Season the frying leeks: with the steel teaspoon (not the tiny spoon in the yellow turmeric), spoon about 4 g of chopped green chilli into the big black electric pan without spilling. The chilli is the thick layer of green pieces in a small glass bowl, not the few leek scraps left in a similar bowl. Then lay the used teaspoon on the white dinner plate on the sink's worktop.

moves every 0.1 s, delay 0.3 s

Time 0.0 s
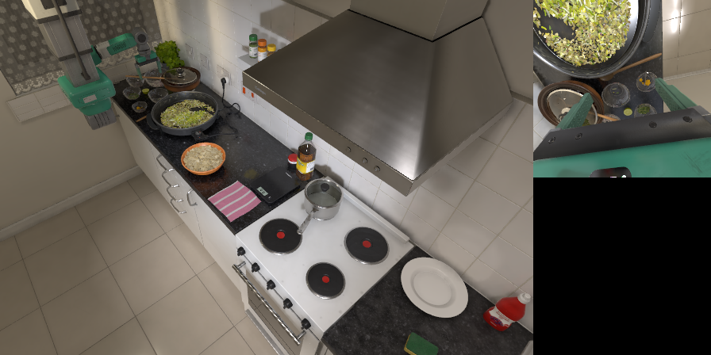C546 R330751697500600500423500436110e260710649

hold
B503500500
B513500500
B526500500
B538500499
B548499499
B555499499
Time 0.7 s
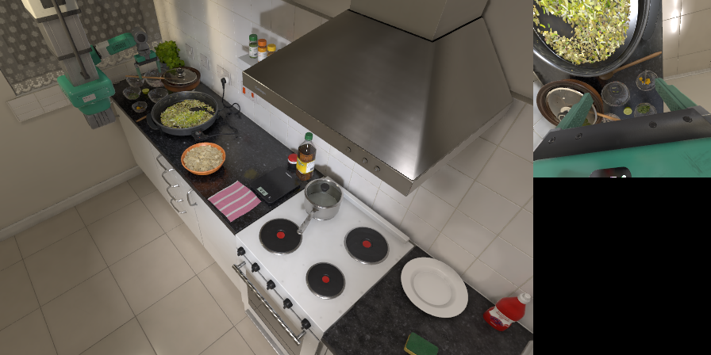C546 R328751699500600500423500436110e259710650

B561500499
B564500499
B565500499
B562500499
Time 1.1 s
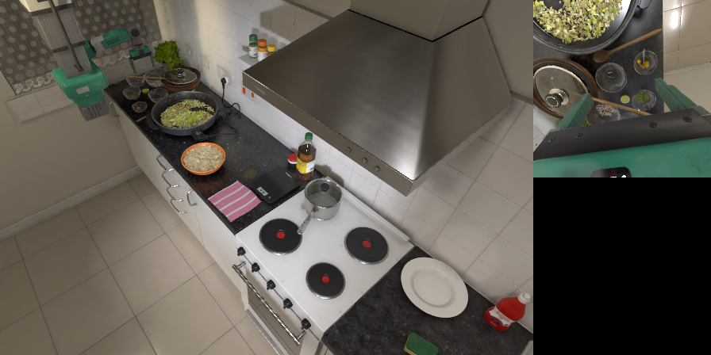C546 R315751716500600500423500436110e247710666

B558500499
B550500499
B540500499
B529500500
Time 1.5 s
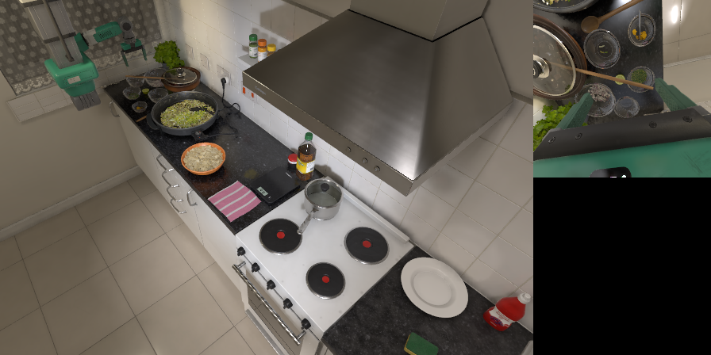C546 R298751737500600500423500437110e230710687

B516500500
hold
hold
hold
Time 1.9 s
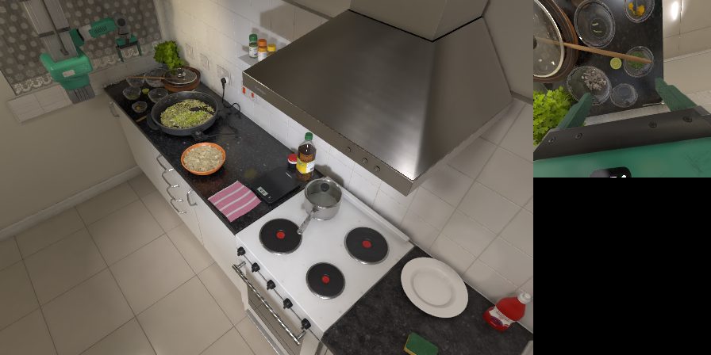C546 R287751750500600500423500437110e217710702

hold
hold
R489504501499506501493e494499496
R475509503498514503480e489493491
R460515505497522505500e484497489
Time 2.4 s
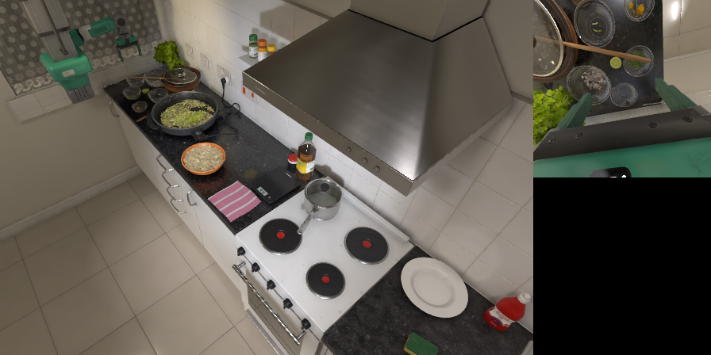C546 R288751750500600500423500437110e218710702

R451518506497527507488e481503488
R446521507497529507500e479508488
R445521507497530508487e480503486
R446522509498530509500e481501485
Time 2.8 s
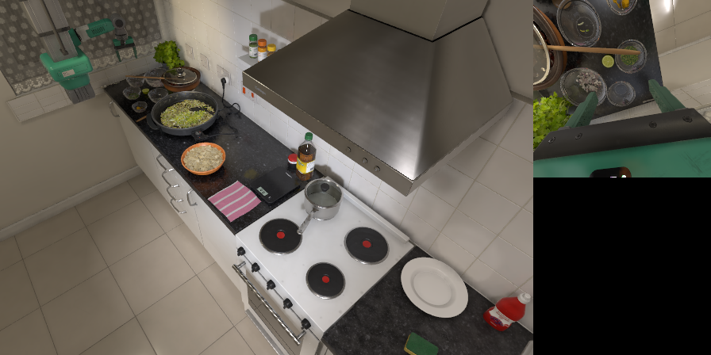C546 R277755751495600498411495455080e212709699

R449523509499530509487
R451526511501530510500
R455529513502530510487
R461534515503529511500
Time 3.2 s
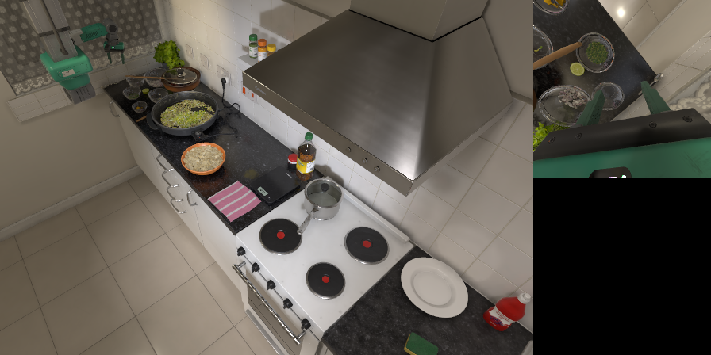C546 R255764755483599499402483494055e204711693

R466538517504529511487
R471544519505529511500
R476546520506528510491
R480546520506524509500
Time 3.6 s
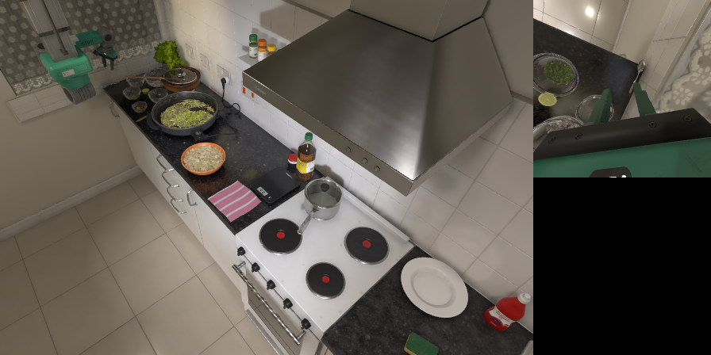C546 R238776760472595510410470533029e198715689

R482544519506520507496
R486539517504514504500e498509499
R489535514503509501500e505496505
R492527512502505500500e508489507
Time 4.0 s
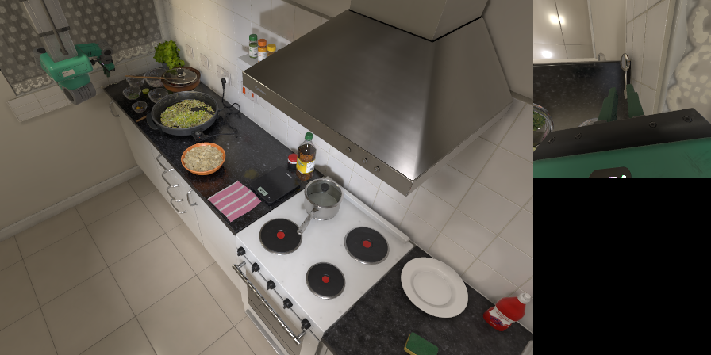C546 R229792767467591526429458557017e195721687

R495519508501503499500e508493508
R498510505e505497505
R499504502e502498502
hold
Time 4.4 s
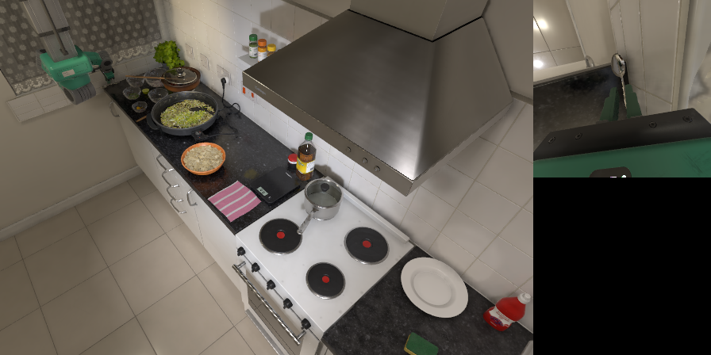C546 R224806773468588534440453565013e196721688

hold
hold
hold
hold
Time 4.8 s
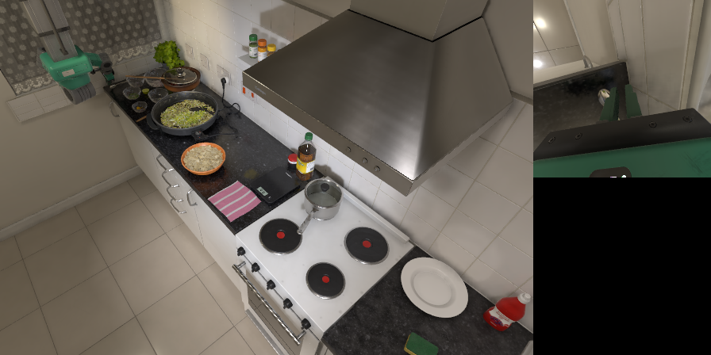C546 R224809774469589535441453566013e197720689

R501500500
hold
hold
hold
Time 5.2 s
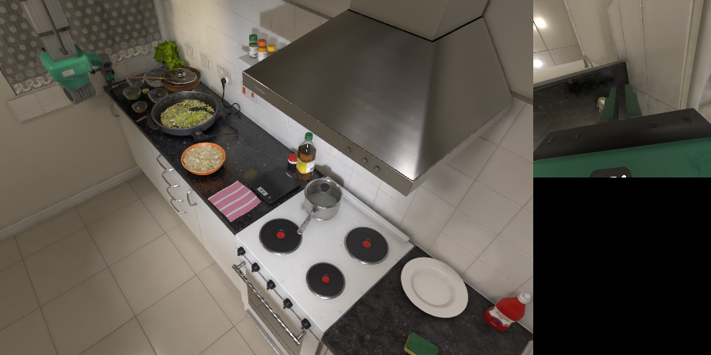C546 R224809774469589535440453565013e197720689

R509501502500499498500
R519501505500498496503
R530501508500498494500
R535501509500497492500
R533501509500497492500
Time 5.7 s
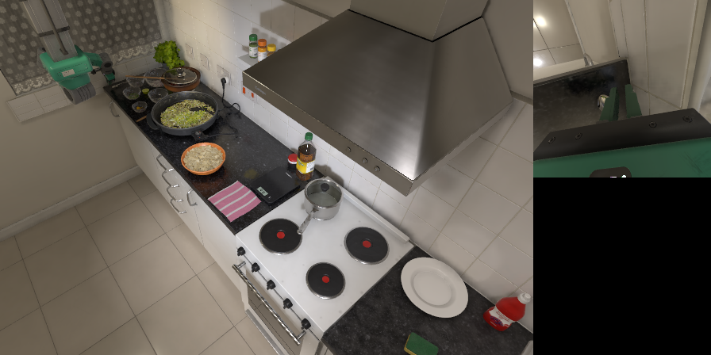C546 R227809775471589534439455565016e199721691

R526501507500498494500
R514501504
hold
R501500500500500499500
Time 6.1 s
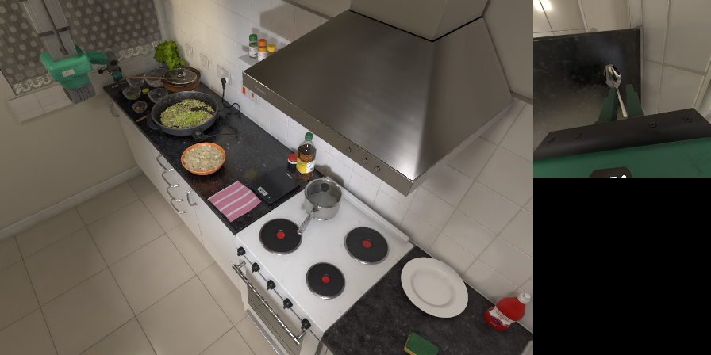C546 R239809778477592533433461563016e202723694

hold
hold
R499502501499500500500
R499505502498499499497
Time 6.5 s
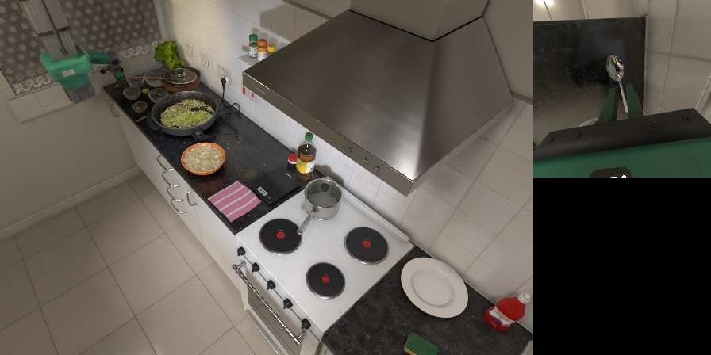C546 R241809779479592533432462562016e204724696

R499507503497499498500
R499509503497499497500
R500509503497499497500e506500505
R500507502498499498500e510488507
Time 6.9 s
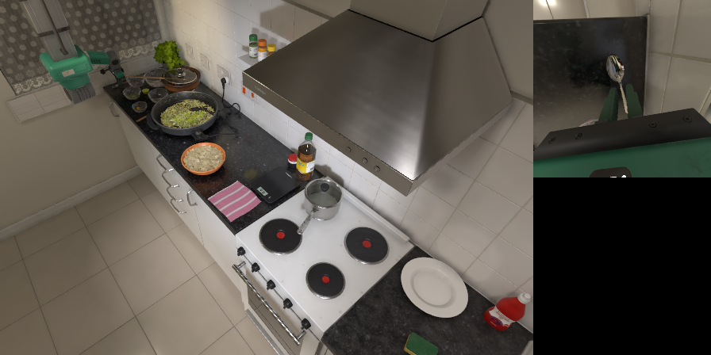C546 R241811779480593531431464563013e204725696

R500502502499499499500e508486505
hold
R499500500
R500501500500500500487
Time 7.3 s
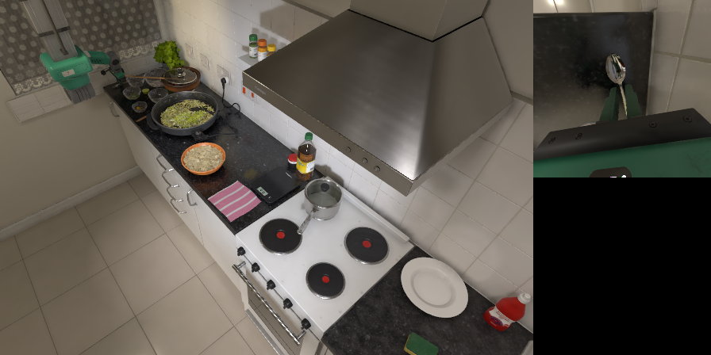C546 R241814780483595528429469563013e206725698

hold
hold
hold
hold
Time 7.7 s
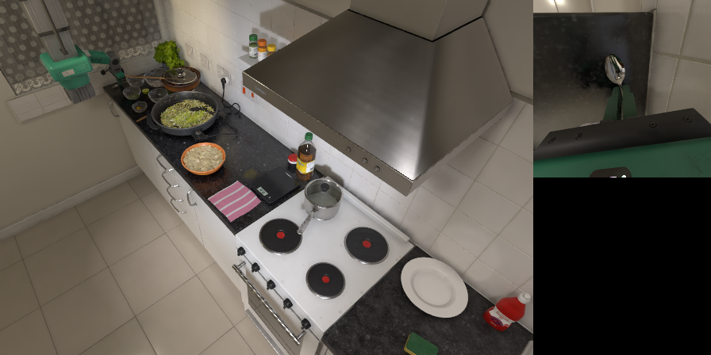C546 R241813781483595528429469563003e207723698

hold
R498504497500500501500
R498503495501500503514
hold
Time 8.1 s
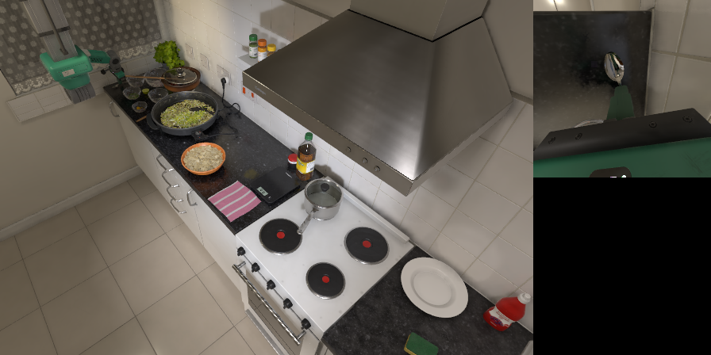C546 R241813781483595528429469563000e207722698

hold
hold
hold
hold
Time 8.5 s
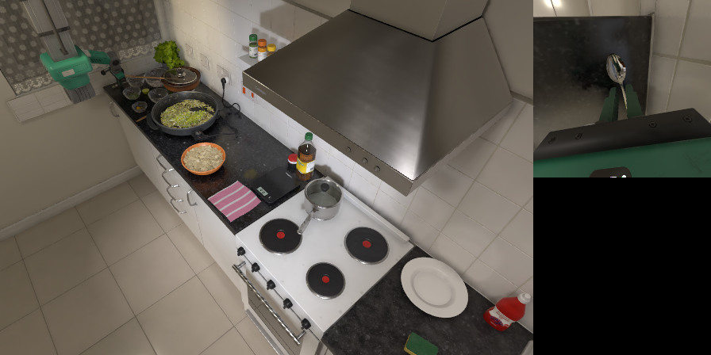C546 R241813779480594528429466562014e207722698

hold
hold
hold
hold
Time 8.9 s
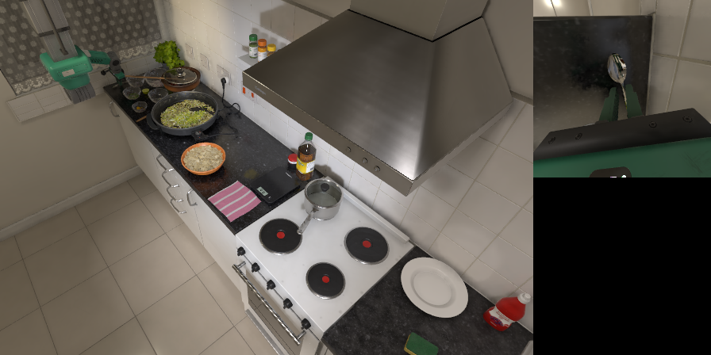C546 R241813779480594529429466562014e207722698

R499500502500499500500
R498500503500498500500
R498501503500498500500
hold
R500502500
R500502500
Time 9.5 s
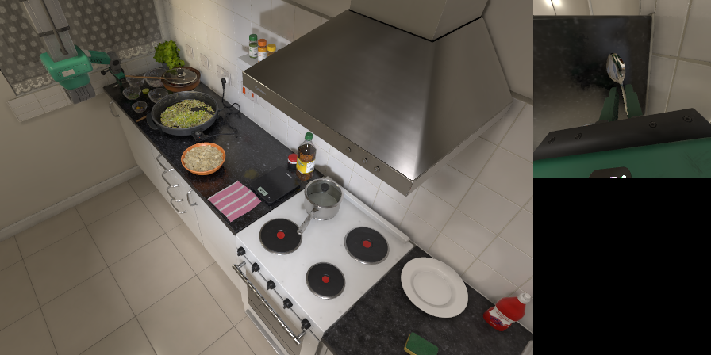C546 R240813780480594528428466561014e208722699

R500502500
R500502500
R500502500
R500502500
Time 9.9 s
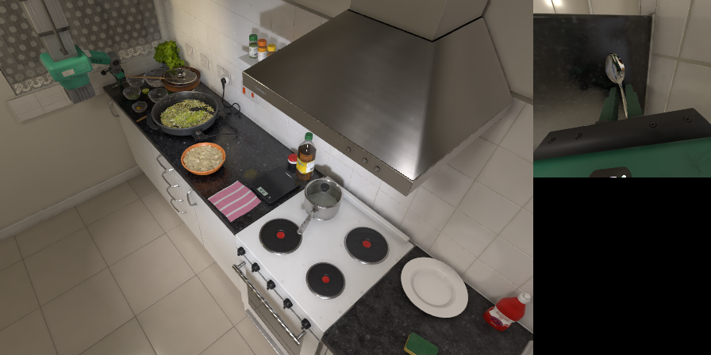C546 R240814780480594528428466561014e208723699

R500500500
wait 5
R500500500500500500486
hold
hold
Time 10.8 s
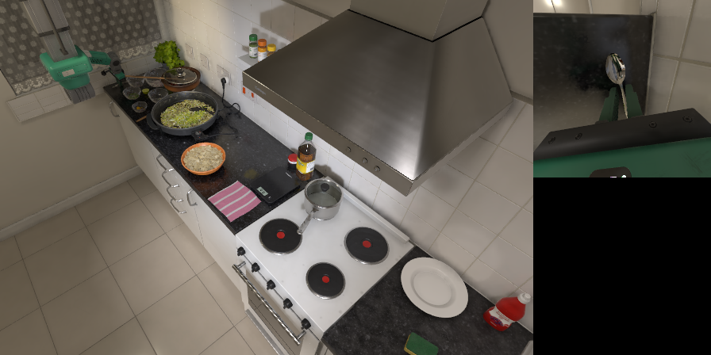C546 R240814780480594528428466561014e208723699

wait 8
R499500500
hold
hold
hold
R499497496501498500500
R499494490501496500500
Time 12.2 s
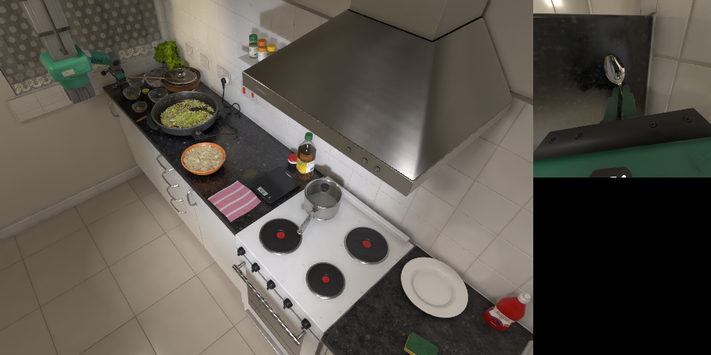C546 R240814780480594528428466561005e208723699

R499494480499489498500
R500496472498482496500
R502499467497476495500
R504500465497475495500
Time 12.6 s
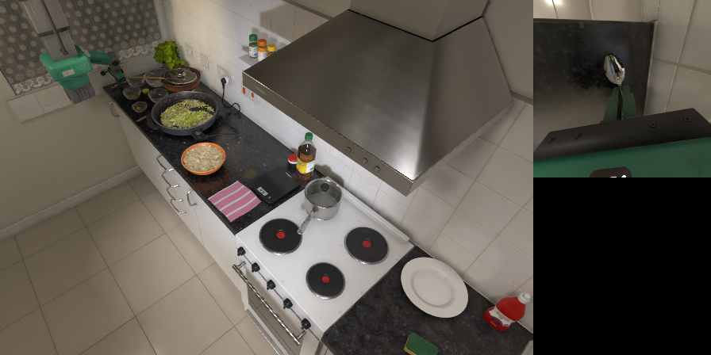C546 R239813778479594528426466558005e207722698

R508500464497474495500
R511501462498474495500
R515502461498474494500
R516502462499475494500
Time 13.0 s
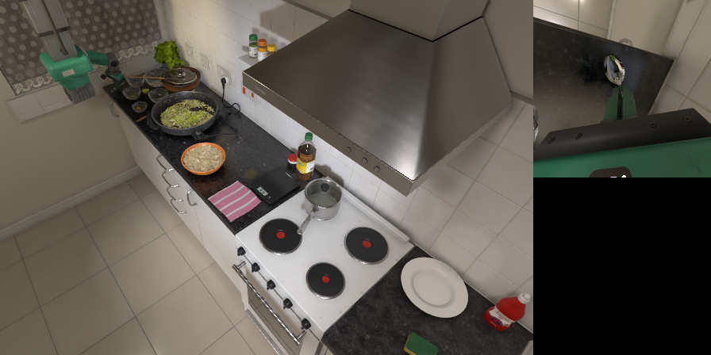C546 R240812765478596519409473532005e203719695

R517502465499477494500
R515503470500480495500
R511505479500486496500
R506506490500493498500
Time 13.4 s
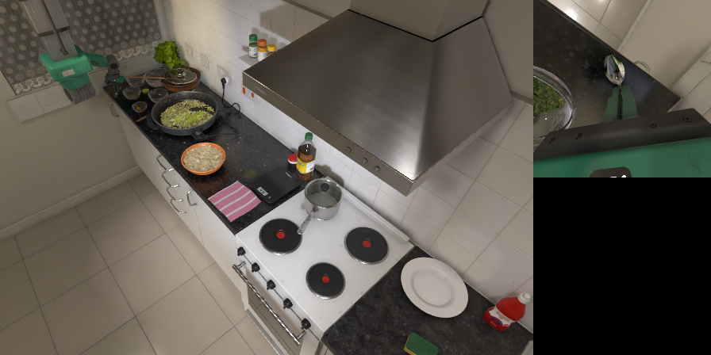C546 R246813748481598509402481496005e199718691

R502504497
R500502499499499500515
R500501500500500500513
R500500500500500500500
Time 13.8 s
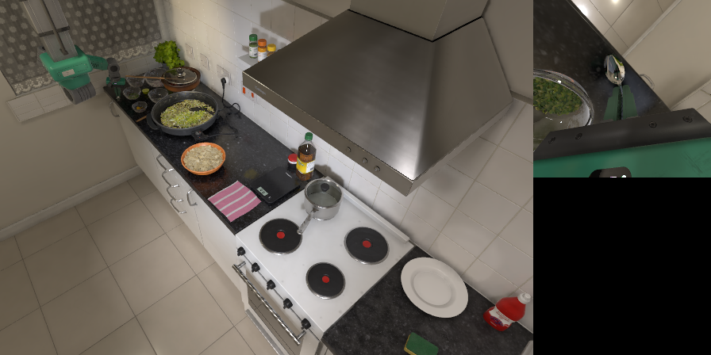C546 R249814743483598507403484483005e198719690

hold
R500500501499500500504
R500499503495500498500
R500498505491500496500
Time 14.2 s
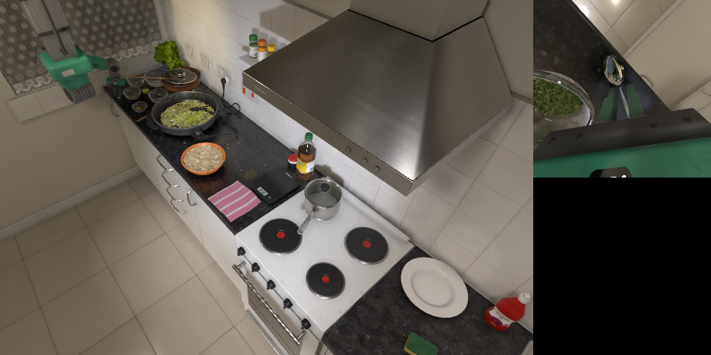C546 R249815743483598506403484483018e198719690

R499497507485499494500
R499497508481498493500
R500496508479498491500
R500497507479497490500
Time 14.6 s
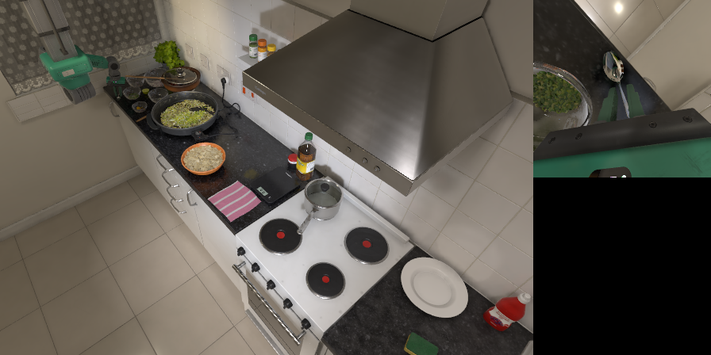C546 R249814744487599495402486484018e200721692

R500497506480497490500
R500498505481496490500
R500498503484497492500
R500499501487497494500
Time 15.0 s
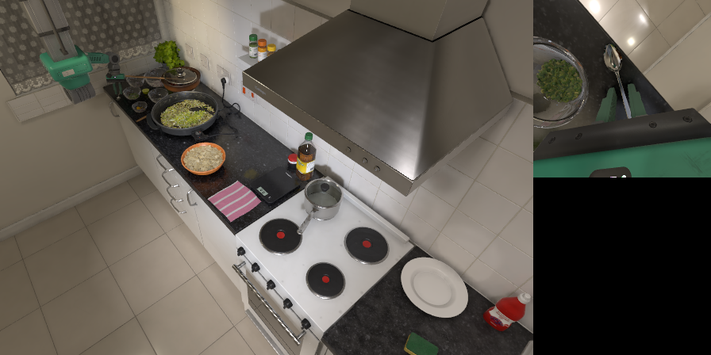C546 R249813747498595470402493484022e204727696

R500499500493499497500
hold
R500500500500500500500
hold
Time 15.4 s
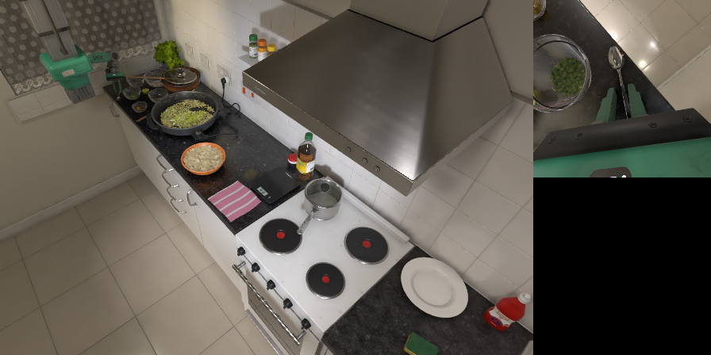C546 R249812748510587451402500480022e210735701

hold
R499501501500499500500
R498502503501497500500
R498504504501496500500
R498504503
R499504501
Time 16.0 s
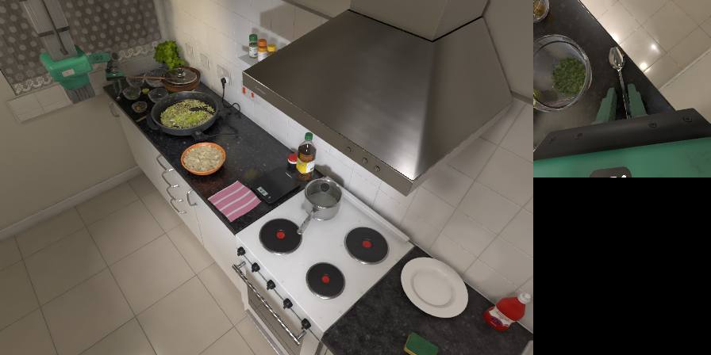C546 R249812748510586450402500480022e211736701

R500504500500499500500
hold
R500503500
R500503500
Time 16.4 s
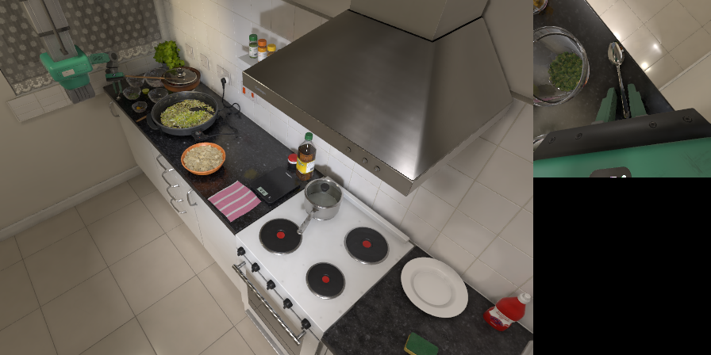C546 R248814749512587451403500477022e211736701

R500503500
R500502500
R500500500
hold
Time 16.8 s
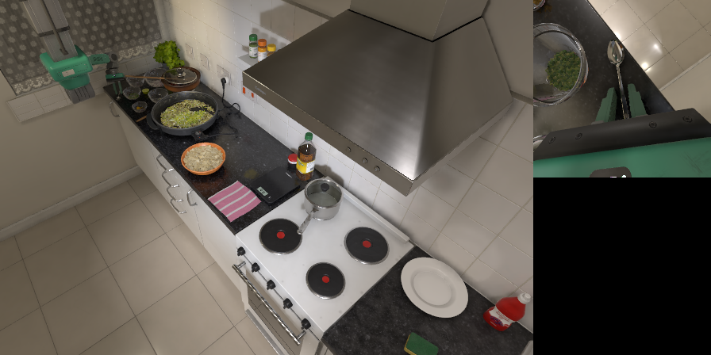C546 R248815749512586451403500476022e211737701

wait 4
R500500500500500500478
hold
R500499500
hold
hold
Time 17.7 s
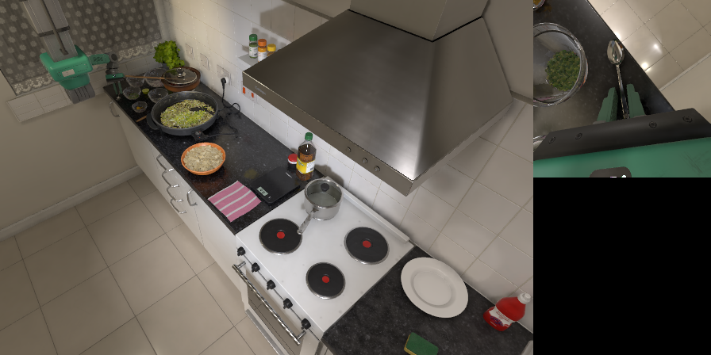C546 R248815749512586451403500476007e211737701

hold
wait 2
R500489498502499500500
R499477496503497499500
R498463494505495499500
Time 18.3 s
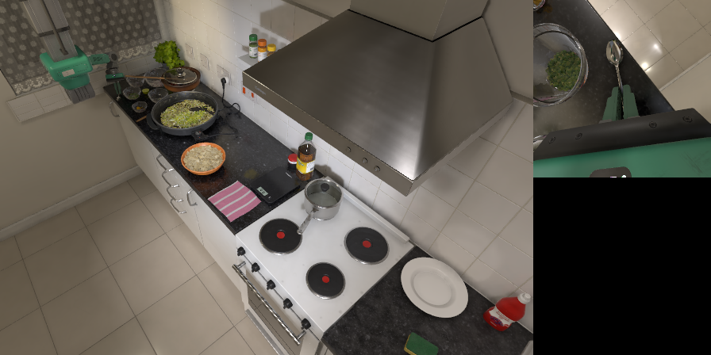C546 R248815749512586451403500476007e211737701

R498455492506493498500
R500453493509490497500
R502457495512487495500
R506468498515484494500
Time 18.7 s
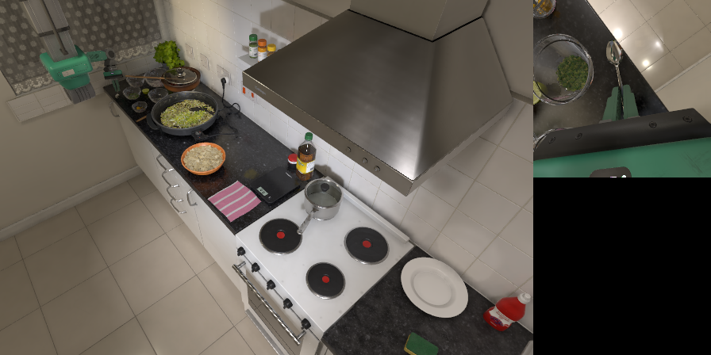C546 R248807748514588456404502472007e206732698

R508478501518482494500
R511486502521480494500e473488462
R513489502522480496500e477486463
R517490501523480498500e483481467
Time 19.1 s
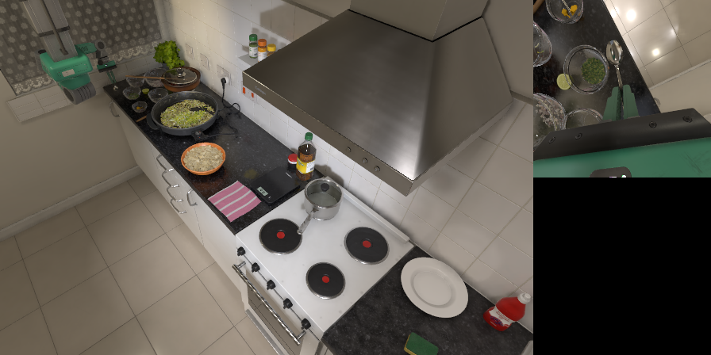C546 R249790746525593474410512458007e194722686

R519491501522481500500
R518492500520484501500
R515494499515488501500
R509496499509494500500
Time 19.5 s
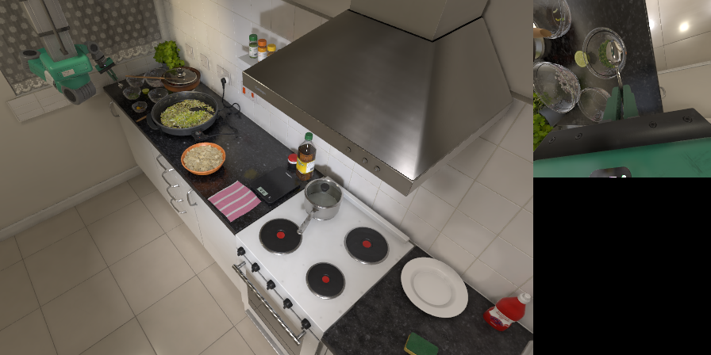C546 R254785747532594509425531442007e185715672

hold
R500500500501500500500
hold
hold
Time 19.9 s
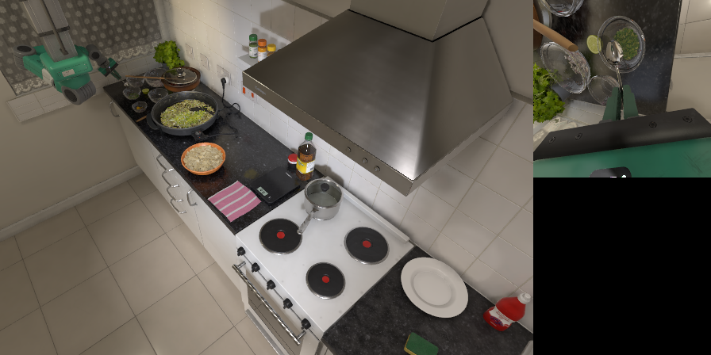C546 R260783746527590534435544438007e184708667

R503501505505505500500
R506502509510510501500
R509503514516517501500
R511504516520521501500
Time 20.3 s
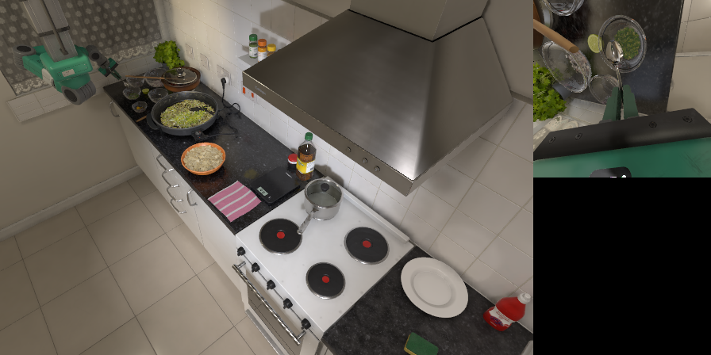C546 R260783746527590535434544439007e184708667

R513505517522524500500
R514505517522525500500
R514507516522526499500e496523499
R513509514521525498500e498523501
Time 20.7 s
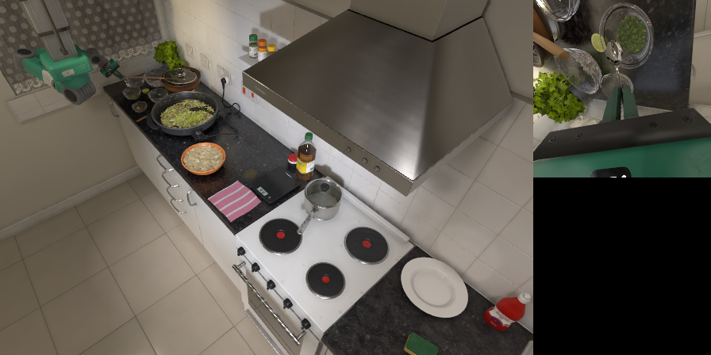C546 R264784752537581546422554467007e182716667

R510514510519522497500e498528500
R508517506515518497500e497539497
R505518503511513497500e496541493
R503515501507509497500e498537493
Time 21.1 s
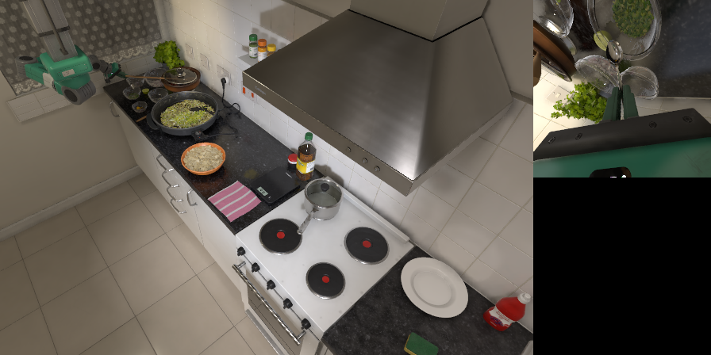C546 R269787757553567552419559506007e181722667

R501511500504505499500e499522495
R500507499
R499506499
R499506498498499500500
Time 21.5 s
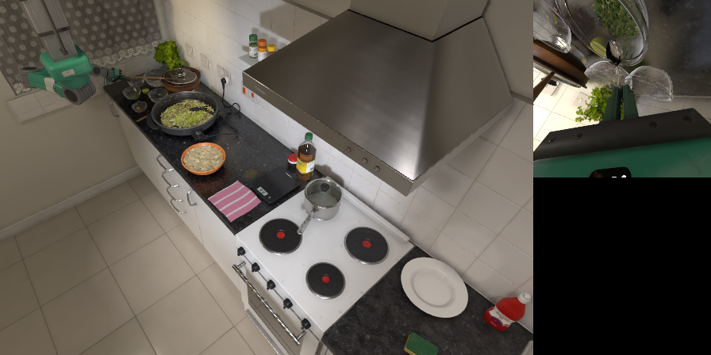C546 R271794759566557550426559531007e180737665

R498506497493499502500
R497506497488499504500
R495506496486500505500
R494505493487500504500
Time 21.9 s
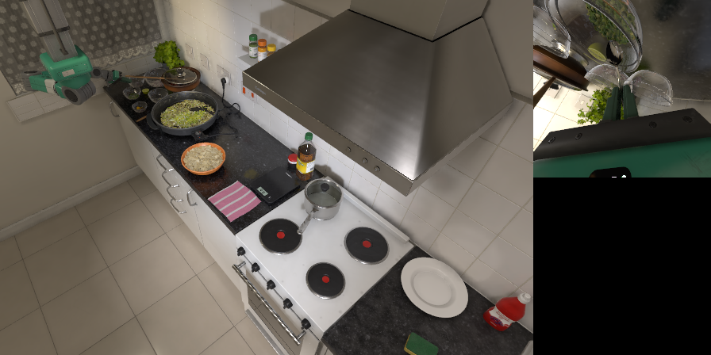C546 R271796758566556549426559533007e179740664

R493504490491500502500
R492503487495499500500
R490502486498499498500
R490501486499499498500
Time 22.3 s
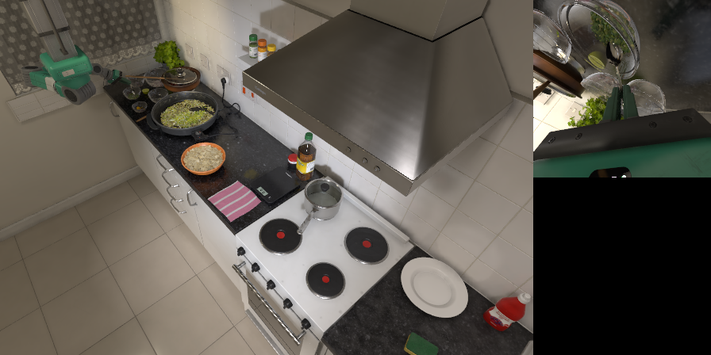C546 R269799756563567540423559522007e181735668

R492501489497499498500
R494501492494499500500
R496501496490497503500
R498501498487495507500
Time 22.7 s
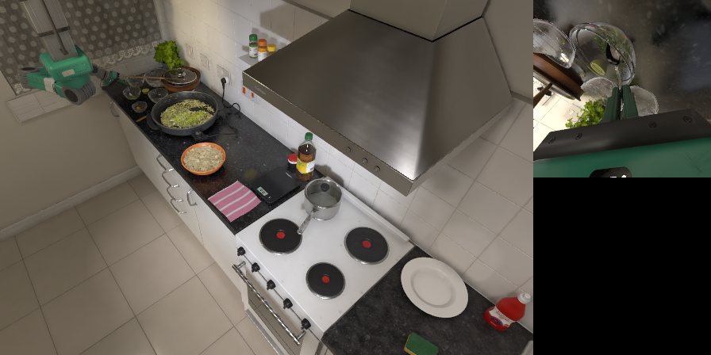C546 R265799751563568537423561519007e178735663

R501502501485493510500
R501502501483492512500
R498502500483489510500
R495502499483487507500
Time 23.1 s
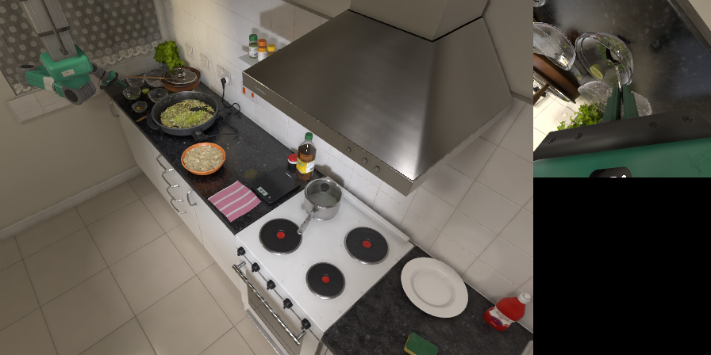C546 R264800749559574531420560508007e179730665

R493503497484485504500e513479514
R494503496484483503500
R493502495484483503500
R493502494485483504500
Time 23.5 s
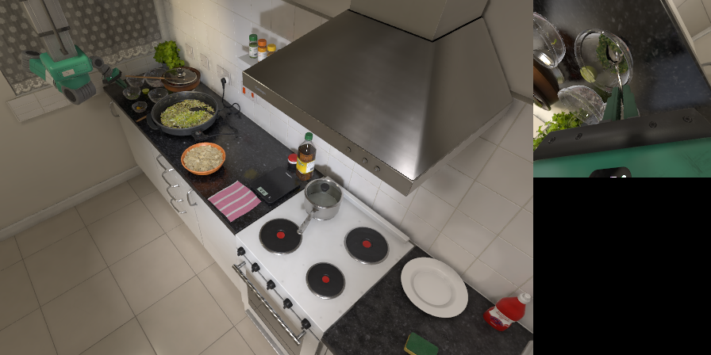C546 R263801749545587520414548484007e186717675

R494501493486483504500
R495500493486482505500
R496500493485483505500
R496500494484484504500
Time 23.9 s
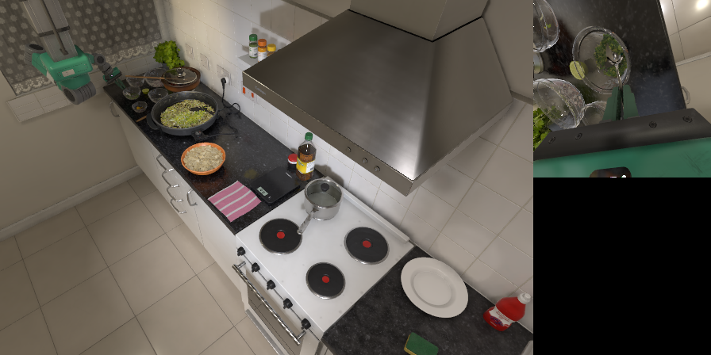C546 R260802747537592510419537455007e191710679

R496500496483487503500
R496499498483490502500
R497497500482492501500
R497496500482491500500
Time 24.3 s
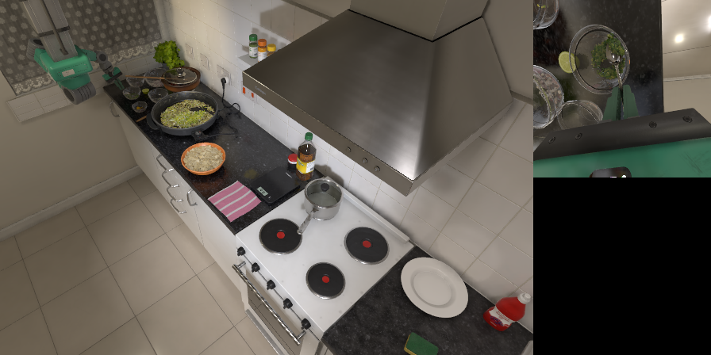C546 R258802744529596499431521431007e196706683

R497494499483488498500
R497493498485486496500
R497494497488487496500
R499495498491489496500
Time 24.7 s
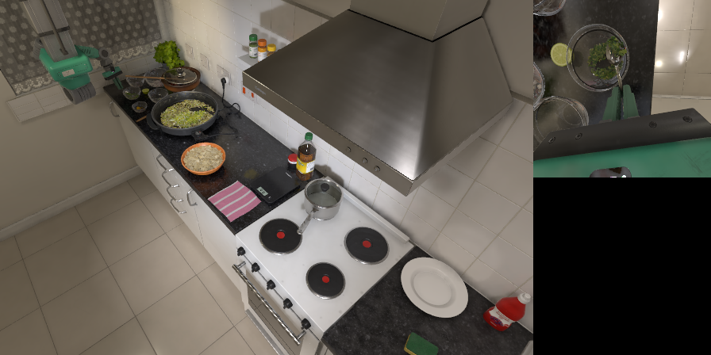C546 R257801744529594480441501419007e200709689

hold
hold
R500500500
hold
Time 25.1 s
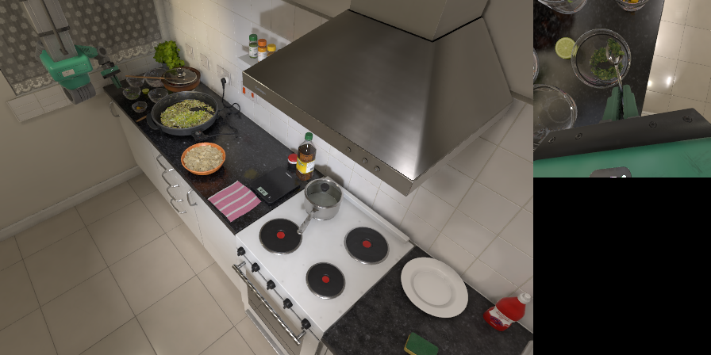C546 R256798743538587469457488411007e199713689

hold
R500499498498497496500e497501497
R499499495497494493500
R499499491496491489500
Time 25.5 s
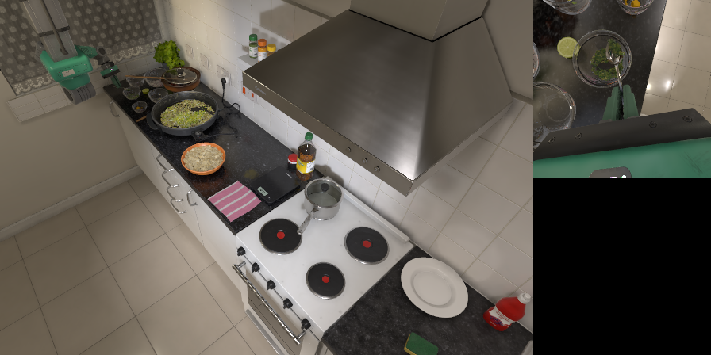C546 R256798743539587469457488411007e199713689

R501498488495490486500
R504495481496490487500
R507493474498491490500
R511492467500493494500
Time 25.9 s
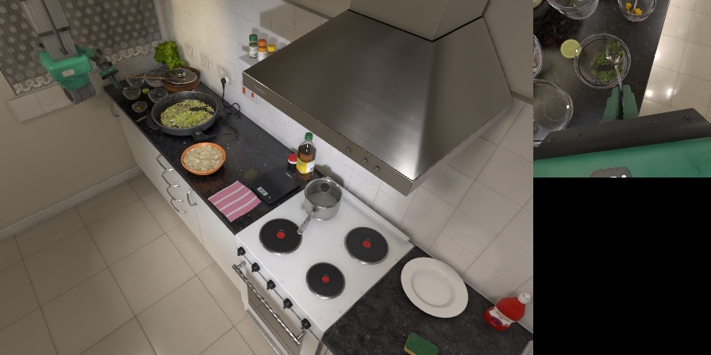C546 R256798741550581470464488408007e194716685

R513491465501496497500
R518490463502497500500e490480476
R523491463e495478482
R531492464502500501500e500478489
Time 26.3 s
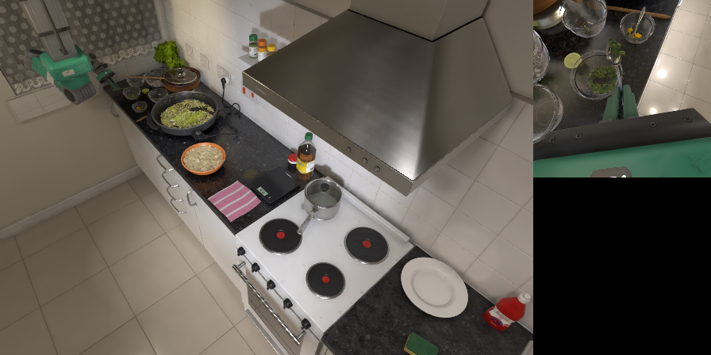C546 R259795730563574474473490404007e186715674

R537492466502501501500e504482497
R543492470503502501500e509481505
R546493475503502501500e511488512
R551494482503502502500e516493522
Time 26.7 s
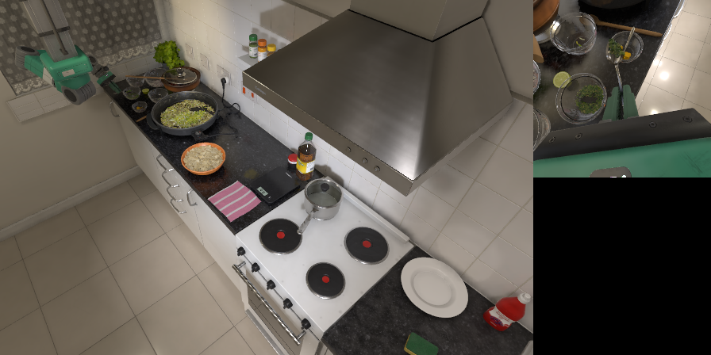C546 R267792717562575477475492404007e184709669

R554495489502501502500e521497530
R555495497502500502500e527499536
R555496501503500502500e530500537
R555496504504499503500e535500538
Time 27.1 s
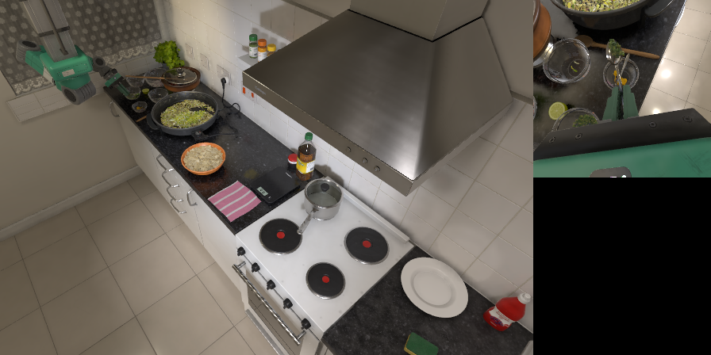C546 R285790707560577479473495404007e189703673

R554496505504499504500e540497537
R552495505505500505500e543495535
R551494504508500506500e545494531
R549493501512501508500e549488527
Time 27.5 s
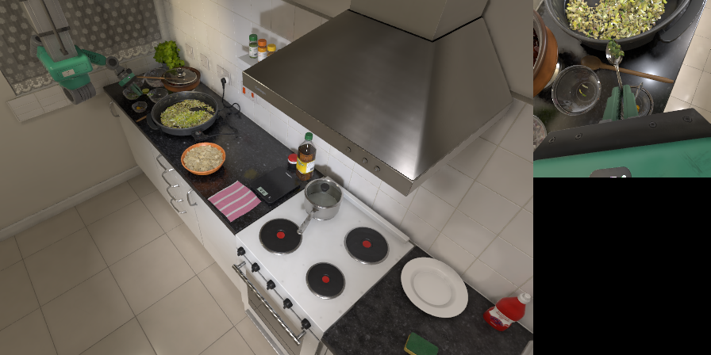C546 R307788706557580482473497404007e201703687

R545492497515502510500e553485523
R539490493520504513500e556480518
R532489491523506514500e556481513
R527488489526507514500e554489512
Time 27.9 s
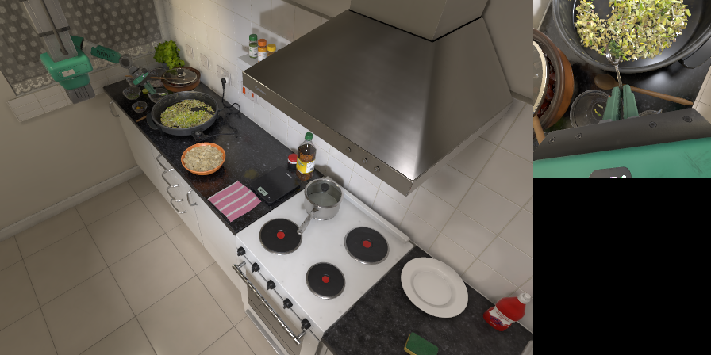C546 R326786707550586490473504404007e219700700

R523488490528506513500e552501513
R519488490529506512500e552510513
R516488490530507512500e553515512
R513488491531508512500e555518510
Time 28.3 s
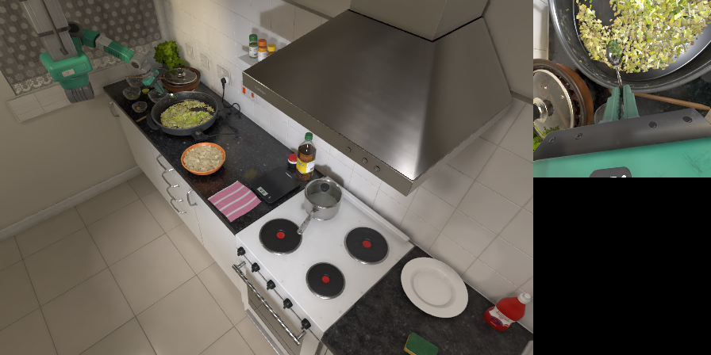C546 R340782703534593513463526411007e241694706

R512489491532509511500e557522507
R511490491532509511500e559515501
R510491490532509511500e563501491
R509491489533510511500
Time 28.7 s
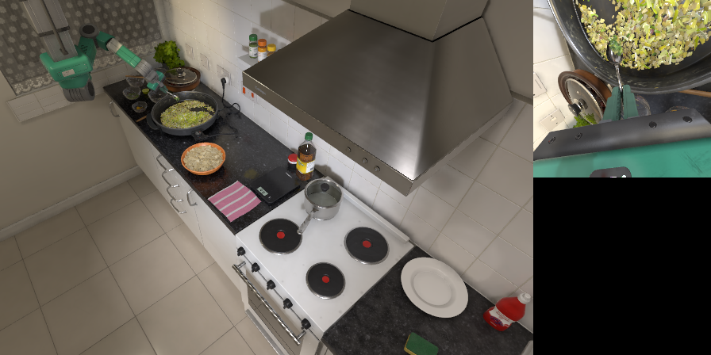C546 R347778699524585546449552431007e261699710

R507493488532510510500
R505494487532510510500e565491470
R505495488531509510500e562496467
R504496490527508509500e554494465
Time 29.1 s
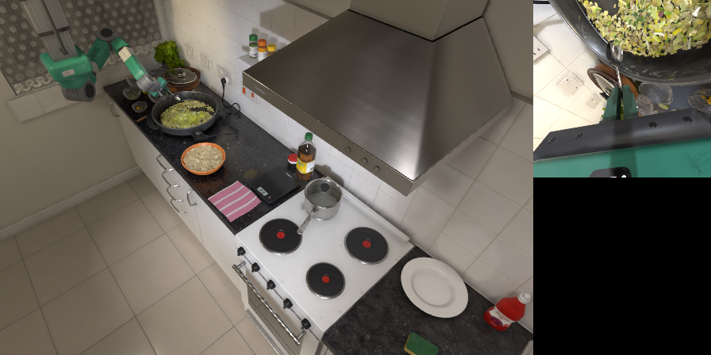C546 R351774695522561576435567465007e284701707

R503498492520506508500e543490466
R501498496512503505500e526490475
hold
R499500501
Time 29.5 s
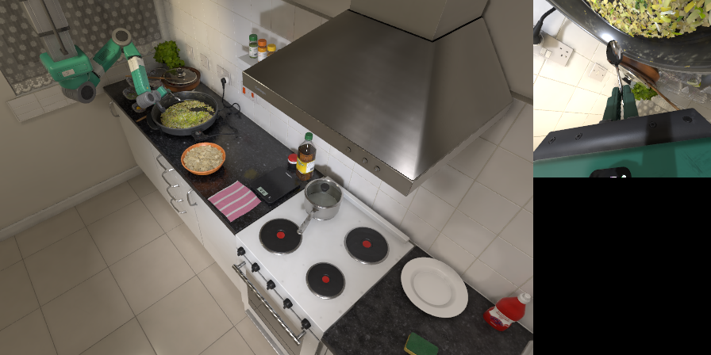C546 R353772689530526592424565506007e311697691

hold
hold
R493501503494495496500
R486502507488490490500
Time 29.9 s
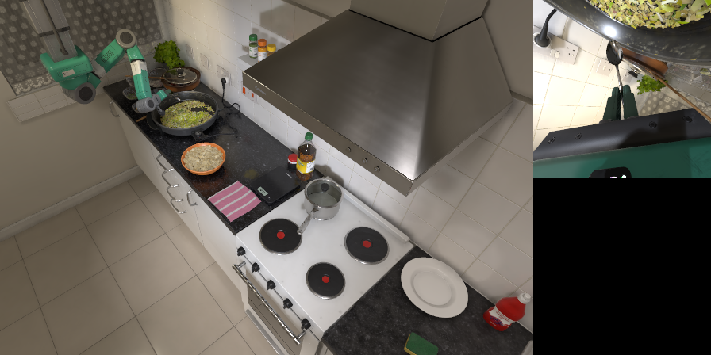C546 R354771689530521593422562511007e314696688

R478503513480486484500
R474504515475484481500e443503536
R473505517470484480500e424509541
R473506518468485481500e411509537
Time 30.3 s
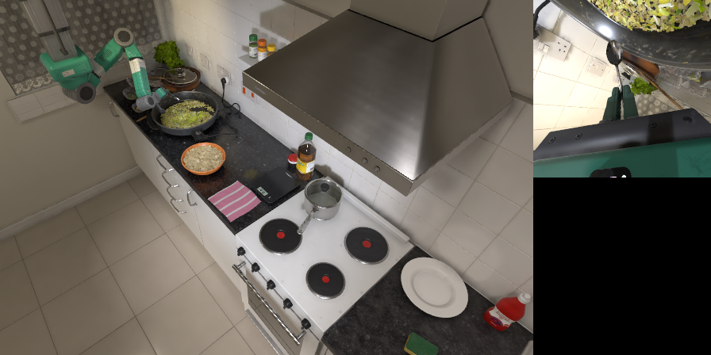C546 R350772690524529593427569498007e310696691

R471506519466487483500e397518530
R468507519465490484500e384529520
R461508521465493486500e373535505
R454509522467496488500
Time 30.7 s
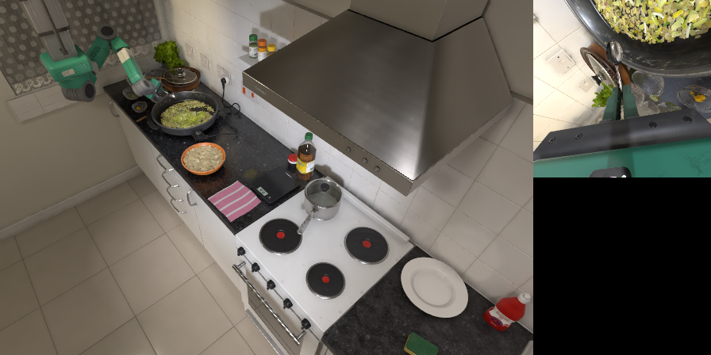C546 R338774698516564575454572448007e274699709

R447509522471499490500
R442509520476502492500
R438510518482504495500
R437510517488505497500
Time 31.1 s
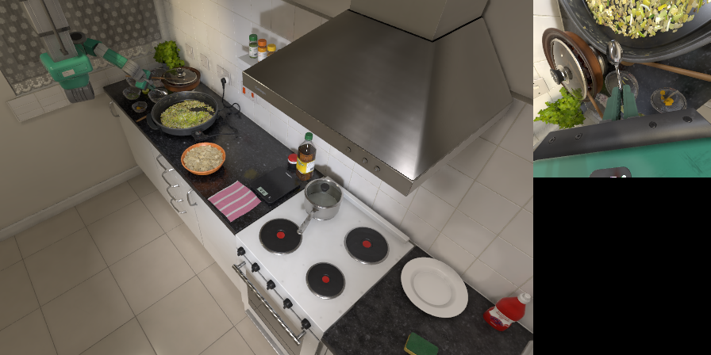C546 R324777705522586545468550420007e237709710

R437510516492505499500
R438509516495505499500
R442508517497506500500
R444507519498507501500
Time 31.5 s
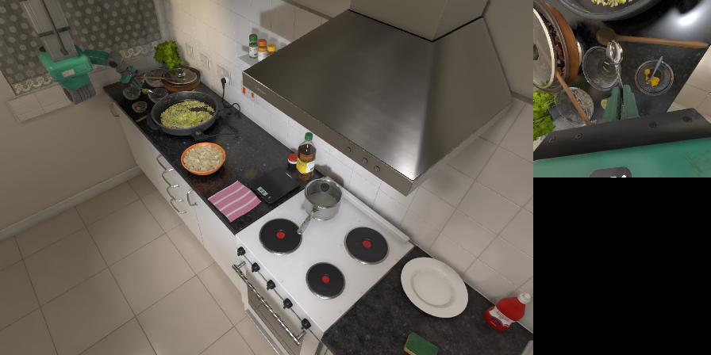C546 R300781713530593523466533412007e200718691

R449505523500507502500
R454504526503508503500
R464501532507509505500
R473499536511510506500
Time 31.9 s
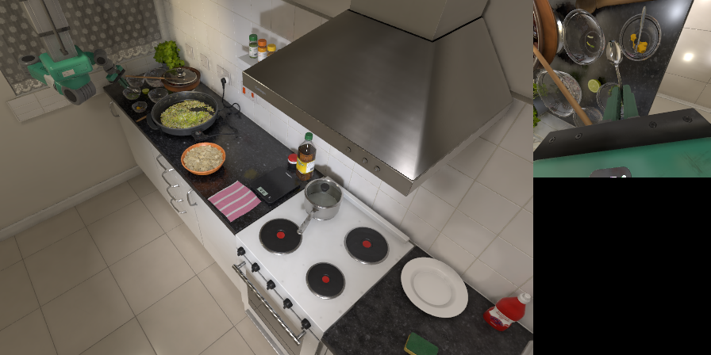C546 R274784722532593516457529414007e181724668

R481496539514510506500
R486496539515510506500
R490496533513509505500
R493496526510508504500
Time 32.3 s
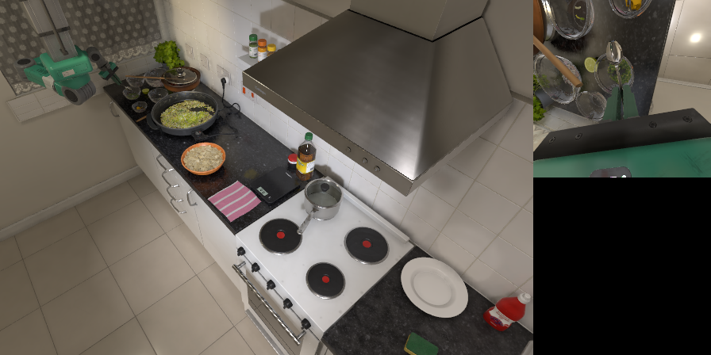C546 R263784733529593522446535423007e180724665

R496497514506505503500
hold
R501500501501500500500
hold
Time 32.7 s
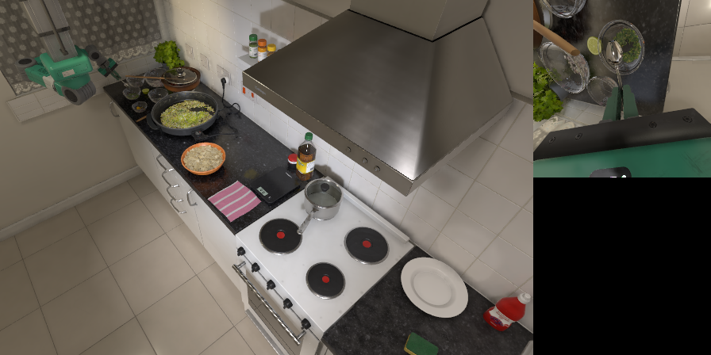C546 R259783746527590534435543437007e180725667

hold
R500501502506500501500
R501502505513500502500
R501505508520501504500e494517489
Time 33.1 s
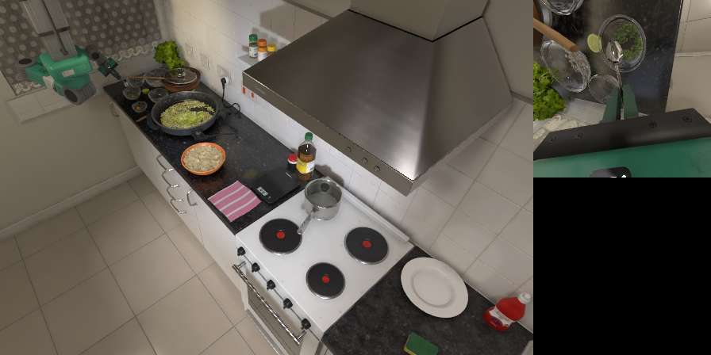C546 R259783746527590535435543438007e180725667

R502506510525503505500e493524488
R504508511527505507500
R505510511526506508500
R506512511522508507500
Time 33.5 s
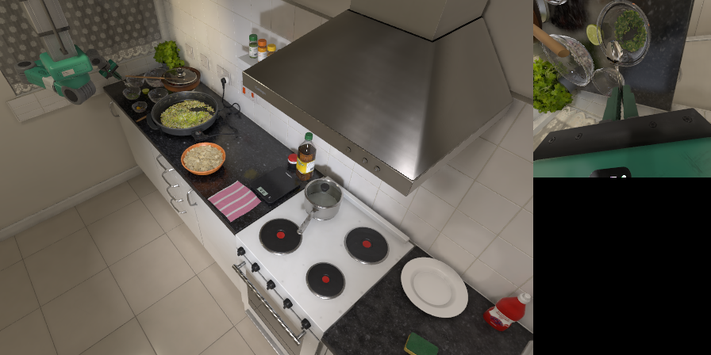C546 R260784749524580555432554450007e178730663

R506515509518510506500
R504517505514511504500
R504517503510510502500
R502514501506506501500
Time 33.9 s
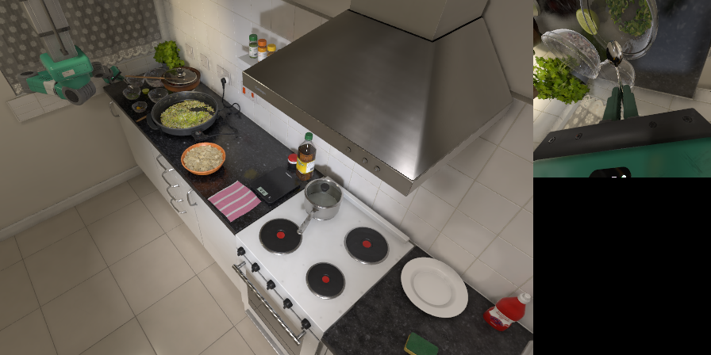C546 R262789753524562574423559476007e178743659

R501509500
R500506499
R499505498
R499506497497500499500
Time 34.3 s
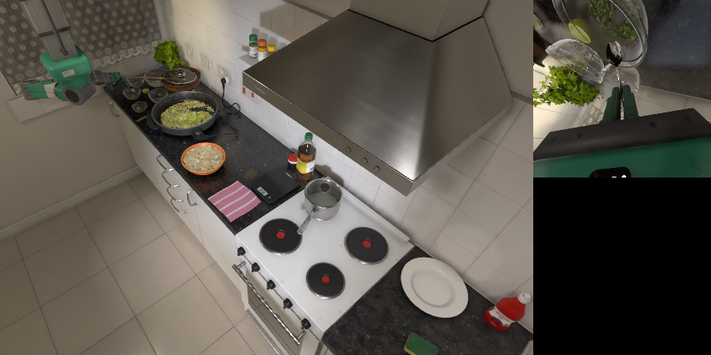C546 R263794754530555578420559489007e178750656

R499507496493500498500
R499507496488500497500
R499507495485500497500
R499505491487499497500
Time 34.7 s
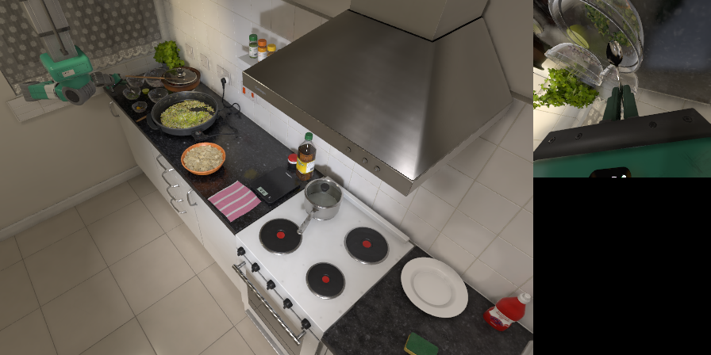C546 R263797753530557576420559487007e178751655

R499503488493499497500
R500502484497499497500
R500501484499499497500
R499501484499499497500
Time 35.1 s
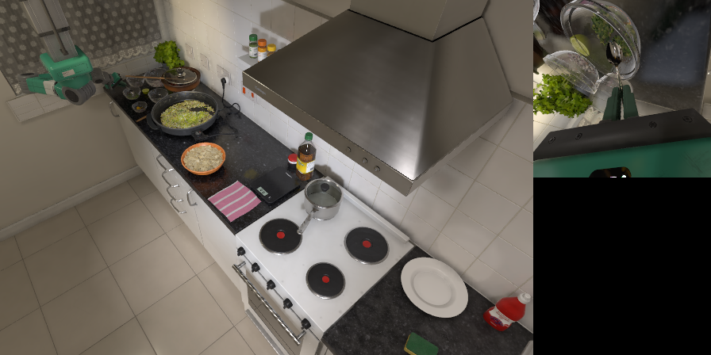C546 R262799750533568566423560476007e177740658

R499501486
R499501489497499497500
R499501493493498497500
R499502498487496498500
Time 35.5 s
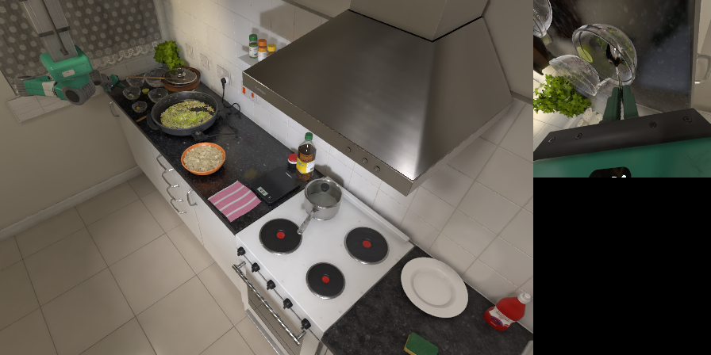C546 R262799743534568565426562475007e175742653

R500502501482495500500
R500501502480493501500
R499501500480491501500
R498502498482488498500
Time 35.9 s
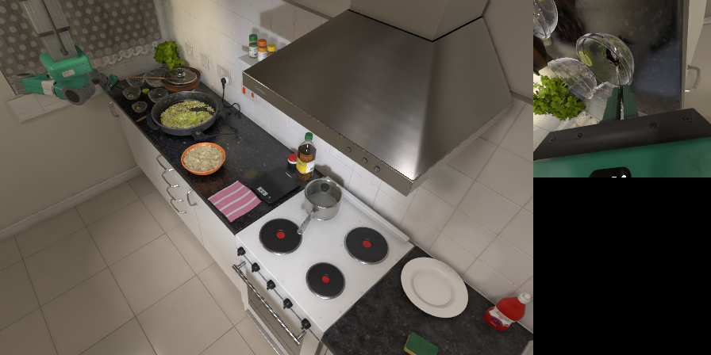C546 R262800742534574558429560464007e175738654

R497502495484486496500
R496503493485485495500
R497503493486484494500
R497503493486483495500
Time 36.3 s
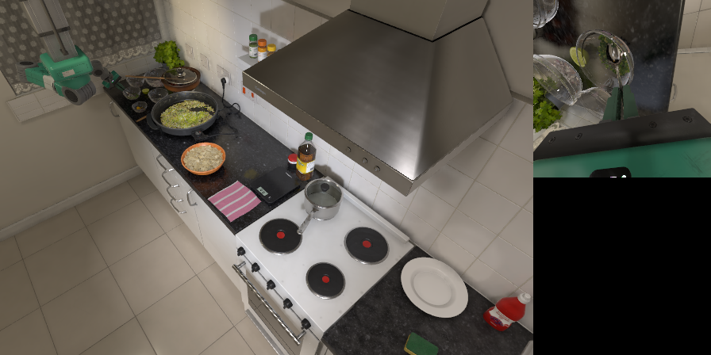C546 R261801741527588540438547438007e180727665

R498502492486483496500
R499501492486483496500
R500500491486484496500
R500500491485484496500
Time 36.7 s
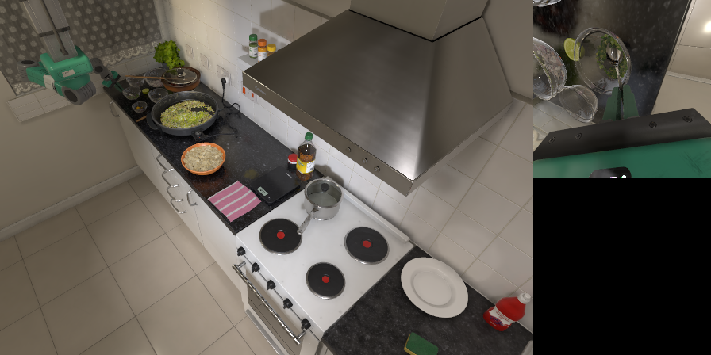C546 R260802739526592529455538420007e180727667

R499500493485485496500
R498499495485488494500
R498498498484491492500
R497498501484494491500
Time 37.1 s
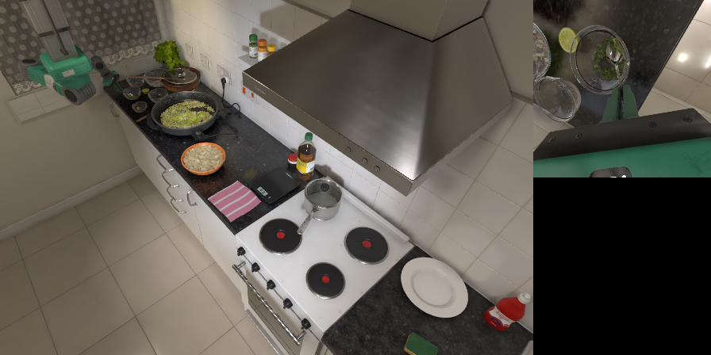C546 R259802735525596515479520404007e182726670

R498497504485498491500
R499495509486503491500
R500493514488508491500
R501493515491510492500
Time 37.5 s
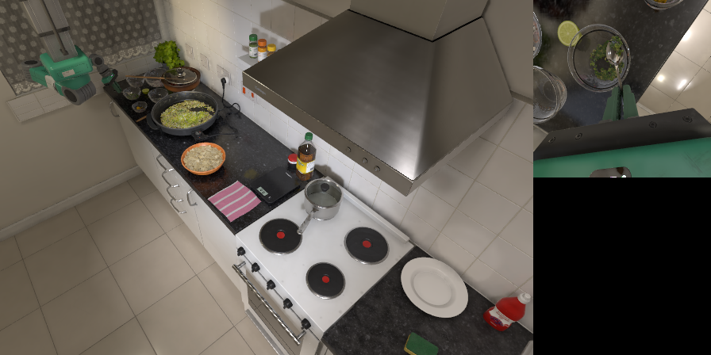C546 R258801735534594499489503401007e182729671

R501495512494510493500
R501497508496506496500
hold
hold
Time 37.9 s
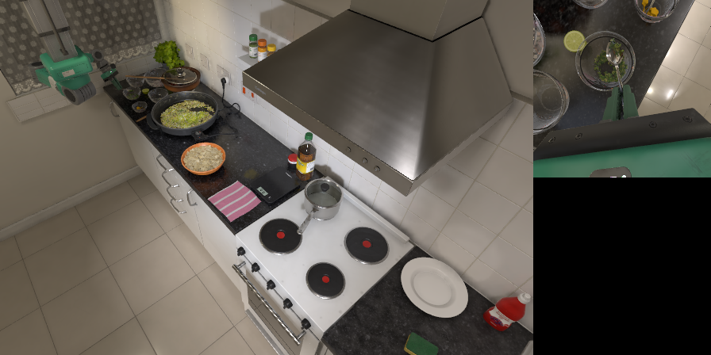C546 R259799740543588481478489403007e187735677

hold
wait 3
R498500498500500497500
R496499496499500492500
R495499493497500488500
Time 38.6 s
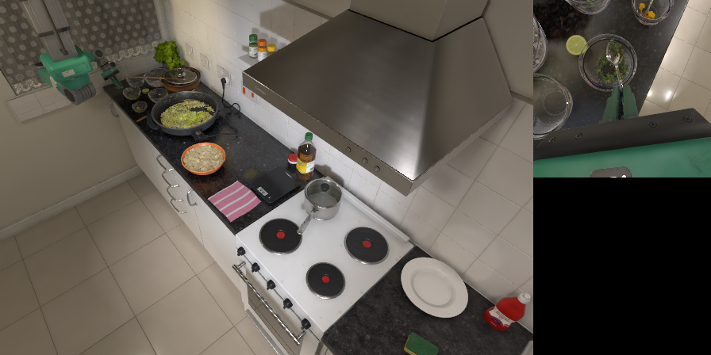C546 R259798741545586477475488404007e189736681

R496497490496500485500
R500495482497499487500
R504494474499499491500
R510493468501498496500
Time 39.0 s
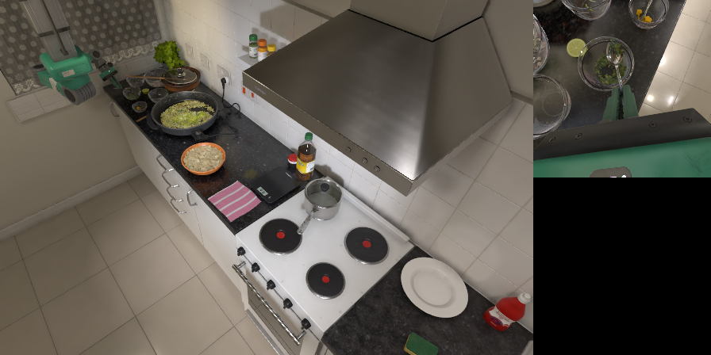C546 R257798740552582476473488404007e187740678

R514491465
R520491463501499500500e488491477
R525491463502500500500e491490482
R532492464502501501500e495492490
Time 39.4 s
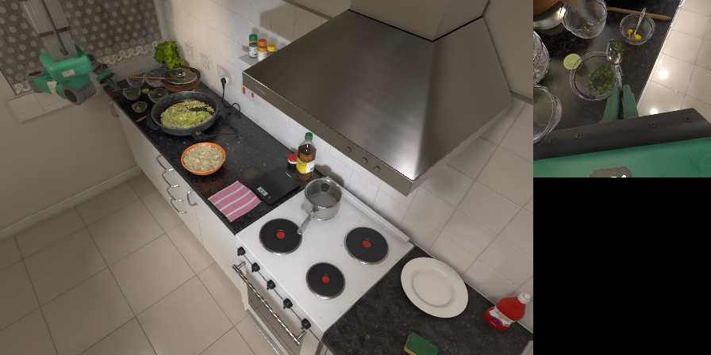C546 R259796730563574475474490404007e182745668

R538493466502502501500
R545494472502502501500
R549494476503501501500
R553495484503501502500
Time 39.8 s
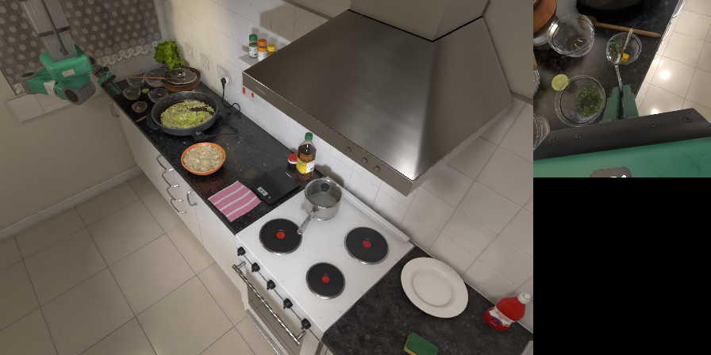C546 R268792716562575478474492404007e178742661

R554495490503500502500
R556496497502500502500
R556496500502500502500
R557497503503499503500
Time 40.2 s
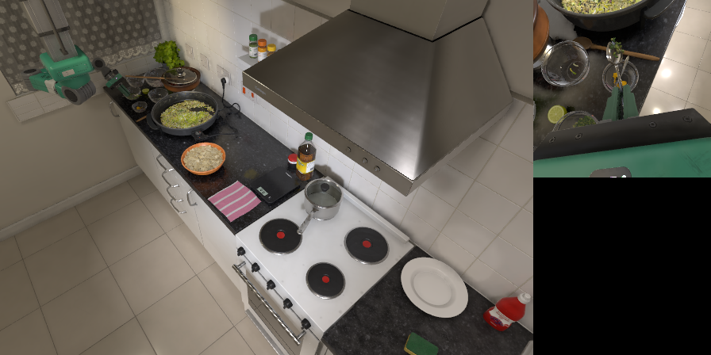C546 R289790705559578479472495404007e183737672

R556496504504499503500
R554496503506500504500
R552495502507500505500
R549493499511501508500
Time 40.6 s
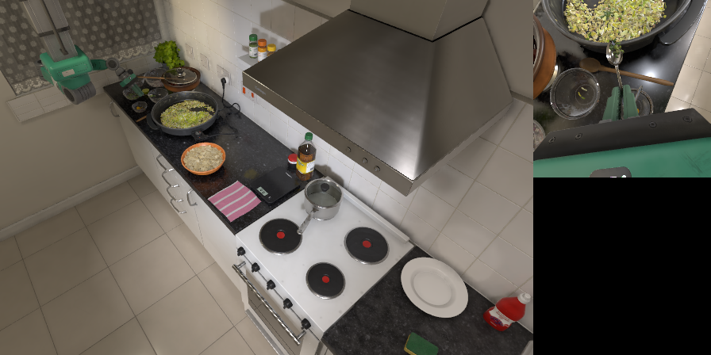C546 R311789704556581482473497404007e198732691

R547492497515502510500
R541490493519504513500
R535489490523505514500
R528488488526506514500e569456510
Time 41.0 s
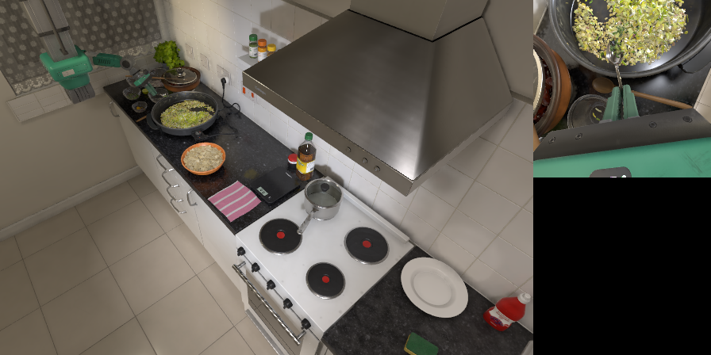C546 R331787704548587491472506404007e220720706

R524488488528507513500e565474508
R520488489529507512500e560490507
R517488490530507511500e563496503
R514488490531508511500e561501501
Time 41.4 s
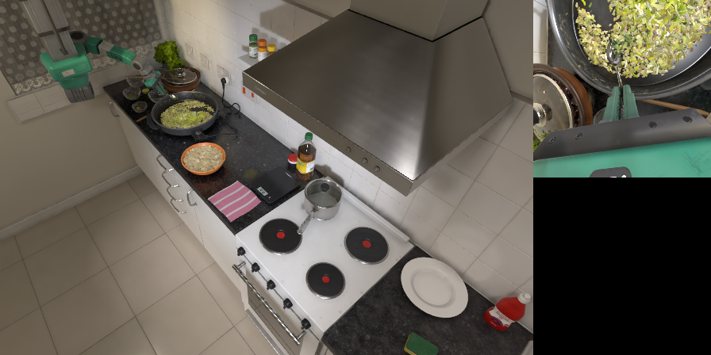C546 R344783700532593517462530412007e247704711

R512488490531509511500e563495494
R511490490531509511500e564487487
R510491490532510511500e566483480
R509492489532510511500
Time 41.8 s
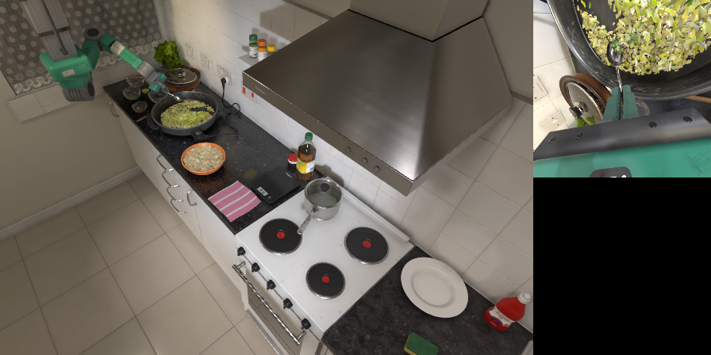C546 R350779696524585547449552432007e265703712

R508493488532510510500
R506495487532510510500
R505496487531509510500
R504497489526508509500e548502468
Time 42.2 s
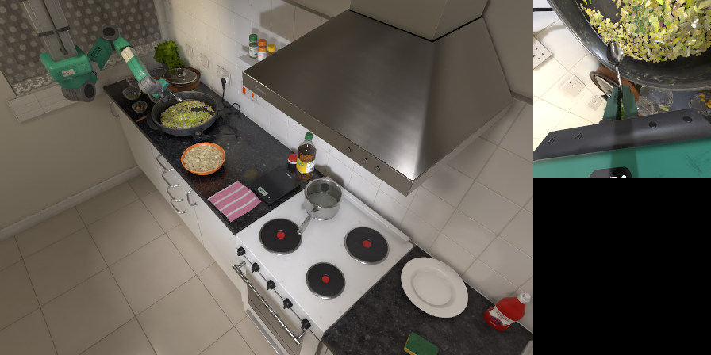C546 R354775692523561576434567466007e290698704

R503498492520506508500e539493466
R501499496511503505500e524491475
hold
hold
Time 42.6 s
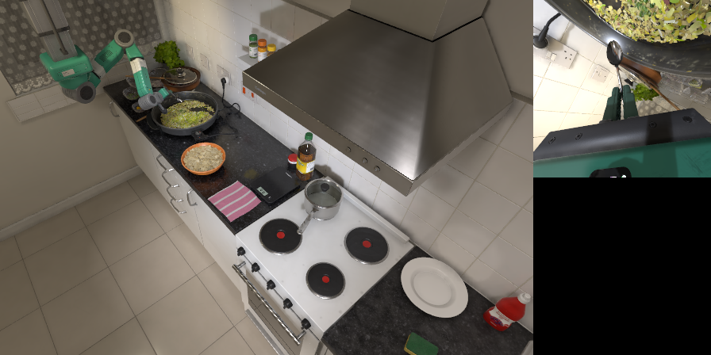C546 R356773687530526592424564507007e315698689

hold
hold
R493501504495495496500
R485501509488490490500
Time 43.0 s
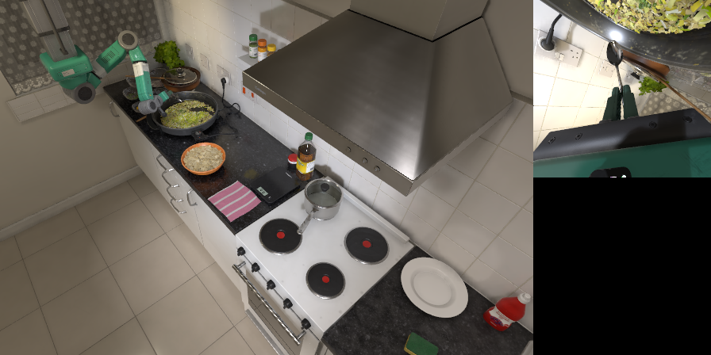C546 R357772686530521593422562512007e317697686

R476502515480486484500
R471503517475484481500
R469504519470483480500e423505544
R469505520467484481500e404520547
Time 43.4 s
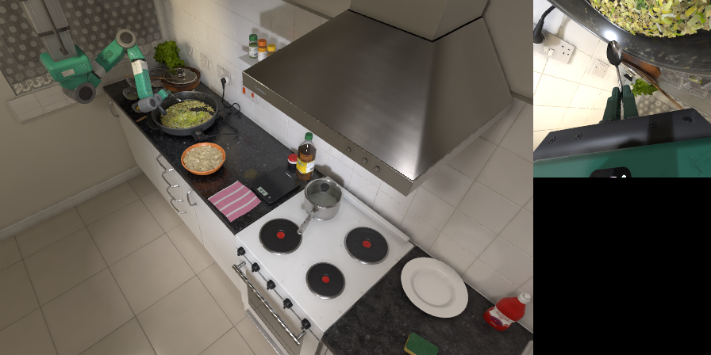C546 R352773689523532592429571493007e310696692

R468506522466487482500e388528541
R466506523466490484500e380526524
R459507523465493486500
R452508523466496488500
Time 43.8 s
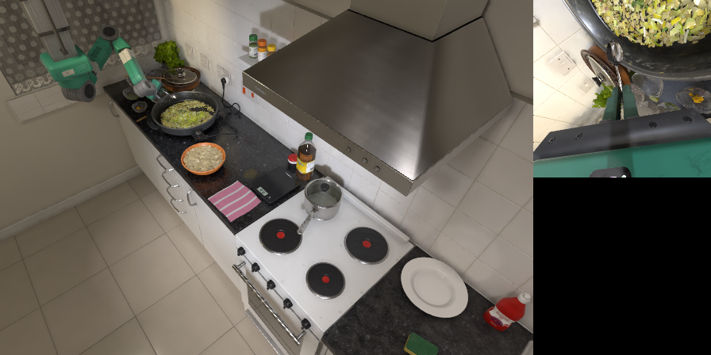C546 R340775697516564575454572448007e275701709

R445508523471499490500
R442508521477502492500
R439509519483504495500
R437510517488505497500
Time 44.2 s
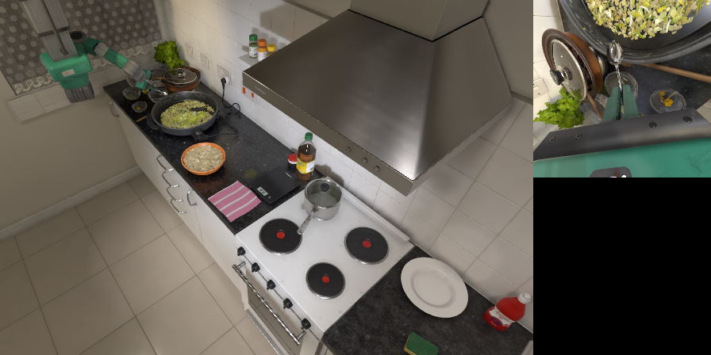C546 R321778706523588541468547418007e226711707

R437510515492505498500
R437509515494505499500
R440508517496506500500
R444507520498507501500
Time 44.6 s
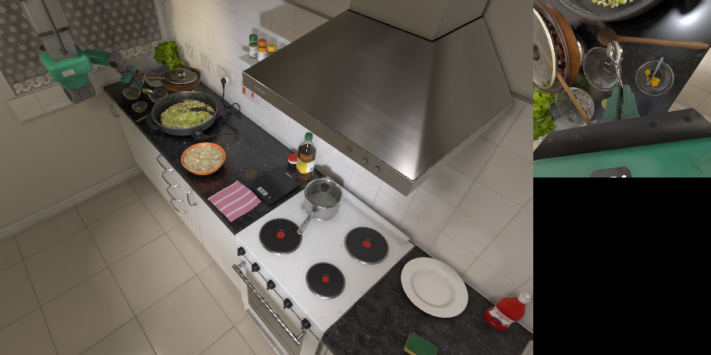C546 R297781713530593523465533412007e194718686

R450506523500508502500
R455504526503508504500
R464501531507508505500
R473499535511509506500
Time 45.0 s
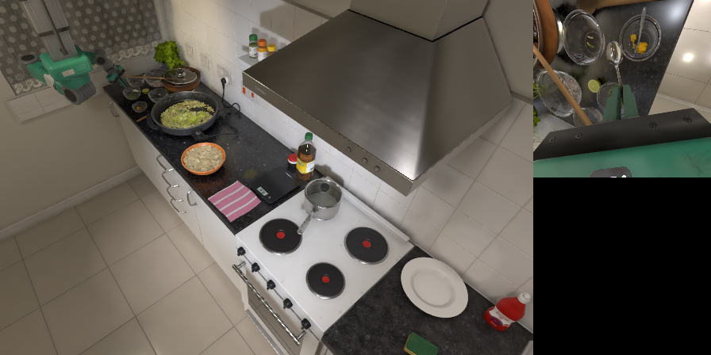C546 R277784720532593517459530414007e183722671

R481497539514511506500
R486495539514511506500
R490495534513510505500
R493496526510507504500
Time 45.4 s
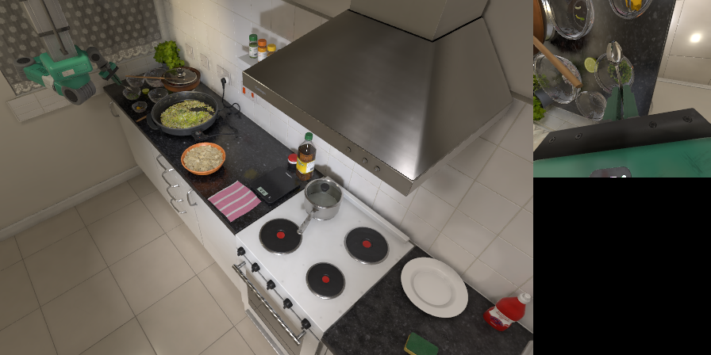C546 R263784735528593524444536425007e180723665

R497498514506504502500
R500499506503502501500
hold
hold
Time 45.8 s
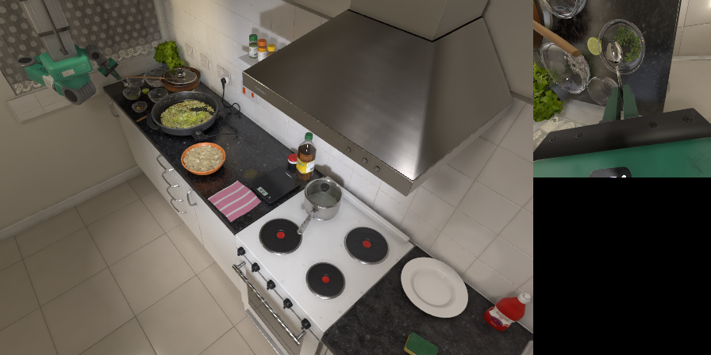C546 R260782746527590534435543437007e181723667

hold
R499501501505500501500
R498501502510500504500
R497503503516501506500e495506490
R498503504520502509500
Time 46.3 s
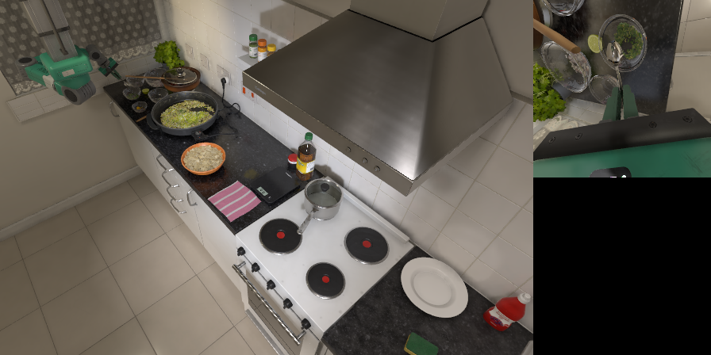C546 R260782746526590534435543438007e181723667

R499504504522504510500
R500505505521505511500
R500509505519507511500
R502512504518508510500
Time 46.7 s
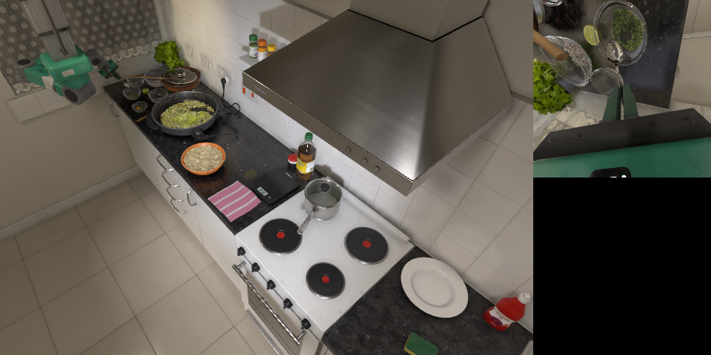C546 R259784747519582554429550450007e179726663

R501515503514509507500
R501517502510509504500
R500516502507508502500
R500514500505506500500
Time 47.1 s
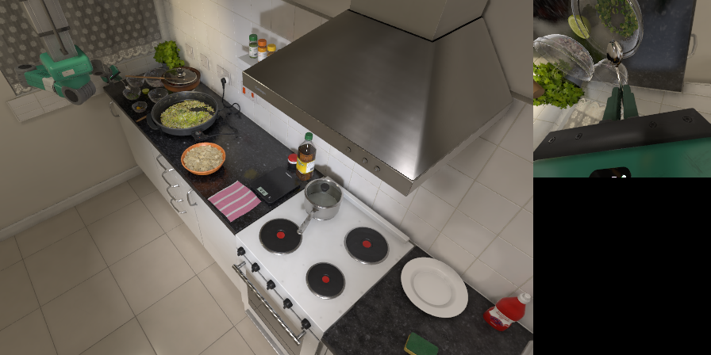C546 R259787749515569570419550468007e178732662

R500510499
R500507498
R500505498
R499505496499499500500
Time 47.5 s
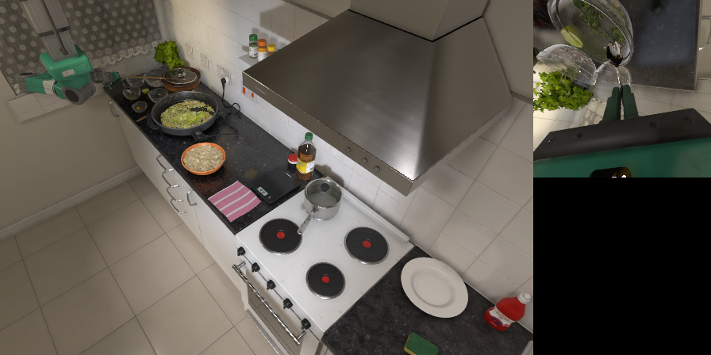C546 R259794750522561576415550484007e177741657

R498505492498495499500
R497505487497491497500
R497504485494489495500
R498504486491489494500
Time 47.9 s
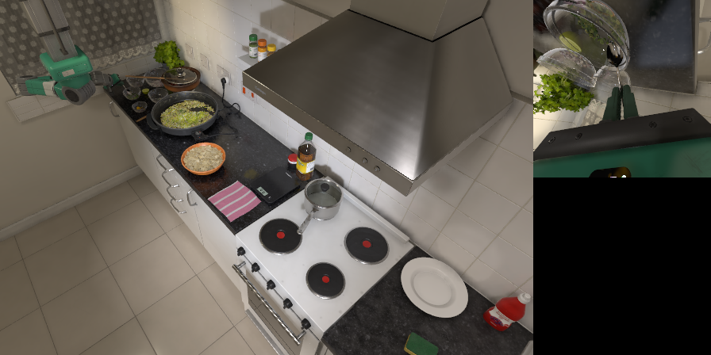C546 R259795749522561576415550484007e176743656

R500505491487492493500
R502507494485496492500
R503507497486501492500
R505506499488505492500
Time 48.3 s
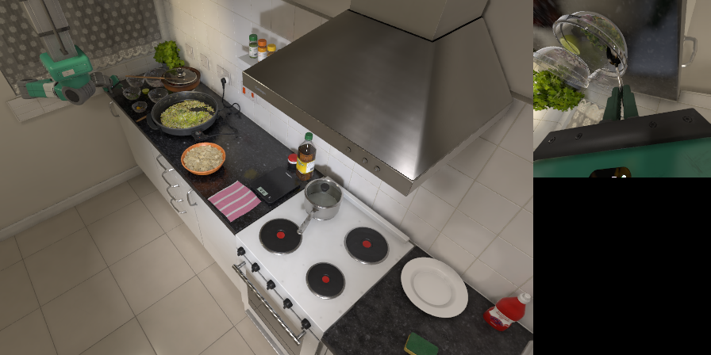C546 R258797744515566574421553469007e177746655

R506503500491507494500
R507501500494507495500
R506500500493505497500
R504501501489503499500
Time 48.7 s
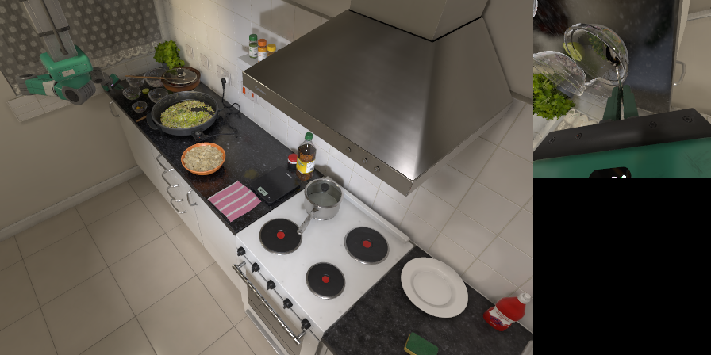C546 R260800742524577559427554458007e177739658

R502501502485498499500
R500501500484493499500
R498502496484488497500
R497502494486486495500
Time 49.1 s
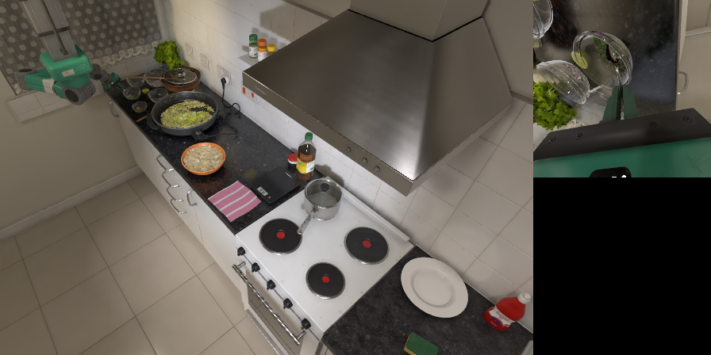C546 R262800742529583548427551456007e178732663

R496503493486485494500
R496503493487484494500
R497502493487484495500
R498502492487484497500
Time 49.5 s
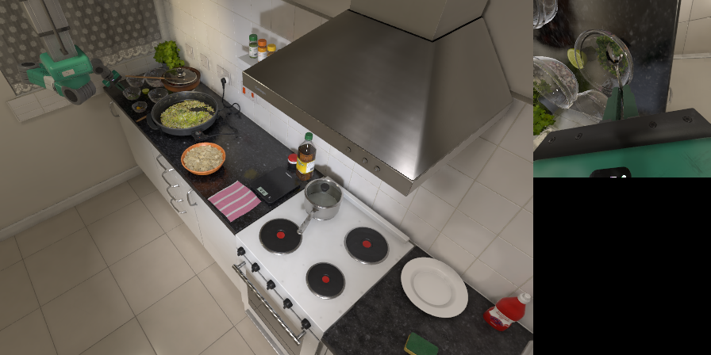C546 R261801741527590534438543435007e180730667

R499501492487483497500
R499501492487483497500
R499500491486484497500
R499500493486486496500
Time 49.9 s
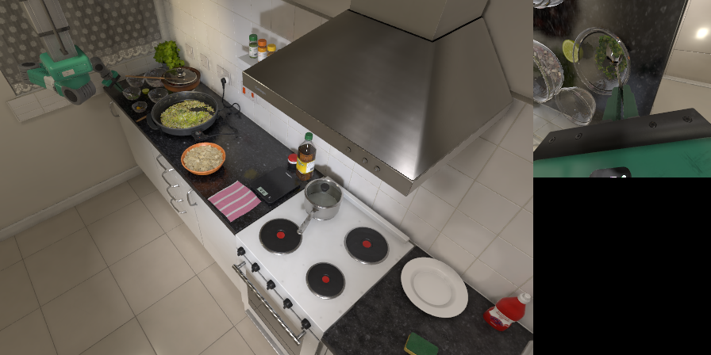C546 R260802738526594523457533416007e181730668

R498499495485488494500
R497498498484492493500
R497497501484495492500
R498496504485497491500
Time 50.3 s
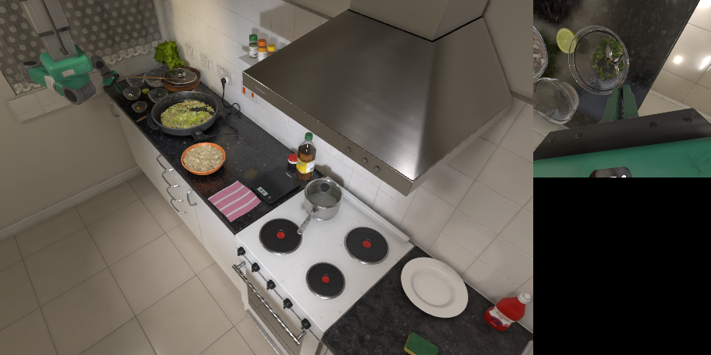C546 R259802735526596512476519405007e182730670

R499495508487502491500
R500493512489506491500
R501493513491508493500
R501495510493507494500
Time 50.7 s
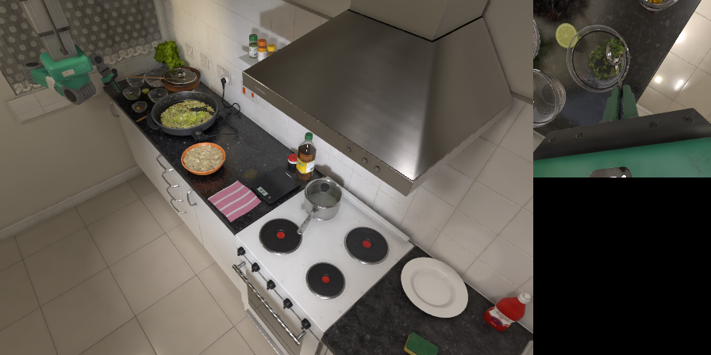C546 R258801735536593494485500401007e183733672

R501497507
hold
hold
hold
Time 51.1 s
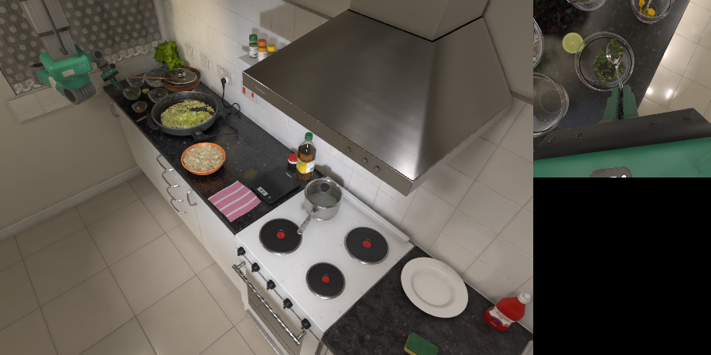C546 R258798739544587479476489404007e188737679

hold
hold
R499500498499500496500
R497499497498500491500
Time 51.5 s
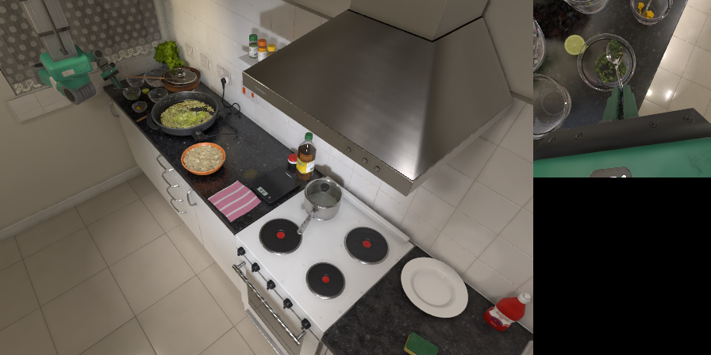C546 R258798740544587477475488404007e188737680

R496498493497500487500
R496497489496500485500
R501495480497499487500
R506493473499498491500
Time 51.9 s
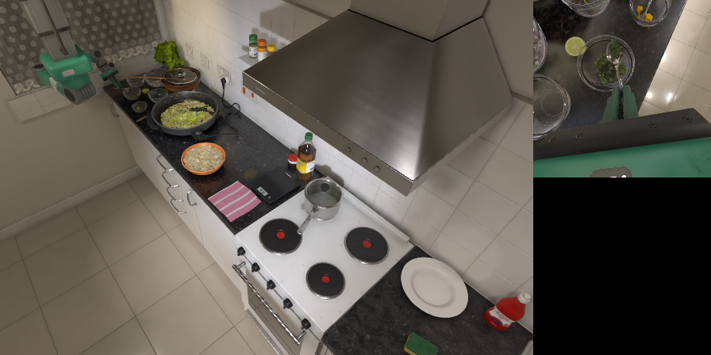C546 R258798739551583476474488404007e187741677

R512491466501498496500
R516491464501499499500
R522491463502499500500
R528491463502500501500
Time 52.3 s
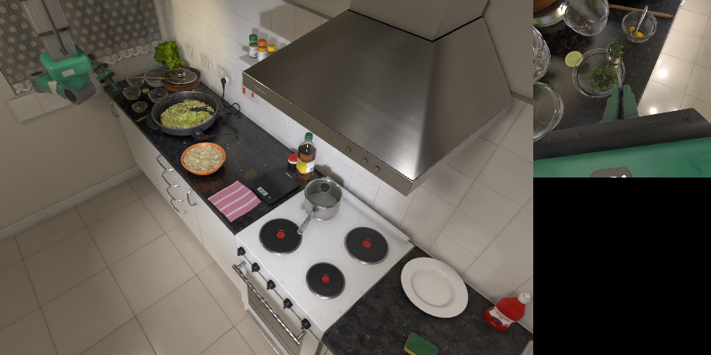C546 R258796732562574475474489404007e183746670

R536492464502501501500
R542492467502502501500
R547493473502502501500
R551494480503502502500
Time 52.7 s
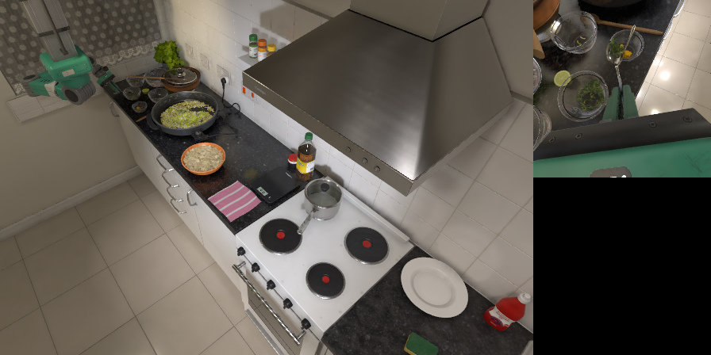C546 R266793718563575478475492404007e179745661

R556495489503501502500
R558495496503500503500
R557495503503499503500
R557496507503499503500
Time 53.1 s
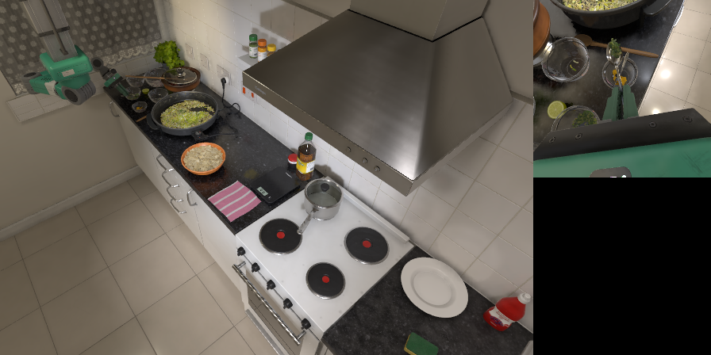C546 R284790707560577479473495404007e180743666

R556496508505500503500
R555495507507500505500
R553493504510500507500
R550492501513501509500
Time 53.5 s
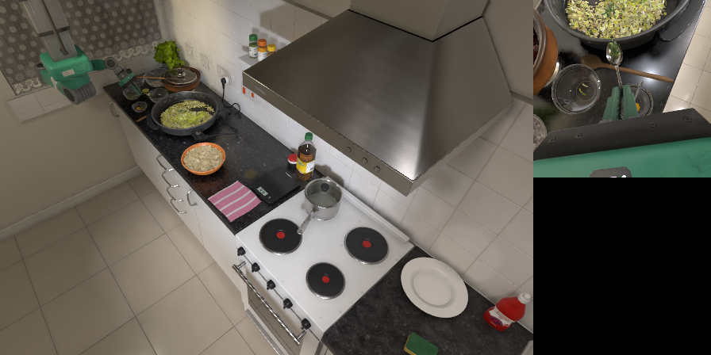C546 R309788706556581482473497404007e197736689

R543490496518504512500
R537489492523505515500
R531487489526506515500
R527487488528507514500
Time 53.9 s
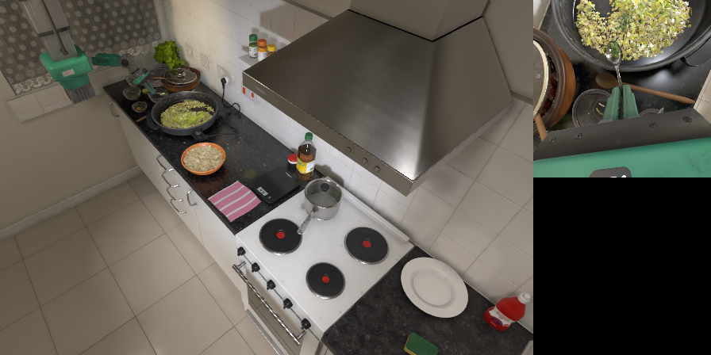C546 R326786707549587491472506404006e212727702

R522488488529507513500e562472510
R518488489530507511500e561490508
R515488489531508511500e560498506
R513488490532509511500e562502503
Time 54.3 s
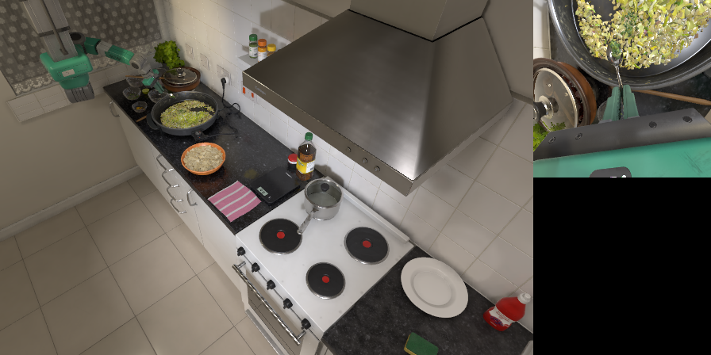C546 R339782703532593519461531413006e238707710

R512489490533509511500e565497497
R511490489533510511500
R510491488533510511500
R508493488533510510500
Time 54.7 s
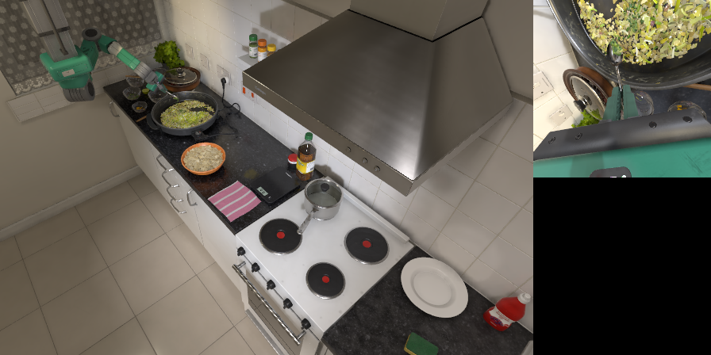C546 R346777699523582553446556437006e262705712

R506494487532510510500
R505496487531509510500e564500471
R504497489527508509500e558492465
R503498492521506508500e549484461
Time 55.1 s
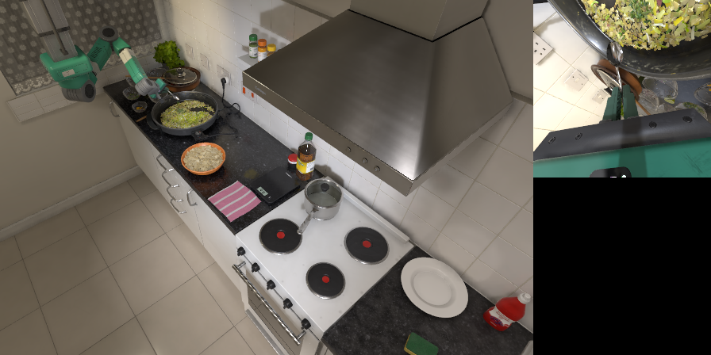C546 R350773694524553581432569475006e288700706

R502499496511503506500e529486472
hold
hold
R499500500500500500500
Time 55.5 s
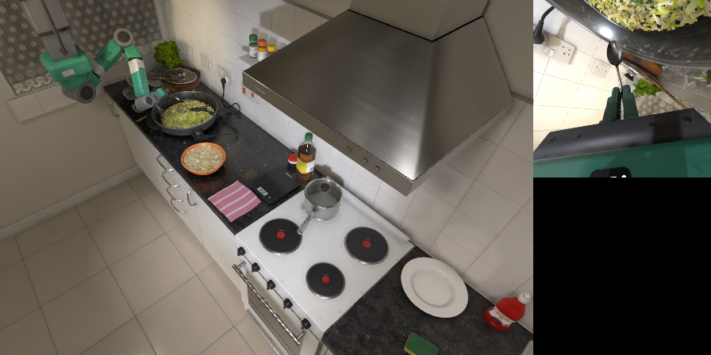C546 R352772690531522593423563511007e313695690

hold
hold
R494501503495495495500
R487502507489490490500
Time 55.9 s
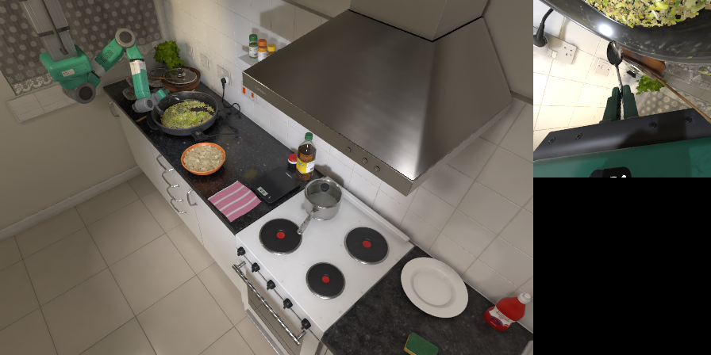C546 R352772689530521593422562511007e313695689

R480503512480486484500
R476504514474484481500e440506537
R475504516470483480500e423510541
R474505517468485481500e407523541
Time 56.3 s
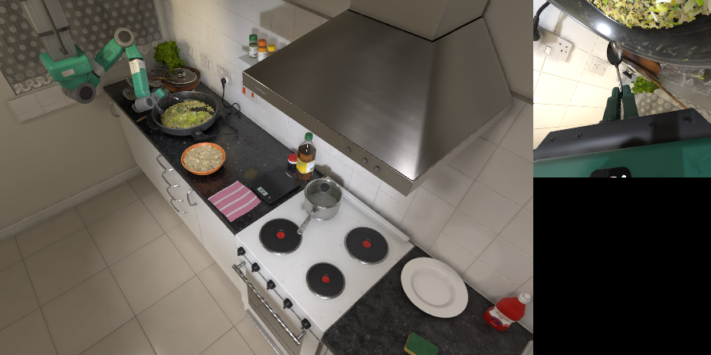C546 R349772691526526593426567502007e310695692

R474506518467488483500e396524531
R470507519465490484500
R464508520465493486500
R456508521466496487500
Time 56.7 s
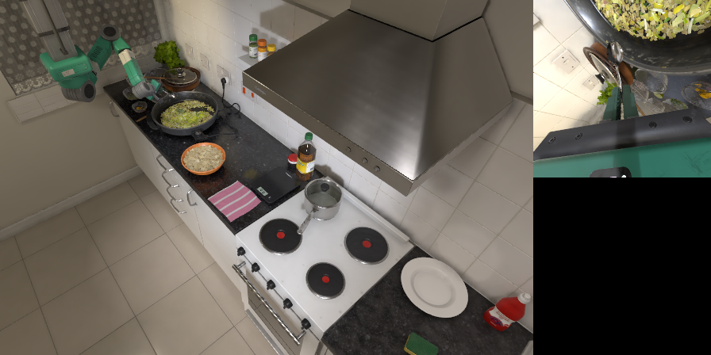C546 R340774696516556582448575459007e282699707

R448509520471499490500
R442509519476502492500
R439510518483504495500
R437510517488505497500
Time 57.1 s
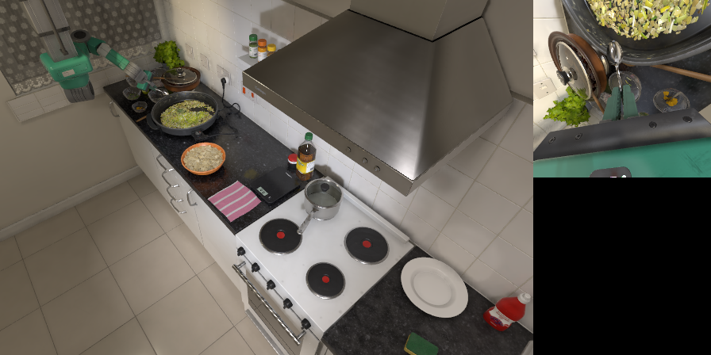C546 R326777704521584550467554423007e237708710

R437510515492505499500
R439509515495505499500
R441508517496506500500
R444507519498507501500
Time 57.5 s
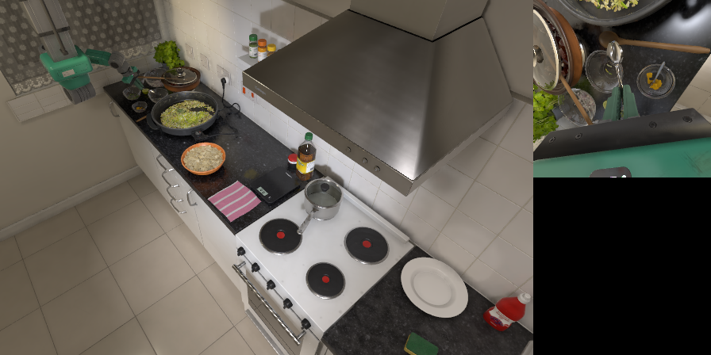C546 R300781713530592524466534412006e194719685

R449505523501507502500
R455504526504508503500
R464501532507509505500
R473499535510509506500
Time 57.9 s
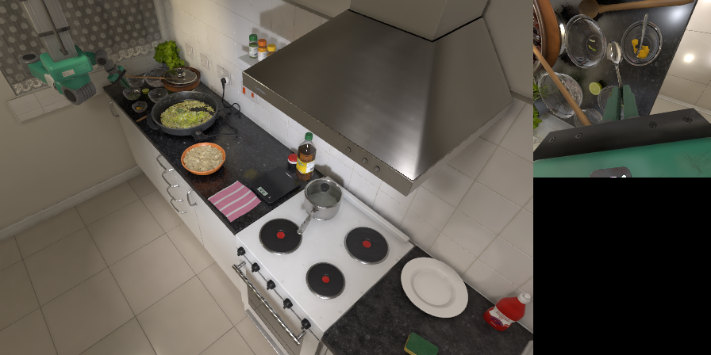C546 R279783719532593517460530414006e183722671

R481496539513510507500
R486495538515511506500
R491495534513510505500
R493497525510507504500
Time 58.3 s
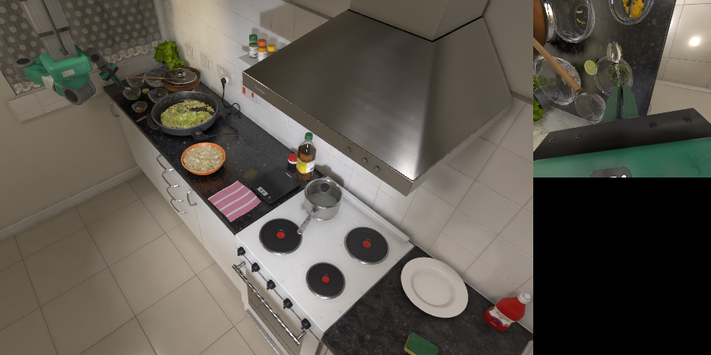C546 R264784731530593521448534422006e179723665

R497498515506504502500
hold
hold
hold
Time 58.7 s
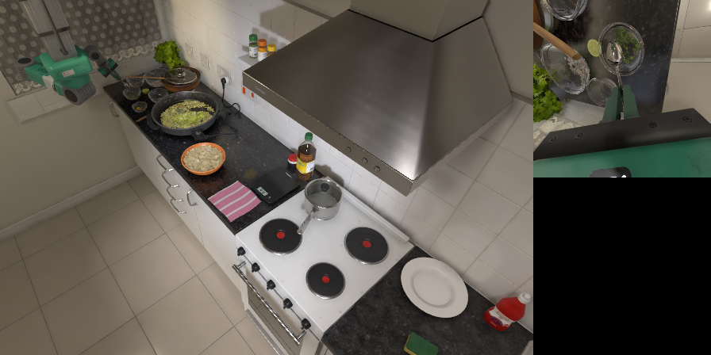C546 R260783745527590534436543437006e180724667

R503503503504502501500
R505506507507503501500
R509509511511505501500
R510511514513507502500
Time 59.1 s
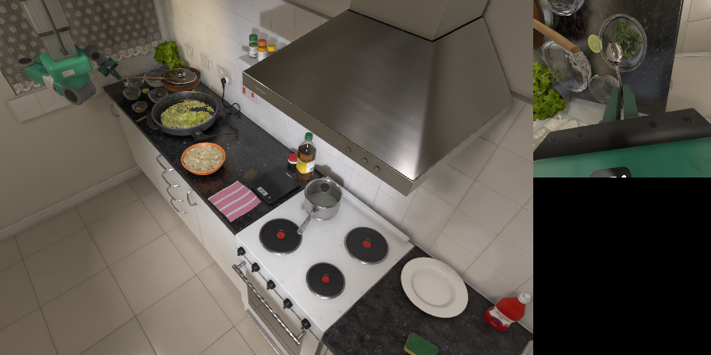C546 R260783746527590535435544438006e180724666

R512513514515508502500
R512514512514508502500
R511515509513508501500
R509516507511507500500
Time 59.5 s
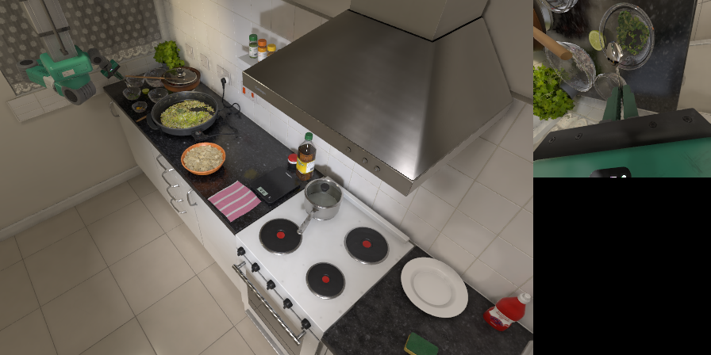C546 R262786750528585544431550448006e181728667

R506517503509507500500
R505517501508506500500
R503513500506504500500
R502509499
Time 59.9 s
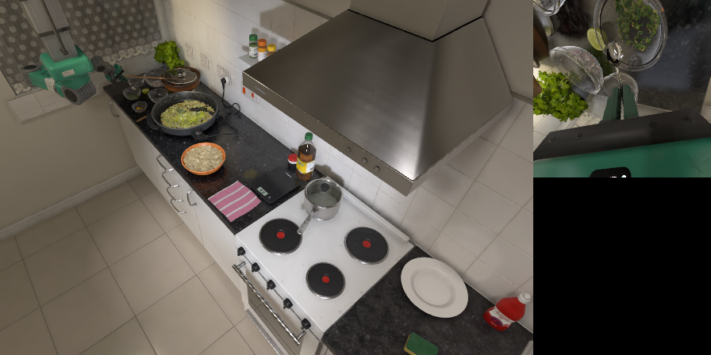C546 R267793754533576556425557467006e181738667

R500506499
R500506498
R500506496500502499500
R501505494500503498500
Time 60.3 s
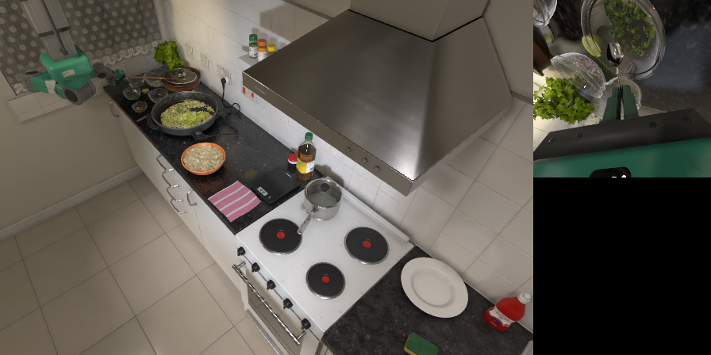C546 R268797754536572560423559475007e180742665

R501504491500503498500
R500503488499502498500
R497502483499497499500
R494501480500491500500
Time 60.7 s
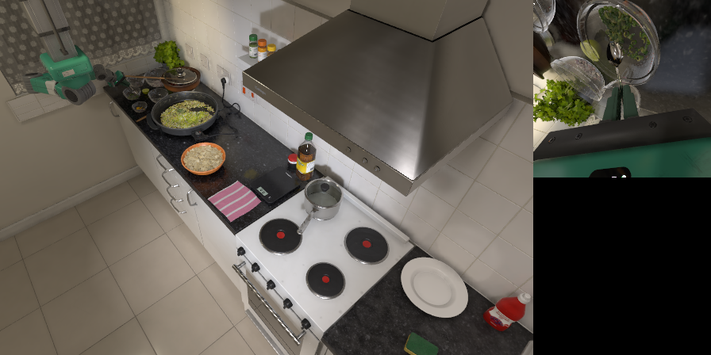C546 R268799753538571559424560476007e180744664

R492500479500484501500
R491499481500480501500
R492498483499479501500
R494498484497479501500e507524501
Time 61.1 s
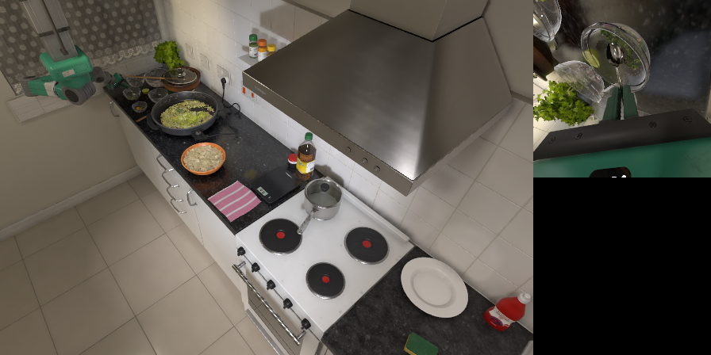C546 R267800745535571561426561471006e178749656

R495499487494480500500
R497500490491482499500
R498501495487485498500
R499502499484488496500
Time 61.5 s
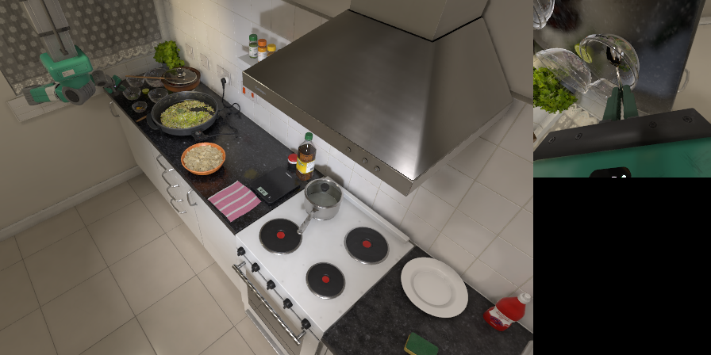C546 R264800739519572566435560453006e179757655

R499503500484489494500
R499503497485488492500
R499503494488486490500
R499503493490485489500
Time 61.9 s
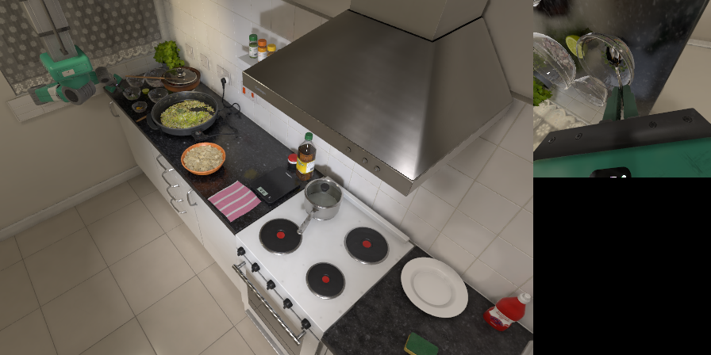C546 R263800737508584554451551429007e183759663

R499503492491485489500
R500502492490485489500e504515495
R500502492490484491500
R501502492490483492500
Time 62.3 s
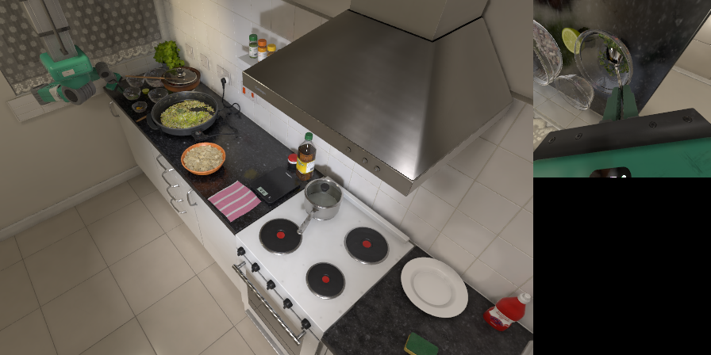C546 R262801735509590543469544415007e184761663

R502501493490484492500
R503500492489484492500
R503500493489485491500
R503500494489486490500
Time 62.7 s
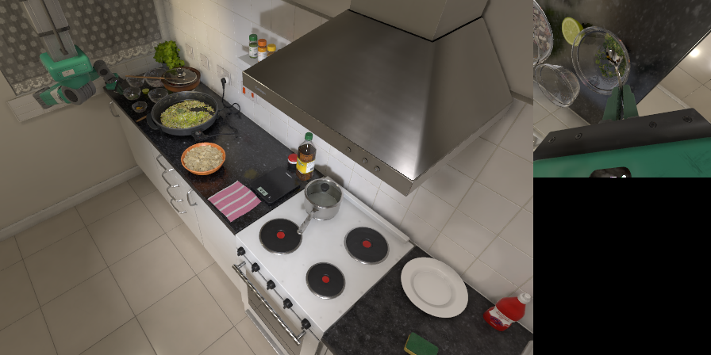C546 R262802731513594532498532405007e187767663

R500499495489489488500
R498498497489491486500
R497497500489496486500e503512492
R496496504490500485500
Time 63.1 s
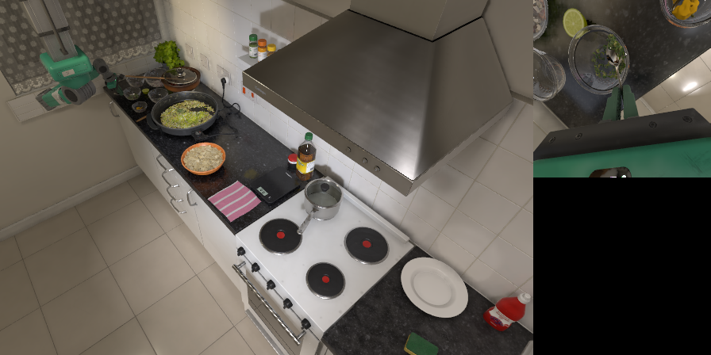C546 R263802728520596520521516403007e188771662

R495494511492507487500
R494493516494511488500
R495493517495512491500
R496495513497510493500
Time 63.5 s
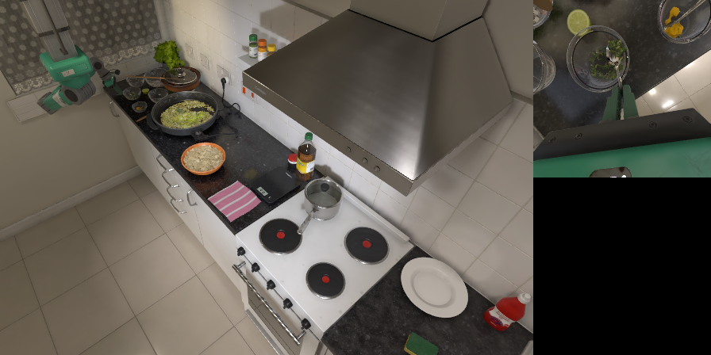C546 R262801729536593509527499404007e189774660

R498498507498506496500
hold
R500500500500501500500
hold
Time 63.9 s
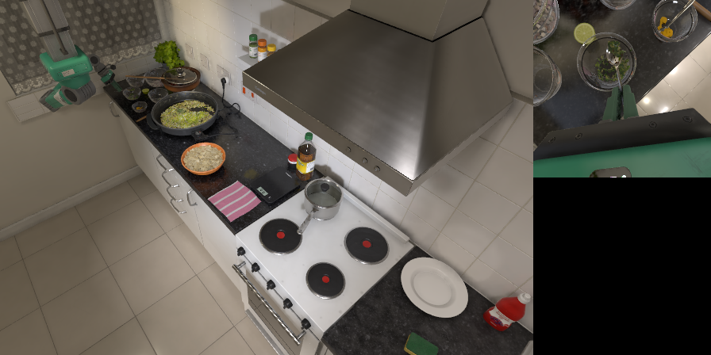C546 R260798734548588496511489401007e191772665

hold
hold
hold
hold
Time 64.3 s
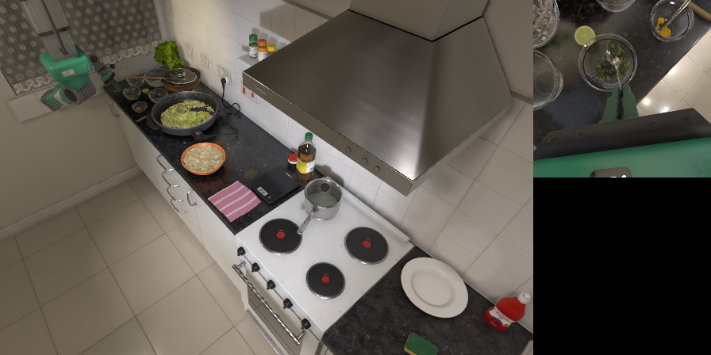C546 R260798735549587494509488401007e191772666

hold
hold
R498500498500500497500
R496499496501500493500
R493499492501500489500
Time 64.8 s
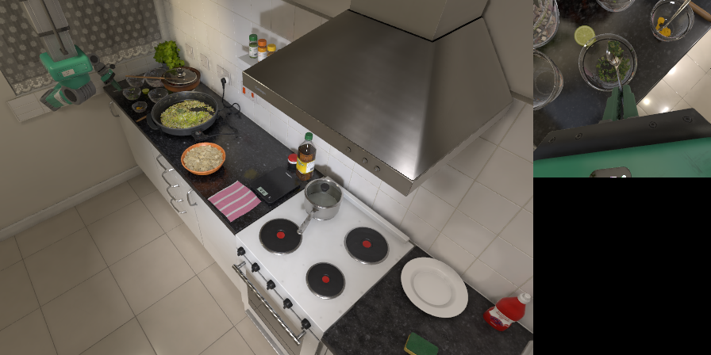C546 R260798735549587494509488401007e191772666

R492498490501500487500
R494497485501501488500
R498495480501502490500
R504493475501503494500
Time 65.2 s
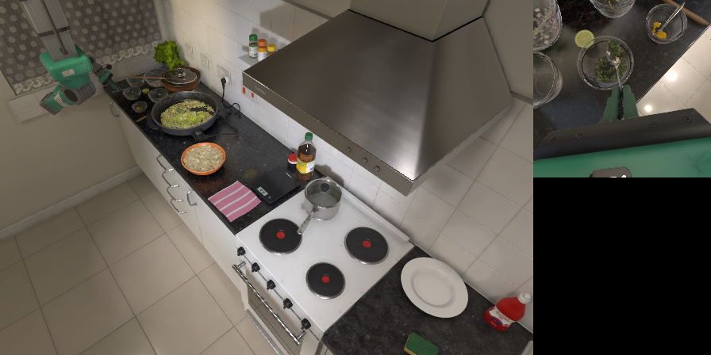C546 R258798733558581495507488401007e191775662

R509492471501504497500
R516491469502506499500
R521491470502508500500e503507493
R528491471502511501500
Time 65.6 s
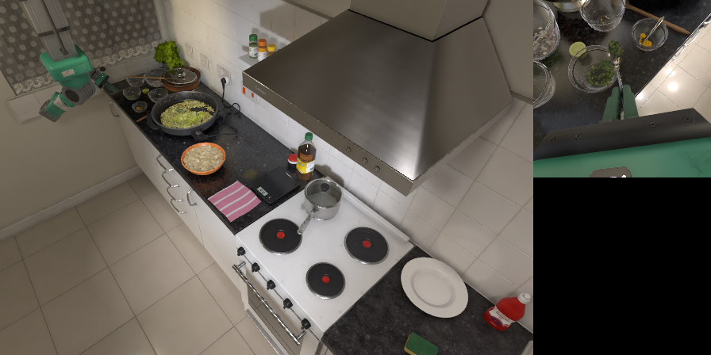C546 R258796725567574494503489401007e191781652

R534492474501512502500
R541493477501514502500
R547494480502514501500
R552494485502511501500
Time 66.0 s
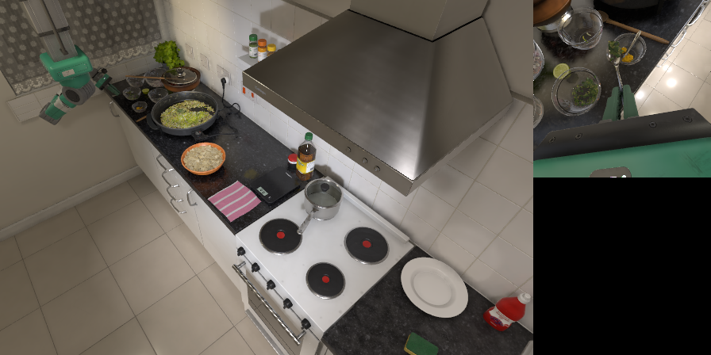C546 R269792711565575488490493401007e192783650

R554495491502507502500
R556495497503505502500e522496543
R556496501503503502500e526495545
R557496504503500502500e529493545
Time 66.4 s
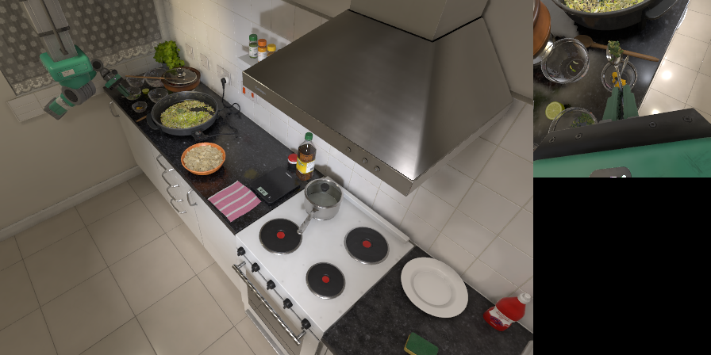C546 R288790705560578480475494403007e196781663

R556496506504499503500e532489546
R555496505505499504500e535486545
R553495504507499505500e537482544
R550494502510500507500e540476544
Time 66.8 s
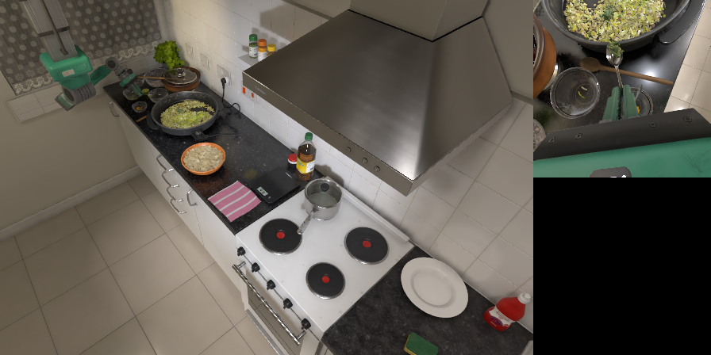C546 R308788705556580481472497404007e204779677

R547492499514502509500e544470544
R541490495519504512500
R535489491523505514500
R529488489526506514500
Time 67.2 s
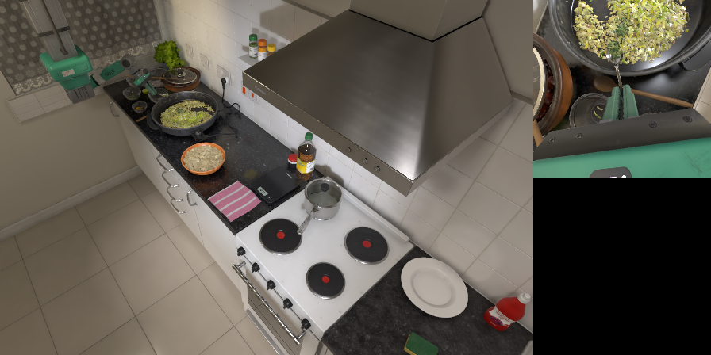C546 R328787705549587490472505404006e219772695

R525487488527507513500
R520487489529507512500
R517488489530507511500e552450514
R515488489531508511500
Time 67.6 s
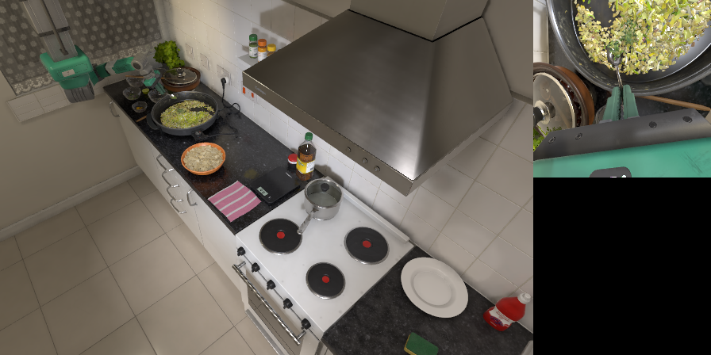C546 R343782701531593520460532414006e244750712

R513489490531509511500e556418500
R511490489531510511500e560412490
R510489490531510510500e563422479
R509491488530510510500e563454476
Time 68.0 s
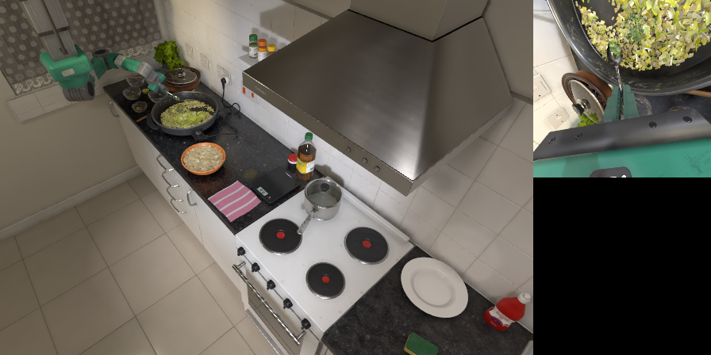C546 R349777696522581555445557439006e266727716

R508492488531510510500
R506494487532510510500e563486471
R505496486531510509500e564484462
R505497488526508508500e558478457
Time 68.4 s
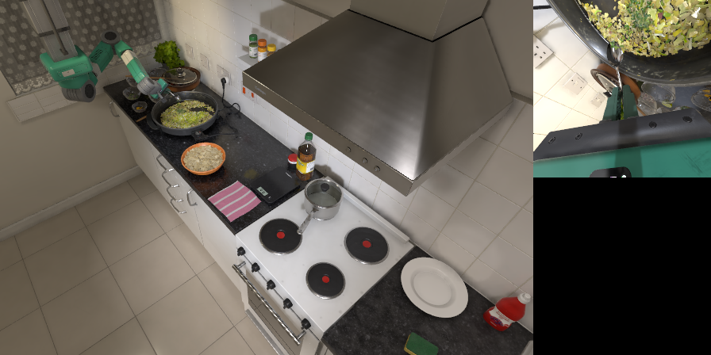C546 R352774693523557579433568470006e285707709

R504497491519506507500e546478458
R502498496511503505500e526486473
hold
R499501500
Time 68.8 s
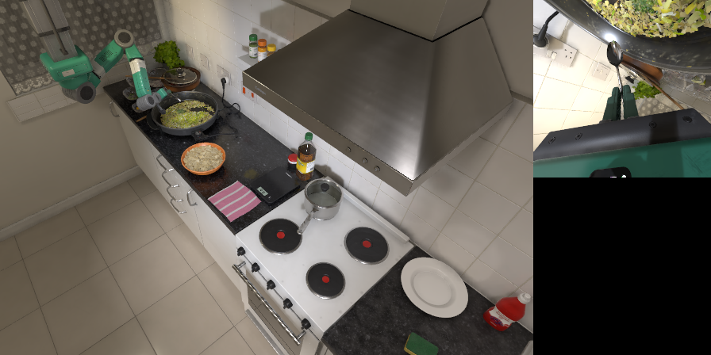C546 R355772688530524592423564509007e313697690

hold
hold
hold
R500498498497496497500e500499499
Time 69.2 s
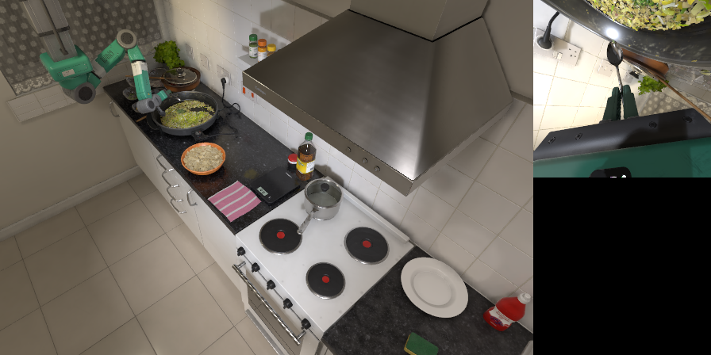C546 R355772687531521593422562512007e315696687

R501496495494492494500
R502494493491489490500e498498501
R501493492489487487500e496498502
R501492491487486486500
R502492490486485485500
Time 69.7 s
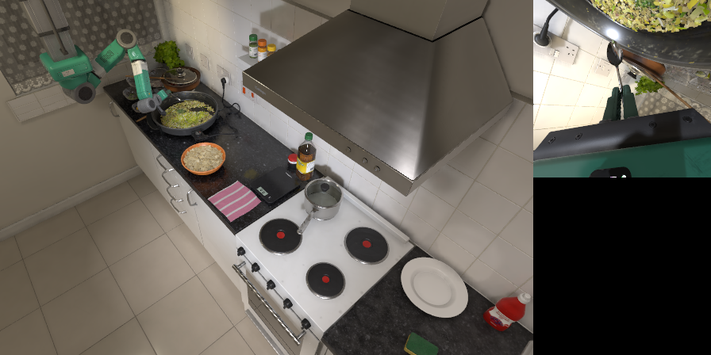C546 R355771686525525594425566503007e315696688

R503492490485486485500
R503492491485487485500
R503493491484488486500
R504493491483489486500
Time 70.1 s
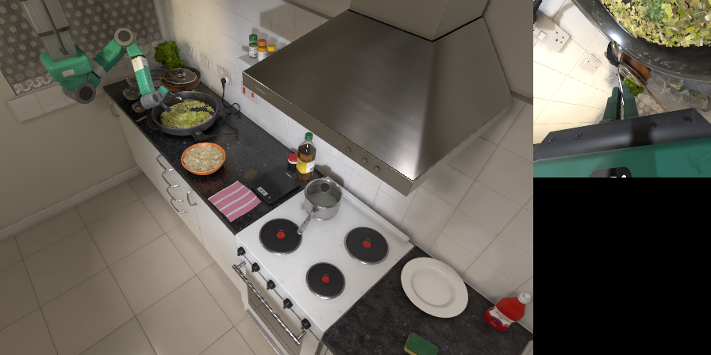C546 R355768683515536592438576480007e313695689

R504493491483490485500
R504493491483490485500
R504494491482491485500
R504494492482492486500
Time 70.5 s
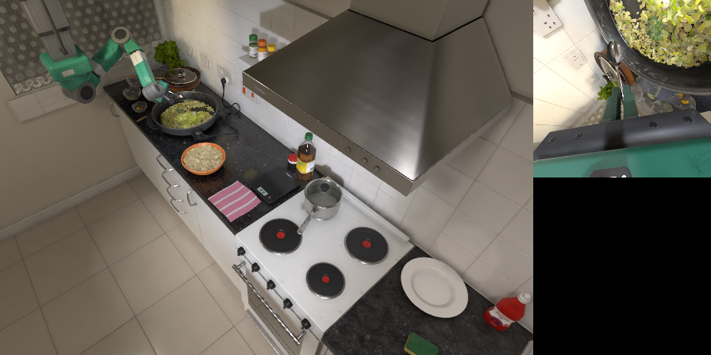C546 R357765678508556582462578450007e305696695

R503495493485494488500
R503496495488495491500
R502498497493497495500
hold
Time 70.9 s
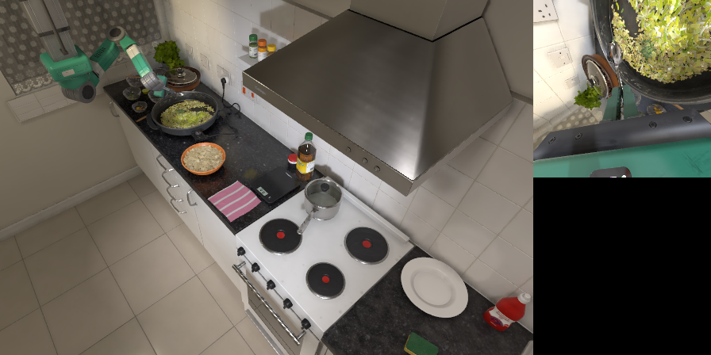C546 R358763675511571569482570431007e299698700

hold
hold
hold
B499500500
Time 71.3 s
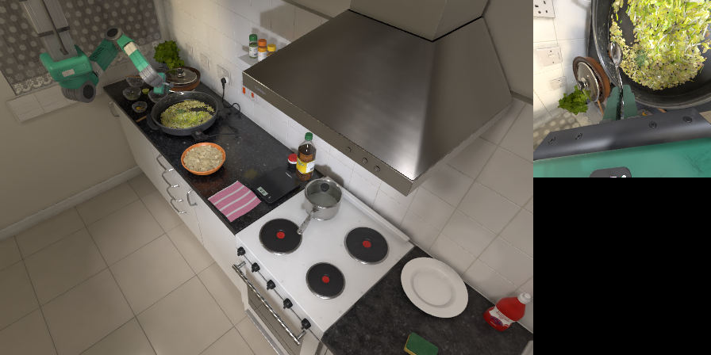C546 R359762674514578561491563423007e295700702

B497500500
B493500500
B489500500
B486500500
B482500500
B478500500
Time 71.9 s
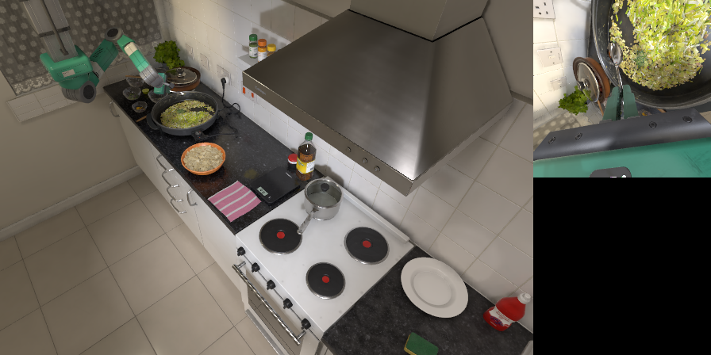C546 R360762672514578561491563423007e297700700

B475500500
B472500500
B469500500
B465500499
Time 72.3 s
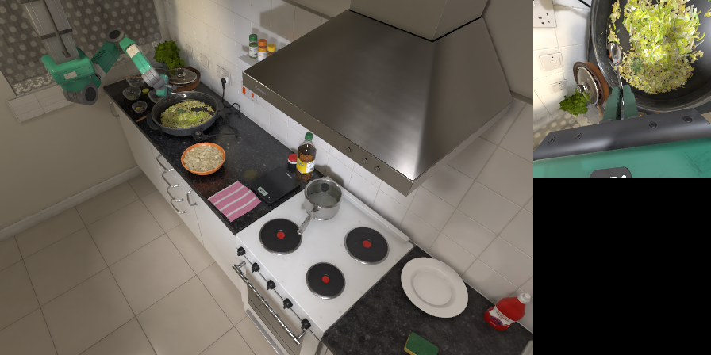C546 R365762666514578561491563423007e303700693

B462500499
B458500500
B456500500
B453500500
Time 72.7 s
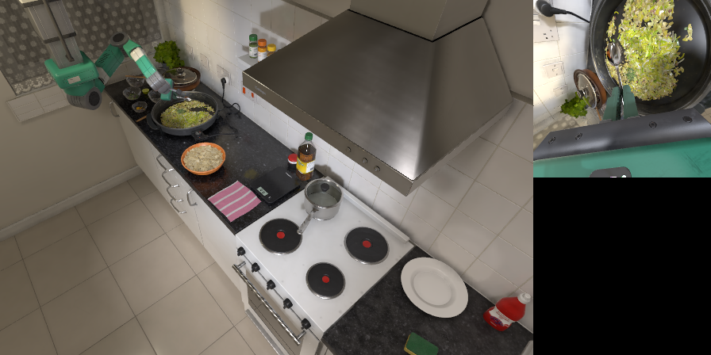C546 R372762657514578561491563423007e309700685

B450499500
B447499500
B445500499
B442500499
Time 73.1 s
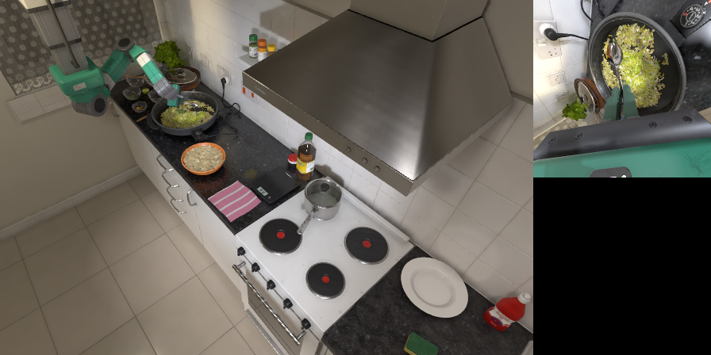C546 R384762642514578561491563423007e321700671

B439500500
B438500500
B436500500
B433500499
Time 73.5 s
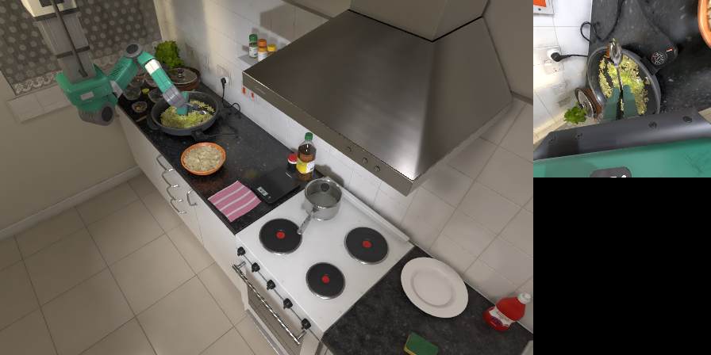C546 R400762623514578561490563423007e337700652

B432499499
B430499500
B428500500
B427500500
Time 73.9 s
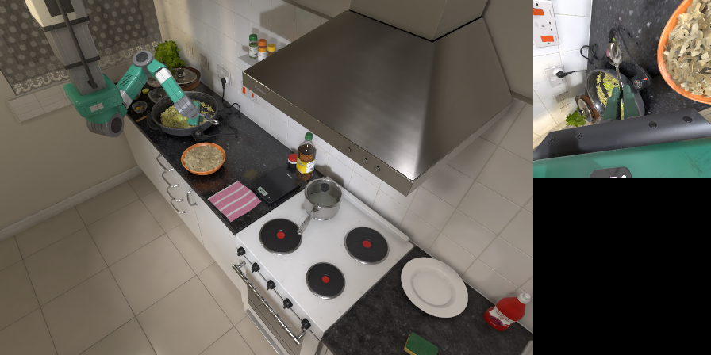C546 R417762601514578561490563423007e354700631

B427500499
B426500499
B424499500
B423499500
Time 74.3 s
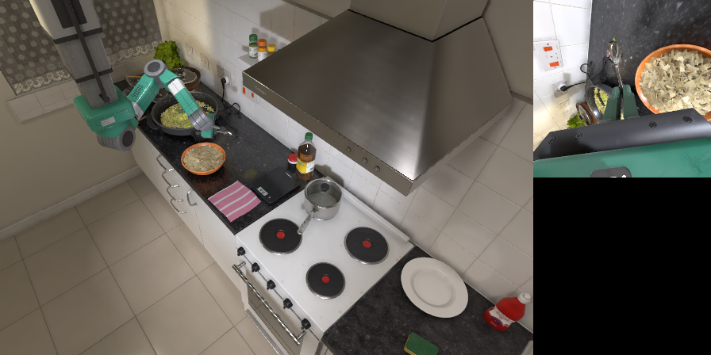C546 R437762578514578561490563423007e374700607

B424500500
B423499499
B423499499
B423500499
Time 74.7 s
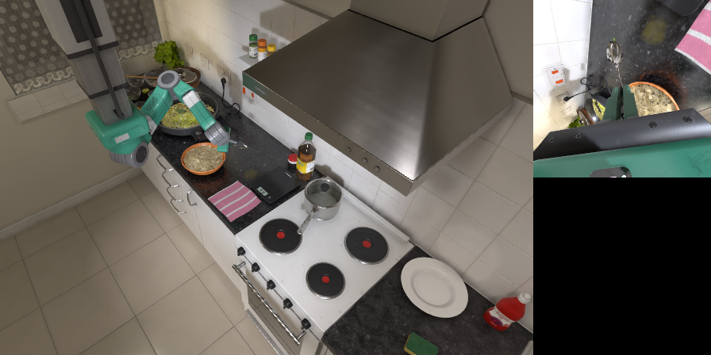C546 R458762552514578561490563423007e395700581

B423499500
B424499500
B423500500
B425499499
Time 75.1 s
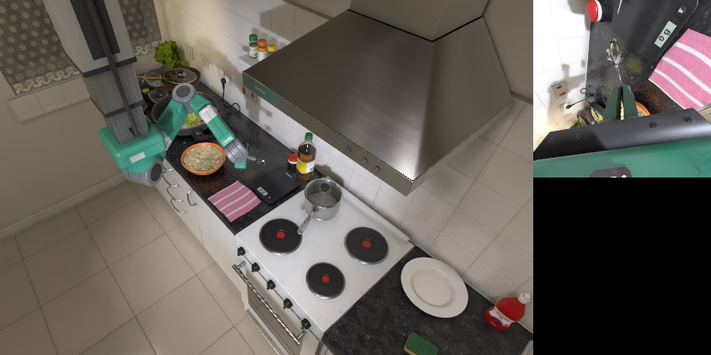C546 R481762523515578561490563423007e421700549

B426499499
B427499500
B429499500
B430500500
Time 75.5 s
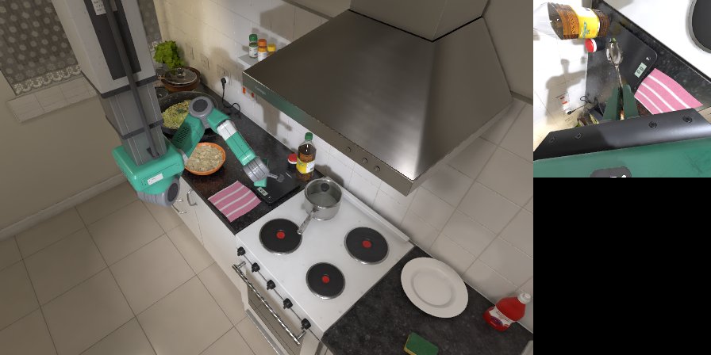C546 R500762501515578561490563423007e437700530

B431500499
B432499499
B435499500
B437499500
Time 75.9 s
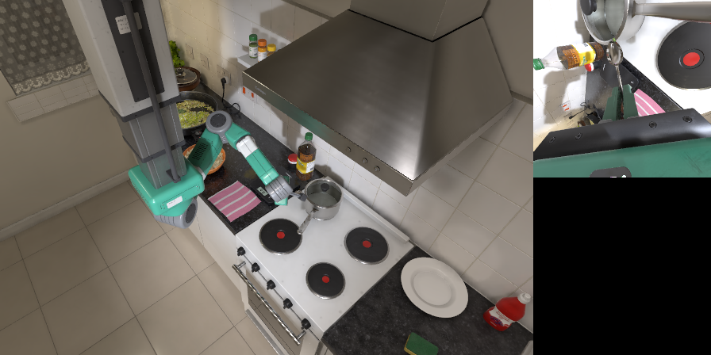C546 R522762473515578561490563423007e461700500

B439499500
B441499500
R500500500 B443499500
B446500499
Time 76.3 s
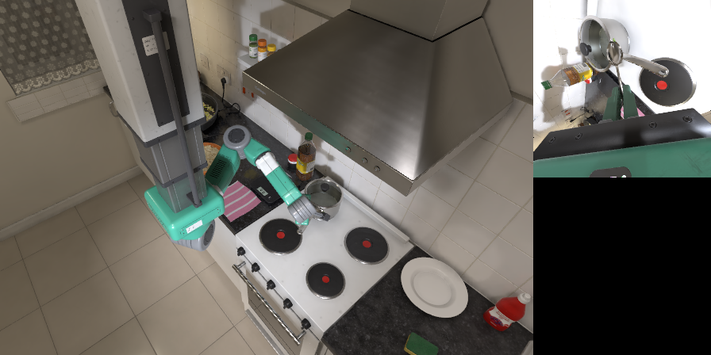C546 R538762454515578561490563423007e475700484

B449500499
B452499500
B455499500
B457499500
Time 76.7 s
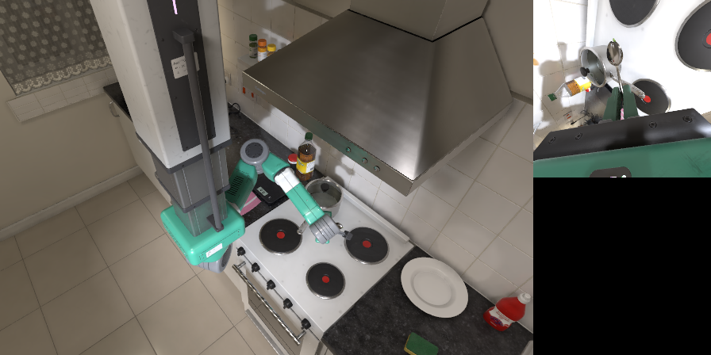C546 R554762435515578561490563423007e491700464

B460499500
B464500500
B467500500
B470499499
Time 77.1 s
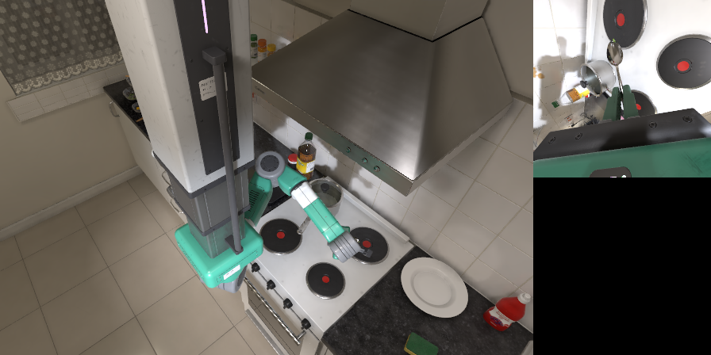C546 R568762418515578561490563423007e506700446

B473499499
B477500500
B481500500
B484500500
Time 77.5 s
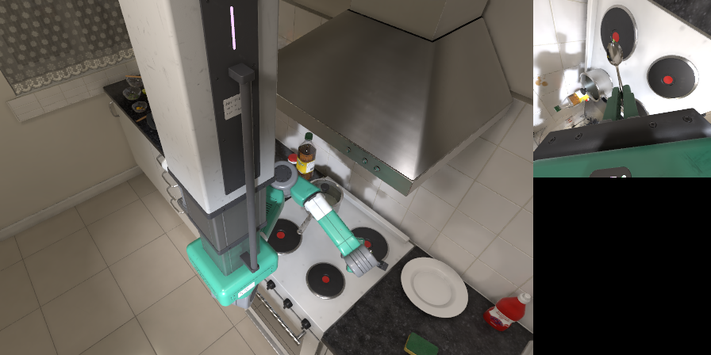C546 R575762408515578561490563423007e513700438

B488500500
B492500500
B495500500
hold
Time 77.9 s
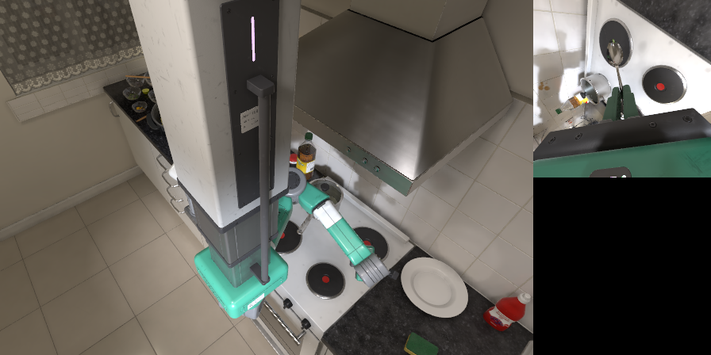C546 R581762401515578561490563423007e518700431

hold
hold
R512505499497498498500
R525510499494497495500
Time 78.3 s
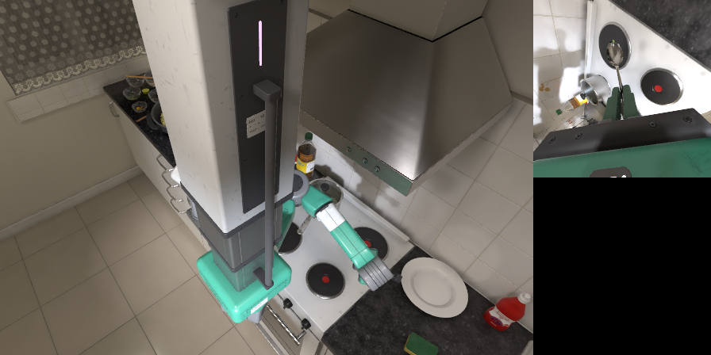C546 R582762399515578561490563423007e520700429

R540515499490495492500
R549519498488495490500
R554522497487494489500
R557523497486494488500
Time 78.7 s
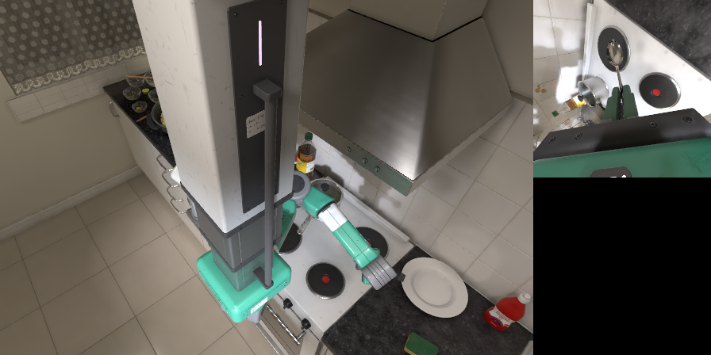C546 R587763399515580559493560420007e522702429

R556522497486495488500
R557522498486496488500
R557522498487496487500
R556523498487496487500
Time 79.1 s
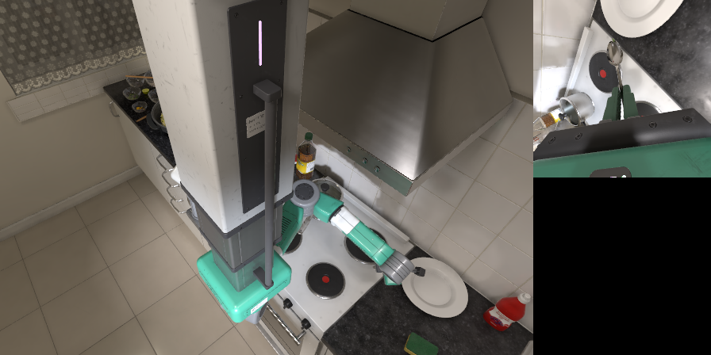C546 R607771398521586546507545411007e530712428

R555523497487497488500
R553524498488497488500
R551526498488497489500
R547529499489498489500
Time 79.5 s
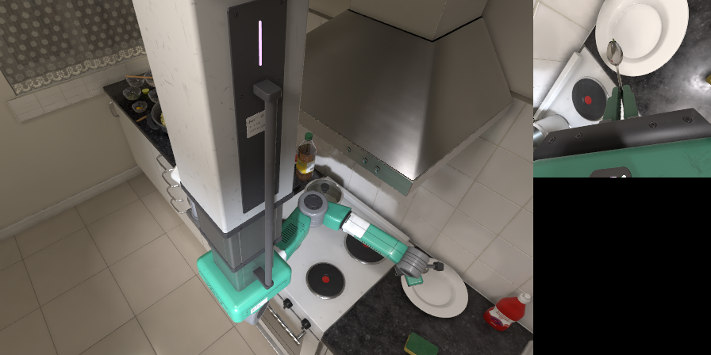C546 R629780397532590531519526405007e537724425

R541533499491499491500
R532537500494499493500
R522540501
R513539502
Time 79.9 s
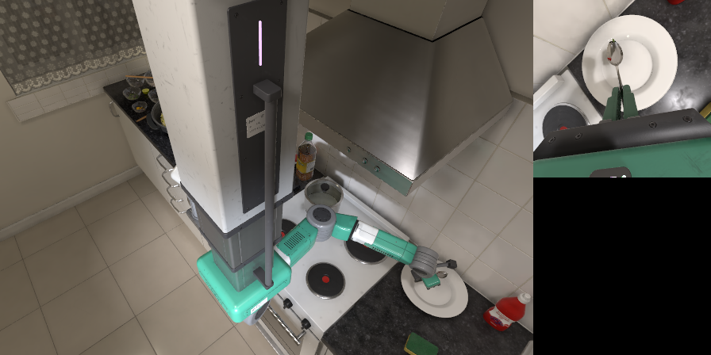C546 R651792396544588516525505403007e546738417

R506532501
R503522500500500499500
R501514500
R500509500
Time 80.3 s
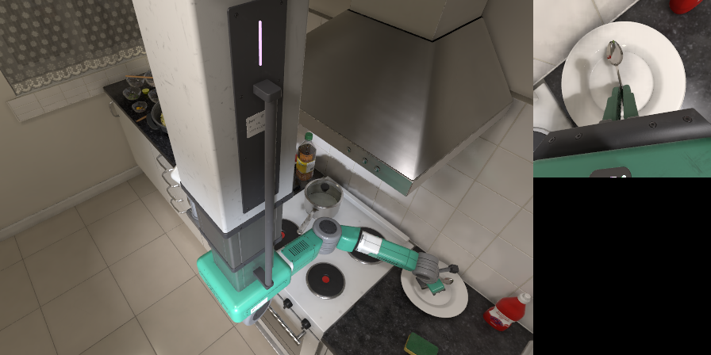C546 R659807396548587513526500403007e549746412

hold
hold
hold
R500501500500500500518
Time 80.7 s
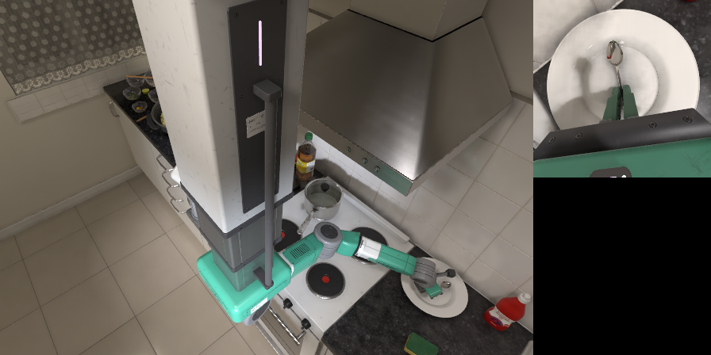C546 R660812396548587513526500403007e549748412

hold
R500500500499500500520
R501493499
R500485500500500500517
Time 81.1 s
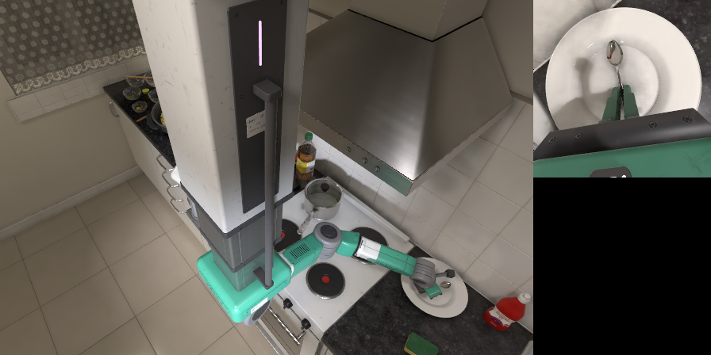C546 R660813396548586513526500403019e549749412

R496474499
R490466498500500500521
R483458495
R477455494500500501523
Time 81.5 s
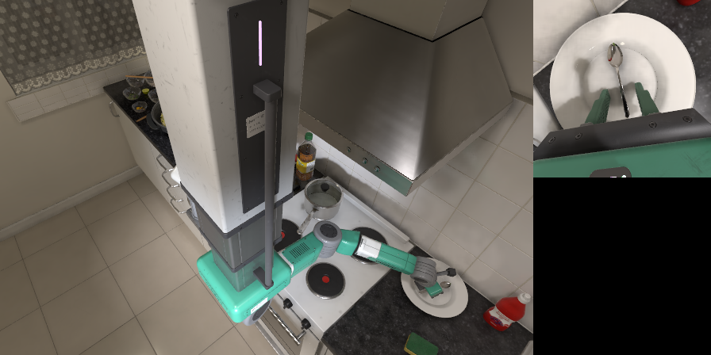C546 R660809396548587513526500403045e549748412

R473456493
R473461493
R476469493
R481476494
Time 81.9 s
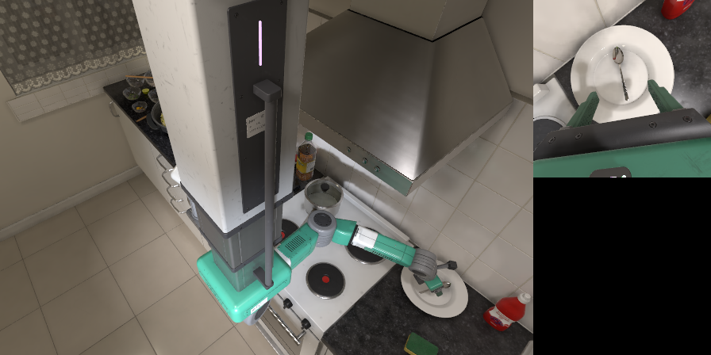C546 R652793395548586513526500403088e544740418

R489486497
hold
hold
R500500499
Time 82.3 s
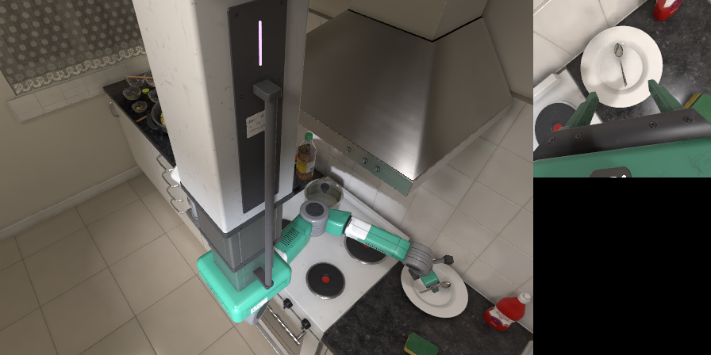C546 R643781392548587513526500403088e538732424

hold
hold
hold
hold
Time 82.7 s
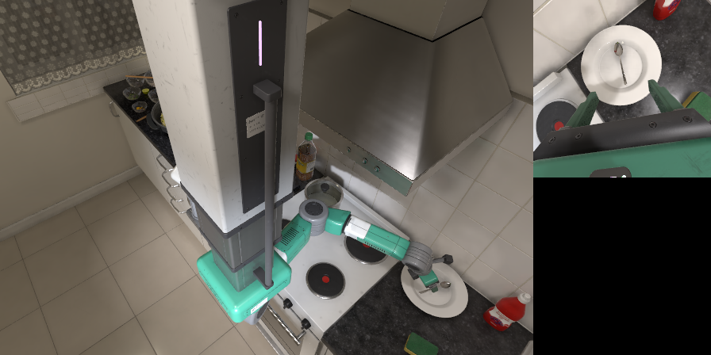C546 R643781392548587513526500403088e538732424

hold
hold
hold
hold
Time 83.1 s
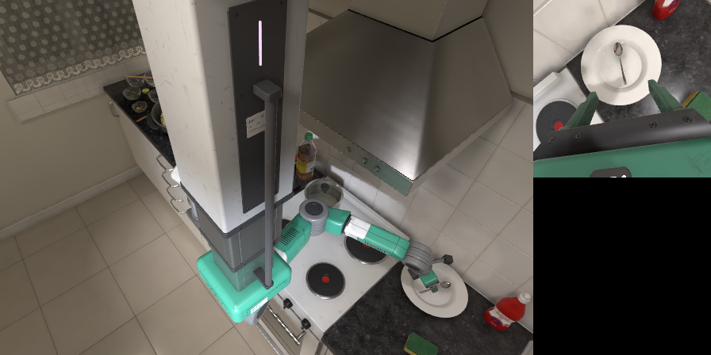C546 R643781392548587513526500403088e538732424

done
